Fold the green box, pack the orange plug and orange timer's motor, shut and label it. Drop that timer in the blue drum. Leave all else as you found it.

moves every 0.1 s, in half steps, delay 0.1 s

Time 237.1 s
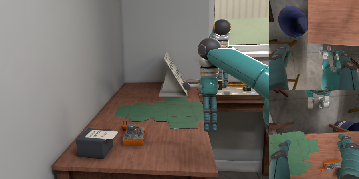C512 R597562561500600501483501401126t500425646i512574647m488574647e615532628 L559577473500600500517500599126t500575645i512426647m488426647e602547419

hold
R500496500 L500496500
R502486500e483506495 L502486500e492502500
R504474499e474504493 L502472500e488496500
R502462500e478492490 L500462498e488484502
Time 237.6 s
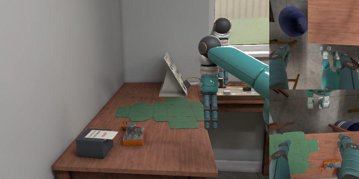C512 R598560561500600501483501401126t500425646i512574647m488574647e613532628 L560575473499600500517500599126t500575645i512426647m488426647e602547419

R500452500e483482487 L500452500e489476504
R500448500500500502500e492470489 L502448500e493470505
R500452500e503460493 L500450500500500502500e501460504
R500458500e507458496 L500458500e503460504
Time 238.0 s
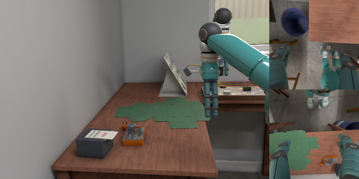C512 R598549561499600501483501401126t500425646i512574647m488574647e610529625 L560564472499600500517500599126t500575645i512426647m488426647e600542420

R500460500e507460497 L500460500e503460504
R500458500e507460497 L500458500e505456503
R500460500e508460498 L500462500e505458503
R500460500e508460498 L500460500e503460504
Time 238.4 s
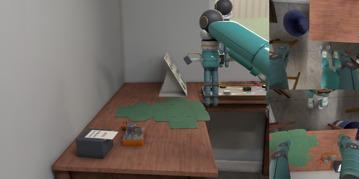C512 R598540561499600501483501401126t500425646i512574647m488574647e612520625 L560555472498600500517500599126t500575645i512426647m488426647e600533420

R500460500e508460498 L500460500e503460504
R500460500e508460498 L500460502e503460504
R500462500e506462499 L500462500e502462502
R500460500e506458499 L500460500e504458501
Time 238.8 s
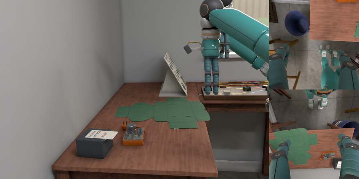C512 R598532561499600501483501401126t500425646i512574647m488574647e613511624 L560547473498600500517500599126t500575645i512426647m488426647e601525421

R500458500e508456498 L500458500e504456501
R500462500e508458500 L500462500e502460502
R498472500e509462502 L498474500500500498500e500468500
R496486501500500498500e505476503 L498486500e500478500
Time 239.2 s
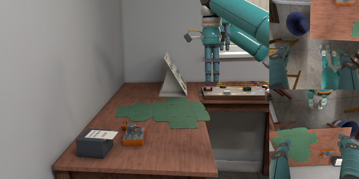C512 R598524561499600501483501401126t500425646i512574647m488574647e615502624 L560538473498600500517500599126t500575645i512426647m488426647e602516421

R496498501 L498498500
L498504500
R500498500 L500498500500500500500
hold
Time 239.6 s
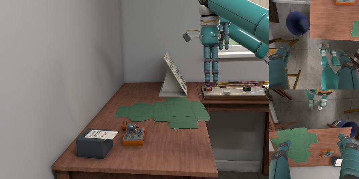C512 R597523561500600501483501401126t500425646i512574647m488574647e615499625 L559537473500600500517500599126t500575645i512426647m488426647e602513421

hold
R500498500 E497503
E483518
E463540
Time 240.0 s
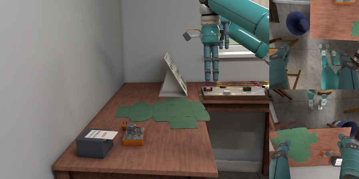C512 R597522561500600501483501401126t500425646i512574647m488574647e615499624 L559537473499600500517500599126t500575645i512426647m488426647e602513422

E450554
E455549
hold
hold
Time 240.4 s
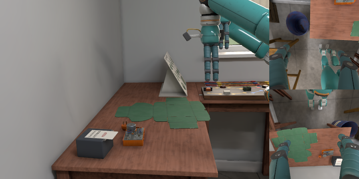C512 R597522561500600501483501401126t500425646i512574647m488574647e615499624 L560537473499600500517500599126t500575645i512426647m488426647e602513421

hold
hold
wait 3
B500498500
B500494500
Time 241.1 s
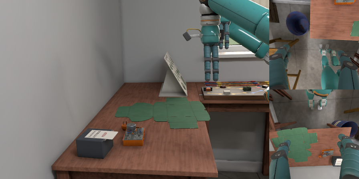C512 R597522561500600501483501401126t500425646i512574647m488574647e615499624 L560537473499600500517500599126t500575645i512426647m488426647e602513421

B501487499
B501480498
B501474498
B501470498
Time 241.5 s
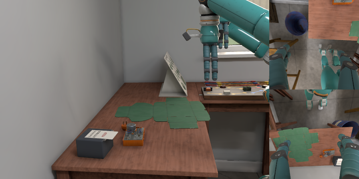C512 R598522566500600501483501401126t500425646i512574647m488574647e616499630 L560537478499600500517500598126t500575645i512426647m488426647e602513427

B501468498
B501467498
B501466498
B502468498
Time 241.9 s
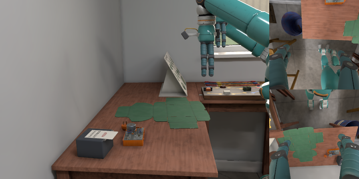C512 R600522580500600501482501402126t500425646i512574647m488574647e619499644 L562537492499600500518500598126t500575645i512426647m488426647e603513441

L500500500 B502471498
B501476498
B500481499
B500488499
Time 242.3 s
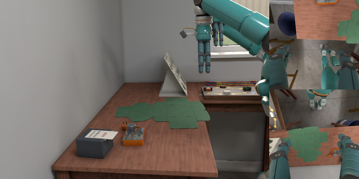C512 R602522594500600500482500402126t500425646i512574647m488574647e621499657 L563537506499600500519500598126t500575645i512426647m488426647e604513454

B500494499
hold
hold
hold
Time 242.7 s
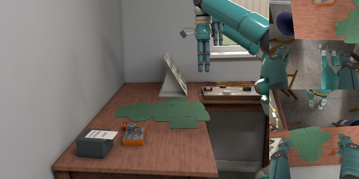C512 R603522597500600501481500402126t500425646i512574647m488574647e622499660 L563537510499600500519500598126t500575645i512426647m488426647e605513458

hold
hold
Rt500499499i500501499m500501499
Rt500493496i500508496m500508496
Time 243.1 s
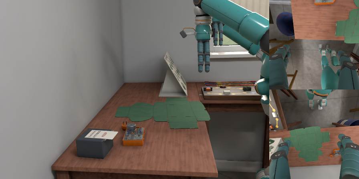C512 R603522597500600501481501402126t500425646i512574647m488574647e622499660 L563537509499600500519500598126t500575645i512426647m488426647e605513457

Rt500483490i500518491m500518491
Rt500477484i500524485m500524485
Rt500479483i500521485m500521485
Rt500488489
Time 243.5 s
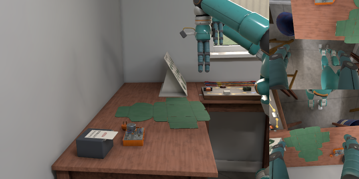C512 R603522597500600501482501402126t500410637i512589639m488589639e622499660 L563537509499600500519500598126t500575645i512426647m488426647e605513457

hold
hold
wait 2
L499502503
L498506510504500498500
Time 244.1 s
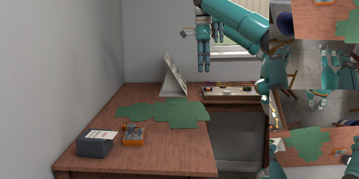C512 R603522597500600501482501402126t500398626i512601630m488601630e622499660 L563537509499600500519500598126t500575645i512426647m488426647e605513457

L498510519506498499500
L498512525508496498500
L498516534513496499500e497498503
L498520543516496497500e499498503
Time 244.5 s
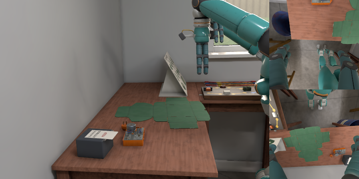C512 R603522597500600501481501402126t500398626i512601630m488601630e622499660 L563539514500600505517495598126t500575645i512426647m488426647e604514458

L498524549518494496500e497500503
L500526557522492495500e492504506
L500526564523490492500e494502505
L500530568526488490500e494504505
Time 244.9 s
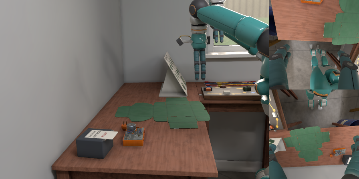C512 R603522597500600501482501402126t500398626i512601630m488601630e622499660 L563544526503598519512480597126t500575645i512426647m488426647e603514459

L503530573530484489500e492506506
L504528577531482486500e492506506
L504524582532478483500e492506506
L504524582532474479500e492506506
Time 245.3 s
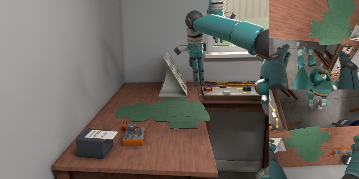C512 R603522597500600501482501402126t500398626i512601630m488601630e622499660 L564551543509591541497460591126t500575645i512426647m488426647e601515460

L502522582533472476500e492506506
L500520581534468473500e492506506
L496520579535464471500e492508506
L489518573533458467500e492508506
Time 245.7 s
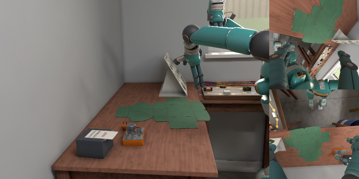C512 R603522597500600501482501402126t500398626i512601630m488601630e622499660 L564555561513576564468442575126t500575645i512426647m488426647e599516462

L481514570534454465500e490512507
L472506570535452460500e486510513
L464498569537448455500e482510519
L448486574540442449500e479510525
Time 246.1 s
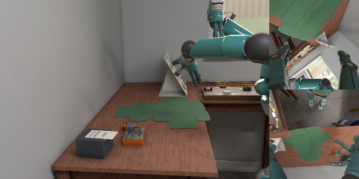C512 R603522597500600501481501402126t500398626i512601630m488601630e622499660 L559557577506554584430442542126t500575645i512426647m488426647e596518465

L434478576543438441500e471514537
L418474575544436432500
L410482568542434428500
L407496556539434427500
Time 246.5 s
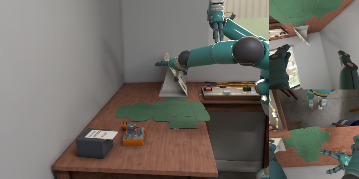C512 R603522597500600501482501402126t500398626i512601630m488601630e622499660 L544552593482528594403479488126t500575645i512426647m488426647e590521472

L412518543534434425500
L418536533531434424500e473524556
L431550527529436423500e474530558
L450560530527438420500e475536562
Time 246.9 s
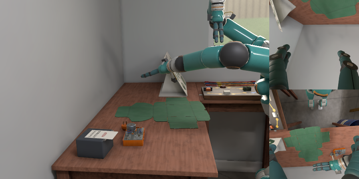C512 R603522597500600501481501402126t500398626i512601630m488601630e622499660 L527555601454524586420530449126t500575645i512426647m488426647e584525485

L472560535527442420500
L491552537529442419500
L503554525525440420500
L507554506521438425500
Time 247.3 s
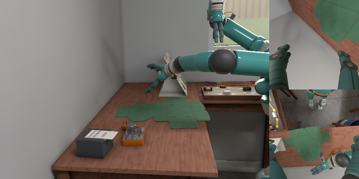C512 R603522597500600501481501402126t500398626i512601630m488601630e622499660 L519570608438545565490577437126t500575645i512426647m488426647e579532499

L506552480513440437500
L506550460506444447500
L506546447501446453500
L508540441498450461500
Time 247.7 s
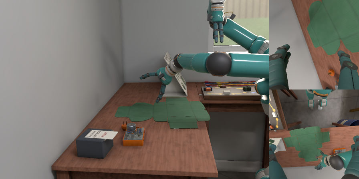C512 R603522597500600501482501402126t500398626i512601630m488601630e622499660 L521582602440568542551573454126t500575645i512426647m488426647e578536506

L509534443496454467500
L513528446494458472500
L515522451494462477500
L516518458493468479500
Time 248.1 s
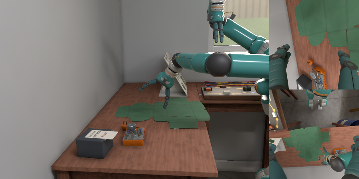C512 R603522597500600501482501402126t500398626i512601630m488601630e622499660 L523588591446581522576558472126t500575645i512426647m488426647e578536507

L515514465494474483500
L512510473496478486500
L509508476495482489500
L508506483497488493500
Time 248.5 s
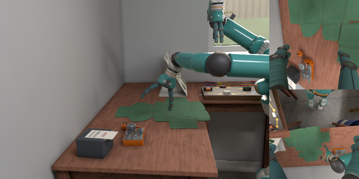C512 R603522597500600501481501402126t500398626i512601630m488601630e622499660 L526592582455589507588546489126t500575645i512426647m488426647e578536507

L506502493498494496500
hold
L500500500
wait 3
R476526529497514503500t500504504i500495503m500495503e522502534 L498508501t500496500i500504500m500504500
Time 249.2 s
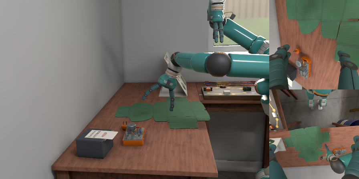C512 R603522597500600501481501402126t500398626i512601630m488601630e622499660 L527592580457590504590544492126t500575645i512426647m488426647e578536507

R454552558494526507500t500512510i500487508m500487508e542504564 L496514500t500488500i500512500m500512500
R445562573493532508500t500512510i500487508m500487508e540518569 L496518502t500488500i500512500m500512500
R445560571493532510500t500513510i500488508m500488508e529530559 L496516502t500490500i500511500m500511500
R445562567493532510500t500512509i500488508m500488508 L497520499t500493500i500511500m500511500
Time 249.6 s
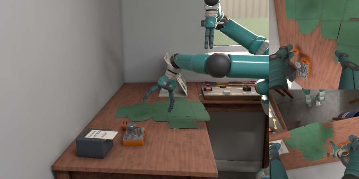C512 R595531607496600498466496406126t500407634i512591636m488591636e628500671 L527595580456590504590544492111t500565646i512436647m488436647e578537507

R443560568493532510500t500512508i500488508m500488508 L495516498t500494500i500504500m500504500
R446560569493532510500t500506504i500495503m500495503 L496516500t500495500i500504500m500504500
R446560569493532510500t500508503i500494502m500494502 L496518502t500502500i500502500m500502500
R446562569493530510500t500502501i500496502m500496502 L496518502t500493501i500511500m500511500
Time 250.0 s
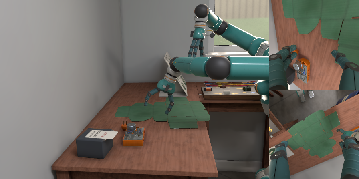C512 R582544622488599494445489417126t500420643i512579644m488579644e633509681 L526599580457590504590544492095t500557646i512444647m488444647e577540508

R445560567493530510500t500502501 L496518500498500501500t500498500i500502500m500502500
R445560567493532510500t500501501i500498502m500498502 L496518500t500495500i500503500m500503500
R446562569493532510500t500505502i500492504m500492504 L496516500t500500499i500496500m500496500
R447560566495532509500t500515504i500484505m500484505
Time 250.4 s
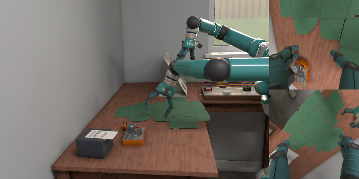C512 R570557636480598493428480433126t500424645i512575646m488575646e637517688 L525603580456590503589544492087t500554646i512450647m488450647e577542509

R447560566495532509500t500500501i500501500m500501500 L500502500
R445562567493532510500t500496499i500505498m500505498
R446560569494532511500
R446558569494530511500
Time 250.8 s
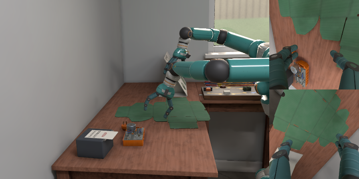C512 R558571651472596494416473453126t500427647i512571648m488571648e638524692 L525604580456590503589544492090t500554646i512447647m488447647e577543509

R445560567493530510500
R445562567493532510500
R445562567493532510500e485526496
R447560566493532510500e479528492
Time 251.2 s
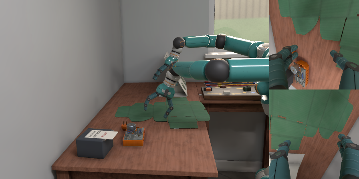C512 R547582664465594496410466472126t500425646i512573647m488573647e637531692 L525604580456590503589544492090t500554646i512447647m488447647e577543509

R445560567495532509500e477534488
R446560564496532511500e471536485
R449556561495530509500e474532481
R469534538496518506500
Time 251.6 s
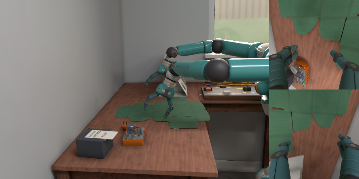C512 R533597680458591502409458500126t500425646i512574647m488574647e632538690 L525604580456590503589544492090t500554646i512447647m488447647e577542509

R491514513
hold
hold
hold
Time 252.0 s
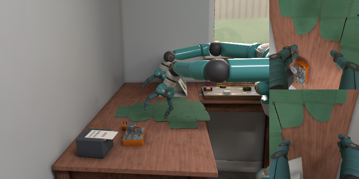C512 R529602685456590504410456508126t500425646i512574647m488574647e629541688 L525603580456590503589544492090t500554646i512447647m488447647e577543509

hold
R499498498
hold
hold
hold
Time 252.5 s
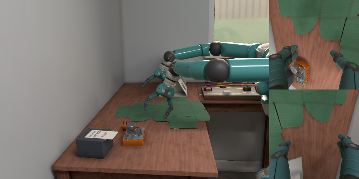C512 R529601685456590504410456507126t500425646i512574647m488574647e629540688 L525604580456590503589544492090t500554646i512447647m488447647e577543509

R496520495 L498522495
R494538492 L494540492
R495540494 L495542494
R498528496 L497526499
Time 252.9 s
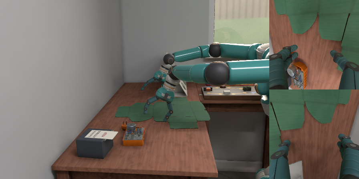C512 R528607684456590504410456507126t500425646i512574647m488574647e628543687 L524609579456590503590544492090t500554646i512447647m488447647e577545508

L502514499
R502512499
L498508501t500502500
Lt500503500
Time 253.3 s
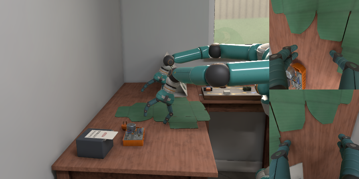C512 R529608684457590504410457507126t500426646i512574647m488574647e628544687 L524611579457590504590544492088t500552646i512447647m488447647e577547508

R502510499 L500506500
R518510496499504503500t500498499 L506506499501502502500t500504500
R538510491499506503500 L514506496501506502500
R549510491501508502500t500496498 L519506494501508502500t500506500e500494480
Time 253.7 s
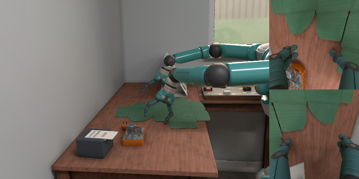C512 R531608683457590504410456509126t500428647i512574647m488574647e629543688 L525611579457590504590544491086t500551646i512447647m488447647e577547508

R551510492500508500500t500494498 L519506494498508501500
R551512492498508501500t500492497 L519506494498506501500t500508500
R548510494498508501500t500492497 L519506494500506500500t500508499
R531512497t500491497 L514506496t500509499
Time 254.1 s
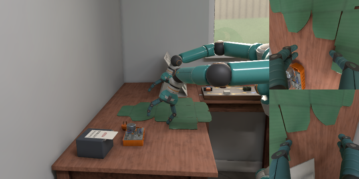C512 R540608682456590506411456513126t500429647i512574647m488574647e637541694 L529611578456590506589544487087t500551646i512447647m488447647e577546504

Rt500491496 L505506498500502500500
R505512502 Lt500509499
Rt500493496
R504506500 L502504499t500501500i500503500m500503500
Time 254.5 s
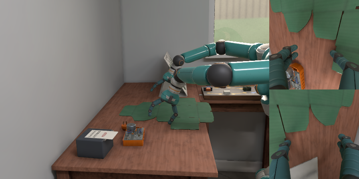C512 R543608681457590507411456515126t500426646i512574647m488574647e639540695 L530611577457590508589544485089t500553645i512447647m488447647e577545503

R501484502t500493497e502484499 L500484500t500490500i500511499m500511499
R499460494502500499500e501474497 L504462505t500489500i500511500m500511500
R515466460498502490500t500501501 L532460527502502499500t500490500i500511500m500511500
R540498424496502477500t500505502 L566484549503502492500t500494500i500512500m500512500
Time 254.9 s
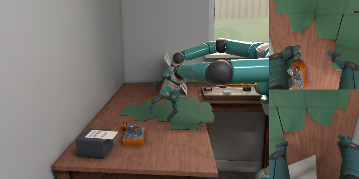C512 R544603680458591507411458515126t500419643i512574647m488574647e640537695 L531606578457590507589544485071t500544646i512456647m488456647e578543503

R548510408495500474500t500505502 L582492564505504491500t500496500i500512500m500512500
R550516407494500472500 L586498564505504491500t500496500i500505500m500505500
R548516408496500471500 L586498564503502492500t500499500e500496548
R548514408496500471500 L587498561503502492500t500492499i500506499m500506499e501494550
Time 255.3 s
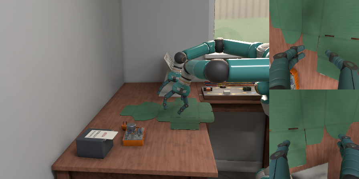C512 R555605661477597504404477517126t500424645i512574647m488574647e635536692 L549604591462592511591539484055t500539646i512467647m488467647e577543509

R550516407494500472500 L589500556505504491500t500497500i500502500m500502500
R548518412494502472500e462504469 L593504550505504491500t500495500i500502500
R532528439495502480500e468506473 L587506537503502497500t500494499i500504499m500504499
R518542468498500490500 L583508524501500502500t500485497i500511498m500511498
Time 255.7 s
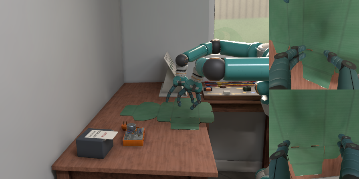C512 R564608643495600501402495518126t500424645i512574647m488574647e627537686 L566604602467593514592535483049t500535645i512469647m488469647e578543519

R508546488 L584510515500500504500t500499500i500499500m500499500
R503538497499500498500 L583510513m500496501
R500520500 L579512510502500504500
R500514500t500502501 L578514508e510504542
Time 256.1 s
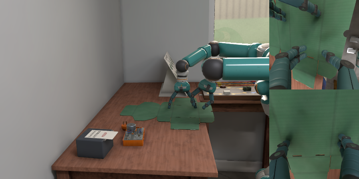C512 R567616639499600500402499518126t500423645i512574647m488574647e624540684 L586606606464592515591538483043t500531645i512471646m488471646e579544527

L577512509499500503500
L572510509499500503500
L544506504
Rt500503502 L513502500
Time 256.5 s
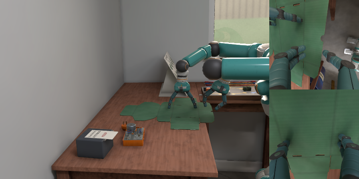C512 R567616639499600500402499518126t500423645i512574647m488574647e624541684 L602609608462591516590541483046t500532645i512469646m488470647e582545537

Ri500501500 L500502500500500500500
Rt500504502
L498500501
hold
R500516500m500501500
Rt500504501 L496500502
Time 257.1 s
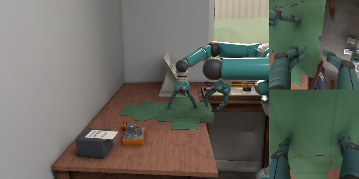C512 R567616639500600500402500518126t500424645i512574647m488574647e624541684 L603609608462591516590541483046t500532645i512469646m488469647e582546538

hold
L496500500
Rt500504502
Rm500499500
Rt500505502
L496512502500500504500
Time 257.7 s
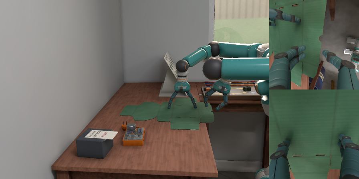C512 R567616639500600500402500518126t500424645i512574647m488574647e624541684 L602609608462591516590541483046t500532645i512469646m488469647e582546538

Ri500499500 L494534501502502510500
L487544501501502513500
L480544500501502513500
L473530504502500510500
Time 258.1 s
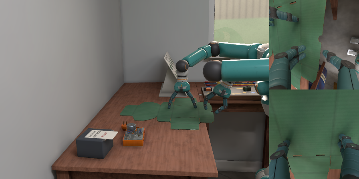C512 R567616639500600500402500518126t500424645i512574646m488574646e624541684 L601614608456588517587546483046t500532645i512469646m488469647e583549539

Rt500506503 L469512505e498500492
Rm500499501 L473494504e496486491
L484476503
L492474502
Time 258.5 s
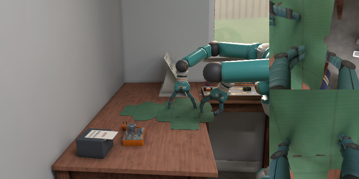C512 R567616639500600500402500518126t500424645i512574646m488574646e624540684 L596617608453586518585550483048t500534645i512469646m488469647e582549538

Lt500496500
Lt500495500
Lt500494500
Rm500498501
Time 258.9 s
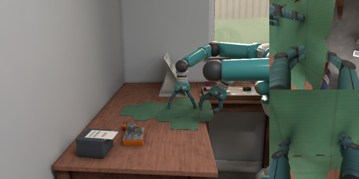C512 R567616639500600500402500519126t500425646i512575646m488575646e624541684 L595614608453586518585550483049t500535646i512469646m488469647e582548537

L493488503t500499499i500505500m500505500
Rt500505501i500498501 L486472504
Rm500497501 L478462505500500496500t500500499m500505500
L470462507498500492500t500499500i500504500m500505500
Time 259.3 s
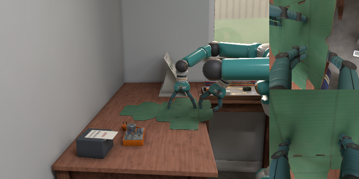C512 R567616639500600500402500519126t500425645i512575646m488575646e624541684 L594611609453586518585550483048t500538646i512473646m488473647e582546537

L465466509499500487500t500499500i500504500m500505500
Ri500497501 L463474510497500479500t500499500i500504500m500505500
Rt500505502 L460484509495500474500t500499500i500504500m500505500e495490480
Rm500496501 L459490508495500469500t500499500i500504500m500505500
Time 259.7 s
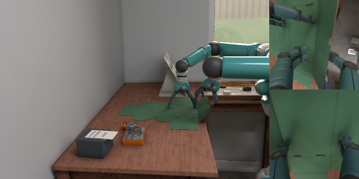C512 R567616639500600500402500519126t500425645i512575646m488575646e624541684 L588605610464592516590538482047t500542646i512477646m488479647e581543533

L464494508494500468500t500499500i500504500m500505500
Ri500496502m500496502 L468500506494500468500t500499500i500504500m500505500
L470504507494500468500t500499500i500504500m500505500
Rt500505503m500495502 L469506505494500468500t500499500i500504500m500505500
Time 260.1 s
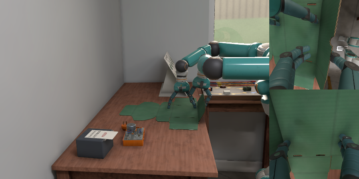C512 R566616639500600500402500519126t500425645i512575646m488575646e624540684 L583604611484598511596518480045t500545645i512481646m488484647e580544531

L477506504497500475500t500499500i500504500m500505500
L492506502499500487500t500499500i500504500m500505500
Rt500505502 L502504499t500499500i500504500m500505500
Ri500496502 L506502499t500499500i500504500m500505500
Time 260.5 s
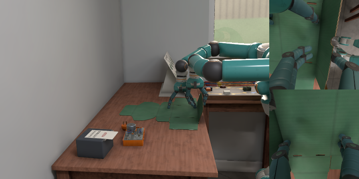C512 R566616639500600499402500519126t500425646i512575647m488574646e624540684 L580605612502600508598500480043t500548645i512486646m488490647e581547532

Rm500495502 L506502499i500504500m500505500
L506502499i500504500
L504500500i500504500
Ri500495501 L506500499i500504500
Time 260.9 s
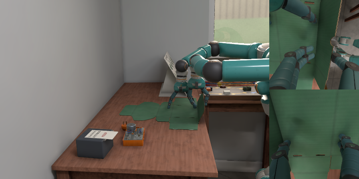C512 R566616639500600499402500519126t500425646i512575647m488574646e624540684 L582605611501600508598501480039t500548645i512490646m488495647e580547532

L506500499i500505500
Rt500505501 L506500499t500491500i500503498m500505498
L504500500t500480499i500509495m500512494
Rm500495502 Lt500471495i500515491m500519490
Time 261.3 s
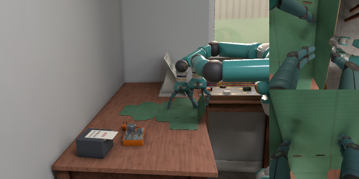C512 R566616639500600499402500519126t500425646i512574646m488574646e624540684 L583606611501600508598501480034t500547645i512495646m488496647e580547532

Rt500505502 Lt500472494i500515491m500517490
Lt500476493i500515494m500514493
Lt500481494i500512497
Lm500509496
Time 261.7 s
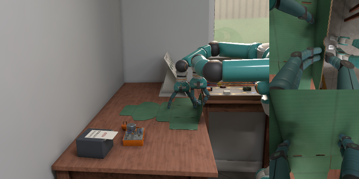C512 R566616639500600500402500519126t500425645i512574646m488574646e624540684 L584605611501600508598501480000t500526643i512512637m488511640e580547532

R500500504t500510501i500491501m500491501 Lt500480493m500509495
R490464511498498501500t500514500i500487500m500487500 Lt500479492
R484434523492500502500t500512500i500488500m500488500 Lt500478492
R498430538478500505500t500508499i500490499m500490499 L500502500
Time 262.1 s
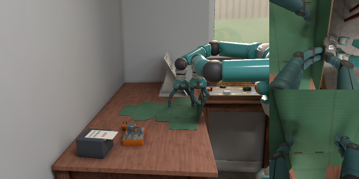C512 R566613640500600499402500518115t500434646i512566647m488566647e625539684 L583605611501600508598501480000t500527644i512513639m488512640e580547531

R514446551468500508500t500505500i500489500m500489500
R522456558464502508500t500505500i500489500m500489500 Li500507496m500509494
R524458557461502507500t500506500i500495500m500495500
R529462555461502507500t500507500i500496500m500496500
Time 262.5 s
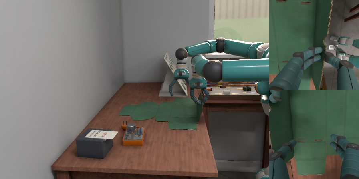C512 R568599650495597475402500519091t500443646i512551647m488552647e637536693 L583605611501600508598501480000t500526644i512513639m488511641e580547531

R540474545464500508500t500503500 Li500508495
R560490534464500508500t500510501i500487500m500487500
R574504521465500505500t500502500i500499500m500498500
R576518513468500506500t500502500i500498500m500498500
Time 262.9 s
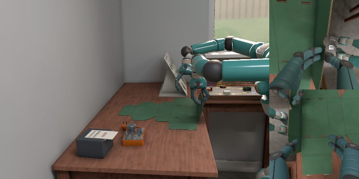C512 R576594658490587452402499520081t500449646i512547647m488547647e655535702 L583605611501600509598501480000t500526644i512513639m488511641e580547531

R561534509474500505500t500499499i500505500m500504500
R531554506486500502500
R497558503e484518499 Lt500480492i500509494
R460536509
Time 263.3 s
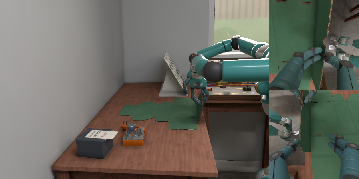C512 R589602660487576437402499520079t500451645i512547647m488547647e668534705 L584605611501600509598501480000t500526644i512512639m488511641e580547531

R438506509
R433490493
R441488472
R454488453 Li500511493
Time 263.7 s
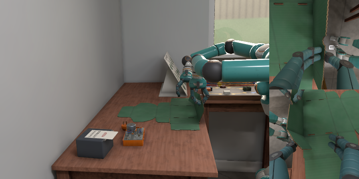C512 R577603659487576437402500519082t500449645i512548647m488547647e658540703 L583605611501600508598501480000t500526644i512512640m488511640e580547531

R473496440t500503501
R491502432
R506506440t500503501e492496497
R507504468e497492499 Le501494502
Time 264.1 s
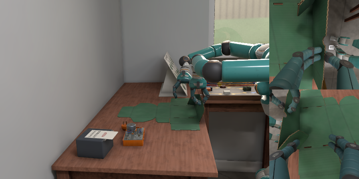C512 R572603647487577437402500519079t500452646i512548647m488547647e651542701 L583605611501600509598501481000t500526644i512512639m488512640e580547531

hold
hold
Rt500499499
Rt500498499
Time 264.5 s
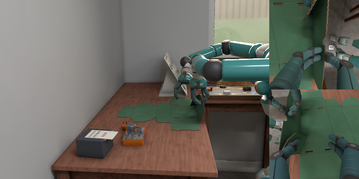C512 R573603644487577437402500520077t500453646i512548647m488547647e650541701 L584605611501600509598501480000t500526644i512512639m488512640e580546531

Rt500497499 L500502500499500498500t500480493i500512492m500508495
R501502502
Rt500497500
Rt500497500
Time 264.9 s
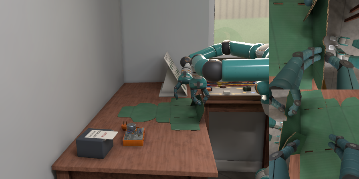C512 R573603644487577437402500520078t500452645i512548647m488547647e651541701 L584605611501600508598501481000t500526644i512512639m488512640e580546531

hold
hold
R467482515500496487500
R435462530504490474500
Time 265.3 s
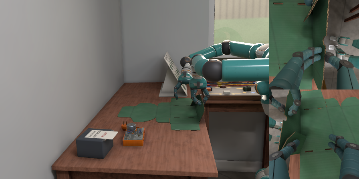C512 R572603645488577437402501519080t500451645i512548647m488547647e651541701 L584605611501600508598501481000t500526644i512512639m488512640e580546531

R430460525500496471500
R447478513496508471500t500501500 Li500513491
R463490506492518473500
R472498502488524475500
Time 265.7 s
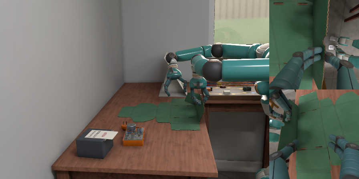C512 R561597649503577436404519518081t500450645i512548647m488547647e633544691 L583605611501600508598501481000t500526644i512512639m488512640e580546532

R477502502489528476500 L504500485499496498500
R478506499489528476500 L510500465499488498500
R479504497487528477500 L511500451499482498500
R479504497487528475500 L512502449501480497500
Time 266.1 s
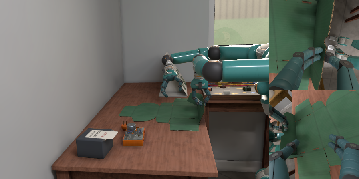C512 R555597649504569428416541535080t500451645i512548647m488547647e627547687 L585605606500600508599501486000t500527644i512513639m488510641e579546528

R478504499487526475500 L513502448501480497500
R478506499487526477500 L513502448499480498500i500510492m500512492
R479506498489528476500e490528487 L508502464499486498500
R479506497489528476500e489532485 L504502485i500508494m500515490
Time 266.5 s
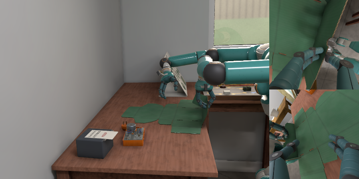C512 R550597649501562422431557544080t500451645i512548647m488547647e623551682 L587605597499600509600501499000t500527644i512515638m488507643e578547517

R479506498487528477500e487528486 L501502497498498496500
R478504499487528475500e488520483 L500502500
R477504497487526477500e490520483
R479504497487526477500e492520486
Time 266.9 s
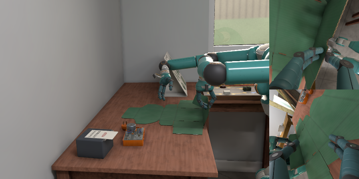C512 R545598648495554416457574551080t500451645i512548647m488547647e620557679 L588605595499600509600501501000t500527644i512515638m488507643e578547516

R479504498489528476500e497516493 Li500507495m500516489
R479506497488528475500e497516493
R479506497487528475500e498516492
R479506498487528477500e499514498
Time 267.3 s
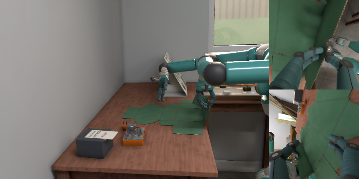C512 R540599647487548413482585550080t500451645i512548647m488547647e619560676 L588605594499600509600501501000t500527644i512515638m488507642e577547516

R485500500491520484500e501506502
R494502501e500504500
hold
Li500506496m500517488
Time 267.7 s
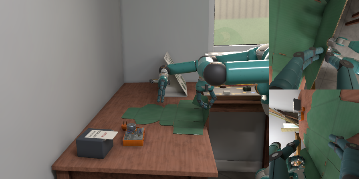C512 R538599647481545413496588547080t500451645i512548647m488547647e619563676 L588605595499600509600500501000t500527644i512515638m488507642e578547516

R500500500
R498502505503510497500
R498504510506524493500
R497504512507532490500
R498506514507534490500
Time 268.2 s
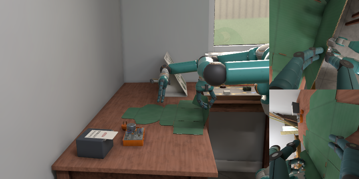C512 R537600648475548416502587549080t500451645i512548647m488547647e624563681 L588605595500600509600500501000t500527644i512515638m488508642e577547516

R497506512505536491500 Li500505497m500518487
R497506512505536491500
R495504513507534490500
R495504513507534490500
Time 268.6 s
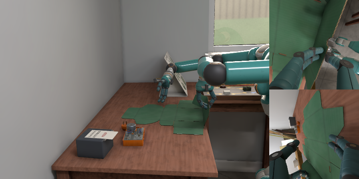C512 R536601651460553425519585550080t500451645i512548647m488547647e635560691 L588605595500600509600500501000t500527644i512515638m488508642e577547516

R494504511507534490500
R496504511506534489500
R496506511505532491500 Lm500519486
R496512511504528494500
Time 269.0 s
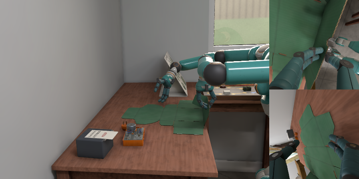C512 R534602654446561442540579546080t500451645i512548647m488547647e640555695 L588605595500600509600500501000t500527644i512515638m488508642e578547516

R496520506502520495500
R499528503e495498498
R491524491500498500500 Li500504498m500520485
R479512479500492500500 L499502498
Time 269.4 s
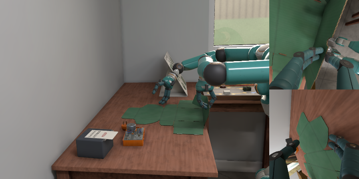C512 R534606656440564452550577540080t500451645i512548647m488547647e641552696 L588605595499600509600500501000t500527644i512515638m488508642e577547516

R472504469498488501500
R470504468499488503500m500502500 L497502497
R470504468499488503500
R471504465496488502500 L498502496
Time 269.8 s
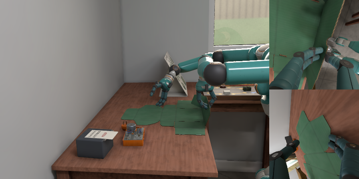C512 R529607650443563447546577544079t500451645i512547647m488547647e634555692 L588605594499600509600501501000t500527644i512515638m488508642e577547515

R471504465496488502500
R473504464497486503500i500502500
R472504462495486504500m500503499 L499502498
R472504462495486504500 L498502496
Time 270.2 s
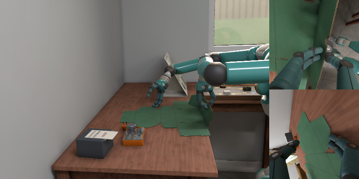C512 R524607644447562442542579546079t500451645i512547647m488547647e627559685 L588605594499600509600501501000t500527644i512514638m488510641e577547515

R473504464495484504500
R475504465495484504500i500503500m500503500 L499500498m500515488
R498496495494490505500 L499500498
R526484539492496506500m500503500 Li500508496m500514489
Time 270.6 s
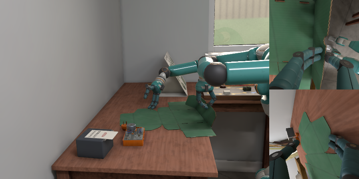C512 R518607636453558434533581548080t500451645i512547647m488547646e619563676 L587605593499600508600501501000t500527644i512513639m488512640e577547514

R542478558490492507500m500503500
R543482542491480509500i500499500m500500501
R538494520494474511500m500498500
R534498511496470511500m500498500 L500502500
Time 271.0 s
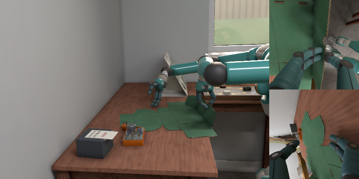C512 R524604643455553428527585545082t500451645i512550647m488550646e625564681 L587605593499600508600501501000t500527644i512513639m488512640e577547514

R534500511496468511500
R533498509496468511500 Li500508494m500513490
R533498509496468511500
R532498507496468511500
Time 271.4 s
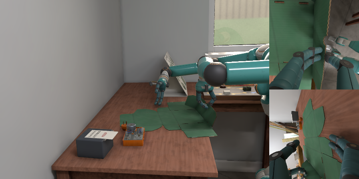C512 R532603646468547418509588546081t500451645i512549647m488549646e623566679 L587605593499600509600501501000t500527644i512513639m488512640e577547514

R522500505496478506500
R510500502
R503500501500498500500
Li500509494m500512491
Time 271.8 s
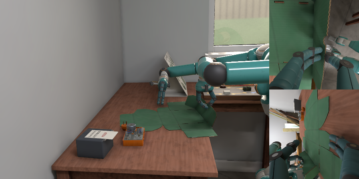C512 R538602648481542411495590544081t500451645i512549647m488549646e618565673 L587605593499600508600500501000t500527644i512513639m488512640e577547514

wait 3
L502502499
hold
L502502499
hold
Li500510493m500511492
R502502499 L499488498
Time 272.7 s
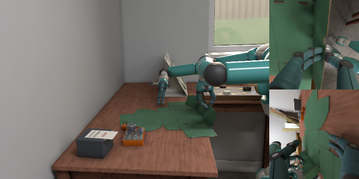C512 R538602648481543411495590544081t500451645i512549647m488549646e618565673 L588605593499600508600501501000t500527644i512513639m488512640e577547514

R504504498500502500500 L495446498e500464500
R505506498 L489406501e501442497
R506508499500504500500 L487390501e504436498
R506508489498504501500 L488406499
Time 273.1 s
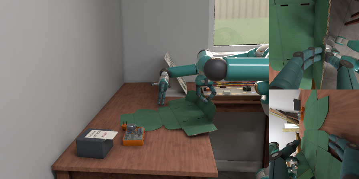C512 R538603647481543412496590544081t500451645i512549647m488549646e620566675 L587598593499600508600501501000t500526644i512513639m488512640e577540514

R504506461496502502500 L493446499
R501502434494500501500 L498484501
R498500424492500502500
R499500435 L500510500
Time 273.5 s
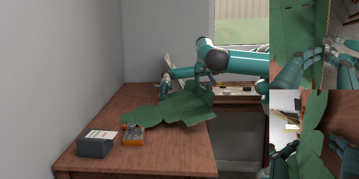C512 R539604640479540411496591542081t500451645i512549647m488549646e624570679 L585582593500600508600500502000t500526644i512513639m488512640e578533514

R500502462496500502500 L504542500i500511492m500510493
R499500489498500501500 L507572501
L507584501
L507580501
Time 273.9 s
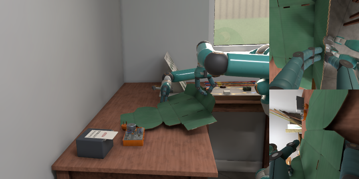C512 R539604630478538410495592540081t500451645i512549647m488549646e626573679 L586590593500600508600500502000t500526644i512513639m488512640e578538514

Ri500499500 L504572500
Rm500499500 L502556499
Ri500498500 L502532499
hold
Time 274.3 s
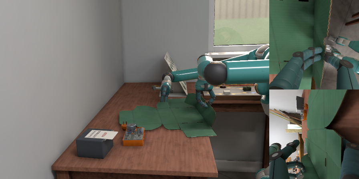C512 R539604631478538410495592540081t500451645i512549647m488549646e626573679 L587604593500600509600500502000t500526644i512513639m488512640e577547514

Rm500498501 Lt500478492m500508495
hold
Lt500485496i500507495m500505497
Ri500498500 L504504498t500497499i500502499m500501499
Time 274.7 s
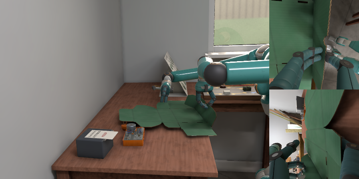C512 R539604631478538410495592540081t500451645i512549647m488549647e626573679 L587606593499600509600501501000t500527645i512513638m488512639e577547514

L508502498t500501500i500499500m500499500
Rm500498500 L508500498t500502499i500497500m500498500
Rm500498500 L506490499500502500500t500502500i500496501m500496501
L505470502496512500500t500503500i500491502m500491502
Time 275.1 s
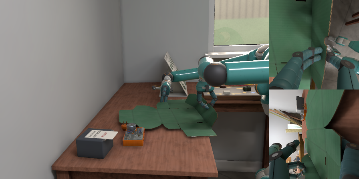C512 R539604631479538410495592540081t500451645i512548647m488548647e626573679 L588606593500600508600500501002t500531645i512512638m488512639e577547514

L505450502494522501500t500513500i500467506m500467505e501462517
Ri500498500 L505436502492530502500t500524500i500449506m500457506e503452521
L501434502489534501500t500532498i500453505m500456505
Rm500501499 L488454503492536502500t500527500i500464503m500461503
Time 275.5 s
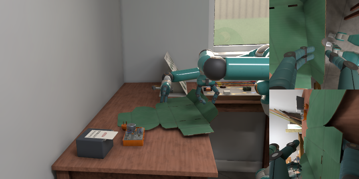C512 R539604631479538410495592540079t500451645i512548646m488547647e626572679 L589596593500600504599501487042t500544645i512485644m488486644e578540517

L476476505496538502500t500519501i500472501m500468501
Ri500500501m500501500 L467496504498538501500i500472500m500469500
L460504505500538500500
L459508506501538502500t500503499i500488499
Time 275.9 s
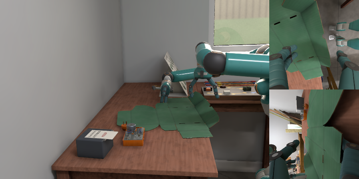C512 R539604631478538410495592540080t500451645i512548647m488548646e626573679 L585590594500600500592500460115t500573646i512441647m488441648e578537520

Ri500499500 L457508507501538502500t500503499
L457508507501538502500t500501500
Ri500500499 L460510505501536502500
Ri500500499 L466516502501536502500t500497500
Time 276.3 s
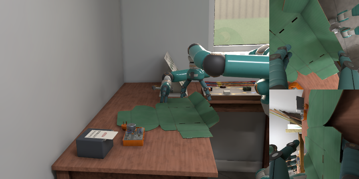C512 R539604631478538410495592540080t500451645i512548647m488548647e626573679 L575591595500600500576500435126t500576645i512430647m488430647e578539521

L471526500501534502500t500496500
L479532497501530502500
L484536494501528502500e498512496
L487536495501526502500
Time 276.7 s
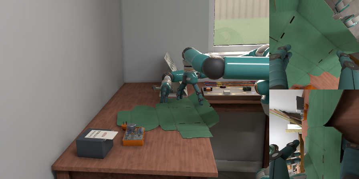C512 R539604631478538410495592540080t500451645i512548646m488548647e626573679 L570595596500600500560500420125t500572646i512430647m488430647e578542521

L489538494500526500500
L489540494500526500500
L487538495501526502500
L489534494501522502500
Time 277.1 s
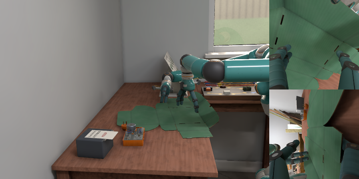C512 R539604631478538410495592540080t500451645i512548646m488548647e626573679 L567604594500600500540500408125t500571646i512430647m488430647e578546520

L492532497500516500500
L497528497
L499524498
L500522500
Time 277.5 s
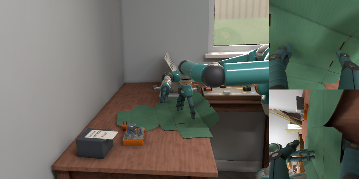C512 R539604631478538410495592540080t500451645i512548646m488548647e626573679 L565611594500600500529500404125t500571646i512430647m488430647e578550520

Ri500500501 L500522500
Ri500499501 L500522500
L500526500498500501500
Ri500496500 L500528500
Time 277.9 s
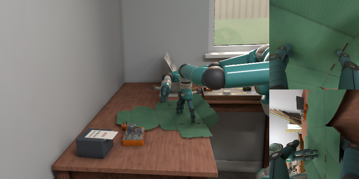C512 R539605631478538410495592540082t500451645i512551647m488550647e626573679 L565616594500600501529501404125t500571646i512429646m488429647e578552520

Rm500497500 L501532497
Ri500495500m500496500 L500532496
Rm500495499 Lt500497501
Lm500499499
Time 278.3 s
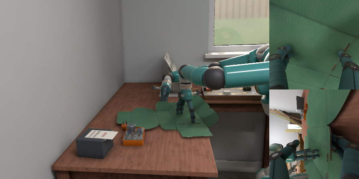C512 R539604631478538410495592540082t500451645i512550647m488551647e626573679 L565616594499600499529499404126t500574645i512429646m488430647e579552522

Ri500496500m500495500 Lt500496501
Ri500496500 Lt500495502
R498498501t500502500i500499499m500497500 Lm500499500
R500490509498506510500t500511500i500500499m500498500
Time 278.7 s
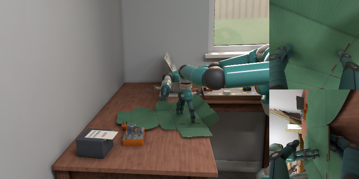C512 R539605631478538410495592540081t500451645i512548647m488549646e626573679 L565616594499600499529499404126t500574644i512429646m488430646e579553522

R500482515498512521500i500501500m500499500 Lt500494503i500501501
R503480503504504529500t500509500
R506480480508494532500t500510500m500499500 Lt500493503m500499501
R507486462510488533500t500511500i500499500
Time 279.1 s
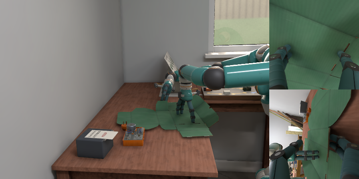C512 R540602633470535411488591540073t500460645i512550646m488550646e632574684 L565616594499600498529499404126t500574645i512429646m488430646e579553522

R504496452510488531500t500511500i500499500
R499508450506492519500t500508500e498508495 Lt500493502
R494518452502496508500t500504499i500493500m500491501e492510488
R479518468495504504500t500504498i500491500m500489500e490516483 Lt500492503
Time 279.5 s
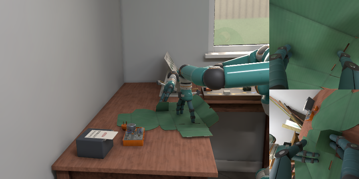C512 R541600623469535411463582545061t500473645i512550646m488551646e633575685 L565616594499600498529499404126t500573645i512429647m488429647e579552522

R465516485492512502500t500505498i500490500m500489500 Lt500492503
R455508503489518501500t500507499i500491500m500492500 L500530496
R449502514487520501500t500507499i500492500m500494500 Lt500492503i500502501
R447502520486520502500t500508499i500492500m500493500
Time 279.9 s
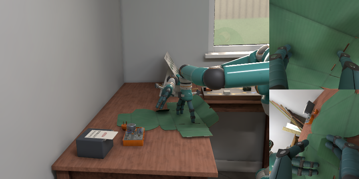C512 R535602619462530412465583543043t500478644i512540646m488538646e631579681 L565616594499600498529499404126t500573645i512429647m488429647e579552522

R447500520486520502500t500508498i500492499m500493499 Lt500492503
R449500519487520501500t500507498i500492498m500492499 Li500503500m500501499
R451500518487520501500t500505499i500492499m500492499 Lt500491502
R466504511492514502500t500504499i500493499m500493499
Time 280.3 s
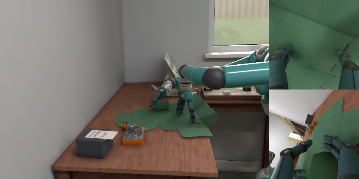C512 R524602623449520416470587539025t500488642i512530646m488530645e628582675 L565616594499600498529498404126t500573645i512429647m488429647e579552522

R483504506t500489504i500498501m500498501
Ri500498502m500498502 Lt500490503m500501501
Ri500498502m500498502
Ri500496501m500496501 Lt500490504i500504502m500502502
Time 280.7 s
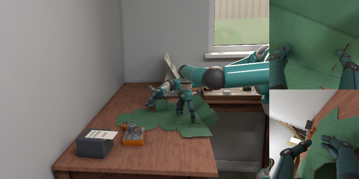C512 R519602625444517419471588538026t500482644i512526646m488525646e626584673 L565616594500600498529498404126t500573645i512428646m488428645e579552522

Rt500503499i500497499m500497499
Rt500499500i500497500m500498500 Li500504502
Lt500489503
Lm500502501
Li500504501
R496504502 Li500505502m500503501
Lt500489504
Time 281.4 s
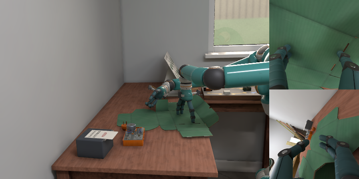C512 R520602625444517419471588538026t500478645i512521647m488521647e626584673 L565616594499600498529498404126t500572645i512429646m488429647e579552522

R496502500
Lm500503501
Lm500503501
Lt500488503i500505501
L500526496
R501502497499496498500 L500518496m500504501
R505502496 L504514498504498500500
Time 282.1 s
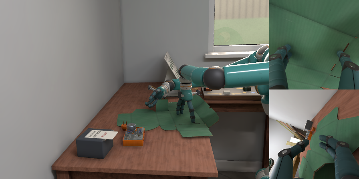C512 R519602625444517419471588538026t500478645i512521647m488521647e626584673 L565616594500600498529498404126t500572645i512429646m488429646e579552522

R505502496500496500500 L512512501504496500500
R505502498500494500500 L518512505504492500500t500489503
R506500495500494500500 L523514507504492500500
R505502496500496500500 L520518506504492498500
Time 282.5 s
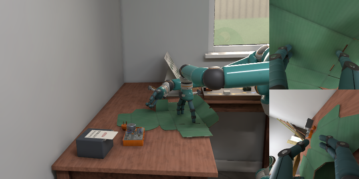C512 R520602624447517417471588537026t500478645i512521647m488521647e626583672 L565616594499600498530498405122t500570646i512431647m488431647e578552521

L515526504t500492502i500501500m500501500
R500502500 L509532500t500493502m500500501e500512491
L507532501t500494502i500500501m500499500
Li500499500
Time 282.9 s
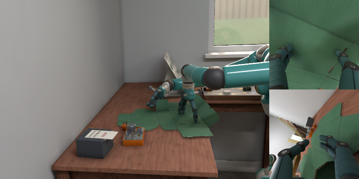C512 R521602623449517416470588536026t500478645i512521647m488521647e625583672 L568616594499600498533498406120t500569646i512432647m488432647e579552522

Lt500495502
Li500498500m500498499
Re499492507 Lt500496502i500497500
Re498484510 Lm500497499
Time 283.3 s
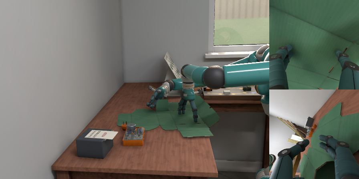C512 R521602623449517416470588536026t500478645i512521647m488521647e625583672 L568616595499600498533499406120t500569646i512433647m488432647e579552522

Re497478512 Li500496499
Re496476511 L508532498t500497501
Re496478511
Re495478509 Lm500499500
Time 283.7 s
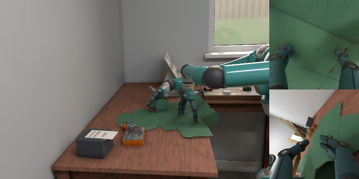C512 R521602623449517416470588536026t500478645i512521647m488521647e625579674 L568616595500600498533498406123t500570646i512430647m488429647e579552522

Lt500498501i500498499
hold
hold
R501504502 Lt500498501
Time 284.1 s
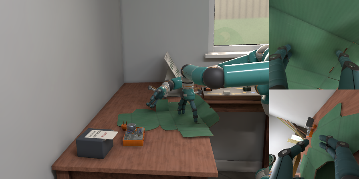C512 R521602623449517416469588536026t500478645i512521647m488521647e624576676 L568616595500600498533498406123t500570646i512430647m488429647e579552522

R502506505499504498500 Lt500499500i500498500
R508506507498508496500
R516504506 Li500499500
R524500504502498499500e524510520
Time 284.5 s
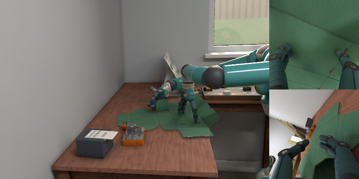C512 R523603624446517417472589536026t500478645i512521647m488521647e626577677 L568616595499600498533498406125t500570645i512428646m488429647e579552522

R526488499505488506500e518510510 Lt500499501
R528480498506480513500e508506503 Li500501500
R529474496506476517500e502504499 Lt500499501
R531478497507476516500m500498499e501506497
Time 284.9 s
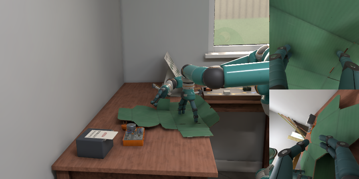C512 R529600624453517413463585536027t500478645i512521647m488523647e630579680 L568616595499600498533498406126t500572645i512429646m488429646e579552522

R534478498505474515500e500508496
R537482499503474516500m500496499e499510494 Lm500501500
R537488499503474516500e498512492
R538488500504474518500m500495499e498510492 Lt500496502i500501501
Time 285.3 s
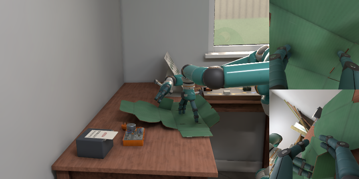C512 R535595624466515407447579532027t500478645i512521647m488524647e630580679 L568616595500600498532499405126t500573645i512429646m488428646e579552522

R538494500504476523500m500494499
R539498500504476527500m500493499 Lt500495502m500502501
R540502501502476528500
R540506501502476528500 Lt500494502i500502500
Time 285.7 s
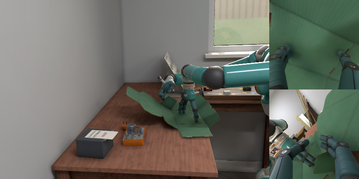C512 R544592624482512402426564522026t500478645i512521647m488522647e629582678 L568616595500600499532499405126t500574645i512429647m488429646e579552522

R539510500503482525500m500495499
R540514497505486524500 Lm500503501
R540518497505488524500m500496499 Lt500493503i500502501
R539522498503490525500m500498499
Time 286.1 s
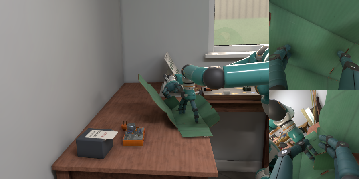C512 R551592624491512401413547514025t500478645i512521647m488519646e631583679 L569616595500600498532499405126t500574645i512429646m488428646e579552522

R537526499501490522500
R537530499500492520500m500501500 L502530495504496500500t500492502i500503501
R536534497498492519500m500503501 Lm500504502
R532536498499494516500m500505501
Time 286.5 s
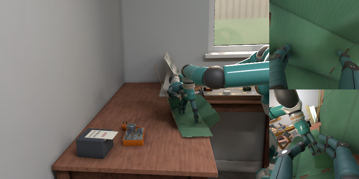C512 R560593623495512401404526508023t500478645i512521647m488515645e637586681 L569616595499600498532498405126t500573645i512428646m488428646e579552522

R519532498499496507500m500507502 Lt500491503m500505502
R504526500m500509502 Li500504502
Rm500510502
Rm500512502 Lm500506502
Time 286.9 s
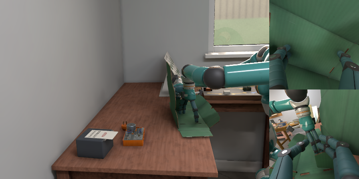C512 R564595623496511401402517506022t500478645i512521647m488514645e641589682 L569616595499600498532499405126t500573645i512428646m488428646e579552522

Rm500513503 Lt500491503
R498524501m500514503 Li500505501m500506502
R503524501m500514503 L500530496t500490503
R505524502m500513502 Lt500490504m500507502
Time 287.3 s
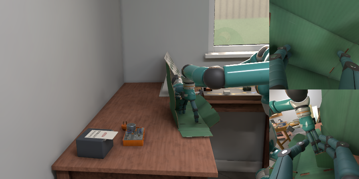C512 R564595623496511401402517506024t500478645i512521647m488518646e641589682 L569616595499600498532499405126t500573645i512429646m488428646e579552522

Rm500513502
R499524503m500512501 Lt500489504i500505502
Lm500507502
hold
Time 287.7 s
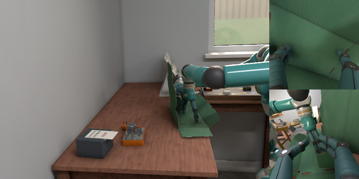C512 R565595623496511401402517506026t500478645i512521647m488521647e642590683 L569616595499600498532498405126t500573645i512429646m488429646e579552522

L500528496m500507502
R496526500 L500512496t500489503m500507502
L503490497
R496528502 L515460500510502502500
L529432502516508506500t500498501i500500499m500499500
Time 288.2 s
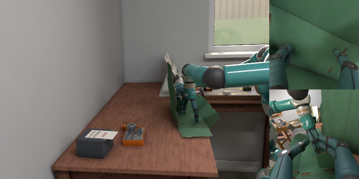C512 R565595623496511401402517506026t500478645i512521647m488521646e642590683 L570614594500600499533499406114t500564648i512433648m488434648e578552521

L548422500520514506500t500506498i500497499m500496499
L561424499520518506500t500508498m500495499e497464455
Rm500511502 L576448503515514504500t500507498e499472478
L593480506m500498499e500486504
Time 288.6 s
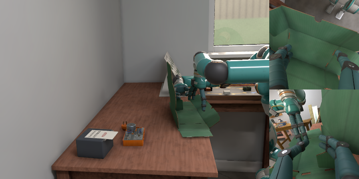C512 R565595623496511401402517506026t500478645i512521647m488521646e642590683 L581598594495599514522515404121t500569647i512431647m488431647e577545513

L603502508t500502499
L603508508
L596516509i500499500
L588526510
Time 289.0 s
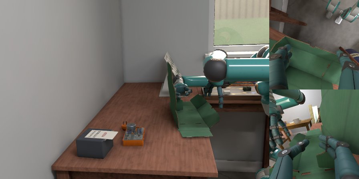C512 R565595623496511401402517506026t500478645i512521647m488521647e642590683 L603598596494599515521516404124t500571646i512430647m488430647e577543517

L558540515
L520552519499500498500
L498558521
L491556519
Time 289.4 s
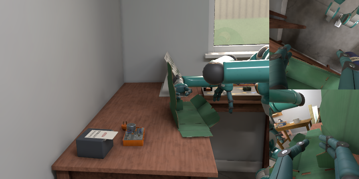C512 R565595623496511401402517506026t500478645i512521647m488521647e642590683 L614606599495599515521516404125t500572646i512429647m488430647e579548525

Rm500512501 L478534514
L463508506
L453486504
L455474503
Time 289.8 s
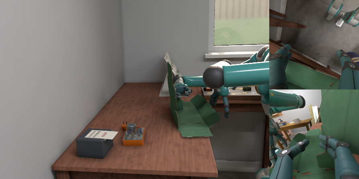C512 R565595623496511401402517506025t500478645i512521647m488520647e642590683 L609611601495599515521516403125t500572646i512429647m488430647e579552526

L450474501e497476484
L445484501e497480484
L444494502
L448502502
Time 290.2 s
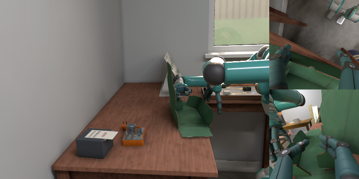C512 R565595623496511401402517506026t500478645i512521647m488521647e642589683 L600606601495599515520516403125t500572646i512429647m488430646e578548522

R497528503500498500500 L463502501
R499530503501498511500 L480504500
R499530503499498518500
R501530502499498518500e502508495
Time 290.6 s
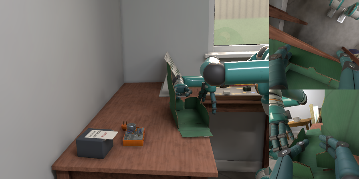C512 R565595623496511401401510505026t500478645i512521647m488522647e642590682 L594606602495599515520516403125t500572646i512429647m488430646e578548520

R501528502499496518500m500509501e500508496
R501528502501496517500m500506501
R499526503501498511500m500503501
Rm500500501
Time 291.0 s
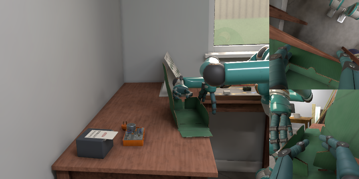C512 R566597623497511401400491502030t500478645i512521647m488529648e643591682 L594606602495599515520516403125t500572646i512429647m488430646e578548520

R498520501m500498500
Rm500496499
Rm500495499
Rm500494499 Lm500499501
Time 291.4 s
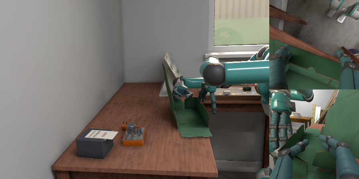C512 R566597623496511401401487502029t500478645i512521647m488528648e643592682 L594606602495599515520516403125t500572646i512429647m488430647e578548520

Rm500494499
Rm500495499 Lm500499500
Rm500496499
hold
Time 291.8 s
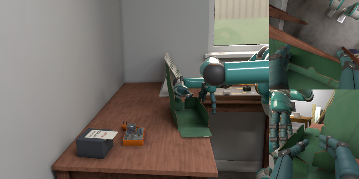C512 R566597623497511401401487502026t500478645i512521647m488521646e643592682 L594606602495599515520516403125t500572646i512429647m488429647e578548520

hold
hold
R498514496m500501501 L497488475507488492500m500499499
R498512490m500502501 L499472450514478483500
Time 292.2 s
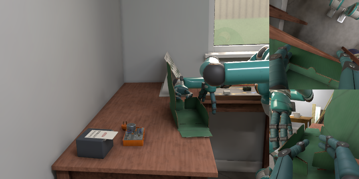C512 R566597623497511401401488502025t500478645i512521647m488519646e643592682 L594606602495599515520516403125t500572646i512429647m488429647e578548520

R499510483 L500464436519472478500
R500508480m500501500 L502464437519472478500
R501508478 L502466437519474478500
R501510478 L500472438518476481500m500501500e521500396
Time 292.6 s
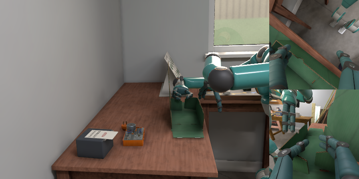C512 R566597622496511401401489503026t500478645i512521647m488521647e643592682 L595599590504596528540524411126t500572646i512429647m488429646e578549501

R500510480 L496480438518476481500m500501500e528500397
R498502505500500500500 L496512526492510506500e490502542
hold
R497502517500500500500m500498500
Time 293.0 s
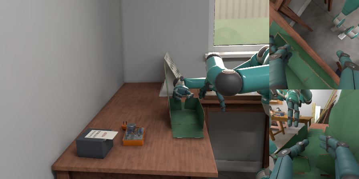C512 R566597619496512401401490503027t500478645i512521647m488522647e643592681 L596598586508594533546526415125t500572646i512429647m488430646e580550489

hold
R497504517500500500500
R497504503m500497500e500492504 L496502506500500500500
Rt500501501m500497499e498486510 L498500505
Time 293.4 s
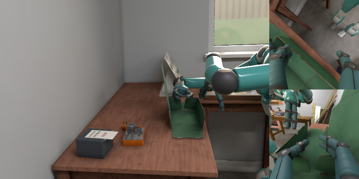C512 R566597620496512401401489503027t500478645i512521647m488522647e643592681 L595598586507595531545525414125t500572646i512429647m488430646e579550494

Re498484510
R502506499
hold
Rm500499500
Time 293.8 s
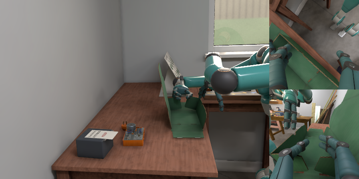C512 R565597619496512401401489503025t500478646i512521647m488520646e642589683 L595597587507595532545525414125t500572646i512429647m488430646e579550495

Rt500500499
hold
R500500500500500500500m500499500 L511506504
Rm500499500 L529514515
Rm500500499 L536522521
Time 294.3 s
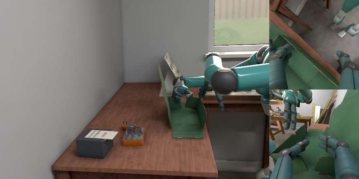C512 R565596620496512401401489503025t500478645i512521647m488520646e643589683 L596598587507595532545525414125t500572646i512429647m488430646e579550495

Rm500501500 L530530522
L512536517
L495536513
L483526510
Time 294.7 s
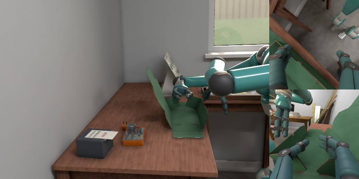C512 R565596620496512401401489503026t500478645i512521647m488521646e643589683 L602604591507595532545525414125t500572646i512429647m488430646e578554500

L475520507
R500510500 L471514509m500503502
R501514502497500499500 L471510509
R503516503497498499500 L477506506m500504503
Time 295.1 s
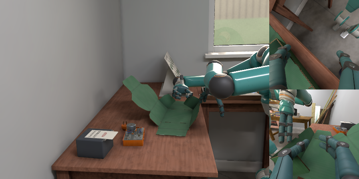C512 R565595619496512401401489503025t500478645i512521647m488521646e642588683 L598607593506594533545527415126t500572645i512429647m488427645e579556501

R503518503497498499500 Lm500505502
R503518501t500499500 Lm500506502
hold
Lm500505502
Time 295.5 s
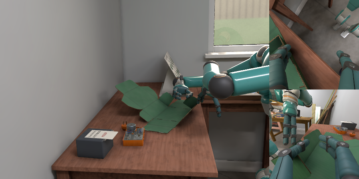C512 R566596619497511401400491502025t500479645i512521647m488521646e642589683 L595607594507594532545526414126t500572645i512429647m488428646e579556501

Rt500498500 Lm500505502
R502516504 Lm500506502
Rt500498501 L500480500
L502438499
R498494514 L496422502498506501500m500501500
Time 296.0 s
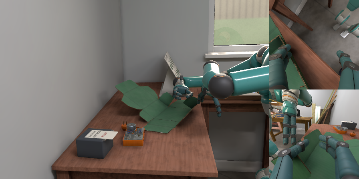C512 R566596619497511401400492502026t500478645i512521647m488521646e642589683 L595606594507594532545526414125t500572645i512429647m488431648e578555502

R492454530 L481442506495516502500m500497499
R479432536496502495500 L466470511492526506500
R470446527495506480500 L457488513491530509500m500497499
R463470515495510469500t500501499 L453498513489532509500
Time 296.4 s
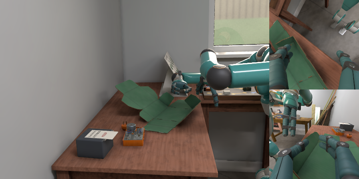C512 R564588624497511401400493503027t500477646i512521647m488521646e641585685 L591593595508596528535524409125t500572646i512429647m488431647e578547505

R458484510496512467500 L451500513489534509500e500482538
R458488510495512465500 L451500513491534509500e501482535
R458490510494512463500 L453500513491532509500
R458490508496512462500e472490482 L451502513491532509500
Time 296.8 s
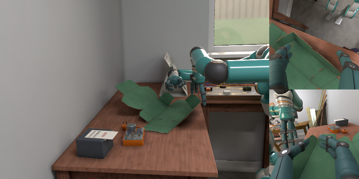C512 R555583627491509401402518510026t500478645i512521647m488521646e635580683 L581593597508598518510517402125t500572646i512429647m488430647e577544513

R458490508497512464500 L451500513489532509500
R456490509497512464500 L453500513489534509500
R456490509497512464500 L453500513492534510500
R458490508495512465500 L455504512492532510500
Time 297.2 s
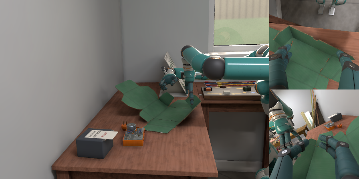C512 R547581629486509401410541516026t500478645i512521647m488521646e629577680 L571592600506599509488510401125t500572646i512429647m488430647e578542522

R458488510495512465500 L459510512489532509500
R458488510497512464500 L465524514493526508500
R458488508497512464500 L470542511
R466492507497510470500 L475558507499502503500
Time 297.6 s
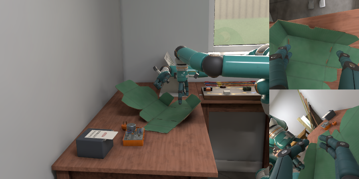C512 R536578631480511403429567522026t500478645i512521647m488521646e622571675 L561594603501600501462501407125t500572646i512429647m488430647e580541531

R484496503 L481564506
L488550508
L495524504
hold
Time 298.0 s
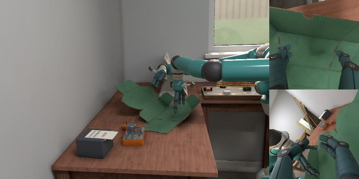C512 R532577632477513403439576524026t500478645i512521647m488521646e618568672 L557606605500600500461500408125t500572646i512429647m488430647e581548534

hold
hold
hold
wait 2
R503500501
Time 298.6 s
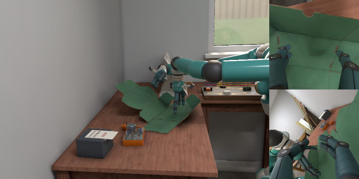C512 R532577632477513403439576524026t500478645i512521647m488521646e618568672 L557607605500600500461500408125t500572646i512429647m488430647e581548534

hold
R500500500
hold
L478504490504506505500
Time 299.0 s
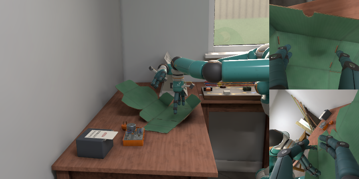C512 R532577632477513403439576524026t500478645i512521647m488521646e619568673 L557607605500600500461500408125t500572646i512429647m488430647e581548534

L439506473511514510500e489498461
L411508459518520516500
L400508455519524518500
L400508455519524518500
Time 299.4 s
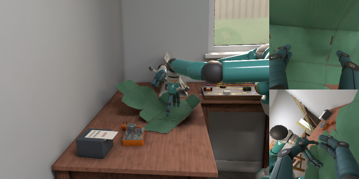C512 R532577632477513403439576524026t500478645i512521647m488521646e619569673 L545608600494599508453504412125t500572646i512429647m488430647e579548527

L403508456517522519500
L414514460516520517500
L431520470513516514500
L459526482509510509500
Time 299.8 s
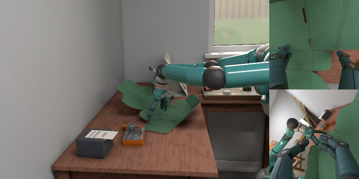C512 R532577632477513403439575524026t500478645i512521647m488521646e619568673 L527610592486597521439509421125t500572646i512429647m488430647e578552518

L483532492
L499528498500492500500
L507514501499478498500e500498500
L511512495498468495500
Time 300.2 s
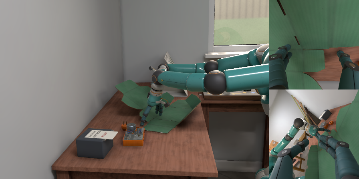C512 R532577632477513403439575524026t500478645i512521647m488521646e619568673 L519615589482594527435509425126t500573645i512429647m488430647e578556517

L514512492499466494500t500497501
L524510485501468493500t500496502
L536510473501472493500
L542510463502476495500t500495502
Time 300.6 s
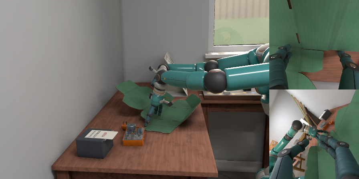C512 R532577632477513403439576524026t500478645i512521647m488521646e619568673 L522615588477595521453508412126t500574645i512429647m488430647e578554515

L544510458502478495500t500495501
L544510458502478495500
L543510459502478495500
L543510459503478497500e505496447
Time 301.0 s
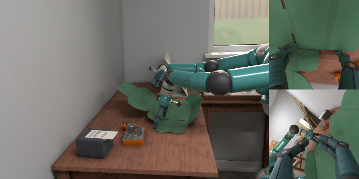C512 R532577632477513403439576524026t500478645i512521647m488521646e619568673 L529615581474595517465508406125t500571646i512429647m488430647e578553503

L542510457503480497500e507494448
L542512457504480494500
L540512458504480494500t500500501
L542512457502480495500t500501501
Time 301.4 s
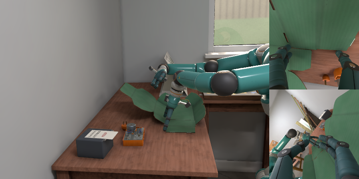C512 R532577632477513403439576524026t500478645i512521647m488521646e619568673 L537615572472595514479508403123t500569646i512429647m488430647e579552493

L541512455502480495500t500501500
L541512455503480497500t500501500
L541512455503480497500t500501500
L542512457503480497500t500501500
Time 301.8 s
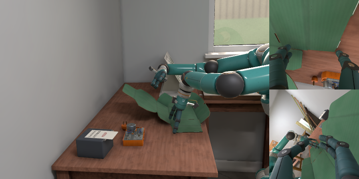C512 R532577632477513403439576524026t500478645i512521647m488521646e619568673 L545615564471595510491508401124t500570646i512429647m488430647e582551485

L541512455503480497500t500501499
L534500465504490498500t500501499
L525476482504512500500
L519464509503516497500e501474493
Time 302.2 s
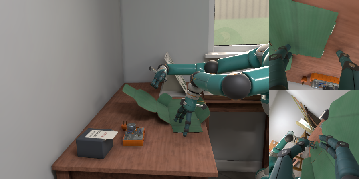C512 R532577632477513403439576524026t500478645i512521647m488521646e619568673 L553615554470595507503508400125t500572645i512429647m488430647e584551477

L520472539500498487500
L523488560497480479500
L523494571496474477500
L525498570498474477500
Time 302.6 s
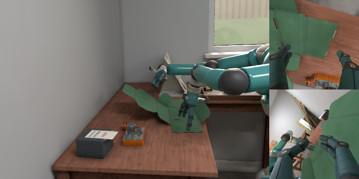C512 R532577632477513403439576524026t500478645i512521647m488521646e619569673 L558609561477597507504508400126t500572645i512429647m488430647e582548483

L525498570498474477500
L525500570496472477500
L523500571496472477500
L519500555499480483500
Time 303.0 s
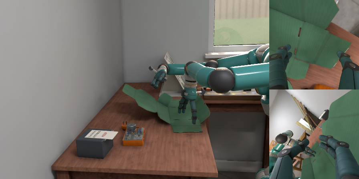C512 R532577632477513403439575524026t500478645i512521647m488521646e619568673 L564609576493600501525503403126t500572645i512429647m488430647e578550501

L509500524499492494500
hold
L499500498500500500500
hold
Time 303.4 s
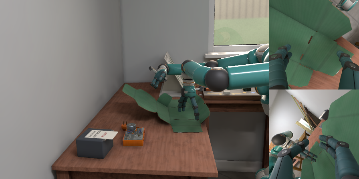C512 R532577632477513403439575524026t500478645i512521647m488521646e619568673 L566609583500600500534500406126t500572645i512429647m488430647e578551509

hold
hold
R509506520506512489500 L505504522500506500500
R518514540512522479500 L509506544500514500500e501496541
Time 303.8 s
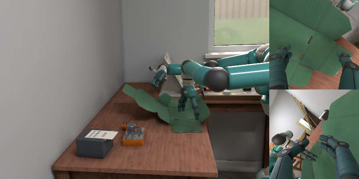C512 R532577632477513404440576525026t500478645i512521647m488521646e619568673 L566609583500600500534500406126t500572645i512429647m488430647e578551509

R524516553515526475500e564492568 L512504556500518500500
R522516549515526475500e558480559 L510502555500516500500
R521514545515526475500e555476552 L509506553501516502500
R521516545513524476500e549474544 L511508552501516502500
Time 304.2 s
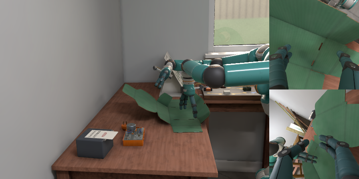C512 R537581643463530412462581544026t500478645i512521647m488521646e632567686 L568610595500600500522500402126t500572645i512429647m488430647e578550520

R522514547515524475500 L511504552502518499500
R522516547515524475500 L511504552502518499500
R519516546516524477500 L511504552501516502500
R518518544516526477500 L512506550501516502500
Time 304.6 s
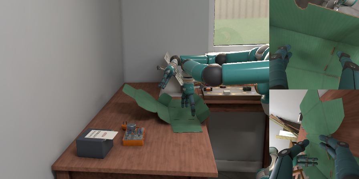C512 R540584652455545423483581557026t500478645i512521647m488521646e641561695 L570611605501600500511500401126t500572645i512429647m488430647e580551531

R517524538514524478500 L515508537500512500500
R515536528511518480500 L518508525500506500500
R509554511506510489500 L518510511
R506572495503504497500 L520510504
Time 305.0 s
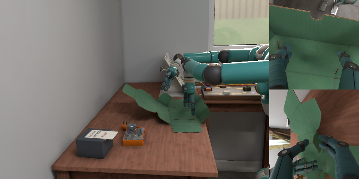C512 R544591661452561437508575566026t500478645i512521647m488521646e647555699 L574613614500600500502500400126t500572645i512429647m488430647e583552539

R503582488 L521510502
R501576484 L521510502
R500548471 L516506501
R500516461 L511502499
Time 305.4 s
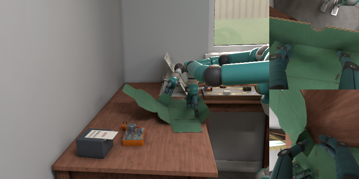C512 R545608658452561438509574566026t500478645i512521647m488521646e647562698 L578615614500600500502500400126t500572645i512429647m488430647e584554540

R496502453e492494497 L511500499
R496500453 L512502497
R498500457500496500500 L509502487500498500500t500499501
R499500459500494500500t500499501 L506500475500496500500
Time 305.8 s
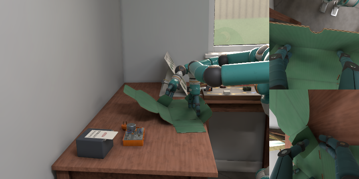C512 R544609649451561438509574567025t500478645i512521647m488521646e646562697 L580615614500600500502500400126t500572645i512429647m488430647e584554539

R500500461500494500500 L506500469500494500500
R501500460500494500500 L507500468500494500500
R501500460500494500500 L508500470499494498500
R500500461500494500500 L506500471499494498500e491496471
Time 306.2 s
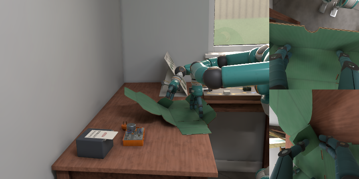C512 R544609640455561436505574567026t500478646i512521647m488521646e643563696 L582615607499600500506500400125t500571646i512429647m488430647e582554533

R500500461500494500500 L506500471500494500500
R500500461500494500500 L506500471500494500500
R500500461500494500500 L506500471500494500500
R500500461500494500500 L506500471500494500500
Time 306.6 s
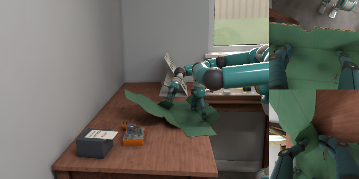C512 R544609632457562434503574567026t500478646i512521647m488521646e640564694 L583615602500600500510500401125t500571646i512429647m488430647e580554527

R501500460500494500500 L506500469500492500500
R500500462500494500500e484498490 L507500473499494498500
R499500478e489496494 L505500482
R498500492
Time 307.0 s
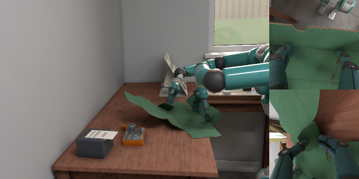C512 R544608623460562432499574567026t500478646i512521647m488521646e637564691 L585615595500600500515500401125t500571646i512429647m488430647e579554521

Li500501500
hold
hold
hold
R496496526t500500499 L462492493
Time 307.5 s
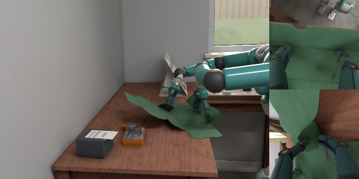C512 R544608623460562432499574567026t500478646i512521647m488521646e636564691 L585615594500600500515500401125t500571646i512429647m488430647e579555520

R493494547 L425486486501498502500i500501500
R490490555 L424488484501490502500
R487488550497496503500 L443496486500482500500
R482478532492490510500 L460502490500474500500i500499500e499494494
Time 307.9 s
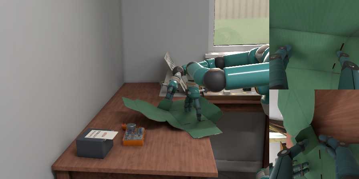C512 R543607632460561431499574567026t500478645i512521647m488521646e638564692 L572613592500600500520500402124t500571646i512430647m488430647e578553517

R477474513486484517500t500500501 L474506492500470500500
R472470502483482521500 L485512496500478500500
R471470500481480522500 L492520497500488500500
R471466498482480524500 L497522499
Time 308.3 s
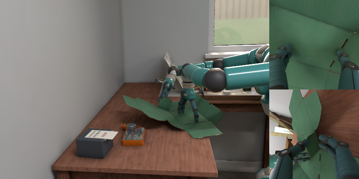C512 R538600634462548421481580557026t500478646i512521647m488521646e635569689 L567615590500600500537500407125t500571646i512429647m488430647e578553516

R471466498482480524500 L500522500
R470468496484480523500 L500528500
R471470494483482521500 L501534497t500498500
R479478483485484520500 L502534495
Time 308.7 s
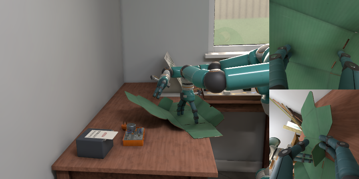C512 R532592634469530410459581542026t500478646i512521647m488521646e626572680 L567616591500600499538499407126t500575645i512429647m488430647e578554518

R487486471486486517500 L502534495502500499500t500496501
R493496461489488514500 Lt500495502i500501500
R497502455492490510500
R501506453493492508500 Lt500494503
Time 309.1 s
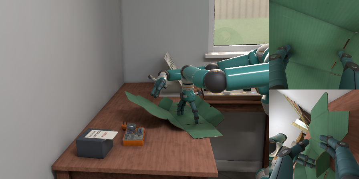C512 R530589628474519405447579530026t500478646i512521647m488521646e618573670 L567616591499600499538500407126t500575644i512429647m488429646e578555518

R503506454493492508500 Lt500493503
R501504473
Lt500492503
hold
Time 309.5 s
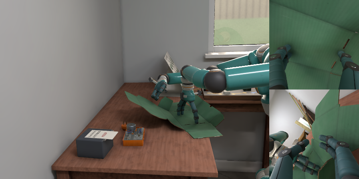C512 R531590619479513403441577523026t500478646i512521647m488521646e618576667 L567616591499600499538499407126t500574644i512429646m488429646e578555518

Lt500491503
Lm500501500
Lt500490504i500502501
Lt500490504
R494502501 Lt500489504m500502501
hold
Lt500489504i500503501
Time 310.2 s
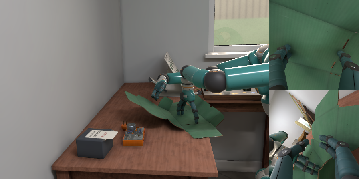C512 R531590619478513403441577523026t500478646i512521647m488521646e617576666 L567616591500600498538499407126t500574645i512428646m488429646e578555518

Lt500488504
Lm500503502
R501506497
R509514491501502497500 L500534496t500487504
R516520493e528516527 Li500504501
R522520499501500497500
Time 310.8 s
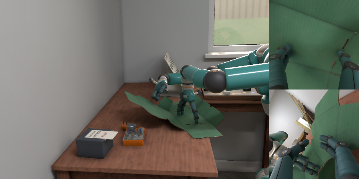C512 R532591618478513403442578524026t500478646i512521647m488521646e619577668 L567616591500600498538499407126t500573645i512429646m488428646e578555518

R523510503501494502500 Lt500486503m500504501
R526500504502486508500
R533498505502480514500 Lt500486504
R534500507502478519500 Lt500485504i500504502m500505502
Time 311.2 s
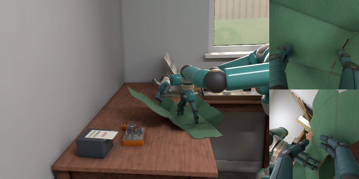C512 R538593618482514403439576522026t500478646i512521647m488520646e622579671 L567616591500600499538499407126t500573645i512429646m488428646e578555518

R534504507499476522500
R531506506498476525500m500502501
R529508506498478525500 Lt500485505m500506502
R529510506499480522500m500503501 Lt500484505
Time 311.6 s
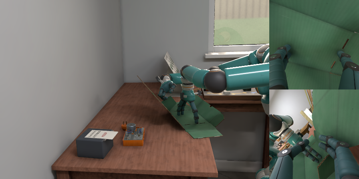C512 R545591619496512401423563511025t500478646i512521647m488520646e622578671 L567616591500600499538499407126t500573645i512429646m488428646e578555518

R529512506499484522500 Li500505502
R530516504499488522500 Lm500507502
R530518504499490522500 Lt500483505
R533518505499490522500
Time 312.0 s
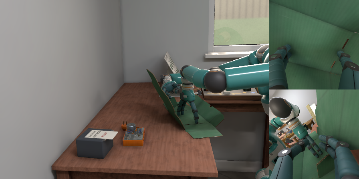C512 R552591620505512401412547502026t500478646i512521647m488520647e623579672 L567616591500600499538499407126t500573645i512429647m488428646e578555518

R530520504497492521500m500503500
R528524505496492520500 Lm500507502
R528526503495492518500
R529528502496494515500 Lt500482504
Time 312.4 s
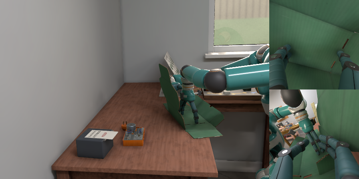C512 R559593621508512401405529496026t500478646i512521647m488520647e628583675 L567616591500600499538499407126t500573645i512429647m488429646e578555518

R521526502496496511500 Li500506501
R510522502 Lm500508502
Rm500504501
Lt500482505i500506502
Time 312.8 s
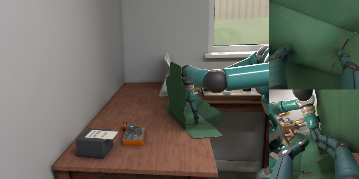C512 R563595622510511401402518492026t500478646i512521647m488521646e632586677 L567616591500600498538499407126t500573645i512429646m488428646e578555518

Lt500481505
R498518501 L501522497m500509503
R498522501 L501502497
R498524501 L510476502507500501500
L527450512513502505500i500503501
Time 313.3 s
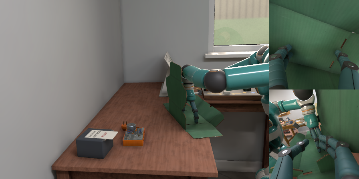C512 R563595622510510401402518492026t500478646i512521647m488520647e632586677 L567615590500600498538498407112t500563648i512433647m488434648e578554518

L548434518516504506500t500505499i500497499m500496499e496468477
L560430521517504508500t500514496i500496499m500494498
L572438522516504506500t500515496i500496499m500494498
Rm500505501 L582456522512502503500m500496499
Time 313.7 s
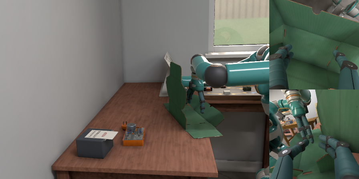C512 R563595622510511401402517492025t500478646i512521647m488519647e632586677 L578601594495599510535511407116t500565648i512431647m488432647e578548514

L591478522507502501500
Rm500506501 L598496521
L598508521
L600512521e508500556
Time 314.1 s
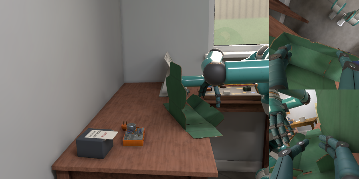C512 R563595622510511401402517492025t500478646i512521647m488520647e632586677 L599597599493599515534516407124t500571646i512430647m488429647e578547518

Re497500499 L581522523
Rm500507501 L548540524499500498500
L520552524
L501558522
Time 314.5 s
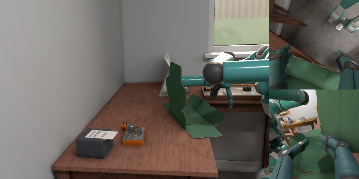C512 R563595622510511401402517492026t500478646i512521647m488521647e632585677 L613602603493599515534516407125t500571646i512430647m488429647e580548529

L486546517
L471526509
L461504500
L456484496
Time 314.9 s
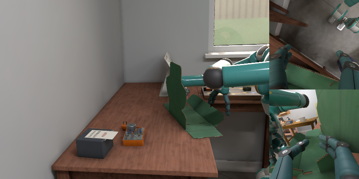C512 R563595622510511401402517492026t500478646i512521647m488521647e632585677 L611611606493599515534516407125t500571646i512430647m488429647e581554531

L454478497
L452484496
L449492495
Rm500506500 L452498496
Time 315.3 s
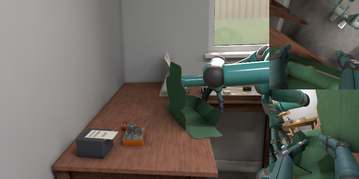C512 R563595622510511401402517492026t500478646i512521647m488521647e632585677 L601607605494599515533516407124t500571646i512430647m488429647e580552527

R500524500499498498500 L463502497
R501526502497498508500 L479504498
R503526501499498516500 L491504500
R503526501498496519500m500507501
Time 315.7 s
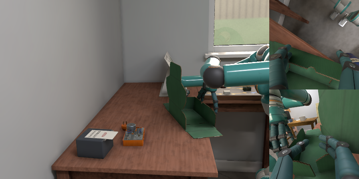C512 R563596622510511401401510491026t500478646i512521647m488520646e632586677 L595606604494599515533516407125t500571646i512430647m488429647e579551524

R501524502496496520500
R501522502496496520500
R500518500498498514500
Rm500503501
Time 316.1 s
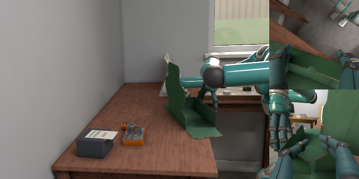C512 R564598622510511401401491489028t500478646i512521647m488525647e633587676 L595607604494599515533516407125t500571646i512430647m488429647e579551524

R500514500m500501501
R500514500m500499501
Rt500500499m500497500
R500514496m500496500
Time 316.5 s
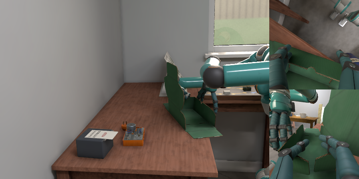C512 R564598622510511401401489489029t500478646i512521647m488527648e633588676 L595607604493599515533516407125t500571646i512430647m488429647e579551524

R500512491m500496500 Lm500500499
R500510487m500496500
R503510483m500496499
R503508483
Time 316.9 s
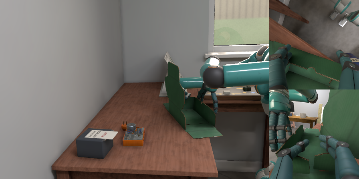C512 R564598621510511401401489489027t500478645i512521647m488523648e633588676 L595607604494599515533516407124t500571646i512430647m488430646e579551524

R503508483t500499501m500496499
R502508486m500497499
R502506490
hold
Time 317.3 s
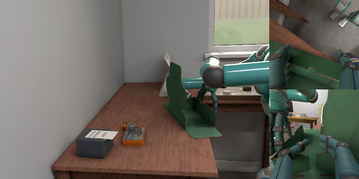C512 R565598618510511401401490489027t500477646i512521647m488521647e634589676 L595607604494599515533516407124t500571646i512430647m488430646e579551524

Lm500499501
hold
L501494488505494496500
Rt500501500 L506478464513482490500
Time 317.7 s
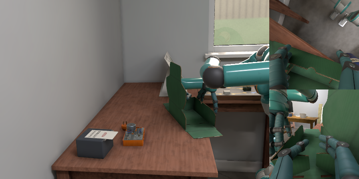C512 R565598617510511401401491489026t500477646i512521647m488521646e634589676 L595607604494599515533516407125t500571646i512430647m488429647e579551524

L510468445519476485500
L509464439521474484500e497502402
Rm500499500 L510466440520474482500m500499499e503502400
L513468441520474482500
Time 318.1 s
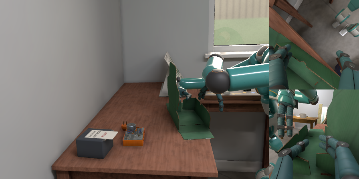C512 R565598617510511401401491489025t500478646i512521647m488520646e634589676 L597600593500596528551524418124t500571646i512430647m488430647e578552508

L509476439520474482500
L506482440521474484500
L500488443521474484500
L498494442520476482500
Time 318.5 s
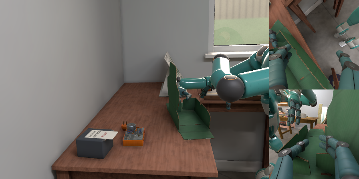C512 R565598617510511401401491489026t500478646i512521647m488521646e634589676 L600595581505590544570529434125t500571646i512430647m488429646e582554486

Rt500500499 L496502443520476482500
Rm500499500 L495506441521476484500
L494506439521474484500e573490396
L492506440521474484500
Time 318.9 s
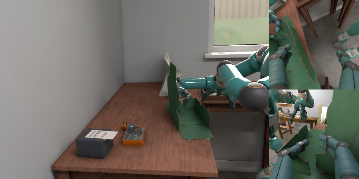C512 R565598617510511401401491489026t500478645i512521647m488521646e634589676 L599594570507582557582528450125t500571646i512430647m488429646e593557463

L493506442521476484500
L493506442521476484500
Rt500500501 L490508445521476484500
Rm500500501 L488510449521474484500
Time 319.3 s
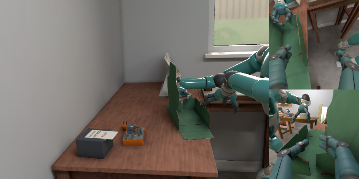C512 R565598617510511401401491489026t500478645i512521647m488521646e634589676 L598595556504569572594522474125t500571646i512430647m488429646e611551444

L475514454521474484500
Rm500499500 L459520459521474484500
L440528464521474484500
L424534473519474485500e508542494
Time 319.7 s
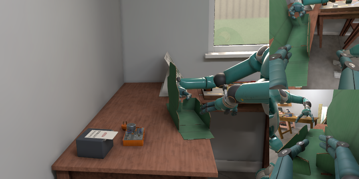C512 R565598617510511401401491489027t500477646i512521647m488522647e634589676 L592598547497557582599512496125t500571646i512430647m488429646e625543436

L416540490520476486500e493568503
L423544509517482488500
L443534515509488491500
L474516510505494496500
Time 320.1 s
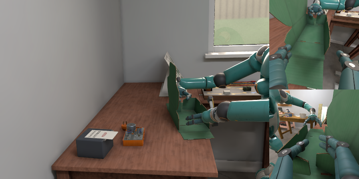C512 R565598617510511401401491489027t500477646i512521647m488521647e634589676 L575607547489546588599501512125t500571646i512430647m488429646e624556436

Rm500498499 L495504502
hold
Rt500501499 L500500500
Lt500501500
Rm500499500 Lt500505498i500494498m500495499
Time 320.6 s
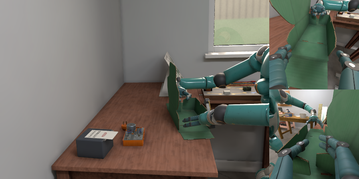C512 R565598617510511401401491489026t500478645i512521647m488520646e634589676 L573607548488545588599500514125t500571646i512430647m488429646e622560438

Lt500516492i500484493m500484493
Lt500524485i500474487m500475487
Lt500525482i500474484m500475484
Lm500482488
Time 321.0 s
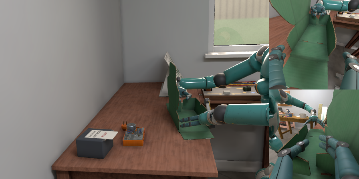C512 R565598617510511401401491489025t500478645i512521647m488521646e634589676 L573607548488545588599500514126t500585639i512415641m488415641e622560438

Rt500500501 Lm500491493
Rm500499500 Li500496497
Rm500500501
hold
Rm500499500 L492506502500504500500
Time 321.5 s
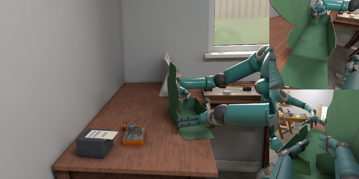C512 R565598617510511401401491489026t500478646i512521647m488521647e634589676 L573607548488545588599500514126t500602626i512397629m488398629e622560438

R500508500 L478514501498516501500
L473520519500522500500
R499510498 L482520552
L491518561
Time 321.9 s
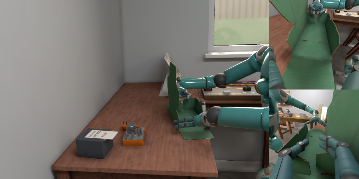C512 R565598617510511401401491489026t500478646i512521647m488521647e634589676 L570610549496545589600500504126t500602626i512397629m488398629e619567441

R500508500 L497508537
Rt500500499
Rm500499499
hold
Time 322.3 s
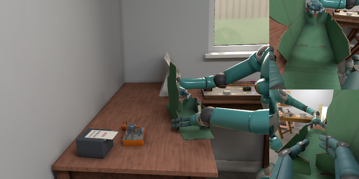C512 R565598617510511401401491489026t500478646i512521647m488521647e634589676 L569612557497545589600500503126t500602626i512397629m488398629e614571446

Lt500492508i500504503m500504504
Lt500488512i500515511m500515511
Lt500481515i500518513m500518513
Lt500487509i500519512m500519512
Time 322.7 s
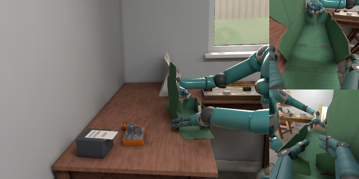C512 R565598617510511401401491489025t500478645i512521647m488521646e634589676 L569612557497545589600500503126t500596632i512402632m488402633e614571446

Rt500499501m500500501 Lt500483510i500499500m500520510
Lt500477511i500502502m500520509
Lt500474510i500510504m500521507
Lt500473509i500511505m500521506
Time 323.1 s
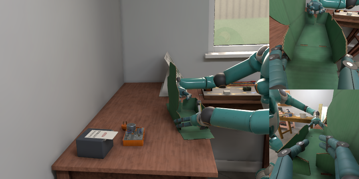C512 R565598617510511401401491489027t500477646i512521647m488521647e634589676 L569612557497545589600500503126t500576645i512411640m488425646e614571446

Lt500483505i500520509m500521505
Rt500501500 Li500521507m500522504
Li500521506m500522502
Li500514503m500520501
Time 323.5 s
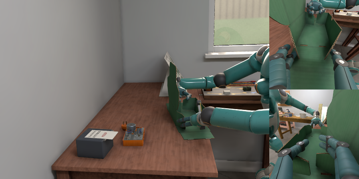C512 R565598617510511401401491489026t500478646i512521647m488521647e634589676 L569612557497545589600500503099t500554653i512431649m488445652e614571446

Li500511501m500512500
Lt500496500i500509500m500504500
Li500508500m501499500
L498502501
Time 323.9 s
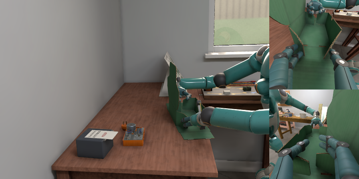C512 R565598617510511401401491489026t500478646i512521647m488521647e634589676 L569612557497545589600500503081t500553653i512449652m488460653e614571446

Rt500499500m500499499
Li500508499m500503500
Rm500499499 Lm500506500
Li500506499m500508499
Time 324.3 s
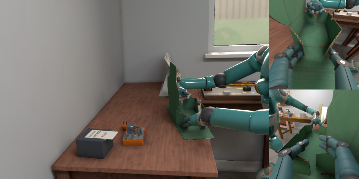C512 R565598617510511401401491489026t500478646i512521647m488521647e634589676 L569612557497545589600500503080t500552653i512451652m488459653e614571446

Li500502500m500506500
Lt500509497i500499500m500499500
Lt500508495
Rm500500501 Lt500508495
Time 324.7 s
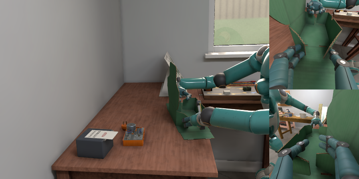C512 R565598617510511401401491489026t500478646i512521647m488520646e634589676 L569612557497545589600500503074t500552653i512456651m488465653e614571446

L499500503t500508495
Lt500500496i500501500
Rt500500499 Lt500490499
Lt500475501
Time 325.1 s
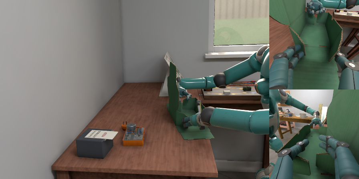C512 R565598617510511401401491489026t500478646i512521647m488521647e634589676 L569612557497545589600500503087t500563646i512455651m488462653e614571446

Lt500470500
Lt500475500
Lt500487500i501504500
Lt500497501i501503500
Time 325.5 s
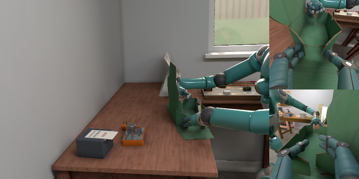C512 R565598617510511401401491489026t500478645i512521647m488521647e634589676 L569612557497545589600500503060t500536647i512455651m488462653e614571446

Rt500500501 Lt500502501i501501500
hold
hold
hold
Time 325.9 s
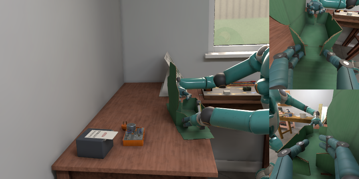C512 R565598617510511401401491489026t500478645i512521647m488521647e634589676 L569612557497545589600500503058t500534648i512455651m488462653e614571446

L500500504
L498498521
L498494538500502500500
Rm500499499 L497488546
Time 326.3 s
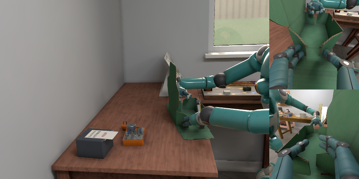C512 R565598617510511401401491489026t500478646i512521647m488521647e634589676 L569612560498545589600500503059t500535648i512456651m488462653e613571447

L497484547
L499482547
L500482548
L501484550
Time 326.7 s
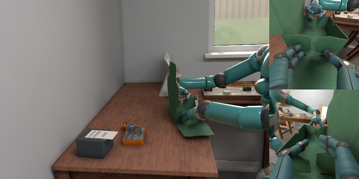C512 R565598617510511401401491489026t500478646i512521647m488521646e634589676 L569609569498546589600500502058t500534648i512456651m488462653e607571452

L501490550502498499500e468488530
L503498554502494499500e467488533
L507506554500494500500
Rm500499501 L509510553500494500500
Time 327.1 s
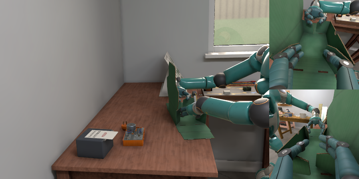C512 R565598617510511401401491489026t500478646i512521647m488521646e634589676 L569607580495545589600500505057t500534648i512457651m488462653e600569458

L510508546500494500500
L508504503
L507500453500496500500
L507498413
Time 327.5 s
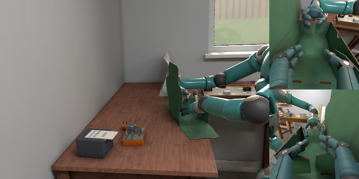C512 R565598617510511401401491489026t500478646i512521647m488521647e634589676 L571609584492545589600500508058t500534648i512457651m488462653e596567463

L507498396
L507496389
Rm500499499 L508496397498500501500e573482434
L505498438e544484462
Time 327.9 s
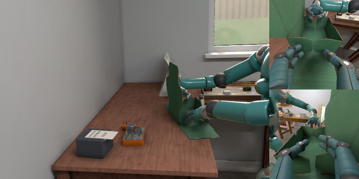C512 R565598617510511401401491489026t500478646i512521647m488521647e634589676 L573608562492545589600500509058t500534648i512457651m488462653e609564447

Rm500499499 L502500479e515496489
L498500501e502502499
Le498502501
Rm500499500
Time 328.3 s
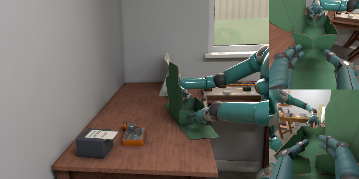C512 R565598617510511401401491489026t500478646i512521647m488521646e634589676 L574607557492546589600501509058t500534648i512457651m488462653e615562442

hold
Rt500500499 L502500495501502502500t500498497i500487496m500480496
R500512500 L522508461499506512500i500495496m500481494
R500516500 L542518424496510524500t500498498i500499496m500486494
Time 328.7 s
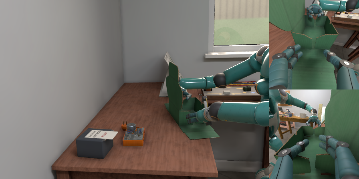C512 R565598617510511401401491489026t500478645i512521647m488521646e634590676 L574607556492545589600501509060t500534647i512454650m488459653e615562442

R499518498 L551518413495514528500i500507498m500497496e583472451
R499522498 L547518419496514526500i500511499m500506498e577472461
R500522500t500500501 L542518424496514524500i500512500m500510499
R501522502499500498500m500500501 L543518425496514524500i500512500m500511500
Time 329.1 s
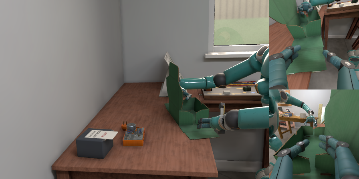C512 R565598617510511401401490489024t500479645i512521647m488520646e633589675 L585611538491545589598521499061t500532645i512459646m488449647e632557433

Rt500499501m500501501 L542520428497512523500i500505500m500512500
L537538441498510519500i500505500m500512500e574524484
Rt500498501 L530558460497506512500i500500501m500507500e564556495
Rt500497501m500502500 L520572482t500494499i500505500m500502500e539564504
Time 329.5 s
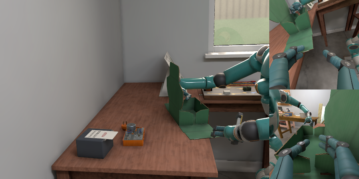C512 R565598617510511401401490489024t500479645i512521647m488520647e633589676 L593615525492545589593535491051t500532645i512466646m488462647e648558428

L513572505t500499500i500502500m500504500
L502544539500502500500t500497499i500504499
Rt500498500 L494510560t500503500i500499500m500504500
L493476556i500499500
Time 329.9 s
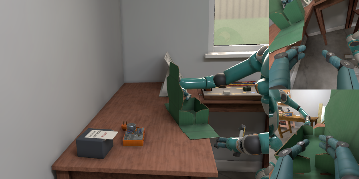C512 R565598617510511401401490489025t500478646i512521647m488521647e633589676 L596628528492545589592538489044t500529645i512470646m488467647e652570430

L493450543498500501500
Rt500498500 L489432529497502503500m500501500
Rm500502500 L484424518494506507500e460430499
L476432515487514515500
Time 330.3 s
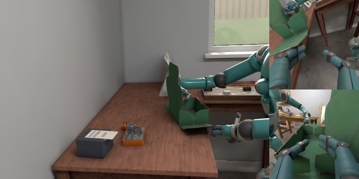C512 R565598617510511401401489489026t500478646i512521647m488521647e633589676 L594617536492546588591539488046t500532645i512469646m488468647e643564430

Rt500498500 L473440517482520519500
L471450518481520522500
Rm500499500 L471458518480520523500
L473464519480522523500
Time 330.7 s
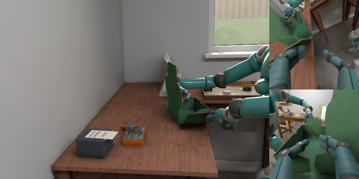C512 R565598617510511401401489489027t500478645i512521647m488523647e633589676 L589606538496557582582549470046t500532645i512469646m488469647e633550432

L476470520480522523500
Rm500499500 L476474520480522523500
Rm500499500 L477474522478522523500
Rm500499500 L480476523478520523500
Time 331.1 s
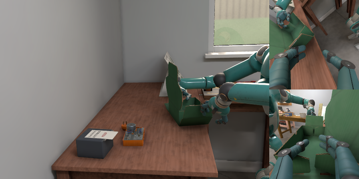C512 R565598617510511401401489489027t500478645i512521647m488522647e633589676 L584600542498569572565556449046t500532645i512469646m488469647e624549435

Rm500499500 L482478524480520523500
L482480524480522523500
L483480525480522523500
L484482527478522523500i500498501
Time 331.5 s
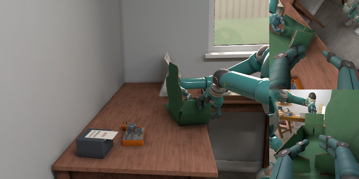C512 R565598617510512401401490489026t500478645i512521647m488521647e633589676 L580595546495579561545556431046t500532645i512469646m488469647e615552441

Rt500499500 L485482529478520523500
L484484532480520523500
L483484534480522523500
L484486536477522522500
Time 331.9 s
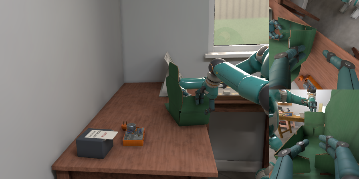C512 R565598617510512401401490489026t500478645i512521647m488520647e633589676 L577592551490586551526551418046t500532645i512468647m488469647e603554451

L485488535480518520500
L490492522488510512500
Rm500501500 L497498508495504504500i500500499
hold
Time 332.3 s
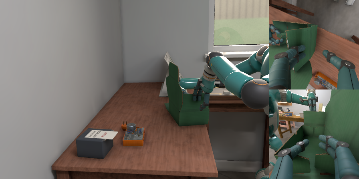C512 R565598617510511401401490489026t500478645i512521647m488520647e633589676 L574589557483590540508542410046t500532645i512468647m488469647e594554461

Li500500499
hold
L497502503
L493500519
L487498539
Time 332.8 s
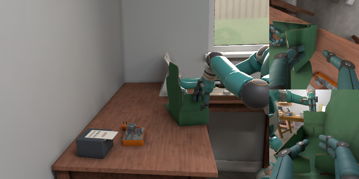C512 R565598617510511401401490489026t500478645i512521647m488520646e633589676 L574589557483590540508542410046t500532645i512469646m488469647e594554462

Rm500501500 L487504550
L489514549
L491526544i500499501
Rm500502501 L493536538
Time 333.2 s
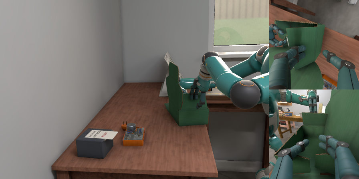C512 R565598617510511401401490489026t500478645i512521647m488521646e633589676 L572590567483590541508542410045t500532645i512471646m488469647e588556470

L494546529
Rt500499501 L497552521i500498501
Rm500501500 L496554515491500500500i500498501
L499552512482500499500
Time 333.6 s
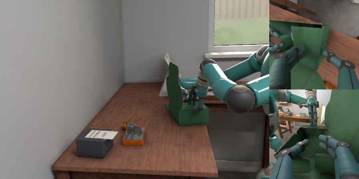C512 R565598617510511401401490489026t500478646i512521647m488522647e633589676 L571600573483590540508542410046t500532645i512469647m488469647e587562476

L499534507487500500500
L497514503493500499500
Rt500498500 L497504499
Li500501500
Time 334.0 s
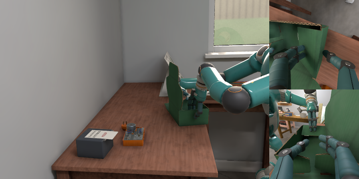C512 R565598617510511401401490489026t500478646i512521647m488521647e633589676 L571605574484593533508535407047t500532645i512467647m488469647e585564481

L497504499
L498510501488500499500i500502500
L498520501477500497500
L498524501472498497500i500503500
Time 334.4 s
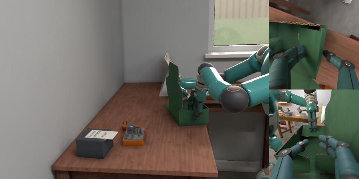C512 R565598617510511401401490489026t500478646i512521647m488521647e633589676 L571606574484594530508532405047t500532645i512467647m488469647e584564483

Rt500498500 L497524497473498499500i500503499
L498522495475500498500
Rm500500499 L498522495479500497500
L495522494481500498500i500502500m500501500
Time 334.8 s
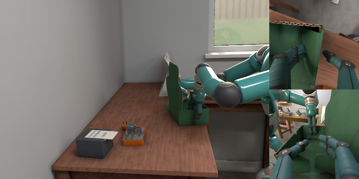C512 R565598617510511401401490489026t500478646i512521647m488521647e633589676 L571610573485598511509513401046t500532645i512469646m488469647e581562492

L495520494482500499500
L497514497487500500500
Rm500502501
hold
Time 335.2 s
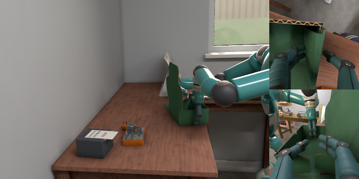C512 R565598617510511401401490489026t500478646i512521647m488520646e633589676 L570614571486599499509500400046t500532645i512469646m488469647e580562497

Rt500499500
hold
Lt500485501i500500501m500512501
Li500510500m500515498
Rt500498500m500501501 Lt500484500i500509502m500516497
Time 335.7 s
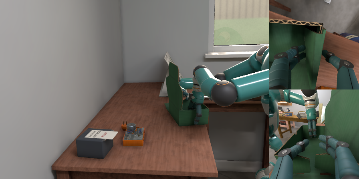C512 R565598617510511401401490489026t500478645i512521647m488521646e633589676 L570614571486599499509500400038t500525646i512469647m488472648e580562497

Lt500484498m500515496
Lt500485497i500505501
Lt500481495
Rm500501500 Lt500479493m500512497
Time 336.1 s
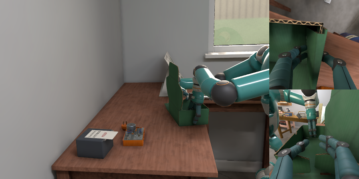C512 R565598617510511401401490489026t500478645i512521647m488521647e633589676 L570613571486599499509500400023t500515647i512474649m488476647e580562497

L498504501i500506499
Li500508499m500514496
Lt500482493m500515496
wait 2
L497506503t500490496i500512496m500508498
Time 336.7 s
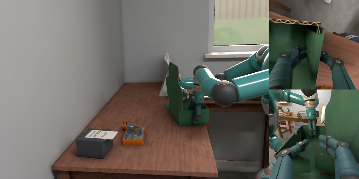C512 R565598617510511401401490489026t500478645i512521647m488521647e633589676 L570613571486599499509500400022t500513647i512473649m488474648e580562497

Lt500479490i500521493m500516495
Lt500470482i500528489m500524491
Rt500498501 Lt500467480i500529489m500526490
L498504505i500525491m500522492
Rm500500499 Lt500474484i500515494m500514495
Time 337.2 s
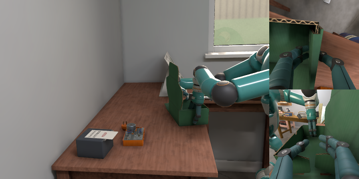C512 R565598617510512401401490489027t500478645i512521647m488522647e633589676 L570614570486599498510499400004t500506644i512485645m488484644e580562497

hold
Rm500499499
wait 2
Rt500500499
Rm500500501
hold
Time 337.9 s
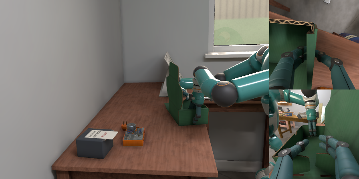C512 R565598617510512401401490489027t500477646i512521647m488521646e633589676 L570614570486599498510499400003t500505644i512485645m488485645e580562497

hold
R501504502t500489501i500509500m500509500
R501490502t500486501i500510500m500512500
R500482509505504498500t500486500m500513499
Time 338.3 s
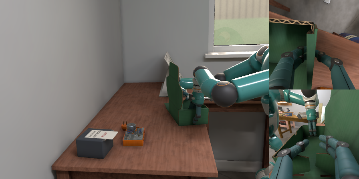C512 R565598617510512401401490489026t500478645i512521647m488522647e634589676 L570614570486599498510499400003t500505644i512485645m488484645e580562497

R500480515514510496500t500493500m500509500 L498500501500502500500t500477485i500516494m500516494
R503486521522514494500t500501500m500501500 L489500485500508500500
R505492524526516495500m500497500e529466544 L475502470500512500500
R505498524526516495500t500504500 L468502464500514500500
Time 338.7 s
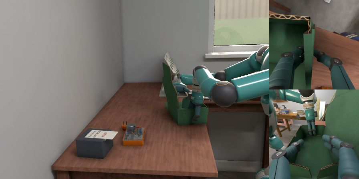C512 R565595620504522402400494494051t500464646i512530647m488535647e637586681 L569614570486599499507500400003t500504644i512484646m488483645e580562496

R506504522528516494500t500502500 L467502462500516500500
R505524520528516494500 L470502463500516500500
R504542518528516494500 L470500463500514500500
R505560515528516494500 L467500462500514500500
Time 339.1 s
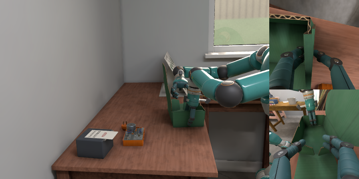C512 R565596625494541409400498506046t500468646i512531647m488531646e643579689 L562614562486599501495500400003t500504644i512484646m488483645e582560488

R503570512527514492500 L468502464500514500500
R502556505516508493500 L477508473498510501500t500478486i500518493m500517493
Ri500504501 L487510486498506501500
L498506495
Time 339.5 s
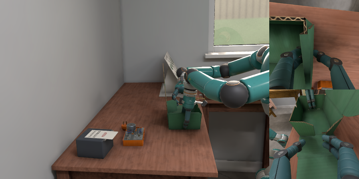C512 R566608628488557419401500515045t500468646i512530647m488531646e646578692 L556614555486599502486500401003t500503643i512483646m488483645e584559482

Ri500501500
hold
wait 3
R502502499
hold
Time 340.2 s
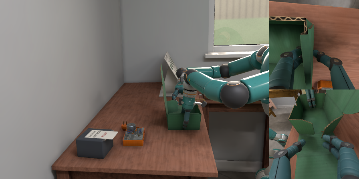C512 R566608628488557419401501515046t500468646i512531647m488531646e646578692 L556615555486599503485501401003t500503643i512483646m488483645e584559481

hold
hold
R482506471498498501500
R468510444496496502500
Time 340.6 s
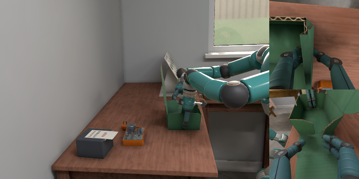C512 R566608627488557419401500515046t500468646i512531647m488531646e646578692 L556615555486599503485500401003t500503643i512483646m488483645e584559481

R472504429496496500500 Lt500479487m500518492
R486496431496498500500e472508478
R496494429496500502500e481506482
R496494429495500502500e482510480
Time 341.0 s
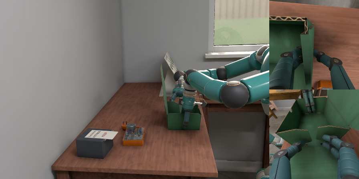C512 R561609614490555417401501513046t500468646i512531647m488531646e639581686 L556615555486599503485500401003t500503643i512483646m488483645e584559481

R493500433494500501500
R491506438
R491508438496500502500
R492506449496500502500
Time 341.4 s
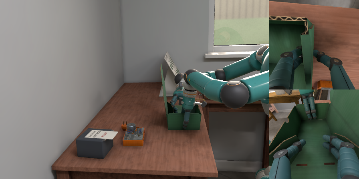C512 R560609600489552415401501513046t500468646i512531647m488531646e635584681 L556615554486599502485500401003t500504643i512483646m488483645e584559481

R500502500500500500500
R507496558504502498500
R513492595506502499500
R514488603506500499500
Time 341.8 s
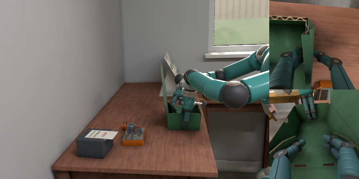C512 R560609602489552415401500513046t500468646i512531647m488531646e635584680 L556615554486599503485500401003t500504643i512483646m488483645e584559481

R513488606506498499500e532470541
R513490600505500498500e527468536
R507494563504500498500
hold
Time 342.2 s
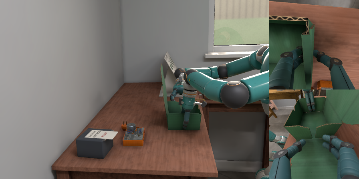C512 R563606624489556418401500513046t500468646i512531647m488531646e642578689 L556615554486599502485500401003t500504643i512483646m488483645e584559481

R500500500
hold
hold
hold
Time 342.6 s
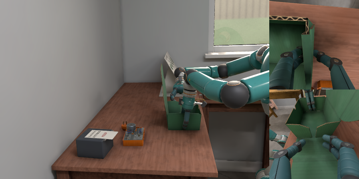C512 R563606624490556418401500513046t500468646i512531647m488531646e642577690 L556615554486599503485500401003t500504643i512483646m488483645e584559481

R528490531500506504500 L502502499
R555480563502514508500 L501500497500502500500
R568476577502516510500 L502498495
R567476575501516511500 L504498494502500499500
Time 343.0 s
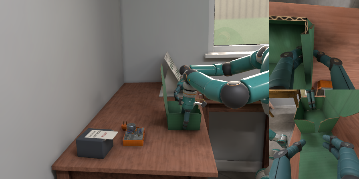C512 R571603633482556419402496520046t500468646i512531647m488531646e652575696 L556615554486599503484500401003t500504644i512483646m488483645e584559481

R565478576500516509500 L501500493513500499500
R566486571500514509500 L498502492525500497500
R564518554501510506500e587470517 L498504490531500497500
R559550537e567490507 L498504490534500498500e533508441
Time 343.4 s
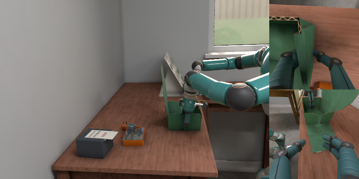C512 R583600647470555422405490529046t500468646i512531647m488531646e675567704 L556615553488599512484510402003t500503643i512483646m488483645e587560475

R535542519 L496504491534500498500t500480488m500519491
L495504489533500496500
L497506488533500496500
L498506490531500497500
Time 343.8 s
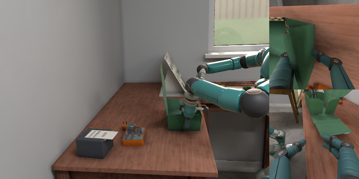C512 R591606653468554423406489531046t500468646i512531647m488531646e684566705 L556616551492592539485537409003t500502643i512482646m488482646e594562463

L499504494521500497500t500482489i500520492m500521490
hold
hold
R495498469
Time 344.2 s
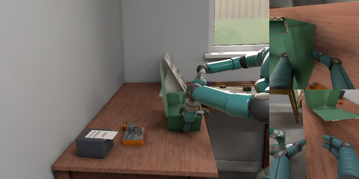C512 R591606652468554423406489531046t500468646i512531647m488531646e684566705 L556616551493586550485549414003t500502643i512482646m488482645e599564458

R490494439501500502500
R488490435504494505500
R487488451508488507500 L500500500498500501500
R486488469512482512500 L500500504487500501500t500483491
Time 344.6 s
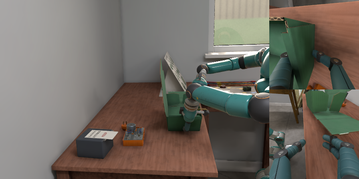C512 R589605642469556423405486528046t500468646i512531647m488531646e681566705 L556616551493587550485548414003t500502643i512482646m488482645e599564458

R487488482515476518500 L502498510475500503500
R486486489517474519500 L503496512467500504500
R485486491517474519500 L503496512465500505500t500481489
R485486491517474519500 L503496512467500504500
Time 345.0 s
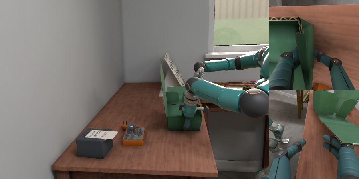C512 R586602638475561425404472509046t500468646i512531647m488531646e673567704 L556615552491594532484530406003t500504644i512483646m488484645e594562463

R483484492517474519500 L503496512467500504500
R483484492519474518500 L502496510467500504500t500479487i500518493m500517492
R483484492519474518500 L502496510467502504500
R483486492517474519500 L502500508467502504500
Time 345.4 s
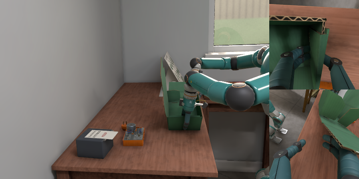C512 R583599636481568429410459486046t500468646i512531647m488531646e666567703 L556614553487599508484506402004t500505645i512484645m488485644e586559475

R483484492517474519500 L502502505465500505500
R482484490517474519500 L502504504465500505500t500476485i500516495m500514494
R482484489517474519500 L502506504465500505500
R483486488519474518500 L502508504465500505500e485488564
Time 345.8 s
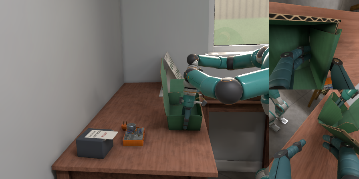C512 R580596635484573434419452466046t500468646i512531647m488531646e658567701 L556614554484598487484484403004t500507646i512485645m488486643e581557488

R483486488519474518500 L503510501468502506500t500474484i500515495m500513495e487482559
R485486487517474519500 L502508499477502504500e491486539
R485488487517474519500 L501508497
R484486485517474519500
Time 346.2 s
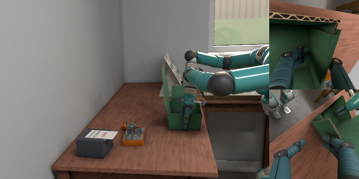C512 R576594632486580442437447442045t500468646i512530647m488531646e650566698 L556614554480592466484463408004t500507645i512485645m488486643e578554500

R485488482519474518500
R485488481519474518500
R484488479516474517500i500501499
R483488477516474517500
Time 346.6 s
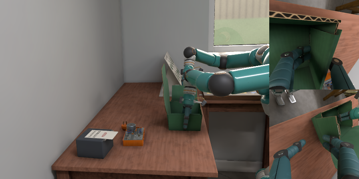C512 R573591629485585450455449427045t500468646i512530647m488531646e643564695 L556614554480592466484463408004t500507645i512485645m488486643e578554500

R483488477517474519500
R484488474517474519500i500502500 Lt500474483i500514496
R485490476516476517500
R491494484511484510500i500502501
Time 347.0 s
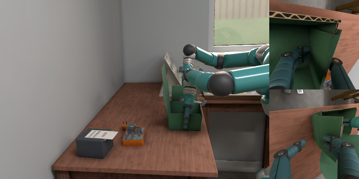C512 R569588624482589459481456413045t500468646i512530646m488531646e636562691 L556614554480592466484463408004t500507645i512485645m488486643e578554500

hold
hold
hold
R499496478498502501500e491494495 L500508496514500498500
R500496456498504501500 L499506494529500496500
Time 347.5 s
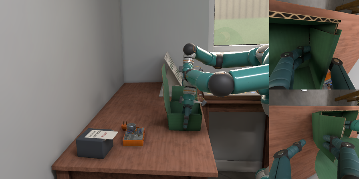C512 R568588623482590461486458410046t500468646i512532647m488531646e634562690 L556614554480592466484463408004t500506645i512485645m488486643e578554500

R497502446500504500500 L499506494532500494500
R495514452502504499500 L498504495532500494500
R496526458500502500500 L498504496535500495500
R496536462 L498502496533500496500
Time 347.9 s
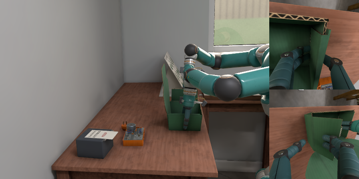C512 R568588613480590461483458411045t500468646i512529646m488531646e629562686 L556614553484598487483484403004t500505644i512484645m488485644e581555488

R496546471 L499502498521500497500
R495552480502500499500i500504501
R497552488511500499500 Li500516494m500518493
R498548492517500499500i500503501
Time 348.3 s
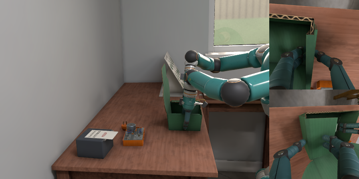C512 R567597606480590461483458411045t500468646i512530646m488531646e627567682 L556615553486599502483499401003t500504644i512484646m488483644e584557480

R500530496513500499500
R499514498
Ri500499501
Ri500498501
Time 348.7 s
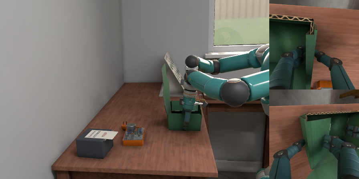C512 R567604605481593469483465408048t500468646i512534647m488531646e624569680 L556615553486599502483499401003t500504644i512484646m488483645e584557480

R498504501504500498500
R498510501513500499500i500497500
R499518503523502496500
R499522503527502496500
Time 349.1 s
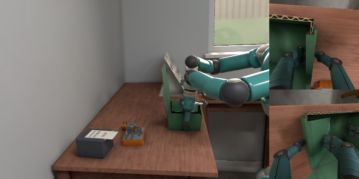C512 R567605606481594472483469407047t500468646i512533647m488531646e623568678 L556615553486599502483499401003t500504644i512484646m488483645e584557480

R500520504527500496500i500498499
R499520507524500495500i500497499
R497520508523500496500
R497520508519500498500
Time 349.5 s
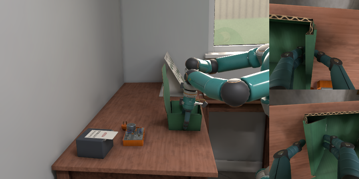C512 R567609607484598491482488403046t500468646i512531647m488531646e618566673 L556615553486599502483500401003t500504644i512484646m488483645e584557480

R499518507516500497500
R500512504512500497500
Lt500478486
hold
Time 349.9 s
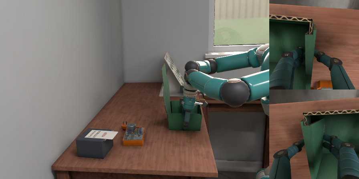C512 R566612608486599502481499402046t500468646i512531646m488531646e615566669 L556615553486599502483500401003t500504644i512484646m488483645e584557480

hold
Rt500516500i500500501m500490501
Ri500489500m500486499
Rt500516500i500490502m500485499
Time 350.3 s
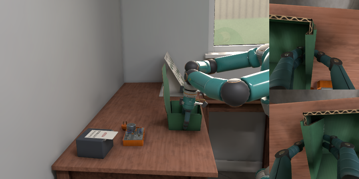C512 R566612608487599503481500402037t500475646i512531647m488528647e615566669 L556615553486599502483500401003t500504644i512484646m488483645e584557480

Rt500516498m500483496
Rt500518496m500482494
R499500498t500519495m500481493
Rt500522492m500482493
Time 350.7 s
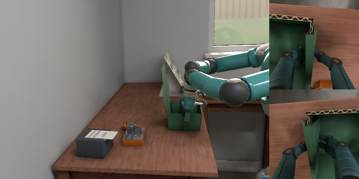C512 R566613609487599503481501402016t500486647i512522648m488518646e615566669 L556615553486599502483499401003t500504644i512484646m488483645e584557480

Rt500524489m500482492 L501500502502500499500
Rt500525486m500482492
Rt500525485m500483492
L502502508
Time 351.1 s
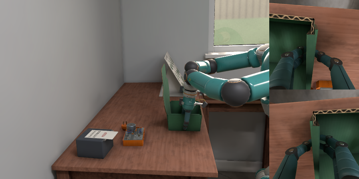C512 R566613609487599504481501402007t500493645i512521648m488513645e615566669 L556615552487599502484500401003t500504644i512484646m488484645e584557479

hold
Rt500499501i500491498m500504502
R498500492i500490498
R498502492t500499500i500491498
Ri500493499
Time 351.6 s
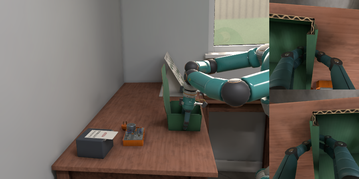C512 R566613609487599503481501402008t500491646i512517648m488515646e615566669 L556615552487599502484500401003t500504644i512485646m488484645e584557479

Rt500509496i500496498m500496499
Rt500521490i500489495m500488495
Rt500530483i500483491m500480491
Rt500530482i500480490m500482492
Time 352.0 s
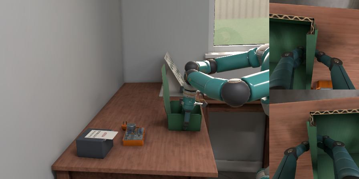C512 R566613609487599503481501402005t500490646i512512646m488513645e615566669 L556615553487599502484500401003t500504644i512485646m488484644e584557479

Rm500484493
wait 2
R499500494502500499500t500515493i500490496m500492497 L502502505498500501500t500488494i500508498m500509497
R499500494504500500500t500499500i500499500m500499500 L502502505495502502500t500499500i500501500m500501500
R500502496506498499500t500499500i500501500m500501500 L502504505494502501500t500501500i500499500m500499500
R501502497506498499500t500498500i500503500m500503500 L502506504494502501500t500502500i500497500m500497500
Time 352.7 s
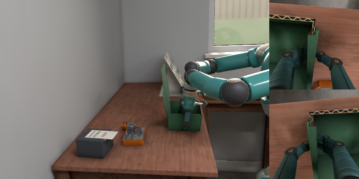C512 R566613609487599505481503402005t500490646i512512646m488512645e614565668 L556614553486599500483497401005t500506644i512484646m488483645e584556480

R500504500505500498500t500498499i500504500m500504500 L501506502494502501500t500503499i500496500m500496500
R500504500507500497500t500490499i500508500m500510501 L501504502492502502500t500512500i500491500m500490501
R500502500508500498500t500485499i500510500m500511501 L500504500492500502500t500518500i500490500
R500500500506500499500t500489500i500507500m500508501 L500504500492500502500t500514501i500489501m500495501
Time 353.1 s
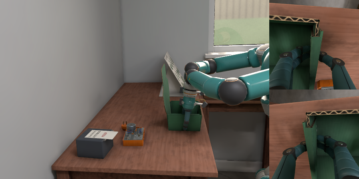C512 R567614609488599510481508402014t500486646i512516646m488517645e613565666 L556615553485599495482492402014t500511644i512481646m488479645e583556483

R500500500506500499500t500495500i500503500m500502501 L500504500492502502500t500507501i500489502m500500501
R501502502508500498500 L501506502494502501500i500489502m500503501
Rt500501500 Li500489502
L500506500i500488503
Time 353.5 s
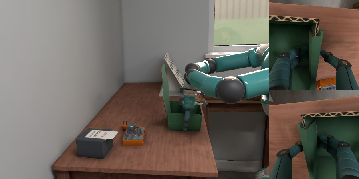C512 R567614609489598515482512403031t500475645i512523646m488524646e611564664 L556615553484598490481487403032t500524645i512477645m488474646e582556485

Li500487503
Li500486504
R498494501498500501500 L501500502502500499500
R496460502485500500500 L497462503513500494500i500485504
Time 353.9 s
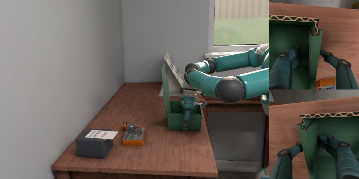C512 R567614609489598516481514403030t500476645i512523646m488523647e611564664 L556615552484598490481487403031t500525646i512477645m488477647e582556486

R495420502470500501500 L494422505528500489500
R495402502462500500500 L492398506536500488500i500504500e513460457
R495408498461500500500 L493404510536500488500i500512498e515466460
R492438486461500502500 L496434520536500488500i500513498
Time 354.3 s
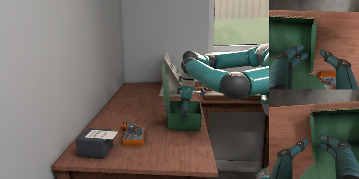C512 R566597609489599494481492402030t500476645i512523646m488523647e614560670 L555599554492599510481508402036t500524646i512466648m488477647e583551479

R491470476461500502500 L502468528536502488500
R491488467461500502500 L503484531537502490500
R491488465462498504500 L504486533538500491500i500502500
R493488466462498504500 L504488533537500490500
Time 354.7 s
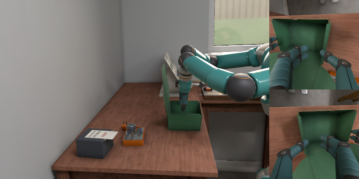C512 R564590603487593466482464408030t500476645i512523646m488523647e618562674 L556591561500593537482536409031t500524646i512476647m488477647e586551474

R492494468464500503500 L503494531535500491500
R495516476473500504500 L502516523525500493500
R498536486486500502500 L501538513514500496500
R499538494 L501540506
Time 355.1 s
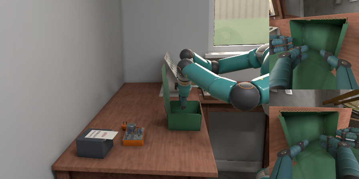C512 R563591596485583446484444419030t500476645i512523646m488523647e622570675 L557592568506583556485556419031t500524646i512477647m488477647e588558471

R499532498498500501500 L501530502
R500526500 L500526500
R500522500 L500524500
R500516500 Lt500501500
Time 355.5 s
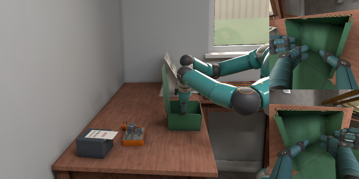C512 R563597596485582444484442420029t500477645i512523646m488523647e624574676 L557598568506582557485557420029t500522645i512477647m488477647e589562471

L500518500
Rt500497500 Lt500504501
Rt500497501 Lt500505501
Rt500496501 Lt500506502
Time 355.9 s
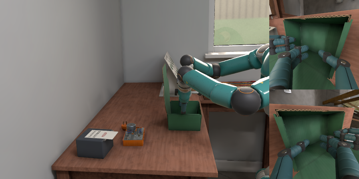C512 R563597596485582445484443419027t500478645i512523646m488523647e623574675 L557598568506583556484556419026t500520644i512477647m488477647e589562471

Lt500507502
R500516500t500495501 L500518500t500508502e504504494
R500518500 L500524500
R501522502t500495501 L499530498t500508501
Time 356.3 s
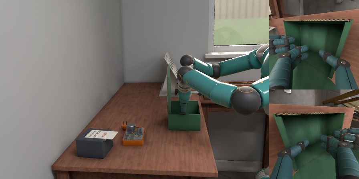C512 R563597596485582446485444419028t500478645i512523646m488523647e623574675 L557598568505583556484556419028t500521645i512477647m488477647e589562471

R500526500 L499534498
R498530501t500494501 L499536498t500509502
R498532501 Lt500511502
R499532503t500493501 L499536498505502496500t500512502
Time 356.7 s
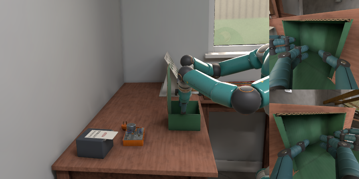C512 R563598595484583446485444418028t500478645i512523646m488523647e623574675 L557598568504583555484555418026t500520644i512477647m488477647e589561471

hold
Rt500492502 L500518500t500514503
Rt500491502 L500490500
R499514503t500490502 L499464498t500514503
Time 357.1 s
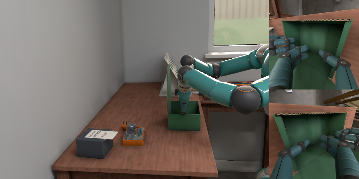C512 R563598596484583447485445418027t500479645i512523646m488523647e623574675 L557598568505584555483555418027t500521645i512477647m488477647e589561471

R501486502e504494509 L498440496t500509501
R500458500t500491501 L498448501t500496499
R500436500t500499500 Lt500491498
R500450500t500505499 Lt500491498
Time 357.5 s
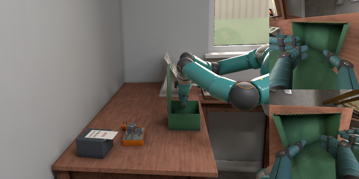C512 R562594596485583446484444419036t500470647i512523646m488523647e622572676 L557589568506582557484557419040t500534647i512477647m488477647e588558471

R499478498t500506499 L502502499502500499500
Rt500505499
Lt500499500
Rt500499500i500502500m500502500 Lt500501500i500499500m500499500
R511500506500508496500t500493500i500508500m500508500 L501494484495492498500t500509500i500490500m500490500
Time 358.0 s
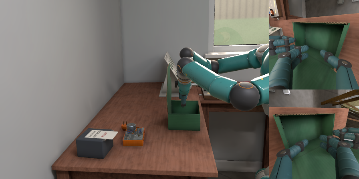C512 R562587596485582445484443420030t500475645i512523646m488523647e621569676 L557588568506582557484558420031t500525645i512477647m488477647e588558471

R529496515503520488500 L505482458488478497500t500517500i500483500m500483500
R543494522504528485500 L508472439485470496500
R548494522503530483500 L509472434483466497500
R545494521503530483500 L506476436483466497500e526454460
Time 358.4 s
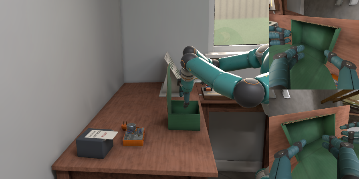C512 R568586598484584448470446422044t500469645i512530646m488530647e624568679 L558585560500586552497552415058t500538645i512464647m488464647e591553465

R543494522505530482500 L501480436483468497500
R543494522505530482500 L494486434485466496500i500499500
R543494522503530483500 L490492434486466498500
R543492522502532481500 L485494434487466501500
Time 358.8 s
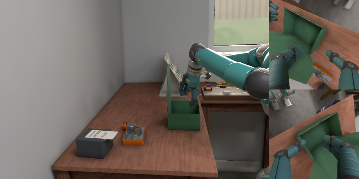C512 R576585603483587454449452428045t500468645i512531646m488531647e628565685 L558581548491591541517542411064t500541645i512460647m488460647e596544457

R545494521504532480500 L483498433487464501500
R545494521505530482500 L481502434487464501500
R542492520503530483500 L481502434487466501500
R543492522503530483500 L484502450489474501500
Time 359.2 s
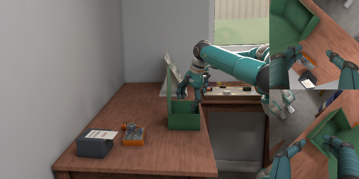C512 R587583608484591461426463444045t500468645i512531646m488531647e633561689 L554580531480594527543534416064t500542645i512460647m488460647e602540452

R543492522505530482500
R541494523505530482500 L498500496498498501500
R543494522504530480500
R545492521502530481500
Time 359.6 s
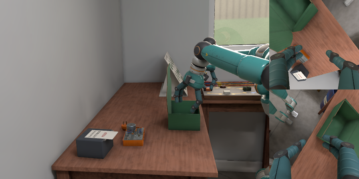C512 R596581614487594468411475462045t500468645i512531646m488531647e637557693 L552580524476595520553530421064t500542645i512460647m488460647e604538450

R543492522503530483500
R543494522505530482500
R543494522505530482500
R532494516503522488500
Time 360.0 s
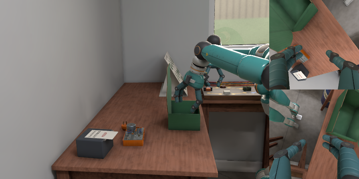C512 R606580618493596473402488483045t500468645i512531646m488531647e642552696 L552580524476595520553530421064t500542645i512460647m488460647e604538450

R512498508501510493500
hold
R500500500500500500500 L500502500
R500500500
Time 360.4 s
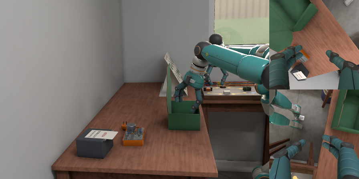C512 R610579621496597474400494493045t500468645i512531646m488531647e644550698 L552580524476595520553530420064t500542645i512460647m488460647e604538450

hold
hold
B501501500
B506506501
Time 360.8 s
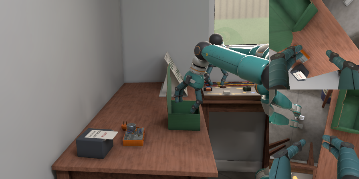C512 R610579621496597474400494493045t500468645i512531646m488531647e644550698 L552580525476595520553530420064t500542645i512460647m488460647e604538450

B515514502
B524522503
B529526503
B529526503
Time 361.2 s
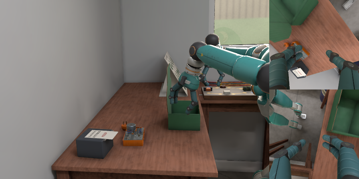C512 R602579615496597474401493492045t500468645i512531646m488531647e637550694 L544580518476595520553530421064t500542645i512460647m488460647e598538445

B524523503
B516515502
hold
hold
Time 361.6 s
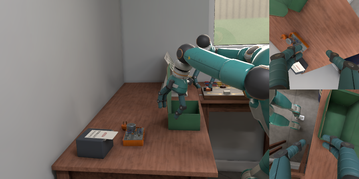C512 R590579607496597475401494492045t500468645i512531646m488531647e624550685 L533580510476595520554530421064t500542645i512460647m488460647e587538437

hold
hold
hold
hold
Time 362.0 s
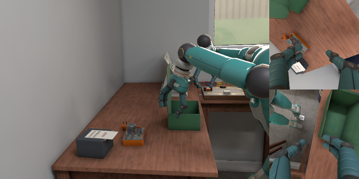C512 R591579608496597474401494492045t500468645i512531646m488531647e624550686 L534580511476595520554530421064t500542645i512460647m488460647e587538437

hold
L495500504500498500500
L469508518504484498500
L440518533508470494500
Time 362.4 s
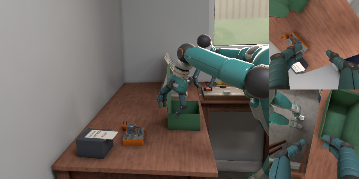C512 R591579608496597474401494492045t500468645i512531646m488531647e624550686 L533580512475595519555530422064t500542645i512460647m488460647e586538437

L428520545510464493500
L427518547511462495500
L433518551511462495500
L437518556511464495500
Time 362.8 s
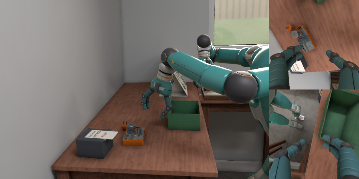C512 R591579608496597474401494492045t500468645i512531646m488531647e624550686 L517584521474595520575533443065t500542645i512460647m488460647e576544448

L440518562511464495500
L442516563512464497500
L448518565510464498500
L453520567511462495500
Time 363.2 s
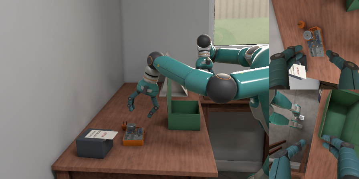C512 R591579608496597474401494492045t500468645i512531646m488531647e624550686 L504588535472594520589533468065t500542645i512460647m488460647e567549464

L467526569511462495500
L479534571511464495500e485512561
L493540573512464497500
L500540570512466497500
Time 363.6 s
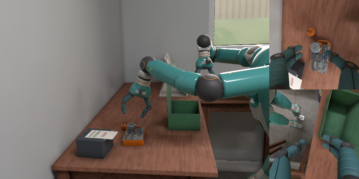C512 R591579608496597474401494492045t500468645i512531646m488531647e624550686 L498594550470593519595531497065t500542645i512460647m488460647e562552479

L504526544507480497500
hold
L500500500
hold
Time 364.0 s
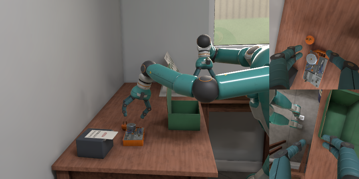C512 R591579608496597474401494492045t500468645i512531646m488531647e624550686 L498598558469593520595530510065t500542645i512460647m488460647e561555487

L498502501502498499500t500496500i500504500m500504500
L487510506508488492500t500495500i500505500m500505500
L474520509514480487500t500495500i500505500m500505500
L468522512519476483500i500502500m500502500
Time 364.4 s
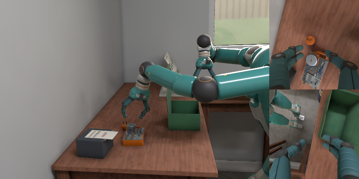C512 R591579608496597474401494492045t500468645i512531646m488531647e624550686 L496600559471593521595526517058t500538645i512463647m488463647e561555488

L469524514519474483500t500490499i500507499m500507499
L472526515517476484500t500497500i500503500m500503500
L475528513516478486500t500501500i500501500m500501500
L481532513509486492500i500498500m500498500
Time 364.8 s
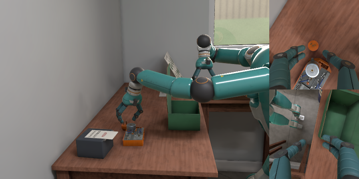C512 R591579608496597474401494492045t500468645i512531646m488531647e624550686 L490605562478593529593511536047t500532645i512468646m488468646e561557497

L487538510t500502500
L490540511m500499500
L491538510
L496524506
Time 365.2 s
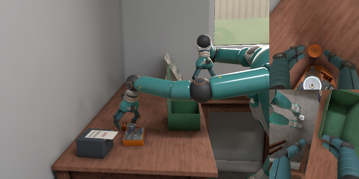C512 R591579608496597474401494492045t500468645i512531646m488531647e624550686 L487613564479593531591507540052t500535645i512466646m488466646e561560504

L499508503
hold
hold
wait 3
L502498499
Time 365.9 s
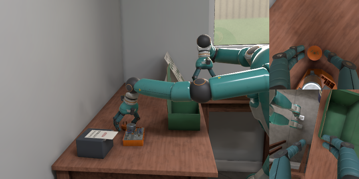C512 R591579608496597474401494492045t500468645i512531646m488531647e624550686 L486615565479593531591507540052t500535645i512466646m488466646e562561506

hold
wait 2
Lt500495500i500505500m500505500
hold
Li500505500m500505500
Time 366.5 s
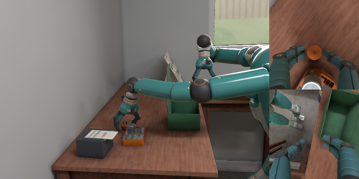C512 R591579608496597474401494492045t500468645i512531646m488531647e624550686 L487614565479593531591508540050t500534645i512467646m488467646e562561506

Lt500495500i500505500m500505500
Li500505500m500505500
Lt500496500i500505500m500505500
Lt500496500i500505500m500505500
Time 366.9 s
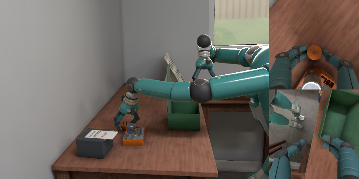C512 R591579608496597474401494492045t500468645i512531646m488531647e624550686 L487615565479593531591507540039t500529645i512472646m488472646e562561506

Lt500496500i500505500m500505500
Lt500501500i500501500m500505500
Lt500497499i500502499m500502499
Lt500490497i500507498m500506498
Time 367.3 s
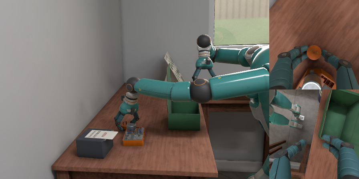C512 R591579608496597474401494492045t500468645i512531646m488531647e624550686 L487614565479593531591507540033t500527646i512476647m488478647e562561506

Lt500483495i500511497m500509497
Lt500483495i500512497m500511497
Li500512496m500512496
Li500513496
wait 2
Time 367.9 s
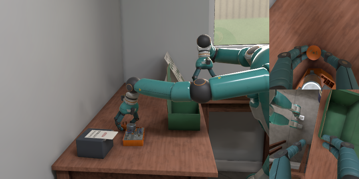C512 R591579608496597474401494492045t500468645i512531646m488531647e624550686 L487615565479593531591507540029t500524645i512477646m488478646e562561506

L502470499
L504440498
L505426496
L510432487
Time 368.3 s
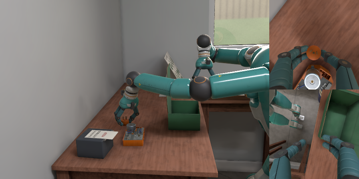C512 R591579608496597474401494492045t500468645i512531646m488531647e624550686 L487606565479593531591508540029t500524645i512477646m488478646e561558504

L518440461500494500500e496478436
L527450431499488498500
L535458410499486498500
L540464408499486498500
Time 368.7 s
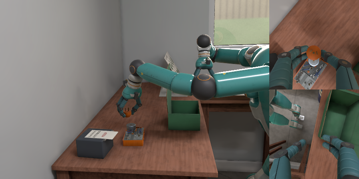C512 R591579608496597474401494492045t500468645i512531646m488531647e624550686 L492594554477593529589508546029t500524645i512477646m488478646e560554492

L546470412499486498500
L554476415499486498500
L563482420499486498500
L569484424499484498500e542488407
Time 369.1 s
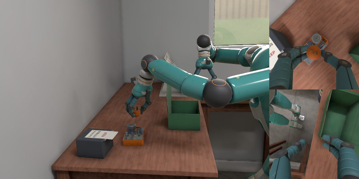C512 R591579608496597474401494492045t500468645i512531646m488531647e624550686 L503588535474593525583508555029t500524645i512477646m488478646e565554469

L577488431501484497500e546484412
L582488444501484497500e549484422
L595492471499486498500e541486440
L600496500499486498500e531486460
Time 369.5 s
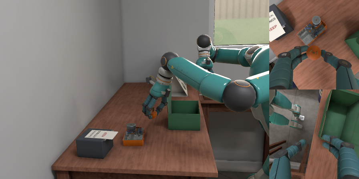C512 R591579608496597474401494492045t500468645i512531646m488531647e624550686 L520586521471593522575508565029t500524645i512477646m488478646e576551449

L603500516499486498500
L603498525501486497500
L598502538501484497500
L587504553499484498500
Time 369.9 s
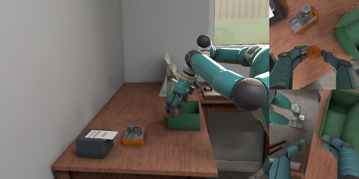C512 R591579608496597474401494492045t500468645i512531646m488531647e624550686 L542586524469593519568508573029t500524645i512477646m488478646e581549443

L564504577499484498500
L542506595501484497500
L528506603501484497500
L523506606499484498500
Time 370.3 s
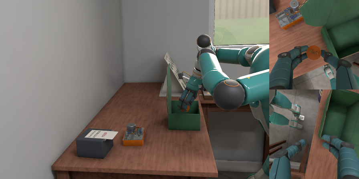C512 R591579608496597474401494492045t500468645i512531646m488531647e624550685 L555587541467593515558508581029t500524645i512477646m488478646e571552457

L520504605500486500500
L521506607502486499500e471500622
L520506605502486499500
L519506599501486502500
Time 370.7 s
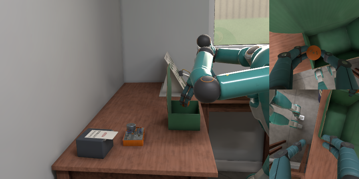C512 R591579608496597475401494492045t500468645i512531646m488531647e624550685 L559588564466593511549508587029t500524645i512477646m488478646e561554484

L512502558
L506500519
L500500500502500499500
hold
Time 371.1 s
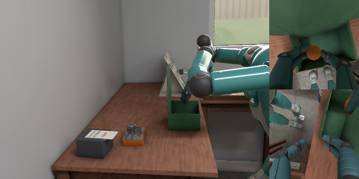C512 R591579608496597474401494492045t500468645i512531646m488531647e624550686 L561588574464593510544508589029t500524645i512477646m488478646e560554500

L497506499
L494534501
L489566500
L487582501
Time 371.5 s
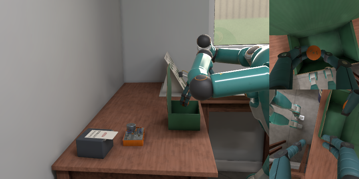C512 R591579608496597474401494492045t500468645i512531646m488531647e624550686 L560591575464593510544508589029t500524645i512477646m488478646e560556499

L487582501e509538490
L492562501501500502500
L496544500
L498534501
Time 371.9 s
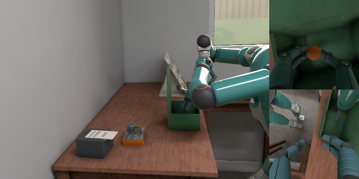C512 R591579608496597474401494492045t500468645i512531646m488531647e624550686 L558609575464593510544508589029t500524645i512477646m488478646e562564497

L500530500
L500518500
hold
hold
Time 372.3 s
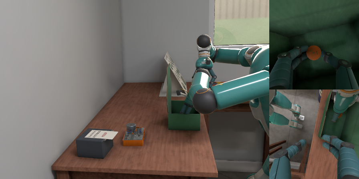C512 R591579608496597474401494492045t500468645i512531646m488531647e624550686 L558614575464593510544507589029t500524645i512477646m488478646e563568496

Lt500488496i500509497m500509497
Lt500496499i500503499m500503499
Lt500501500i500499500m500499500
Lt500502500i500498500m500498500
Lt500503500i500497500m500497500
Lt500504500i500496500m500496500
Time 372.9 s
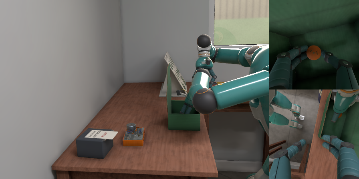C512 R591579608496597474401494492045t500468645i512531646m488531647e624550686 L558614575464593510544507589033t500526645i512476646m488476646e563568496

Lt500508500i500492500m500492500
Lt500506500
hold
hold
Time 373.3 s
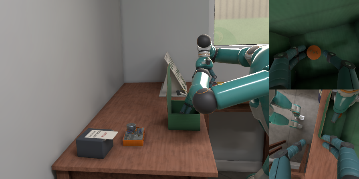C512 R591579608496597474401494492045t500468645i512531646m488531647e624550686 L558614575464593510544507589046t500533645i512469646m488470646e563568496

Lm500499500
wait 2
L507454501496508495500t500509500i500492500m500491500
L513408501493516490500t500517500i500483500m500483500e485442511
L516388502493520490500t500524500i500476500m500476500e485430511
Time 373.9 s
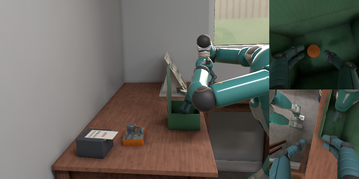C512 R591579608496597474401494492045t500468645i512531646m488531647e624550686 L559607575466594510548508587057t500538645i512463647m488464647e562566497

L513396494493522490500t500524500i500476500m500476500e489438505
L505422461496526491500i500482500m500482500e493440459
L497454423499528494500t500510500e501450408
L492476397500528496500e514470378
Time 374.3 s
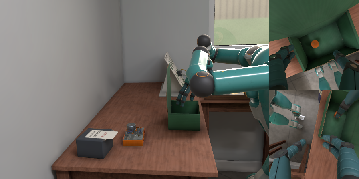C512 R591579608496597474401494492045t500468645i512531646m488531647e624550686 L561588569475596511563508577110t500564646i512437647m488437647e560552495

L489490391500528496500
L487494392501528497500
L487496390501528497500
L485496391501528497500
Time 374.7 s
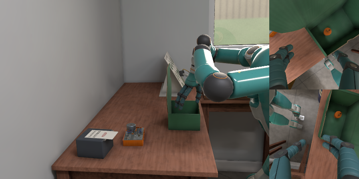C512 R591579608496597474401494492045t500468645i512531646m488531647e624550686 L559586549480597516577505564115t500567646i512435647m488435647e565548467

L477496394501528497500
L454498406502530499500
L429502422502530499500
L410504439502530499500
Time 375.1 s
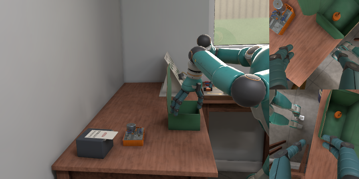C512 R591579608496597474401494492045t500468645i512531646m488531647e624550686 L554585527486597521589502546115t500567646i512435647m488435647e580546444

L398506453503530501500e500504500
L396510463503528501500e485508515
L397510469503528501500
L396514487503528501500
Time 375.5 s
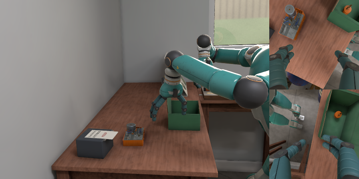C512 R591579608496597474401494492045t500468645i512531646m488531647e624550686 L533586516493596526597500526115t500567646i512435647m488435647e581547443

L395518509505528502500
L400524531505530502500
L406524546505528502500
L421522548503524503500
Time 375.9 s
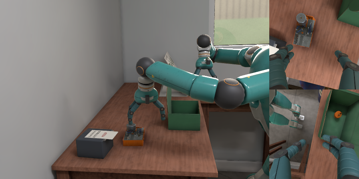C512 R591579608496597475401494492045t500468645i512531646m488531647e624550686 L508590518501595532600498502115t500567646i512435647m488435647e570551457

L433520542502520504500
L442516537502516504500
L465510524502510504500
hold
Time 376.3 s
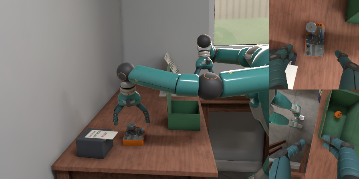C512 R591579608496597474401494492045t500468645i512531646m488531647e624550685 L494594526505594534599499488115t500567646i512435647m488435647e562550480

L498500501
hold
L499502503t500496500i500502500m500502500
L506522513500498500500t500494500i500504500m500504500
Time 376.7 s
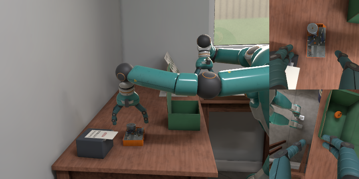C512 R591579608496597474401494492045t500468645i512531646m488531647e624550686 L494594527504594534599500487115t500567646i512435647m488435647e561550482

L510546524
L512558527500498500500i500504500m500504500
L509552525500496500500t500499500i500504500m500504500
L506544519t500499500
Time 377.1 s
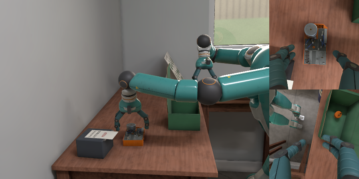C512 R591579608496597474401494492045t500468645i512531646m488531647e624550686 L495602531504594534599500488105t500561646i512439647m488439647e562555482

L505540515t500501500i500501500m500501500
L502536514t500494501i500505501m500504501e500510511
L501536513t500499500i500501500m500501500
L501520508t500493500i500505500m500505500
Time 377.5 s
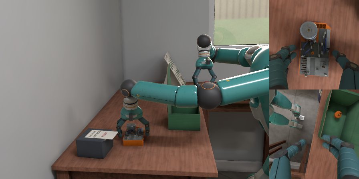C512 R591579608496597474401494492045t500468645i512531646m488531647e624550686 L496611535504594534599500489101t500560646i512442647m488442647e562560483

L501510502t500500499i500500499m500500499
Lt500502499i500498499m500498499
hold
Lt500498500i500503500m500503500
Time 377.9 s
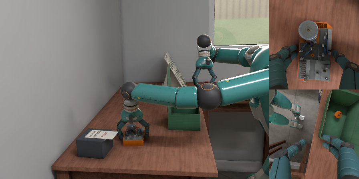C512 R591579608496597474401494492045t500468645i512531646m488531647e624550686 L497614536504594534599500489096t500557646i512444647m488444647e562560484

Lt500494500i500505500m500505500
Li500505500m500505500
L500500500t500496500i500505500m500505500
Li500505500m500505500
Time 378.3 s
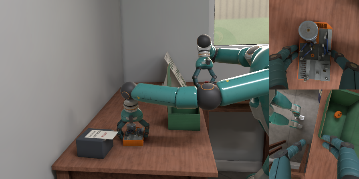C512 R591579608496597474401494492045t500468645i512531646m488531647e624550686 L497614536504594534599500489089t500553646i512448646m488448646e562560484

Li500505500m500505500
Lt500497500i500505500m500505500
Lt500496500i500505500m500505500
Lt500501500i500505500m500505500
Lt500495500i500504500m500504500
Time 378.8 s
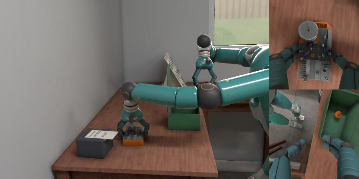C512 R591579608496597474401494492045t500468645i512531646m488531647e624550686 L496614536504594534599500489082t500553645i512454646m488454646e562560484

Lt500482500i500512500m500512500
Lt500470497i500520498m500520498
Lt500467495i500524497m500523497
Lt500466494i500526496m500526496
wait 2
L502478499i500527496
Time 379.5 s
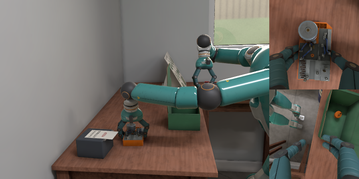C512 R591579608496597474401494492045t500468645i512531646m488531647e624550686 L497614536504594534599500489078t500549645i512455646m488455646e562560484

L505456496
L515446485500502500500
L527452466500504500500
L535466452502506499500
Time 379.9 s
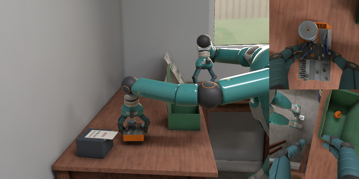C512 R591579608496597474401494492045t500468645i512531646m488531647e624550686 L498607534504594534599500489078t500549645i512455646m488455646e562558481

L540474443502508499500
L542478438500508500500
L543478439500508500500
L543480439500508500500e533488431
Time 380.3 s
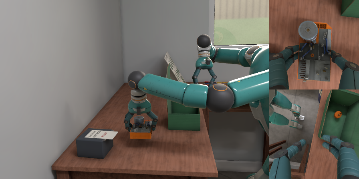C512 R591579608496597474401494492045t500468645i512531646m488531647e624550686 L505602524505594534599500484078t500549645i512455646m488455646e567557465

L540482443502508499500e532484438
L525488463
hold
hold
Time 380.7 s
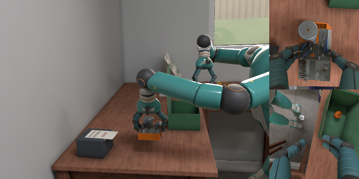C512 R591579608496597474401494492045t500468645i512531646m488531647e624550686 L515598511507594534598500479078t500549645i512455646m488455646e573555453

L499498503
hold
hold
B496499500
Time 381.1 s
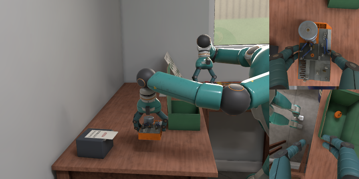C512 R591579608496597474401494492045t500468645i512531646m488531647e624550686 L515598511507594534598500479078t500549645i512455646m488455646e573555453

B485495500
B471489500
L509492500 B458485500
B451483500
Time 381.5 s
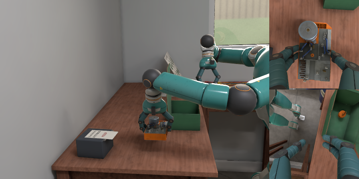C512 R599579609497597474401494492045t500468645i512531646m488531647e630550687 L523598513508594534598499479078t500549645i512455646m488455646e580555454

B449482500
B453483500
B462487500
B476492500
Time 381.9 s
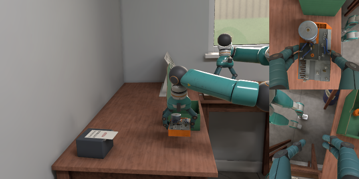C512 R622579613496597474401493492045t500468645i512531646m488531647e653550690 L546598517507594534598500479078t500549645i512455647m488455646e602555458

hold
hold
hold
hold
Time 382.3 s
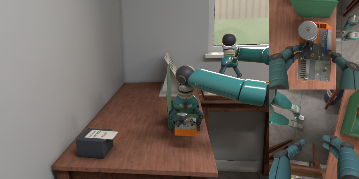C512 R626579614496597474401493492045t500468645i512531646m488531647e659550691 L550598517507594534598500479078t500549645i512455647m488455646e609555459

hold
hold
hold
hold
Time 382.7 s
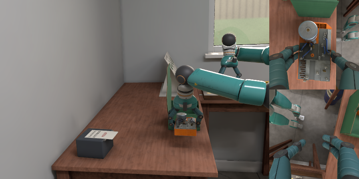C512 R626579614496597474401494492045t500468645i512531646m488531647e659550691 L550598517507594534598500479078t500549645i512455646m488455646e608555459

hold
R496500495t500499500i500501500m500501500 L504500500
R466502473500506504500t500491500i500509500m500509500 L523518498
R434504448498512510500t500482500i500518500m500517500 L540538496
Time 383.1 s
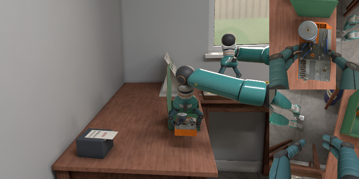C512 R625579613496597474401494492045t500468645i512531646m488531647e658550691 L550598517507594534598500479078t500549645i512455646m488455646e608555459

R419504435498516510500t500477500i500524500m500523500 L541546495
R417506431498516510500i500518500 L533542496
R418506433499516512500 L520534500
R419506435497516512500 L508530499
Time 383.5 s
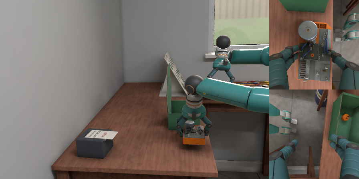C512 R609580601487596474401487502088t500447646i512553647m488552647e643554680 L558607516507594534598500479078t500549645i512455646m488455646e614559452

R418504433497516512500 L502528499
R418504433497516512500t500499500m500501500 L500524500500500500500
R418504433497514512500 L500514500
R423506440499514512500
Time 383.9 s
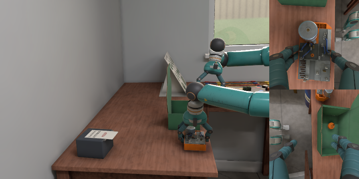C512 R591581586477594475403480514095t500444646i512556647m488555647e630555666 L559613516507594534598500479078t500549645i512455647m488455646e615562452

R453504462500510509500
R484500488
R498498501
hold
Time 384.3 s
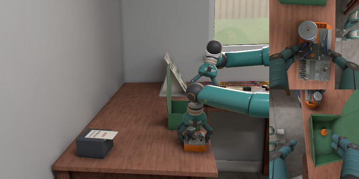C512 R581582578470592476405475520095t500443646i512556647m488556647e624555657 L559614516507594534598500479078t500549645i512455646m488455646e615562452

L500500500t500475497i500520498m500520498
Lt500491500i500507500m500507500
Lt500501500i500499500m500499500
Lt500502500i500498500m500498500
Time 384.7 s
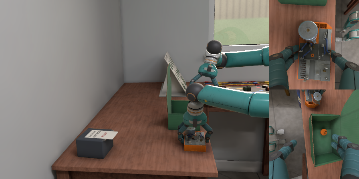C512 R581582578470592476406474520095t500443646i512556647m488556647e625555657 L559614516507594534598500479079t500550645i512455647m488455647e615562452

Lt500503500i500497500m500497500
Lt500503500i500496500m500496500
Lt500507500i500491500m500491500
Lt500504500i500493500m500493500
hold
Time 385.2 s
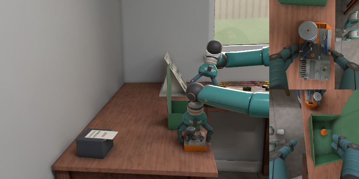C512 R581582578469592476406474520095t500443646i512556647m488556647e625555657 L559614516507594534598500479089t500555645i512449647m488449647e615562452

hold
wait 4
L500476500
L500452500
L501440502
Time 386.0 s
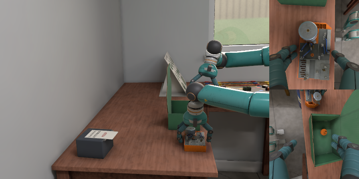C512 R581582578470592476406474521095t500443646i512556647m488556647e625556657 L559612516507594534598500479096t500557645i512445647m488445647e615561452

L501446502
L500466500
L500488500
hold
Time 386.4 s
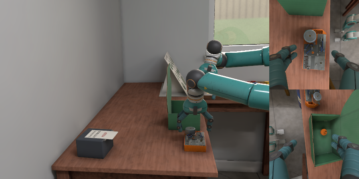C512 R581582578469592476406474521095t500443646i512556647m488556647e625555657 L559602517507594533598500479096t500557645i512445647m488445647e614557452

hold
R491502475 L494500501504494500500t500493500i500504500m500504500
R480504450 L488498499507488501500t500485500i500512500m500512500
R475506439 L486498498509486500500m500512500
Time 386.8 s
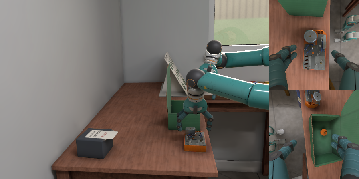C512 R580582576469592476406474521095t500443646i512556647m488556647e624555655 L559601517507594535598500481094t500556645i512445647m488445647e614557452

R475506439 L486498498508486499500t500492500i500512500m500512500
R476506441 L485498500508486499500i500512500m500512500
R478506440 L486498502509486500500t500498500i500512500m500512500
R476508441 L487498499509486500500t500496500i500512500m500512500e509494490
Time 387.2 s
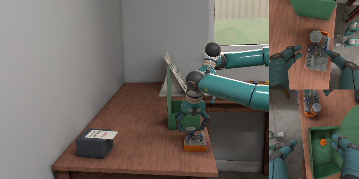C512 R575583563470592476405475520095t500443646i512556647m488556647e619555642 L555601517503591541600501491067t500543645i512460647m488460647e615558451

R476510441 L487496499509486500500t500490500i500505500m500505500e507494490
R477512442 L487494499509484500500t500488500i500505500m500505500e508502492
R477514442 L487498499509484500500t500498500
R477516442 L487496499509486500500t500490498i500512498m500512498
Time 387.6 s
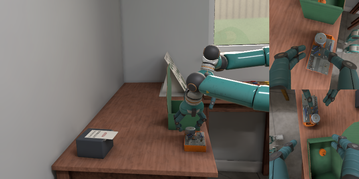C512 R570585551470592476405475520095t500443646i512556647m488556647e616554630 L553600517499589546600501501051t500537646i512469647m488469647e616558449

R478522444 L487500499509486500500t500498500i500502500m500502500
R478522446 L487498499509486500500t500488497i500507498m500507498
R481528452e501498452 L487496501509486500500t500500501i500496501m500496501
R488542468 L487496501509486500500
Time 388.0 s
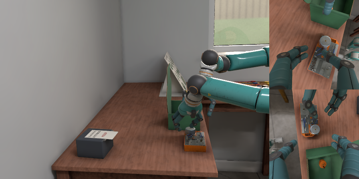C512 R565590537470592476405475520095t500443646i512556647m488556647e615554616 L549600517492585552599501513036t500528645i512476646m488476646e617559448

R495550485 L489498500509488500500
R498536496 L491498500504492500500i500498500
R499512498 Lm500499500
hold
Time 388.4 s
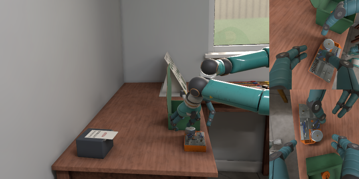C512 R563599533470592476405475520095t500443646i512556647m488556647e616557612 L547599517488582556598500522039t500529646i512473647m488473647e618560447

hold
R497514488512504497500t500503500i500499500m500499500 L501528506
R495528478524506496500t500507500i500496500m500496500 L499552513
R497532477524506496500t500502500i500499500m500499500 L499550512
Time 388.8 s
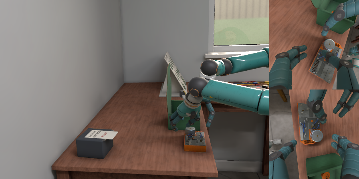C512 R563600532470593479406475521095t500444646i512556647m488556647e616557609 L547601518487582556598500522040t500529646i512472647m488472647e618560447

R498532486516504497500t500505500i500496500m500496500 L500532504
R499532494t500497500i500501500m500501500 L502524504
R500532500 L502522504
R500522500500500500500i500501500 L501520502
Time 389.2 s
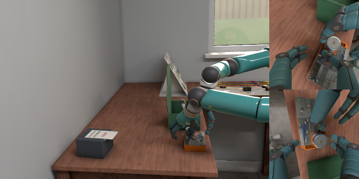C512 R562607529472596492405474520088t500448646i512553647m488553647e618556597 L547609520487582556598500522039t500529645i512472647m488472647e618565448

hold
hold
R498500501
Rt500506500i500496500m500496500 Lt500503501
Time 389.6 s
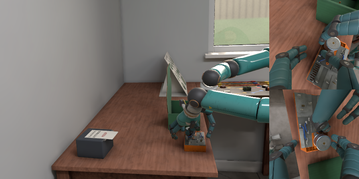C512 R563610529472596492405474520092t500445646i512554647m488554647e619557597 L547609520488581557598500522038t500528645i512472647m488472647e618565449

Rt500513500i500488500m500489500 L500520500
Ri500488500m500489500 Lt500503502
Ri500488500m500489500 L500522500t500503502
Rt500497500i500498500m500499500 L500524500
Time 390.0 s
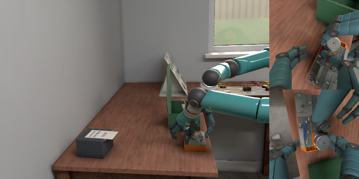C512 R563610529472596492406474520078t500453646i512547647m488547647e619557597 L547609520488581557598499522039t500528644i512472647m488472647e618565449

Rt500507500i500492500m500492500 L500526500t500504502
Rt500520498i500484499m500484499 L500528500
Rt500529495i500477497m500477497
Ri500477497 L501530502t500504503
Rt500531494i500472496m500473496 L501532502
Rt500530494 Lt500505503
L502536499
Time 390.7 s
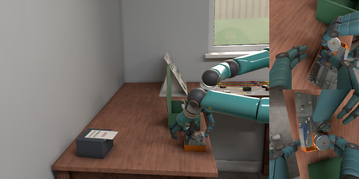C512 R563610529473596492405475520074t500455645i512546647m488546647e619557597 L547609520488581557598499522039t500528645i512472647m488472647e618565449

hold
Ri500473496m500474496 L505534496t500508502
Rt500531494i500474496 Lt500509502
R496500502502502505500 L506534493
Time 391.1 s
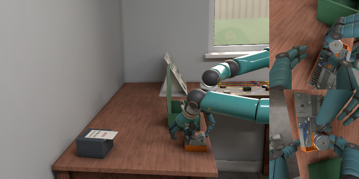C512 R563610529473596491405475520074t500454645i512545647m488545647e619557597 L546610521487581558597499522037t500526646i512472647m488472647e618566449

R498498501502502510500 Lt500510502
R500496500502502514500
R500494500502500514500m500475496 Lt500510502
R498498501502500510500i500478496m500478497
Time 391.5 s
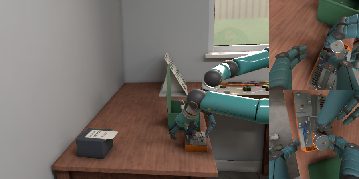C512 R563610529470595492406472520073t500454645i512544647m488544647e618558598 L546610521487581558597499522038t500527646i512472647m488472647e618566449

Rt500531494 Lt500511502
Ri500479497
Lt500512502
Rm500480497
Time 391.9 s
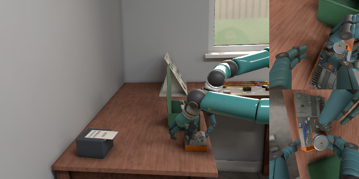C512 R563609529464593493408466520069t500455645i512541646m488541646e618558599 L546610521487581558597499523038t500527645i512472647m488472647e618566449

R496502500500500500500 Lt500512501
Ri500480497 Lt500512501
Lt500513502
Lt500513502
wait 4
Lt500513503
Rm500480498
hold
hold
hold
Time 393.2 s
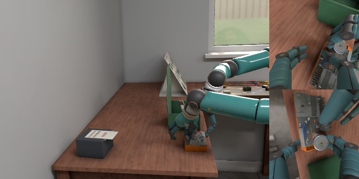C512 R563609529464593494408465520069t500455645i512541646m488541646e618558599 L546610521487581558597500523039t500528645i512472647m488472647e618566449

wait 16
R494502501498500496500t500528496i500482498m500482498
R494504501499500494500t500513499i500492499m500492499
R494504501499500494500t500499500i500501500m500501500
R494504501499500494500t500499500i500502500m500502500
R494504501499500492500t500498500i500503500m500503500
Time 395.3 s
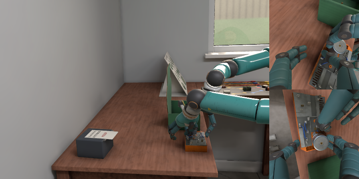C512 R563609529466594493407468520072t500453645i512541646m488542646e618558599 L546610521487581558597500523039t500528645i512472647m488472647e618566449

R496504500499500492500t500498500i500504500m500504500
R497504499498500495500t500497500i500507500m500507500 Lt500512502
R497500499498500496500i500505500m500505500
R497486499
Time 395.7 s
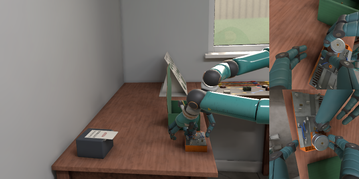C512 R562609529471595492406473520080t500449645i512546646m488546646e618558597 L546610521487581558597499523039t500528645i512472647m488472647e618566449

R499474498499498498500 L509530496
R494474501495492493500t500502500 L507514495
R488482503490484491500 L504492494
R485488505486478489500 L499462487t500509502e500472491
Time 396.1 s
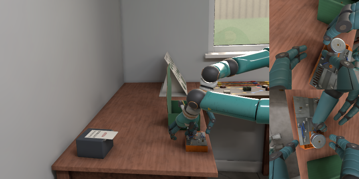C512 R562605529474596490405476518084t500448645i512549646m488549646e618556598 L546610520488581557597499522042t500531646i512472647m488472647e618566449

R483492505485476487500 L493430479t500499500e500458489
R483494505484474488500 L494418466502504504500t500492499
R485498505484476489500 L498424460503506503500t500491498
R491500504490486493500 L499454472t500493499
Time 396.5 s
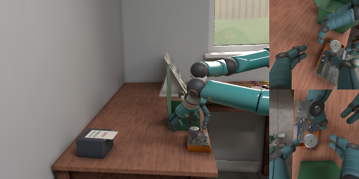C512 R559603530486596475401486503082t500449645i512549646m488549646e618555599 L545598515487582556598500521047t500536647i512472647m488472647e618559447

hold
R500502500
L500502500
hold
hold
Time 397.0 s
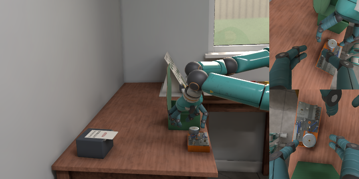C512 R558603530490595470401489497082t500449645i512549646m488549646e618554599 L545591512488581557598501519040t500529646i512472647m488472647e619556446

hold
L500504500
hold
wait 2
R503502501502500499500t500508500i500491500m500491500 L500488485505514507500
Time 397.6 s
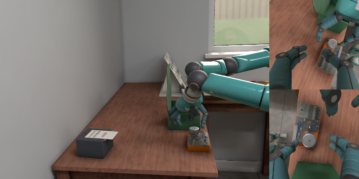C512 R558603530490595470401489497082t500449645i512549646m488549646e618554599 L545592512488581557598501520040t500529646i512472647m488472647e619556446

R506502499t500512500i500487500m500487500 L502476471509528511500
R507502497502498499500i500488500m500487500 L505474461512534512500
R506504499t500507500i500495500m500494500 L505476461513534514500
R506504499502500499500i500495500m500495500 L505476463513534514500
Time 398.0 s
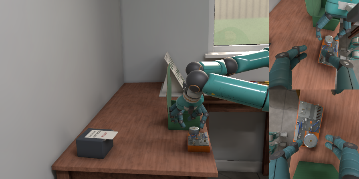C512 R559603530491595472401489496060t500460645i512537646m488537646e618555598 L546587506495576565600507500040t500529646i512472647m488472647e619556446

R506502499t500504500i500495500m500496500 L507476462512534512500
R505502498502500499500t500504500i500496500 L505476463512534512500
R506502499 L505478463512534512500
R506502499502500499500t500510499i500493499m500493499 L505478463512534512500
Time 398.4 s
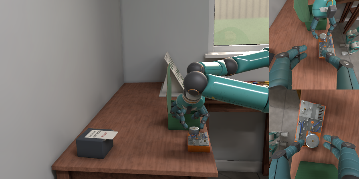C512 R560603530491596473401490496052t500464645i512533646m488534646e618555599 L547582499504570572596517479040t500529646i512472647m488472647e617557447

R506504499t500502500i500498500m500498500 L507478466512532512500
R504510498502500499500i500501500m500501500 L504486479508520508500
R502518499t500497501m500503501
R500522500
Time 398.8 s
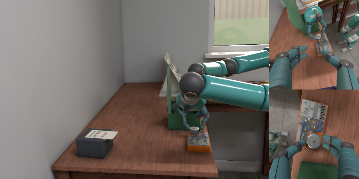C512 R561604530492596474401490496045t500469645i512530646m488531646e618556599 L548577492514564576588526461040t500529646i512472647m488472647e613555452

R500520500
R500512500
Rt500499500
hold
hold
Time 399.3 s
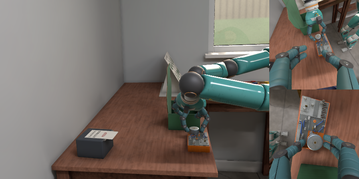C512 R561608530492596474401491496048t500467645i512532646m488533647e618557598 L548577492515564575588526461040t500529646i512472647m488472647e613554452

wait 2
Rt500498500
hold
Rt500498501
Rt500498501
hold
Rt500503501i500496501m500496500 L497500499
Rt500504500i500496500m500495500
Rt500505500i500495500m500495500 L500500500
Rt500505500i500495500m500495500
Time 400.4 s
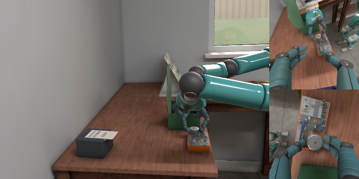C512 R562608530492596474400491496043t500469646i512529647m488529647e618557598 L548577492515564575588526461040t500529646i512472647m488472647e613554453

Rt500505500i500495500m500495500
Rt500505500i500501500m500499500
Rt500505500i500501500
Rt500510497i500491498m500491498
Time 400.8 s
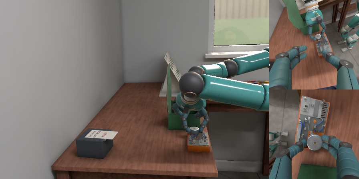C512 R561608530492596474401491496037t500473646i512528647m488527647e618557598 L548577492515564575588526461040t500529646i512472647m488472647e613554452

Rt500519493i500481495m500481495
Rt500526488i500474491m500474491
R500500500
R500488500t500527488m500475491
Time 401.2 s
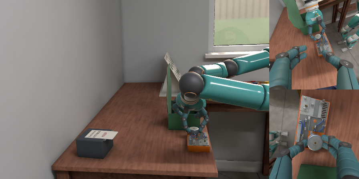C512 R561608530492596474401491496033t500476645i512526646m488526647e618557598 L548577492515564575588526461040t500529646i512472647m488472647e613554452

R500474500e497480503
R499464498e497474503
R500466500
R500480500
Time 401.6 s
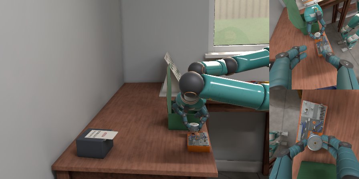C512 R561602529491596474401490496033t500476645i512525646m488526647e618554599 L548577492515564575588526461040t500529646i512472647m488472647e613554452

hold
hold
hold
R503458512500514500500
R504422529500528500500
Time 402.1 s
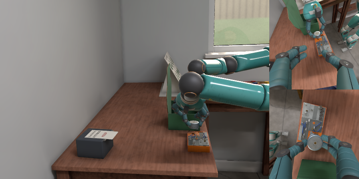C512 R561601529492596474401490496033t500476645i512525646m488526647e617553599 L548577492515564575588526461040t500529646i512472647m488472647e613554452

R504432553500536500500
R504470573500538500500
R502492584500538500500
R503498591499536498500e499512588
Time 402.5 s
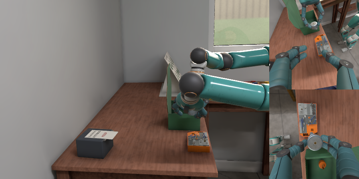C512 R562589538486596477402490517033t500476645i512525646m488526647e615550611 L548577492515564575588526461040t500529646i512472647m488472647e613554452

R504502592499536498500
R503502595500538500500
R502504593502538499500
R502502593501536497500
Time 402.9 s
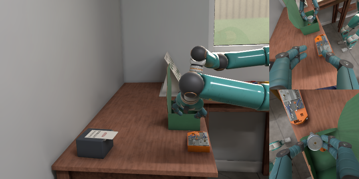C512 R562588560479596482412490547033t500476645i512525646m488526647e616553630 L548577492515564575588526461040t500529646i512472647m488472647e613554453

R502502593499536498500
R503504591500536500500
R502514584500538500500e520504559
R499528572500538500500e519512548
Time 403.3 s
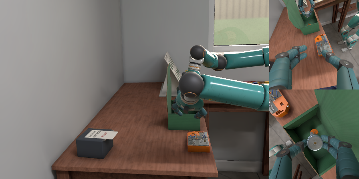C512 R563589581475596488428490569033t500476645i512525646m488526647e620556645 L548577492515564575588526461040t500529646i512472647m488472647e613554453

R498560545501534497500e515532524
R495586519501530497500e513546505
R495584504500520500500e509542496
R496566502501514502500
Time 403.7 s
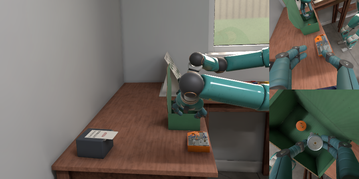C512 R562601592474596495449490585033t500476645i512525646m488526647e623562651 L548577492515564575588526461040t500529646i512472647m488472647e613554452

R498548501
R500534500
R499518498
hold
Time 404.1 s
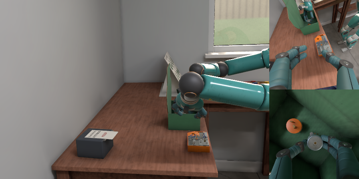C512 R561613592473596497454490588033t500476645i512525646m488526647e625568651 L548577492515564575588526461040t500529646i512472647m488472647e613554453

hold
hold
Rt500514496i500488497m500487497
Rt500499500i500499500m500499500
Rt500499500i500501500m500501500
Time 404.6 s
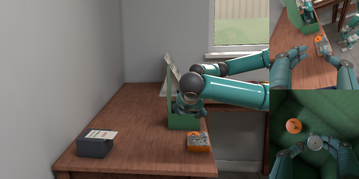C512 R561613592472596497454490588033t500476645i512526646m488526647e625568651 L548577492515564575588526461040t500529646i512472647m488472647e613554453

Rt500498500i500503500m500503500
Rt500497500i500503500m500503500
Rt500492500i500507500m500507500
Rt500492500
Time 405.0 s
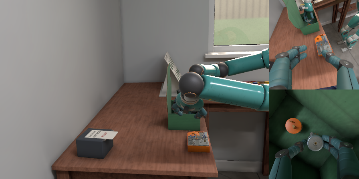C512 R561613592472596497454490588038t500473645i512529647m488529647e625569651 L548577492515564575588526461040t500529646i512472647m488472647e613554453

Ri500504500m500504500
Rm500501500
Rt500499501
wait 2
R500476500 L497482538505498496500
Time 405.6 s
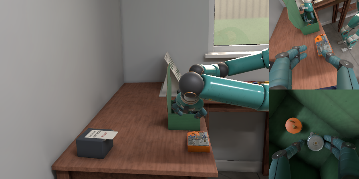C512 R561613592473596497454490588052t500465646i512534647m488534647e625569651 L548577492515564575588526461040t500529646i512472647m488472647e613554453

R500450500497502499500 L494462577509496490500
R500436500489506496500 L495454592511494486500
R503434501482512493500 L495456592511492486500e485498520
R504432500476516491500 L495456592511492486500
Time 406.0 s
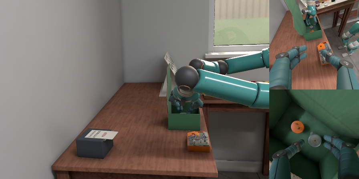C512 R561606591473596496455492589052t500465646i512534647m488534647e624565651 L547572502516561578590523463040t500529646i512472647m488472647e610555456

R509436500474516490500 L492458591513492485500
R510454502471516489500e509492520 L484462592515490485500
R511476504471518489500 L477468591514490483500
R510488507471518489500 L468474591513490479500
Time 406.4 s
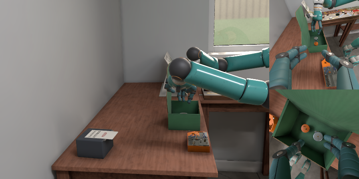C512 R563592591479595478467514593052t500465646i512534647m488534647e625562654 L545561525517550585595515472040t500529646i512472647m488472647e606555463

R511494506471518489500 L462480591514488478500
R511494506472518491500 L459484590514486478500
R513494505474518490500 L461486580513488481500
R514494507473518488500 L474490551510492487500
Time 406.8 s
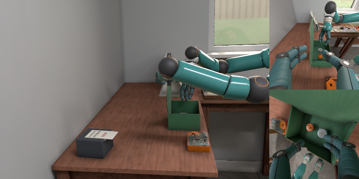C512 R566590592482590461482536591052t500465646i512534647m488534647e629567659 L538556545516539591598502482040t500529646i512472647m488472647e599554478

R512496508471518489500 L490496517
R514496507471516489500
R516496506472516491500
R514496507472518491500
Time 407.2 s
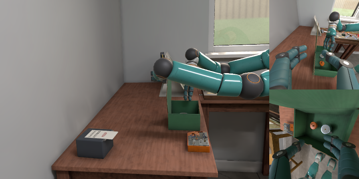C512 R569588593484582445497555583052t500465646i512534647m488534647e634573664 L534555552515534593599497485040t500529646i512472647m488472647e597553484

R512496508474518490500
R509496505483510492500
hold
hold
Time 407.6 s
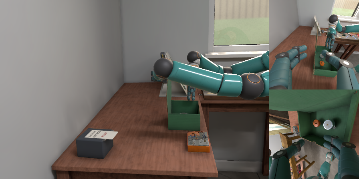C512 R571587594482572433510569572052t500465646i512534647m488534647e640579668 L534555552515534593599497485040t500529646i512472647m488472647e597553484

R499502498
hold
hold
R500526500 L504500520t500494500i500505500m500505500
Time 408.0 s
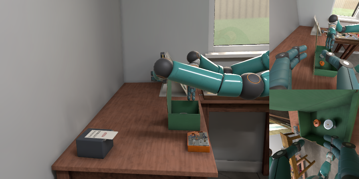C512 R571587594482572433511569572052t500465646i512534647m488534647e640579667 L534555552515534593599498485040t500529646i512472647m488472647e597553484

R500548500 L506500539
R500546500 L508500549t500494500i500505500m500505500
R500526500 L508500547t500495500i500505500m500505500
R501518502500500500500 L507500545t500497499i500502499m500502499
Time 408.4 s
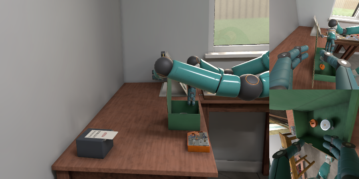C512 R571594594482572433510569571050t500465646i512533647m488532647e641582667 L536554560515534593599498485029t500523646i512477647m488477647e597554486

Rm500504500 L506502543t500491497i500507498m500507498e498502510
Rm500505500 L504500529t500497499i500501499m500502499
Ri500503500m500506500 Lt500494498i500504499m500505499
Rm500507500 Lt500503501i500499501m500499501
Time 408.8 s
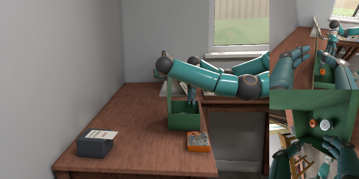C512 R571594594482573434510568572049t500465646i512532647m488530646e641582667 L537555567515534593599498485018t500517644i512482645m488482645e597555488

Ri500504500m500508500 Lt500499500i500500501m500501500
Rm500509500 Lt500504502i500499501m500498501
Ri500505500m500510500
L499500503
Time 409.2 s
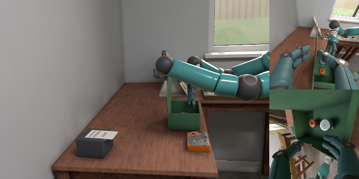C512 R571594594482573434510568572050t500465646i512533646m488531646e641582667 L537555566515534593599498485019t500518645i512481646m488482646e597555488

Rm500510500
hold
Rm500509500
Rm500509500
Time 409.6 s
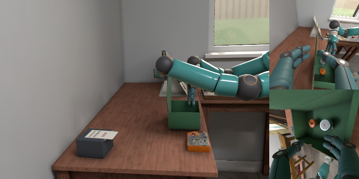C512 R571594594482573434510568573052t500465646i512535646m488533646e641582667 L537555567515534593599498485021t500519646i512481646m488481646e597555488

hold
Lt500495500i500504500m500504500
hold
Ri500501501m500509501 Lt500494500i500504500m500505500
Lt500495500i500504500m500505500
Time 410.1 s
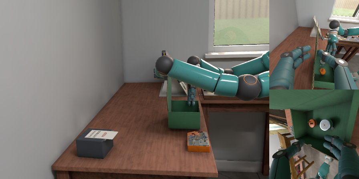C512 R571594594482573434510568573052t500465646i512535646m488534646e641582667 L537555567515534593599498485016t500516646i512484646m488484646e596555488

Lt500494500i500504500m500505500
Ri500499500m500508500 Lt500494499i500504500m500505500
Lt500494499i500504500m500505500
Lt500495500i500504500m500505500
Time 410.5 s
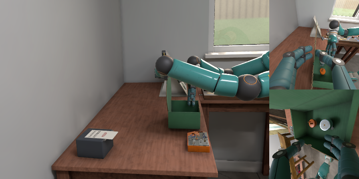C512 R571594594482573434510568573053t500465646i512536647m488535647e641582667 L538555567515534593599498485005t500510646i512488646m488489647e596555488

Ri500498499m500507499 Lt500501500i500504500m500505500
Lt500501500i500504501m500500499
Lt500494497i500502499m500504498
Lt500485493i500507496m500508496
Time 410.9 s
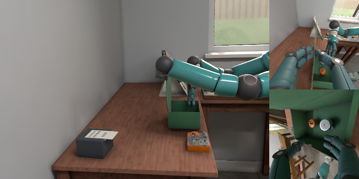C512 R571594594482573434510568573052t500465646i512534647m488534647e641582667 L537554567515534593599498485001t500510646i512492647m488492647e597555488

Lt500478489i500513493m500514494
Lt500479488i500515492m500516492
L500502500501502506500t500480489
L506502499503508521500m500517492
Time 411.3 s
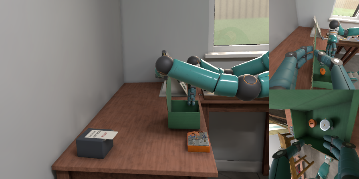C512 R571594594482573434510568573051t500465646i512534646m488533647e641582667 L538555567515534593599498485000t500506645i512492646m488492646e597555488

L512502497505510531500m500516493
Rm500509500 L514502498505512535500
L513504499505512535500
L513504499505512535500
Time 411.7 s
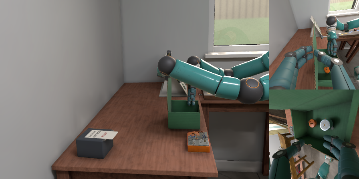C512 R571594594482573434510568573052t500465646i512534646m488533646e641582667 L540555566515534593596518478000t500506645i512491646m488493646e597557485

L512506497505512535500i500518491m500513493
L512506497505512535500
L510508498504512533500
L511508500505512535500
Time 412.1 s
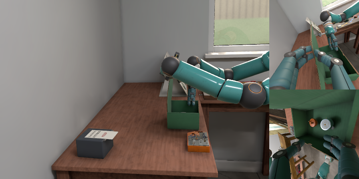C512 R571594594482573434510568572052t500465646i512534646m488534647e641582667 L543556566514534593586543471000t500506645i512489646m488494646e599561482

L511508500505514535500i500520491m500512495
Rm500509500 L510508498505514535500
L510510498505512535500e505510487
L508510499505512535500
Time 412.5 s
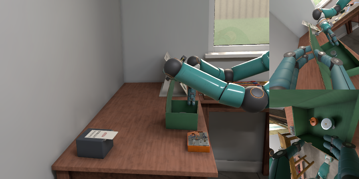C512 R571594594482573434510568572052t500465646i512534646m488534647e641582667 L546557565515534593569564465000t500507645i512489646m488495646e600564481

L508512499505512535500m500510495
L506514499503512536500
L506516499504512538500
L506518499503512536500
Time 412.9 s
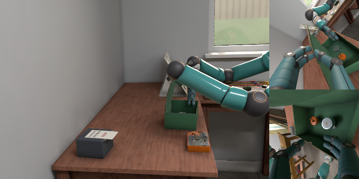C512 R571594594482573434510568572052t500465646i512534646m488534647e641582667 L548559565515533593550579464000t500507645i512488647m488496646e601567479

Rm500510500 L504520500503512536500
L503520501503512536500
L503522501503514536500
L500522500503514536500
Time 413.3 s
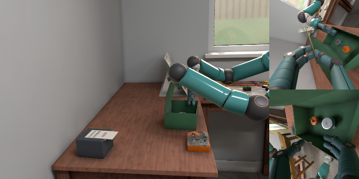C512 R571594594482573434510568572052t500465646i512534646m488534647e641582667 L549562564514533593521591464000t500507645i512489646m488495646e603571478

Rm500509500 L500522500504512533500
L501522502504512533500
L499522503502512534500
L496522502502512534500e503504501
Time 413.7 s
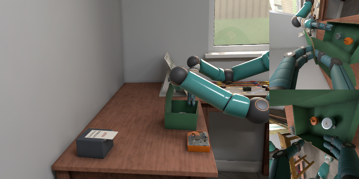C512 R571594594482573434510568572052t500465646i512534646m488534647e641582667 L550564564514533593493594468000t500507645i512489646m488494645e603574479

L496522502502512534500
L496522502502514534500
L496524502502514534500
L496522502502514534500
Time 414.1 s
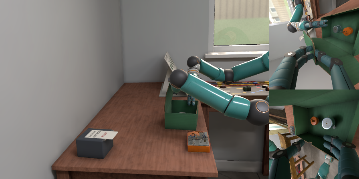C512 R571594594482573434510568572052t500465646i512534646m488534647e641582667 L550567564514533593466590473000t500507645i512489647m488493645e604575479

L496520502501510526500
hold
hold
L499508503497502499500
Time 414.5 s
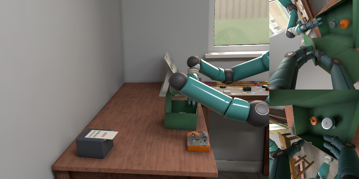C512 R571594594482573434510568572052t500465646i512534646m488534647e641582667 L549569564514533593448583479000t500507645i512490646m488493645e604577480

hold
hold
Rt500506500i500495500m500497500 L499502503495496483500t500489495i500510496m500506498
Rm500496500 L499496503493490468500t500501500i500501500m500501500
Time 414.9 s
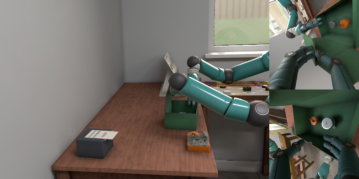C512 R571594594482573434510568572052t500465646i512534646m488534647e641582667 L549569564514533593448583479000t500507645i512490646m488493645e604577480

Rt500506500m500495500 L499492503493488464500t500501500i500498500m500499500
Rt500505500i500495500m500496500 L501492502493490464500t500502500i500497500m500497500
Rt500502499i500499500m500499500 L501490502493490464500t500503499i500496500m500496500
Rt500506498i500496499m500497499 L501490502495488463500t500509500i500492500m500492501
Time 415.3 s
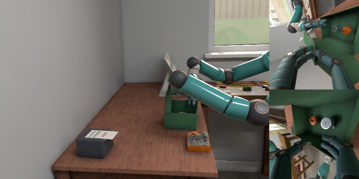C512 R571595594482573434510568572039t500472646i512529646m488526647e641582667 L549567564514534593470591472003t500509646i512488647m488491646e604575479

Rt500511497i500493498m500493498 L502490504495488463500t500516500i500483500m500482501
Rt500511497i500492498m500493498 L499488503495488463500t500514500i500483499m500485501
Rt500497501i500500501m500504501 L496486502495488465500i500486499m500492500e495482493
R501494502m500507502 L496486500495488465500i500491499
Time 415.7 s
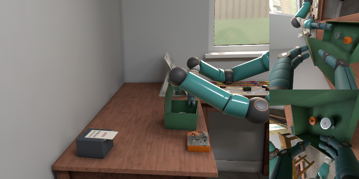C512 R571596594482572433511569572022t500481643i512522645m488519645e642583667 L550565564515534593498594466031t500523646i512473647m488477647e603573479

R501464508502496504500m500509502 L496488500494488466500i500499500
R501434517503492507500 L495488502494488466500i500505501
R502438530506484513500m500501500 L495488502495488465500i500508501
R507466541510474517500m500499500 L494490501496488467500i500507500
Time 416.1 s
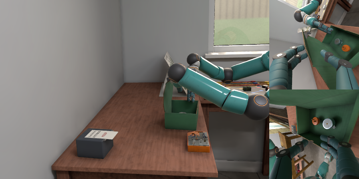C512 R572588596482573434506568573034t500475645i512525646m488526647e640579668 L549562565515535593526589463038t500526646i512468646m488475646e602569478

R508478547513470519500 L494490501496488467500
R507478550513470520500 L493488494496488467500
R507478550512470521500m500499500 L487490464495488465500i500501500
R507480550512470521500 L479490437494488466500
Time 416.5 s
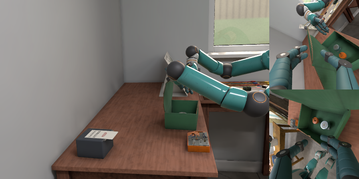C512 R573582604485575436485562577034t500474645i512525646m488526647e641573672 L547560565515534593548580463035t500526646i512474646m488475646e601567479

R508480549513472520500 L476492432491488469500
R507478550513472520500 L477492442488488473500
R503478547513470520500 L484496463481488478500
R497476543513470520500 L489498481474486481500
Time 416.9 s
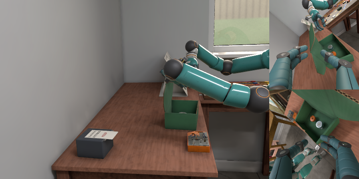C512 R575577617486579440456549575033t500474645i512525646m488525647e643569676 L542557551514537592571561465034t500526646i512475646m488475646e601561475

R490474533513470519500 L493498488470486482500
R484474524513468519500 L493498490470488482500
R478472519512468517500 L492500491470488482500
R473470514512468517500 L490500491469488483500
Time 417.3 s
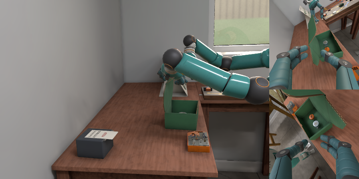C512 R573571624488583445433534566033t500474645i512525646m488525647e641563676 L540557547511554584582543462034t500526646i512475646m488475646e600553475

R473470512512468517500e477450488 L490500493471486484500
R470470511512468517500e479444487 L492502492471486484500
R468468512511468519500e479452483 L492506492470486482500
R467470510511466519500e477454477 L489508496469486483500
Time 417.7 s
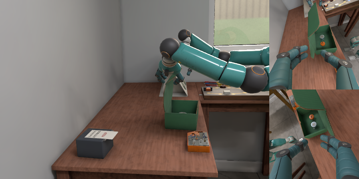C512 R567565627490586449416520550033t500474645i512525646m488525647e635553673 L538558545510570571590524464034t500526646i512475646m488475646e598545480

R462482512512468517500e475452472 L489520500470484487500
R453490512511470515500e470456461 L490524502472482491500
R444514503510474513500 L488530503472480491500
R444534496507480510500 L487534506472480491500
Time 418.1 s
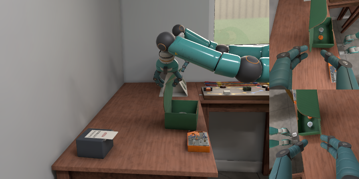C512 R559560630491588454404506529033t500474645i512525646m488525647e630543666 L536561544510583555596507472034t500526646i512475646m488475646e596538488

R463528496505488507500 L492520508482488495500
hold
hold
L501500497500500500500
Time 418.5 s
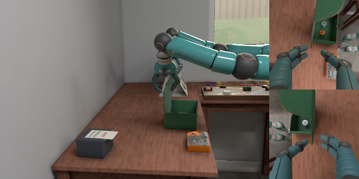C512 R551565629492589456402501519033t500474645i512525646m488525647e625541659 L534566544509589544598500481034t500526646i512475646m488475646e595537493

R500502500500502500500t500503500i500496500m500496500 L496504502500502500500t500496500i500504500m500504500
R505512502499508503500i500498499m500497499 L487514521501508502500t500496499i500502500m500502500
R513524505500516504500t500501500i500498500m500498500 L478526540502514504500t500498500i500502500m500502500
R512530501t500505499i500496499m500495499 L486530539500512504500t500495498i500504499m500504499
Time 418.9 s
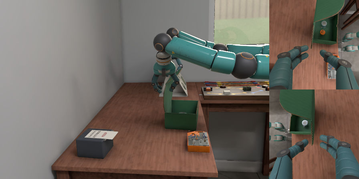C512 R551565629491589456402500520031t500476645i512523646m488523647e626543661 L533566545509589544598500480031t500524646i512476646m488477646e595536496

R503530492t500513496i500490498m500490497 L496530526t500488497i500509498m500509498
R496530482t500502500i500499500m500499500 L499532512t500499500i500501500m500501500
R495530483500500500500t500497501i500502501 L501530513t500503502
R496520491 L503518512t500506502
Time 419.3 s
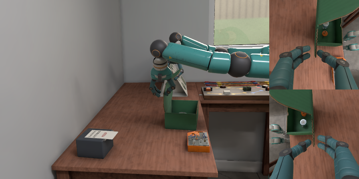C512 R552573628487589457404498526015t500484643i512517645m488516645e629549665 L531573552510589544596502473016t500516643i512482645m488483645e595537504

R499508498 L502506505
hold
hold
hold
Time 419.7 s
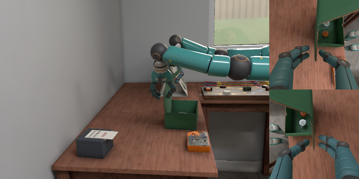C512 R552575627486589457404498527025t500479645i512521646m488520646e629550664 L531576553510589544596502473025t500522645i512479646m488479646e595540503

hold
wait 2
L502500499
hold
hold
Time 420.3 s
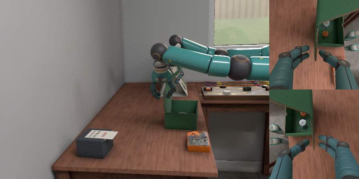C512 R552575627486589457404498527025t500479645i512521646m488520646e629550664 L532576553510589544596502473026t500522645i512479646m488479646e595540503

hold
Rt500503500i500496500m500496500 Lt500495500i500504500m500504500
hold
Rt500504500i500496500 Lt500495500i500504500m500504500
Rt500503500i500496500m500496500 Lt500495500i500504500m500504500
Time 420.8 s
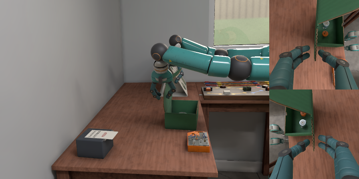C512 R552575627486589457404498527021t500480645i512518646m488518646e629550664 L532576553510589544596502473020t500518645i512481646m488482646e595540503

Rt500503500i500496500m500496500 Lt500495500i500504500m500504500
Rt500503500i500496500m500496500 Lt500495500i500504500m500504500
Rt500503500i500495500m500496500 Lt500495500i500504500m500504500
Rt500503500i500495500m500496500 Lt500495500i500504500m500504500
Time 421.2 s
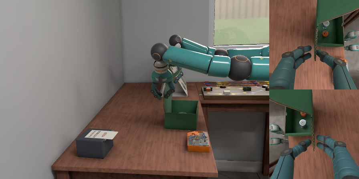C512 R552575627486589457404498527013t500484645i512514646m488514646e629550664 L532576553510589544596502473010t500513646i512486646m488486646e595540503

Rt500503500i500495500m500496500 Lt500495500i500504500m500504500
Rt500503500i500495500m500496500 Lt500495500i500504500m500504500
Rt500503501i500495500m500496500 Lt500498500i500504500m500504500
Rt500503501i500501500m500496501 Lt500500499i500505500m500499500
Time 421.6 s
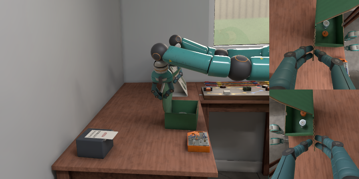C512 R552575627486589457404498527004t500488645i512509647m488509646e629550664 L532576553510589544596502473001t500508646i512490646m488490647e595540503

Rt500504500m500496500 Lt500492496i500504498m500505498
Rt500503499i500496499m500498499 Lt500484492i500509495m500511495
Rt500510495i500489496m500492496 Lt500477487i500514492m500516492
Rt500517490i500483493m500486492 Lt500479489i500515493
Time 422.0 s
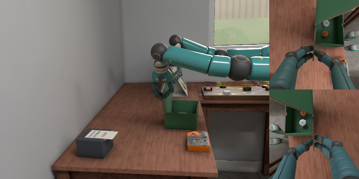C512 R552575627486589457404498527001t500490646i512509647m488507647e629550664 L532576553510589544596502473000t500507645i512491647m488491646e595540503

R504500498500508500500t500519489i500484492m500485492 L502498499500492500500i500515493
R510500493500522500500t500519489i500483492m500484492 L508496499501478497500t500481489e504514446
R516498491498532501500t500519490 L516496497501468497500
R517498488498536501500i500484493 L522498499502464499500
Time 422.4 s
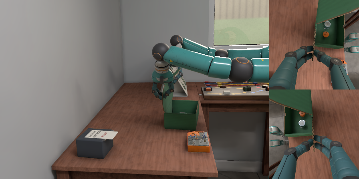C512 R553575626483589458406498534000t500491645i512506646m488506646e630552667 L532576553507589545598502481000t500506645i512492646m488491646e595541497

R517500488498538501500e524506529 L521496502502462499500
R516500486498538501500 L519498505502462499500
R516500486497536499500 L520498506502464499500
R514500483497536499500 L518498507502464499500
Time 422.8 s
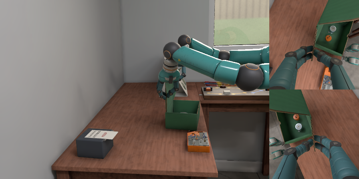C512 R556575625471589464419498559000t500492645i512505646m488506646e636554673 L536576552494589545600502509000t500505645i512492646m488490646e597545483

R512500482500536500500 L517498510504464498500
R511500480500536500500 L519498513504464498500
R510500478498538501500 L519498513501462497500
R508500479498538501500 L518498516501464497500
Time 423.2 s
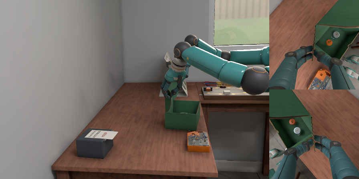C512 R558575623464589472435498576000t500492644i512505647m488506646e638555675 L539576553483589543595502532000t500505645i512491646m488490646e599546476

R508500479497536499500 L516498517502464499500
R507500477497536499500 L515500515502464499500t500482490i500517492
R506502478498536501500 L516498517502464499500e499488503
R503502477499536503500 L514498518502464499500
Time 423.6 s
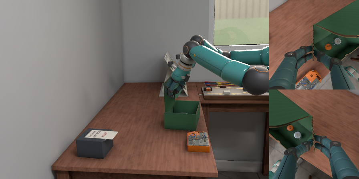C512 R561575619457589484463499593000t500492644i512506647m488506646e637555674 L543576555471589536580501560000t500505645i512490646m488491646e600546474

R502502475498536501500 L513498520503464501500
R500502476500536500500 L513502520502464499500
R501504478501536502500 L512500521503464501500
R501504478500536504500t500518490i500483491 L512500521501464502500
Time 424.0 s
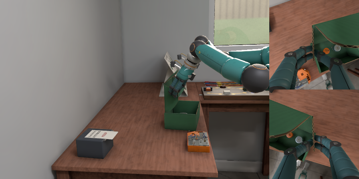C512 R561575615453588496490499599000t500492645i512506647m488506646e633555670 L546576558462588528560501580000t500505645i512490646m488492645e599544476

R503506477499536507500 L515502520502464505500
R503510477500534509500e482502475 L517506519504466509500
R511516480503526516500 L521514513506474515500
R525528482508514527500 L529524502507488525500i500519491m500514494
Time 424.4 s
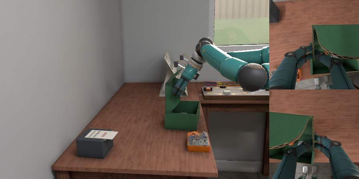C512 R562576611449585509517500599000t500492644i512506647m488506646e629555664 L549577561451585518536501593000t500505645i512490646m488492645e598544481

R534540487512502532500 L535534495508498534500
R533546490513498534500 L533540494507502536500
R526548491513498534500 L528544494507502536500e518572472
R525552491513496534500e523568503 L525548493507502536500e523598479
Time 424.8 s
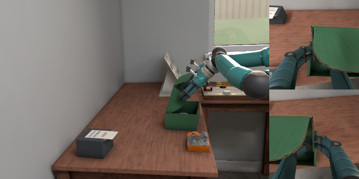C512 R568580609434573517523498597000t500492644i512506646m488506646e632561666 L554581560435573520530501595000t500505645i512490646m488492646e600551474

R519544494509496526500e523572498 L520538496504502529500e522586486
R509526496506498513500e514542496 L509520500502502514500e514546496
hold
hold
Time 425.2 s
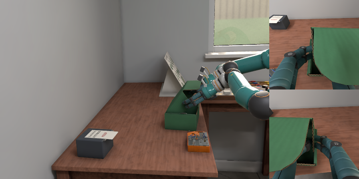C512 R573587607419554520522497597000t500492645i512506646m488506646e636573667 L559589559420555524531503595000t500506645i512490646m488492646e604567470

hold
Rt500510495i500490496m500492496
Rt500501500i500499500m500499500e503512497
R500508500t500499500i500501500m500501500
Rt500498500i500502500m500502500
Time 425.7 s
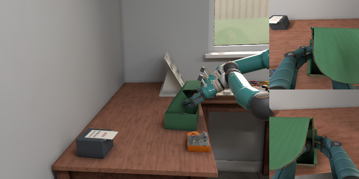C512 R573587607418554521522496597000t500491645i512506646m488506646e636574666 L559589559419554524531503595000t500506645i512490646m488492646e605567470

Rt500496499i500503499m500503499
Rt500492500i500508500m500509500
Rt500490501i500513500m500515500 L499504503
Rt500492501i500513500m500512500
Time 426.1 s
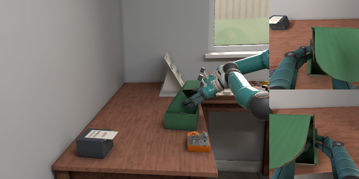C512 R573588607419554521522496597005t500488644i512510646m488509646e636574666 L559588559419554525531503595000t500506645i512490646m488492646e605567470

Ri500507500m500506500
Ri500502500
Rt500499500i500499500e501508497
R500500500
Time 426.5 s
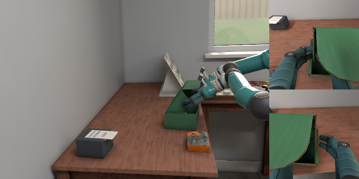C512 R573588607419555521522496597026t500479645i512522646m488521646e636574666 L559588559420554525531503595000t500506645i512491646m488492646e605567470

R504500498498498501500e508518499
R509500500495494502500e519524509
R518502501490486502500e536530523
R531502502485476505500e561544539
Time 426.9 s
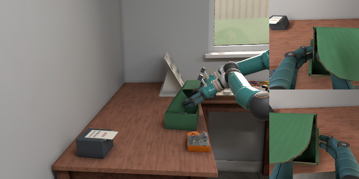C512 R574588607418554518520497598026t500478645i512521646m488521646e638578666 L559588559420554525531503595000t500506645i512491645m488492646e604567470

R541502508481470506500e585554550
R547502517481468506500e607552555
R547500536481468506500e631538565
R542502567481468506500e658496586
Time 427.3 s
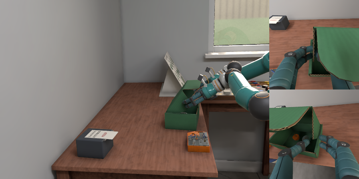C512 R582589608415552494499511599026t500478645i512521646m488521646e655588676 L559588559420554525531503595000t500506645i512491645m488492646e604567470

R532502573483474505500e646460584
R517496543491486504500
R503498512496496502500
hold
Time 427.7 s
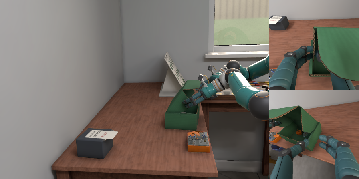C512 R589589620416548473481521596026t500478645i512521646m488521646e682584691 L560588559420554525531503595000t500506645i512491645m488492646e604567471

Li500516493m500515493
hold
hold
hold
R489462500512492493500t500491500i500509500m500508500
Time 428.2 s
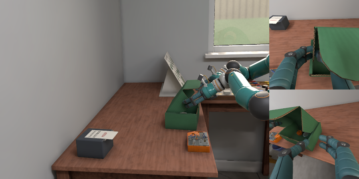C512 R588589620416547473481521596026t500478645i512521646m488521646e682584691 L560588559420554525531503595000t500506645i512491645m488491646e604567471

R479424503524486485500t500483500i500517500m500517500
R476406504528484483500t500476500i500524500m500524500
R477410503528482483500t500480500i500520500m500520500
R477408502528482483500
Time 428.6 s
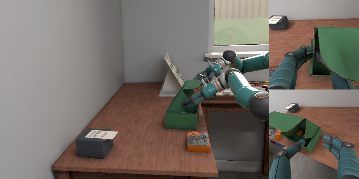C512 R585576620423558474475510596055t500463646i512536647m488535647e670569693 L559588559420554525531503595000t500506645i512492645m488491646e604567471

R477414497527484482500
R475436478527484482500
R470460456528482483500
R468484438528482483500
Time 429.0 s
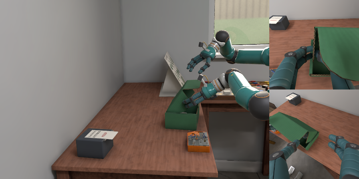C512 R581559619434572478462494593079t500451646i512548647m488547647e653553688 L560588559420554525531503595000t500506645i512491645m488491646e604567471

R469496429526484484500
R467502425527484486500
R468504427527484486500
R470506432524486485500
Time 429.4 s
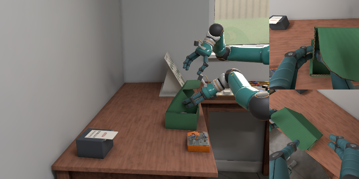C512 R574557604446583486449482584080t500451646i512548646m488547647e633546671 L560588559420554525531503595000t500506645i512492645m488491646e604567471

R474512441519488489500
R482522460510492493500
R490528478
R496532491e500512500
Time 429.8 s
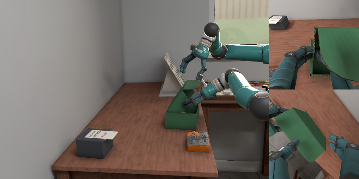C512 R570559592455589494440475576080t500451646i512548646m488547647e623542656 L559588559420554525531503595000t500506645i512492645m488491646e604567471

R499534494
R499534498
R500536500
R500522500
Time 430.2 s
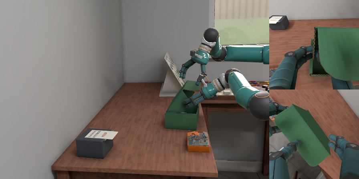C512 R569566590455589494440475576079t500451646i512548646m488547647e624545656 L560588559420554525531503595000t500506645i512492645m488491646e604567471

R500510500
hold
hold
R498506501503500501500t500498500 Lt500486493i500512495m500512495
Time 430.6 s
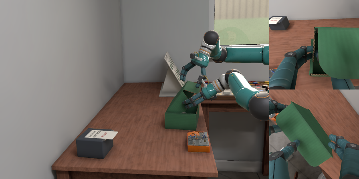C512 R569569590455589493440476576078t500452645i512548646m488547647e624547657 L559589559419553525532504595000t500506645i512492645m488491646e605567471

Lt500495498i500504499m500504499
Lt500501500i500499500m500499500e502512504
Rt500498500 L498502501t500502500i500498500m500498500
Lt500503500i500497500m500497500
Rt500498500 L498498501t500504500i500496500m500496500
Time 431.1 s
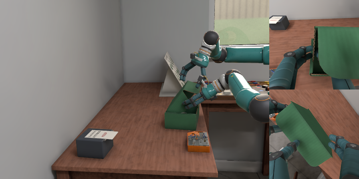C512 R569569590455589493440475576079t500451645i512548646m488547647e624547657 L559589559419554525532504595002t500508646i512489646m488489647e605569471

Rt500498500 Lt500515500i500488501m500489500
Lt500517500i500491501m500491500
Rt500497500 Lt500516499
Lt500510499
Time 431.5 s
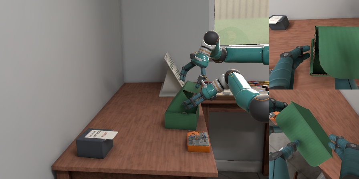C512 R569569590455589493440475576079t500452645i512548646m488547647e624547657 L559589559420554525532504595025t500522646i512480647m488480647e605569471

hold
hold
Rt500497501 L502500499t500499500e503514503
L507500497503504497500t500498500e511520491
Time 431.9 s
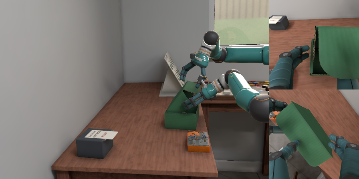C512 R569569590455589494440475576079t500451645i512548646m488547647e624547657 L559589559420554525532504595032t500529645i512479647m488479647e605569471

L512500493507510497500t500497500e519520474
L521500482511520495500t500496501e538526446
L528504475517528495500t500496501e559534426
L529504461520530496500e576530410
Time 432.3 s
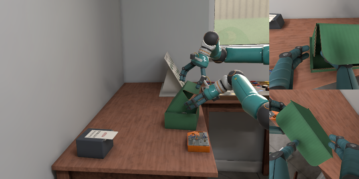C512 R569569590455589494440475576081t500449646i512548646m488547647e624547657 L563589557425554537542497591029t500525645i512479647m488479647e610574465

L524502450520532496500t500498500e583502400
Rt500500499 L507500427519534494500e591450384
Rt500501499 L490498413520530496500e588418393
L486496438514518498500e558440437
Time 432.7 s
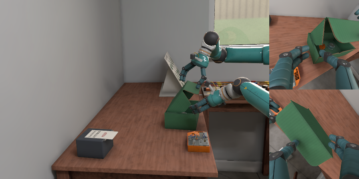C512 R569569590455589494440475576082t500449646i512548646m488547647e624547657 L567590545439551561562482576027t500523645i512479647m488479647e627573443

Rt500502500 L493496479
R499502503
hold
hold
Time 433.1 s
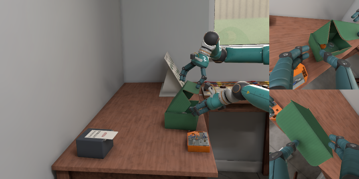C512 R569570590455589494440475576081t500450645i512548646m488547647e624547657 L566589540443548567566478572027t500523645i512479647m488479647e635565435

Rt500502500 L500500500
R500500500 L485496500497498493500t500508500i500491500m500492500
L458488503491496480500t500516500i500483500m500483500
L437482506485494472500t500523500i500476500m500476500
L432480508484492468500t500522500i500477500m500477500
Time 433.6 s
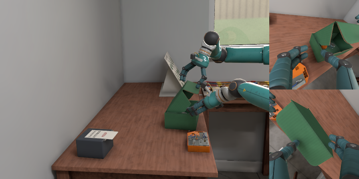C512 R569569590455589494440475576080t500451645i512548646m488547647e624547657 L562588540445554564563476574040t500530646i512472647m488472647e630563438

L433480508485492465500
L435482507485494467500
L438486512484494468500
L440490522484492468500
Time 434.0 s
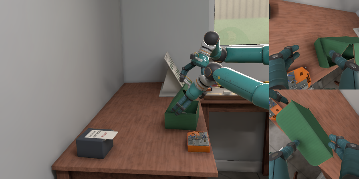C512 R569569590455589494440475576080t500451645i512548646m488547647e624547657 L547585541458573554553471580083t500551646i512450647m488450647e615559451

Rt500501501 L445500544485494472500
L452516569488494477500
L458526588489494481500
L461530596490494483500
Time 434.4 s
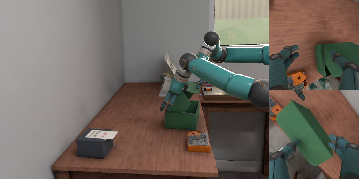C512 R569569590455589494440475576080t500451646i512548646m488547647e624547657 L536585550473586544543470585085t500551646i512450647m488450647e601555472

Rt500501500 L470532596490496483500
L481534596486498484500
L496540596482500488500
L512544593476502491500
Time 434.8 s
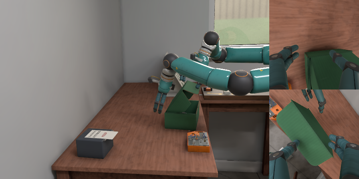C512 R569569590455589494440475576079t500451646i512548646m488547647e624547657 L530590568483591537537471588085t500551646i512449647m488450647e595552503

L522542580477504493500
Rt500501499 L522534560483504496500
L519530544486502498500
L520524531490502498500
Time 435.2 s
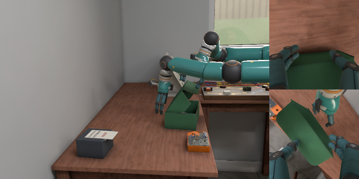C512 R569569590455589494440475576079t500451646i512548646m488547647e624547657 L533599588490597521538484591085t500551646i512449647m488450647e599548531

L522518516
Rt500499500 L518516501
L511510495
hold
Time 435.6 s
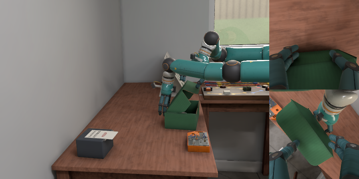C512 R569569590455589494440475576079t500452645i512548646m488547647e624547657 L537603592491598517539488591085t500551646i512449647m488450647e601550534

hold
Rt500500501
hold
R500510500
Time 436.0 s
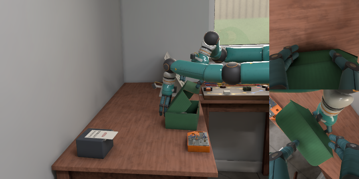C512 R569569590455589494440475576080t500451645i512548646m488547647e624547657 L538604591491598517539488591085t500551646i512449647m488449647e600551532

R500524500
R501534502
R496534502 Lm500501500
R493534503
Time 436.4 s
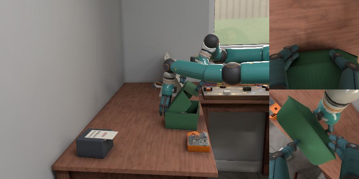C512 R569573590455589494440475576079t500451646i512548646m488548647e624549657 L538604591491598517539488591085t500551646i512449647m488449647e600551532

R490534502 Lm500501499
R488534503
R486534504
R489526505
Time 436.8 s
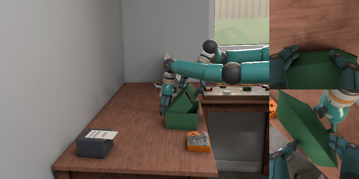C512 R567580591455589494440475576080t500451646i512548646m488548647e625553658 L538604591491598517539488591085t500551646i512449647m488450646e600551532

hold
R496506502t500500499
Lm500500501
hold
R496508502499500498500t500501500
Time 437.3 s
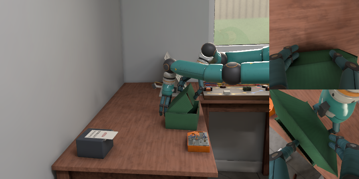C512 R566583591455589494440475576081t500450645i512548646m488548646e625555658 L538604591491598517539488591085t500551646i512449647m488450646e600551532

R494514501498498496500
R496522500499498494500t500502501
R497524499499500492500
R502524499498500490500
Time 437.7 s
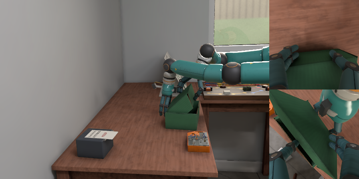C512 R566586591457590492438477575082t500450645i512548646m488549646e625556658 L538604591491598517539488591085t500551646i512449647m488449647e600551532

R502526499497500488500t500503501m500497501
R504528498495502483500m500495501 Lm500501500
R508528499493502479500e498506496
R512524501495492483500t500505500i500497500m500494501
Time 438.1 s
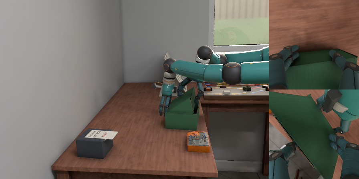C512 R566589590465593491436484575085t500449646i512548646m488554646e625558657 L538604591491598517539488591085t500551646i512449647m488449647e600551532

R512522508496478491500t500508500i500495500m500492501
R513518514496466495500t500509500i500494500m500491501
R513516514497464497500t500509500m500491501
R512516512498462496500t500507499i500497500m500491501
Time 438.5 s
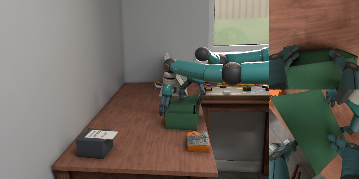C512 R569592591472595486427488568082t500450646i512545646m488554646e626558659 L538604591491598517539488591085t500551646i512449647m488450647e600551532

R512518512498462496500t500506499i500497500m500491501
R507520510497470497500t500503500i500499500m500493501
R504526505t500503500i500497500m500491501
R502524499t500502500i500498500
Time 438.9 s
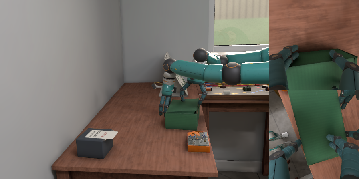C512 R572595594478595479411489544071t500457645i512541646m488550646e629560663 L538604591491598517539488591085t500551646i512449647m488450647e600551532

R502518499498498496500t500501500i500499500m500493501
hold
Rt500500501i500501500m500494500
Lt500499500m500501500
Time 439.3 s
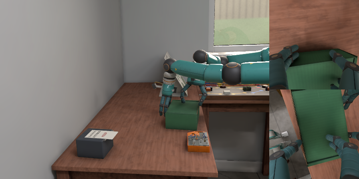C512 R572596594478595478410489542070t500458645i512539647m488550646e630561663 L538604591491598517539487591085t500551646i512449647m488450647e600551532

R501498497 L495492502501500502500t500491500i500508500m500509500
R504472498t500501500m500494501 L487480501500504504500t500488500i500511500m500512500
R504454505498504496500i500501500 L485466496500512511500i500511500m500512500
R504452518496512495500t500495499i500507500m500501500 L491456489501522517500t500494500i500511500m500512500e484488444
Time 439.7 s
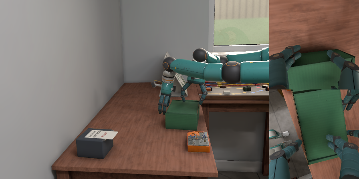C512 R572595594479595478410490542068t500457646i512540646m488546646e629560663 L537602592490598517540488591072t500544646i512455647m488456647e600550533

R501470532494522492500t500493499i500508500m500503500 L495458478503528523500t500497500i500512500m500512500
R498484545493530488500t500494500 L496460476503530523500t500490500i500512500m500512500
R498492549492532486500t500497500 L493464475502528523500t500488500i500511500m500505500
R497494554492534486500e521490528 L488466473498528525500t500488500i500506500m500505500
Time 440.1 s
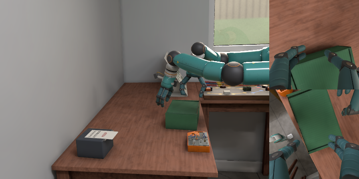C512 R573587601482596477418498558079t500451645i512547647m488547646e631557666 L535592587478595523561495579047t500535646i512470647m488471647e596548519

R497494554493534488500 L484472468496528526500t500494500i500504500m500504500
R497494552493534488500 L480476465496528526500t500497499i500503499
R498496551490534487500 L478482464496528526500t500493497i500507498m500507498
R497492552491532489500 L478480464494526527500t500499500i500501500m500501500
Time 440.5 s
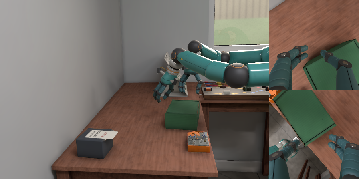C512 R572586613485596475436510576080t500451645i512548646m488547646e635555672 L532586580465590526576510565033t500526645i512476647m488476647e595548507

R497494552493532488500 L478478464494526527500
R497494554493534488500 L477480462494528527500
R498494551492534486500 L475484463494526527500
R499494553492534486500 L471486465494526527500
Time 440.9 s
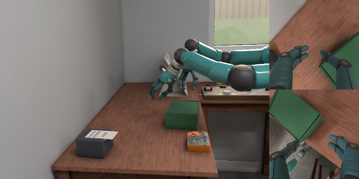C512 R572584624487595472459520589080t500451645i512548646m488547646e639555677 L526582573454583531583529547031t500525646i512477647m488477647e595548495

R498494551493534488500 L470492467491524528500
R497494554493534488500 L467494469489520529500
R497492552493532488500 L465498470487518530500e505498472
R497492552493532488500 L465500470485520531500
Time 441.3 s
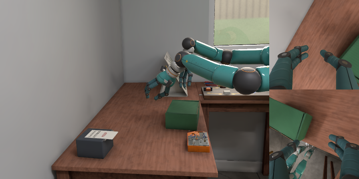C512 R572583634489595470481528594080t500451645i512548646m488547646e643554680 L520580567444576534583546532032t500525646i512477647m488477647e596549487

R498494551493534488500 L465502470484520529500
R499494553490534487500 L462502469484518529500
R497494554490534487500 L463502470485518531500
R497494552493534488500 L463502470485520531500
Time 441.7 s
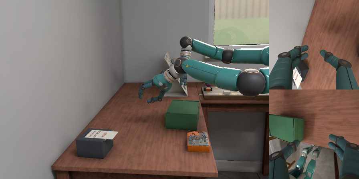C512 R571581647489593465512536593080t500451645i512548646m488547646e646552683 L511580559433565535572569511032t500525646i512477647m488476647e597549482

R499496538496524491500 L463502470485520531500
R501498517498510496500 L462500469485518531500
L464502468486518528500
L462502469486518528500
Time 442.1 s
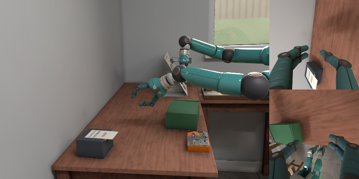C512 R571580653489593464527538589080t500451645i512548646m488547646e647551684 L504580554426555539557582495032t500525646i512477647m488476647e599551477

L472500477490514522500
L489502490496506511500
hold
L500500500500500500500
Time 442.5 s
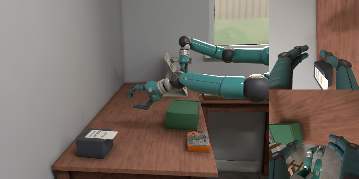C512 R571580653489593464526537589080t500451645i512548646m488547646e647551684 L498580549422546543543589484032t500525646i512477647m488476647e600553475

hold
hold
B501502500
B501506500
B502511500
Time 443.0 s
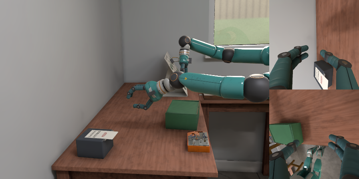C512 R571580653489593464526537589080t500451645i512548646m488547646e647551684 L498580549422546543543589484032t500525646i512477647m488476647e600553475

B502517500
B503522501
R499500498 B504527501
B505530501
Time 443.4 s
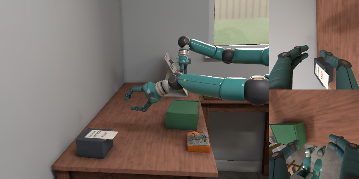C512 R569580646489593464526538589080t500451645i512548646m488547646e645551677 L496580543422546543544589484032t500525646i512477647m488476647e598553468

B505533500
B505534501
B506536501
L500500500 B506536501
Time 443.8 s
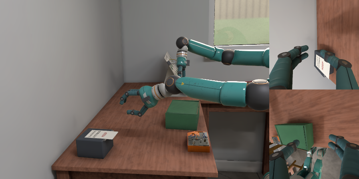C512 R563580630489593464526537589080t500451645i512548646m488547646e640551663 L491580526422546543544589484032t500525646i512477647m488476647e593553454

B505535500
B505533500
B505530501
B504526501
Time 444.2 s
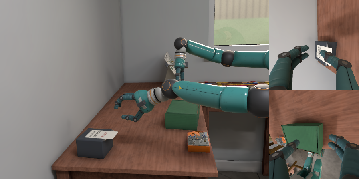C512 R558580616489593464526537589080t500451645i512548646m488547646e635551649 L486580512422546543544589484032t500525646i512477647m488476647e588553440

B503522501
B503518500
B502513500
B501507500
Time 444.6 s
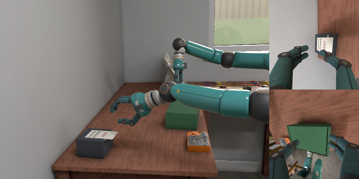C512 R555580607489593464526537589080t500451645i512548646m488547646e631551639 L483580502422546543544589484032t500525646i512477647m488476647e585553430

hold
hold
hold
hold
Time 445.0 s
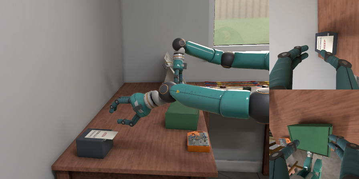C512 R555580606489593464526537589080t500451645i512548646m488547646e631551637 L483580502422546542544589484032t500525646i512477647m488476647e585553428

hold
Rt500509500i500492500m500492500 L504540500504504514500
Rt500513500i500488500m500488500 L511578500505506526500
Rt500512500i500488500m500488500 L511596500506506528500
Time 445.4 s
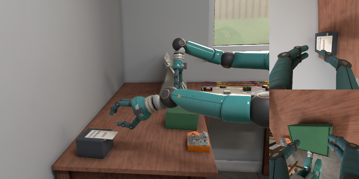C512 R555580606489593464526537589072t500455645i512544647m488544646e631551637 L483585502420540544538591484032t500525646i512477647m488476647e586555427

Rt500511500i500488500m500488500 L503578501506504524500
Rt500501500i500499500m500499500 L493562505505502517500
Rt500509498i500493499m500493499 L481540511503500512500
Rt500505500i500495500m500495500 L472522516
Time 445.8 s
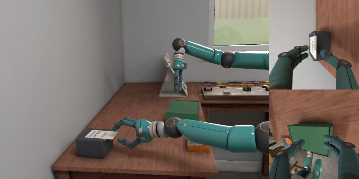C512 R555580606489593464526537589052t500465645i512534647m488534646e631551637 L483600503416525548522597488032t500525646i512477647m488476647e591576428

Ri500495500m500495500 L469508518
Rt500502500 L480500513
Rt500511497i500492498m500492498
Rt500503500i500497500m500498500
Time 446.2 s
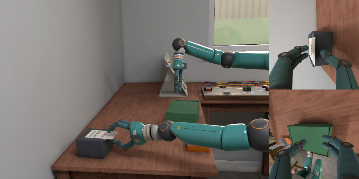C512 R555580606489593464526537589040t500471645i512529646m488528646e631551637 L477601506416524548521597488032t500525646i512477647m488476647e588577436

Rt500498501i500500501m500501501
Ri500503501 L499500498
hold
hold
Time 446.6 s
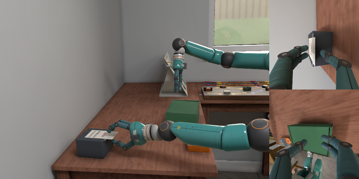C512 R555580606489593464526537589037t500473645i512527647m488527647e631551637 L478601506416524548521597488032t500525646i512477647m488476647e588577436

R501500502
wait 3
Lt500495500i500506500m500505500
hold
Lt500495500i500506500m500505500
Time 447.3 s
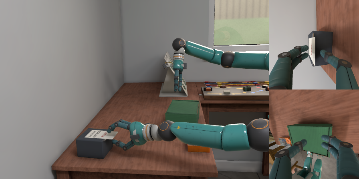C512 R555580606489593464526537589039t500471645i512528647m488528647e631551637 L477601506416524548521597488032t500525646i512477647m488476647e588577436

Lt500495500i500506500m500505500
Lt500495500i500506500m500505500
Lt500495500i500506500m500505500
Lt500495500i500506500m500505500
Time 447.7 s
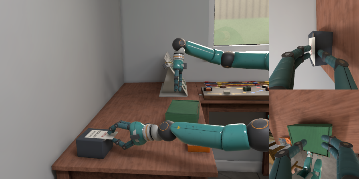C512 R555580606489593464526537589039t500471645i512528647m488528647e631551637 L477601506416524548521597488016t500518646i512485647m488483647e588577436

Lt500495500i500506500m500505500
Lt500495500i500506500m500505500
Lt500495500i500506500m500505500
Lt500495500i500502500m500505500
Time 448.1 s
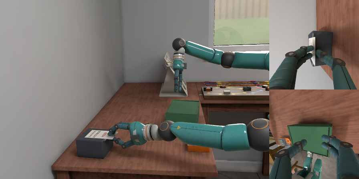C512 R555580606489593464526537589039t500471645i512528647m488528647e631551637 L477601506416524548521597488004t500512646i512491647m488489647e588577436

Lt500495500i500501499m500506500
Lt500495497i500507497m500504498
Lt500488493i500513494m500510495
L495492504499502494500t500481488i500518491m500515491
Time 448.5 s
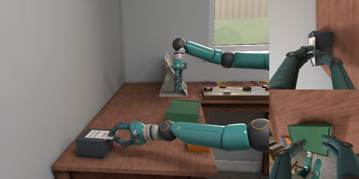C512 R555580606489593464526537589039t500471645i512528647m488528647e631551637 L478601506416524548521597488000t500508646i512492647m488492648e588577436

L492476508497502484500
L489462509495500478500m500514493
L484458509494500481500m500512494
L485456505495500485500t500483491m500513494
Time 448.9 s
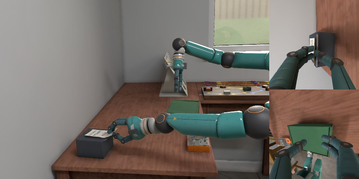C512 R555580606489593464526537589039t500471645i512528647m488528647e631551637 L477598507418531548528595486000t500506644i512495646m488494645e584565437

L486454502496500486500
L487454501497500488500e492434523
L490450502
L493454505500500500500
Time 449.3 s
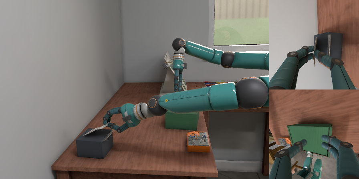C512 R555580606489593464526537589039t500471645i512528647m488528647e631551637 L473588507422543547539590483000t500506644i512495646m488494646e581546442

L493446503502500510500
L494452502504500514500
L498474501
hold
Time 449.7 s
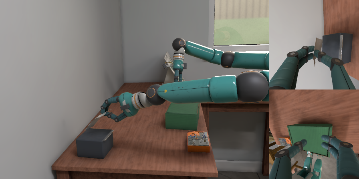C512 R555580606489593464526537589039t500471645i512528647m488528647e631551637 L471577508420538547535592484000t500506644i512495646m488494646e581543442

R500500500 L500500500
hold
L507502506
L524504520
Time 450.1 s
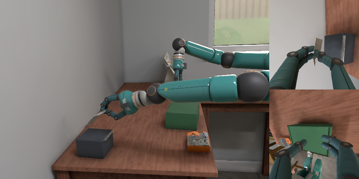C512 R555580606489593464526537589039t500471645i512528647m488528647e631551637 L471576508420537547534593484000t500506644i512495646m488494646e581542441

L539504529
L546500535501500502500
L556502543502500504500
L569502553
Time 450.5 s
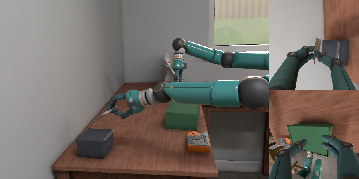C512 R555580606489593464526537589039t500471645i512528647m488528647e631551637 L479577513420537547533593484000t500506644i512495646m488494646e582547437

L574500555500500504500
L576498559500502504500
L576502559502502504500
L576502559
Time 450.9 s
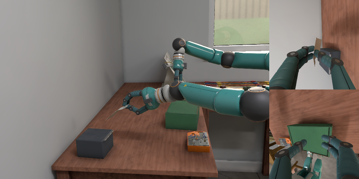C512 R555580606489593464526537589039t500471645i512528647m488528647e631551637 L494577525419534547530594485000t500506644i512495646m488494646e583554435

L576504561501500502500
L574502560500500504500
L574502560500500504500e496518532
L574502560502500504500e496514537
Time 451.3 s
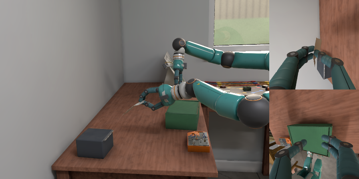C512 R555580606489593464526537589039t500471645i512528647m488528647e631551637 L509577536418532548528595486000t500506644i512495646m488494646e583561439

L576502561
L578504560501500502500
L576502559500500504500
L573502558e500514555
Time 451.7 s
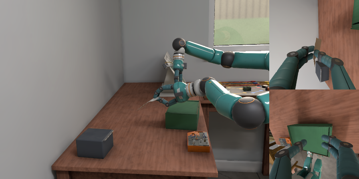C512 R555580606490593464526537589039t500471645i512528647m488528647e631551637 L528577551417529548525596487000t500506644i512495646m488494646e582564448

L576502559501500502500e502510560
L574500560502500504500e504512564
L571504563e509514570
L563506566499500503500e512514573
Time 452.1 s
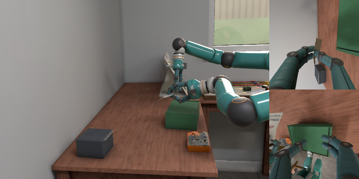C512 R555580606489593464526537589039t500471645i512528647m488528647e631551637 L544577563416526549523597488000t500506644i512495646m488494646e583567461

L548504566e516508572
L537512565e517508569
L523512564e519504564
L521514563t500484492i500516492m500514493e520504561
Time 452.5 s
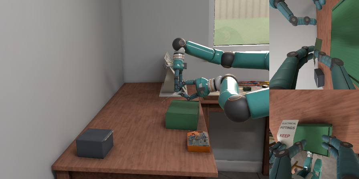C512 R555580606489593464526537589039t500471645i512528647m488528647e631551637 L555578577416525548521597487000t500506644i512495646m488494646e586570477

L522514551e521504548
L527522532e518510531
L527522512
L526524500
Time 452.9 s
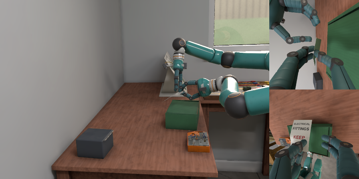C512 R555580606489593464526537589039t500471645i512528647m488528647e631551637 L560582588416524548521597488000t500506644i512495646m488494646e590571488

L524522494499502492500
R498500496 L523522492497500484500
R492508466 L521522493494500476500
R484516433 L520524496493500473500
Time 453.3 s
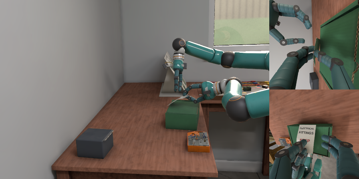C512 R555580606489593464526537589039t500471645i512528647m488528647e631551637 L565587587418530548527595487000t500506644i512495646m488494646e592574488

R479520416 L515526495492500471500e500500504
R479524416 L514526496492500471500
R489536439 L507518497494500481500
R496548467
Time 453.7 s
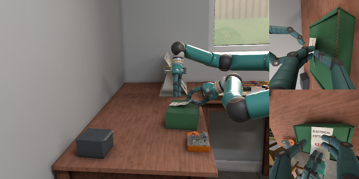C512 R551584592490593464526537589039t500471645i512528647m488528647e625555632 L569592586425547546544588482000t500506644i512495646m488494646e592575488

R501544487
R500530496
R500520500
R501522502m500501500
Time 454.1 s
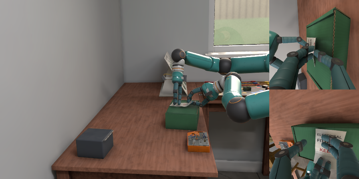C512 R550593585489593464526537589039t500471645i512528646m488527646e624560630 L570594586428552545549585480000t500506644i512495646m488494646e592575489

R500520500
Ri500503501m500504501
Ri500504502m500506502 Li500517491m500511494
Ri500505502
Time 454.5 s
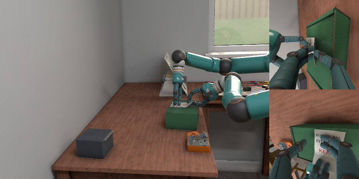C512 R551594585489593465526537589036t500471645i512525645m488524645e625560631 L570594586428552545549585480000t500507644i512495646m488495645e592575488

Rm500507503 Lt500487493i500514493m500509495
R499516498i500506503m500508503 L496494502t500495498i500505498m500504499
R499518498i500507503 L494488502t500501500i500499500m500499500
R499522498m500509503 L494488502t500502500i500498500m500498500
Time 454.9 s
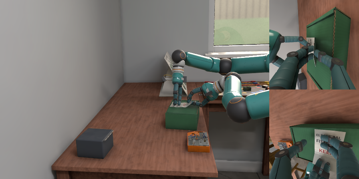C512 R551594585489593465526537589037t500471645i512525645m488525645e624560631 L569594586428552545549585480000t500507645i512494647m488495645e592575488

R499524498m500510503 L496490502t500503500i500497500m500496500
R499526498i500508502 L497494503t500503499i500496500m500495500
R499528498i500509503m500511504 L499496503t500508499i500489500m500490501
R499530498m500512504 Lt500508499m500491501
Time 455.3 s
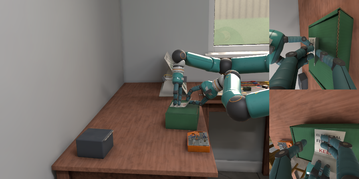C512 R551594585489593465526537589037t500471645i512525646m488525645e625560631 L568592587427552545548585480005t500513646i512492647m488492645e592574489

Ri500510503 Lt500507499m500493501
R499532498i500511503m500513504 L498500501
Rm500514504 Lm500498500
Ri500512503m500515504 L500500500
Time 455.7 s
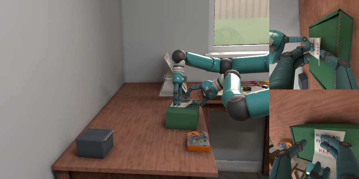C512 R551594585489593465526536589036t500471645i512525646m488524645e625560631 L569591587427552545548585480023t500523645i512482647m488483647e592574489

Ri500513503m500516504 L504500498t500498500
Ri500514504m500517504 L508500499
Rm500518504 L512500497t500496499
Ri500515504 L516500497t500495499
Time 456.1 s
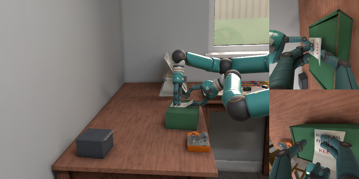C512 R551594585489593465526536589036t500471645i512525646m488525646e625560631 L569591586427552545548585480025t500525646i512482647m488482646e592574489

Rm500519504 L518498497t500494498
Ri500516504 L522496495t500494498
Rm500520504 L524496496t500494498
Ri500516503 L525496498t500494497
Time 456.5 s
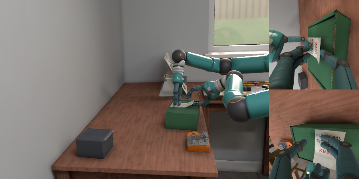C512 R551594585489593465526537589037t500471645i512526646m488525646e624560631 L571592585427551545548586480024t500523646i512482647m488482646e592575489

Ri500517503m500520503 L530494498t500493497
Rm500521503 L539490494e502494504
Ri500518503m500521503 L543488493
R495534504m500521503 L533490496t500493497
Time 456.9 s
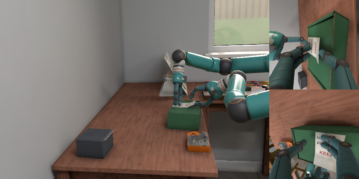C512 R551593585489593465526537589037t500471645i512526646m488526646e624560630 L574592584427551545548586480022t500521646i512482647m488482646e592575489

Ri500519503m500521503 L516496497t500498499
L496504502t500502501
Ri500519503m500521503 L494504502499500498500
R500532504m500522503 L495502498498500496500t500506501i500497500m500496500
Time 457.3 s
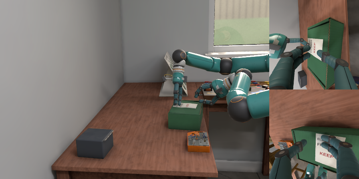C512 R551593584489593465526537589038t500471645i512526646m488527646e625560630 L580590583427551546548585480018t500517644i512482647m488482646e593575490

R510520502i500520503 L490488467501502487500t500513501i500488500m500488500
R521504498498502496500 L484474433503502472500t500521500i500480500m500480500
R536492493498504496500 L482468412503502466500t500525500i500475500m500475500e470502419
R545484489 L483468411503504466500t500527500i500473500m500473500e475500417
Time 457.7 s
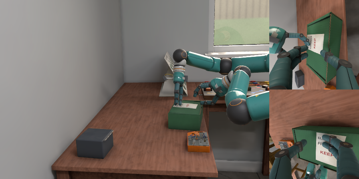C512 R552592584489593465526537589044t500471645i512532648m488533648e625560631 L578587576434559547557580480040t500529646i512472647m488472647e590576483

R566486482497502499500i500506500m500507500 L479476411503502466500t500524500i500475500m500475500e483504416
R581492476i500492499m500493499 L472486410500500465500e490506417
R569508479i500485498m500484498 L467494410500500465500e496508419
R544518485i500485498m500483498 L465498408500500465500e497506418
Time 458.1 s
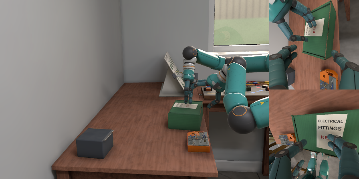C512 R563590581488593465528537589057t500471645i512545649m488547649e633560638 L575583559449571549573566480095t500557646i512445647m488445647e586577465

R519524494e515504509 L465504408498500466500e503506422
R506524499m500494499 L466508410498500466500
R500518500 L470516411498500464500
R500512500 L475530413496500465500
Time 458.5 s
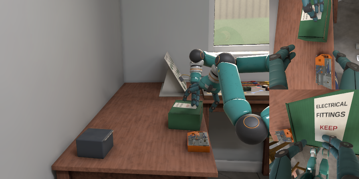C512 R571594578488593465528537588040t500471645i512529647m488529647e637561640 L567583536472583548589541480104t500561646i512440647m488440647e587578448

R499512498 L477538412494500466500
R499508498 L478542414492500466500e515500439
R497492499 L479542416492500466500e513486435
R496470502i500502501m500502500 L478540418495498467500e514488446
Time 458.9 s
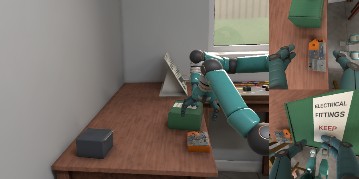C512 R572594579488593465528537589038t500471645i512526646m488527646e637561640 L563590517495590544596516478104t500561646i512440647m488440647e590580434

R489450520m500501500 L486526447498498479500
R484446544 L496512480
R481444563
R479448572
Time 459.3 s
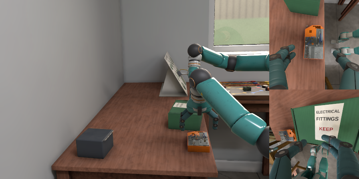C512 R570587581488593465528537589040t500471645i512528647m488528647e636557641 L560596506509590542598500479104t500561646i512440647m488440647e593579426

R485466550
hold
hold
R500502500
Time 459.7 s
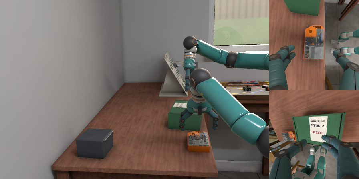C512 R567578593489593464528538588040t500471645i512528647m488528647e637552641 L561596506509590542598500479104t500561646i512440647m488440647e593579426

E501500
E515506
E544517
E578530
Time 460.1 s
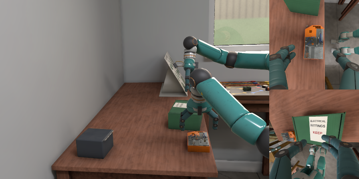C512 R567578593489593464528537588040t500471645i512528647m488528647e637552641 L561596506509590542598500479104t500561646i512440647m488440647e593579427

E606540
E619545
E614544
E592535
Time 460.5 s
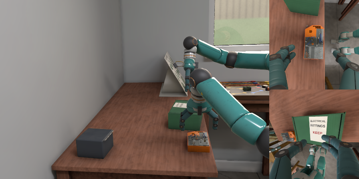C512 R567578593489593464528537588040t500471645i512528647m488528647e637552641 L561596506509590542598500479104t500561646i512440647m488440647e593579427

E558522
hold
hold
hold
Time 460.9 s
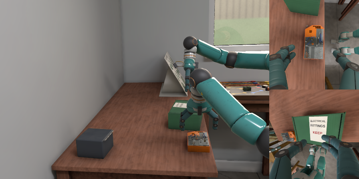C512 R567578593489593464528537588040t500471645i512528647m488528647e637552641 L561596506509590542598500479104t500561646i512440647m488440647e593579427

hold
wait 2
R528484529 L502538520t500498500i500502500m500502500
R557468555 L504572537498500499500t500495500i500501500
R570460568 L507570536t500498500i500502500
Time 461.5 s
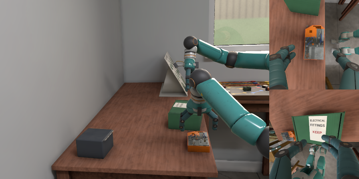C512 R569577595489593464528537589040t500471645i512528647m488528647e639552643 L560599507509590542598500479104t500561646i512440647m488440647e593580427

R572460568 L504550525t500496500m500502500
R569460565 L503540516t500493501i500505501m500505501
R564464560 L504536514t500490501i500507501m500507501
R540478537 L503522509t500504500i500500499m500499500
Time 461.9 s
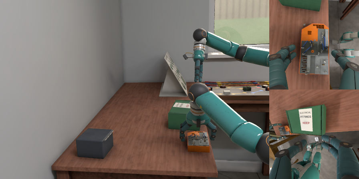C512 R584568610488593464528538588040t500471645i512528647m488528647e657543651 L562611513509591541598500479096t500556646i512442647m488443647e595586431

R513494513 L501508504t500507499
Li500496499m500496499
hold
Lt500494500i500505500m500503500
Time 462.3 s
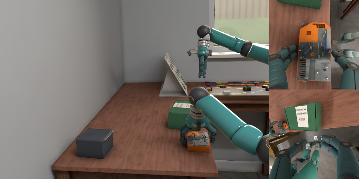C512 R589565615488593464528538588040t500471645i512528647m488528647e663540652 L562614515509591541598500479097t500558646i512443647m488443647e595587432

Lt500492500i500505500m500504500
R500500500 Lt500494500i500505500m500505500
Lt500498500i500505500m500504500
Li500505500m500504500
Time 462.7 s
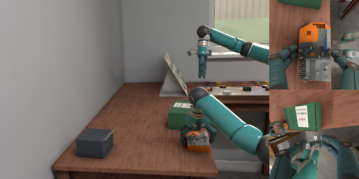C512 R589565615489593464528537588040t500471645i512528647m488528647e663540652 L562614515509591541598500479090t500553645i512446647m488445647e595587432

Lt500499500i500505500m500505500
Lt500498500i500505500
Lt500497500i500505500m500505500
Lt500499500i500501500m500505500
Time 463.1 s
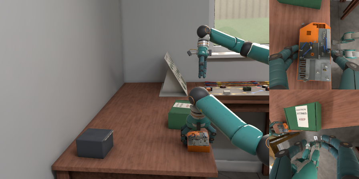C512 R589565615489593464528537588040t500471645i512528647m488528647e663540652 L562614515509591541598500479084t500552645i512452646m488450647e595587432

Lt500501500m500505500
Lt500494500i500505500m500503500
Lt500481499i500514499m500512499
Lt500469496i500522498m500520498
Lt500467495i500524497m500523497
Lt500466495i500527497m500525497
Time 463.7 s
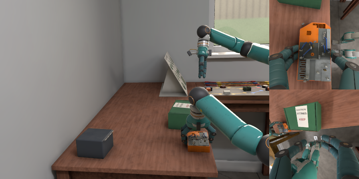C512 R589565615489593464528537588040t500471645i512528647m488528647e663540652 L562614515509591541598500479079t500550645i512454646m488454647e595587432

Lm500526497
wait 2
L501472498
L499444496
L497414491
L498400482
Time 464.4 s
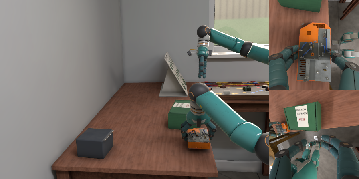C512 R589565615489593464528537588040t500471645i512528647m488528647e663540652 L562611514509591541598500479078t500549645i512454647m488454647e594585432

L496388480e472432489
L498400482e476426483
L498434487
hold
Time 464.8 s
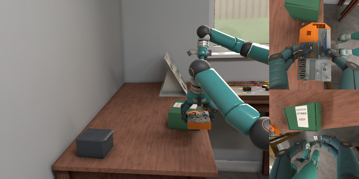C512 R589565615489593464528537588040t500471645i512528647m488528647e663540652 L561587510508591541598500479078t500549645i512454647m488454647e588571430

hold
hold
hold
hold
L486506459496500505500e511486461
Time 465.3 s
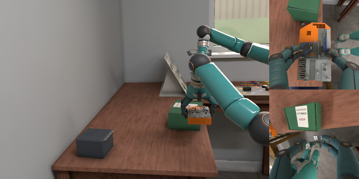C512 R589565615489593464528537588040t500471645i512528647m488528647e663540652 L561584510509591541598500479078t500549645i512454647m488454647e588569430

L471514416492500510500e522472427
L465518396490498511500e530476424
L467518396488498511500e532484435
L468518401487500513500
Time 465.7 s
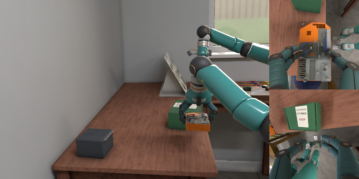C512 R589565615489593464528537588040t500471645i512528647m488528647e663540652 L557586498505593537598503479078t500549645i512454647m488454647e592566418

L468518401487500513500
L468518401487498513500
L467516398487498513500
L467516398490498511500
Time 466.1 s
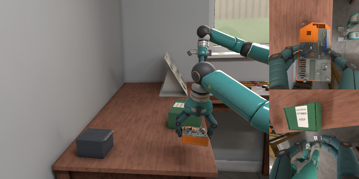C512 R589565615489593464528538588040t500471645i512528647m488528647e663540652 L549591473495596528597511480078t500549645i512454647m488454647e599563406

L467518398490498511500
L468518401487498513500
L468516401487498513500
L468518401487498513500
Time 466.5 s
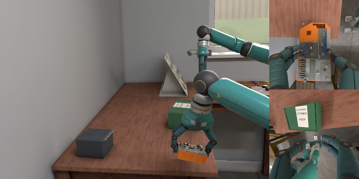C512 R589565615489593464528538588040t500471645i512528647m488528647e663540652 L541595451487597520596518479078t500549645i512454647m488454647e607560397

L468520401487498513500
L468526401487498513500
L471536406485498512500
L477556423487498513500
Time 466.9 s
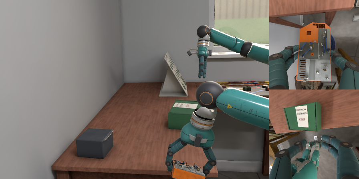C512 R589565615489593464528537588040t500471645i512528647m488528647e663540652 L535599432479597513595524479078t500549645i512454647m488454647e614558391

L484578442487498513500
L491596465488498511500
L496604486491498508500
L499608496493498508500
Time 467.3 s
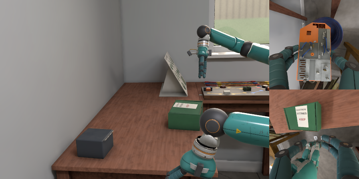C512 R589565615489593464528537588040t500471645i512528647m488528647e663540652 L530616416469595503592530477078t500549645i512454647m488454647e618563389

L502608501493498508500
L504610501491498508500
L502606501491500508500
L502608501494500506500
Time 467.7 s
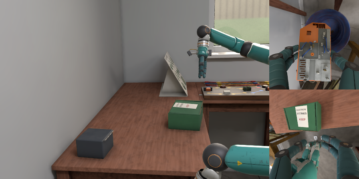C512 R589565615489593464528537588040t500471645i512528647m488528647e663540652 L530637416465594498591534477078t500549645i512454647m488454647e620574391

L502608501494498506500
L504608501491498508500
L504608501491498508500
L504610501493498508500
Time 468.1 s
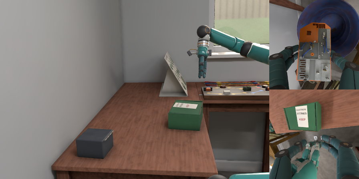C512 R589565615489593464528537588040t500471645i512528647m488528647e663540652 L529663416459591492589538475078t500549645i512454647m488454647e621587397

L502606501493500508500
L504606499491500508500
L504606501491498508500
L504594501494498506500
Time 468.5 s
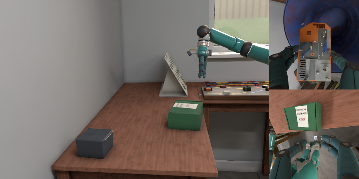C512 R589565615489593464528537588040t500471645i512528647m488528647e663540652 L530687416454588487587542473078t500549645i512454647m488454647e621600409

L502584501494498504500
L502568501494500504500
L501534503
hold
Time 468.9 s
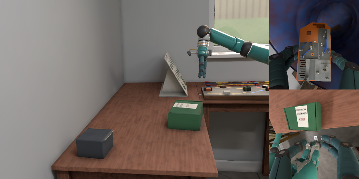C512 R589565615489593464528537588040t500471645i512528647m488528647e663540652 L530706416451585483585544472078t500549645i512454647m488454647e616608425

L501498498
hold
Lt500480499i500516499m500516499
L498500499t500497500i500503500m500503500
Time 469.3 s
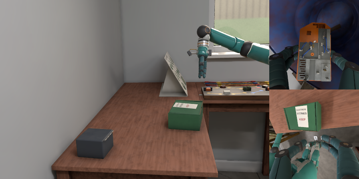C512 R589565615489593464528537588040t500471645i512528647m488528647e663540652 L530707416450585483585544471078t500549645i512454647m488454647e616608427

Lt500501500i500499500m500499500
Lt500502500i500497500m500497500
Lt500502500i500496500m500496500
Lt500504500i500494500m500493500
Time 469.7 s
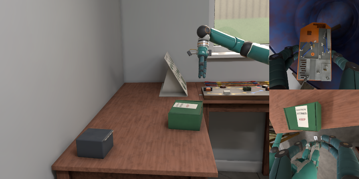C512 R589565615489593464528537588040t500471645i512528647m488528647e663540652 L530707416450585483585544471082t500552645i512453647m488453647e615608427

Lt500508500i500490500m500490500
Lt500506500i500492500m500492500
hold
hold
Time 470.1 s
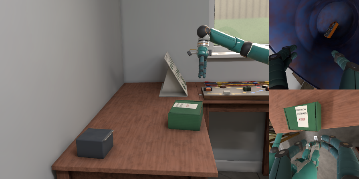C512 R589565615489593464528537588040t500471645i512528647m488528647e663540652 L530707416450585483585544471098t500559645i512444647m488444647e616608427

hold
hold
hold
hold
L500488500
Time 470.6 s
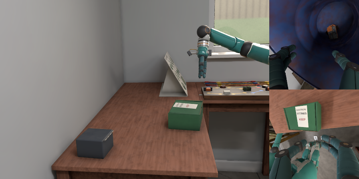C512 R589565615489593464528537588040t500471645i512528647m488528647e663540652 L530707416450585483585544471100t500559645i512442647m488442647e616608427

L497458501
L496430499
L498414499e526468422
L498406499502500501500e520460427
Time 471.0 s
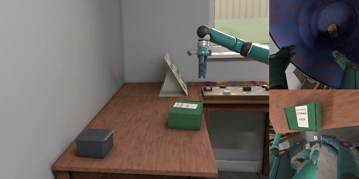C512 R589565615489593464528537588040t500471645i512528647m488528647e663540652 L530701416450585483585544472100t500559645i512442647m488442647e620606418

L497400501505500497500e512454434
L495400503511500493500
L496398501515500488500
L496398501518498485500
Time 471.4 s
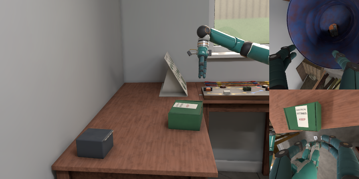C512 R589566615489593464528537588040t500471645i512528647m488528647e663540652 L530678416452587485586543473100t500559645i512442647m488442647e623596403

L496398501518498483500
L494398500518498483500
L496400501520498484500
L496400501520498484500
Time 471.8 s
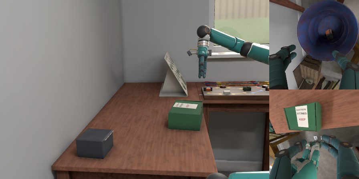C512 R589565615489593464528537588040t500471645i512528647m488528647e663540652 L530659416462592494591536479100t500559645i512442647m488442647e621584396

L498430499515500488500
L498472499506500494500
hold
hold
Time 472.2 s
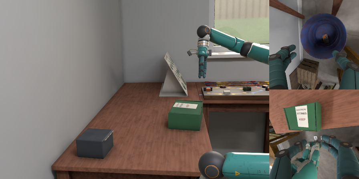C512 R589565615489593464528537588040t500471645i512528647m488528647e663540652 L530641416472596505594529484100t500559645i512442647m488442647e618577394

hold
L500500500
hold
hold
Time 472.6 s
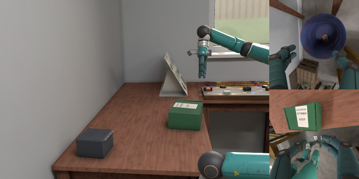C512 R589565615489593464528537588040t500471645i512528647m488528647e663540652 L530641416472596505594529484100t500559645i512442647m488442647e618577394

hold
hold
hold
hold
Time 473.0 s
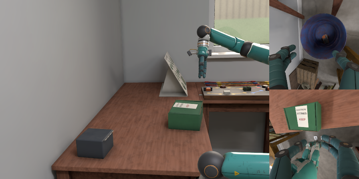C512 R589565615489593464528537588040t500471645i512528647m488528647e663540652 L530641416472596505594529484100t500559645i512442647m488442647e618577394

done
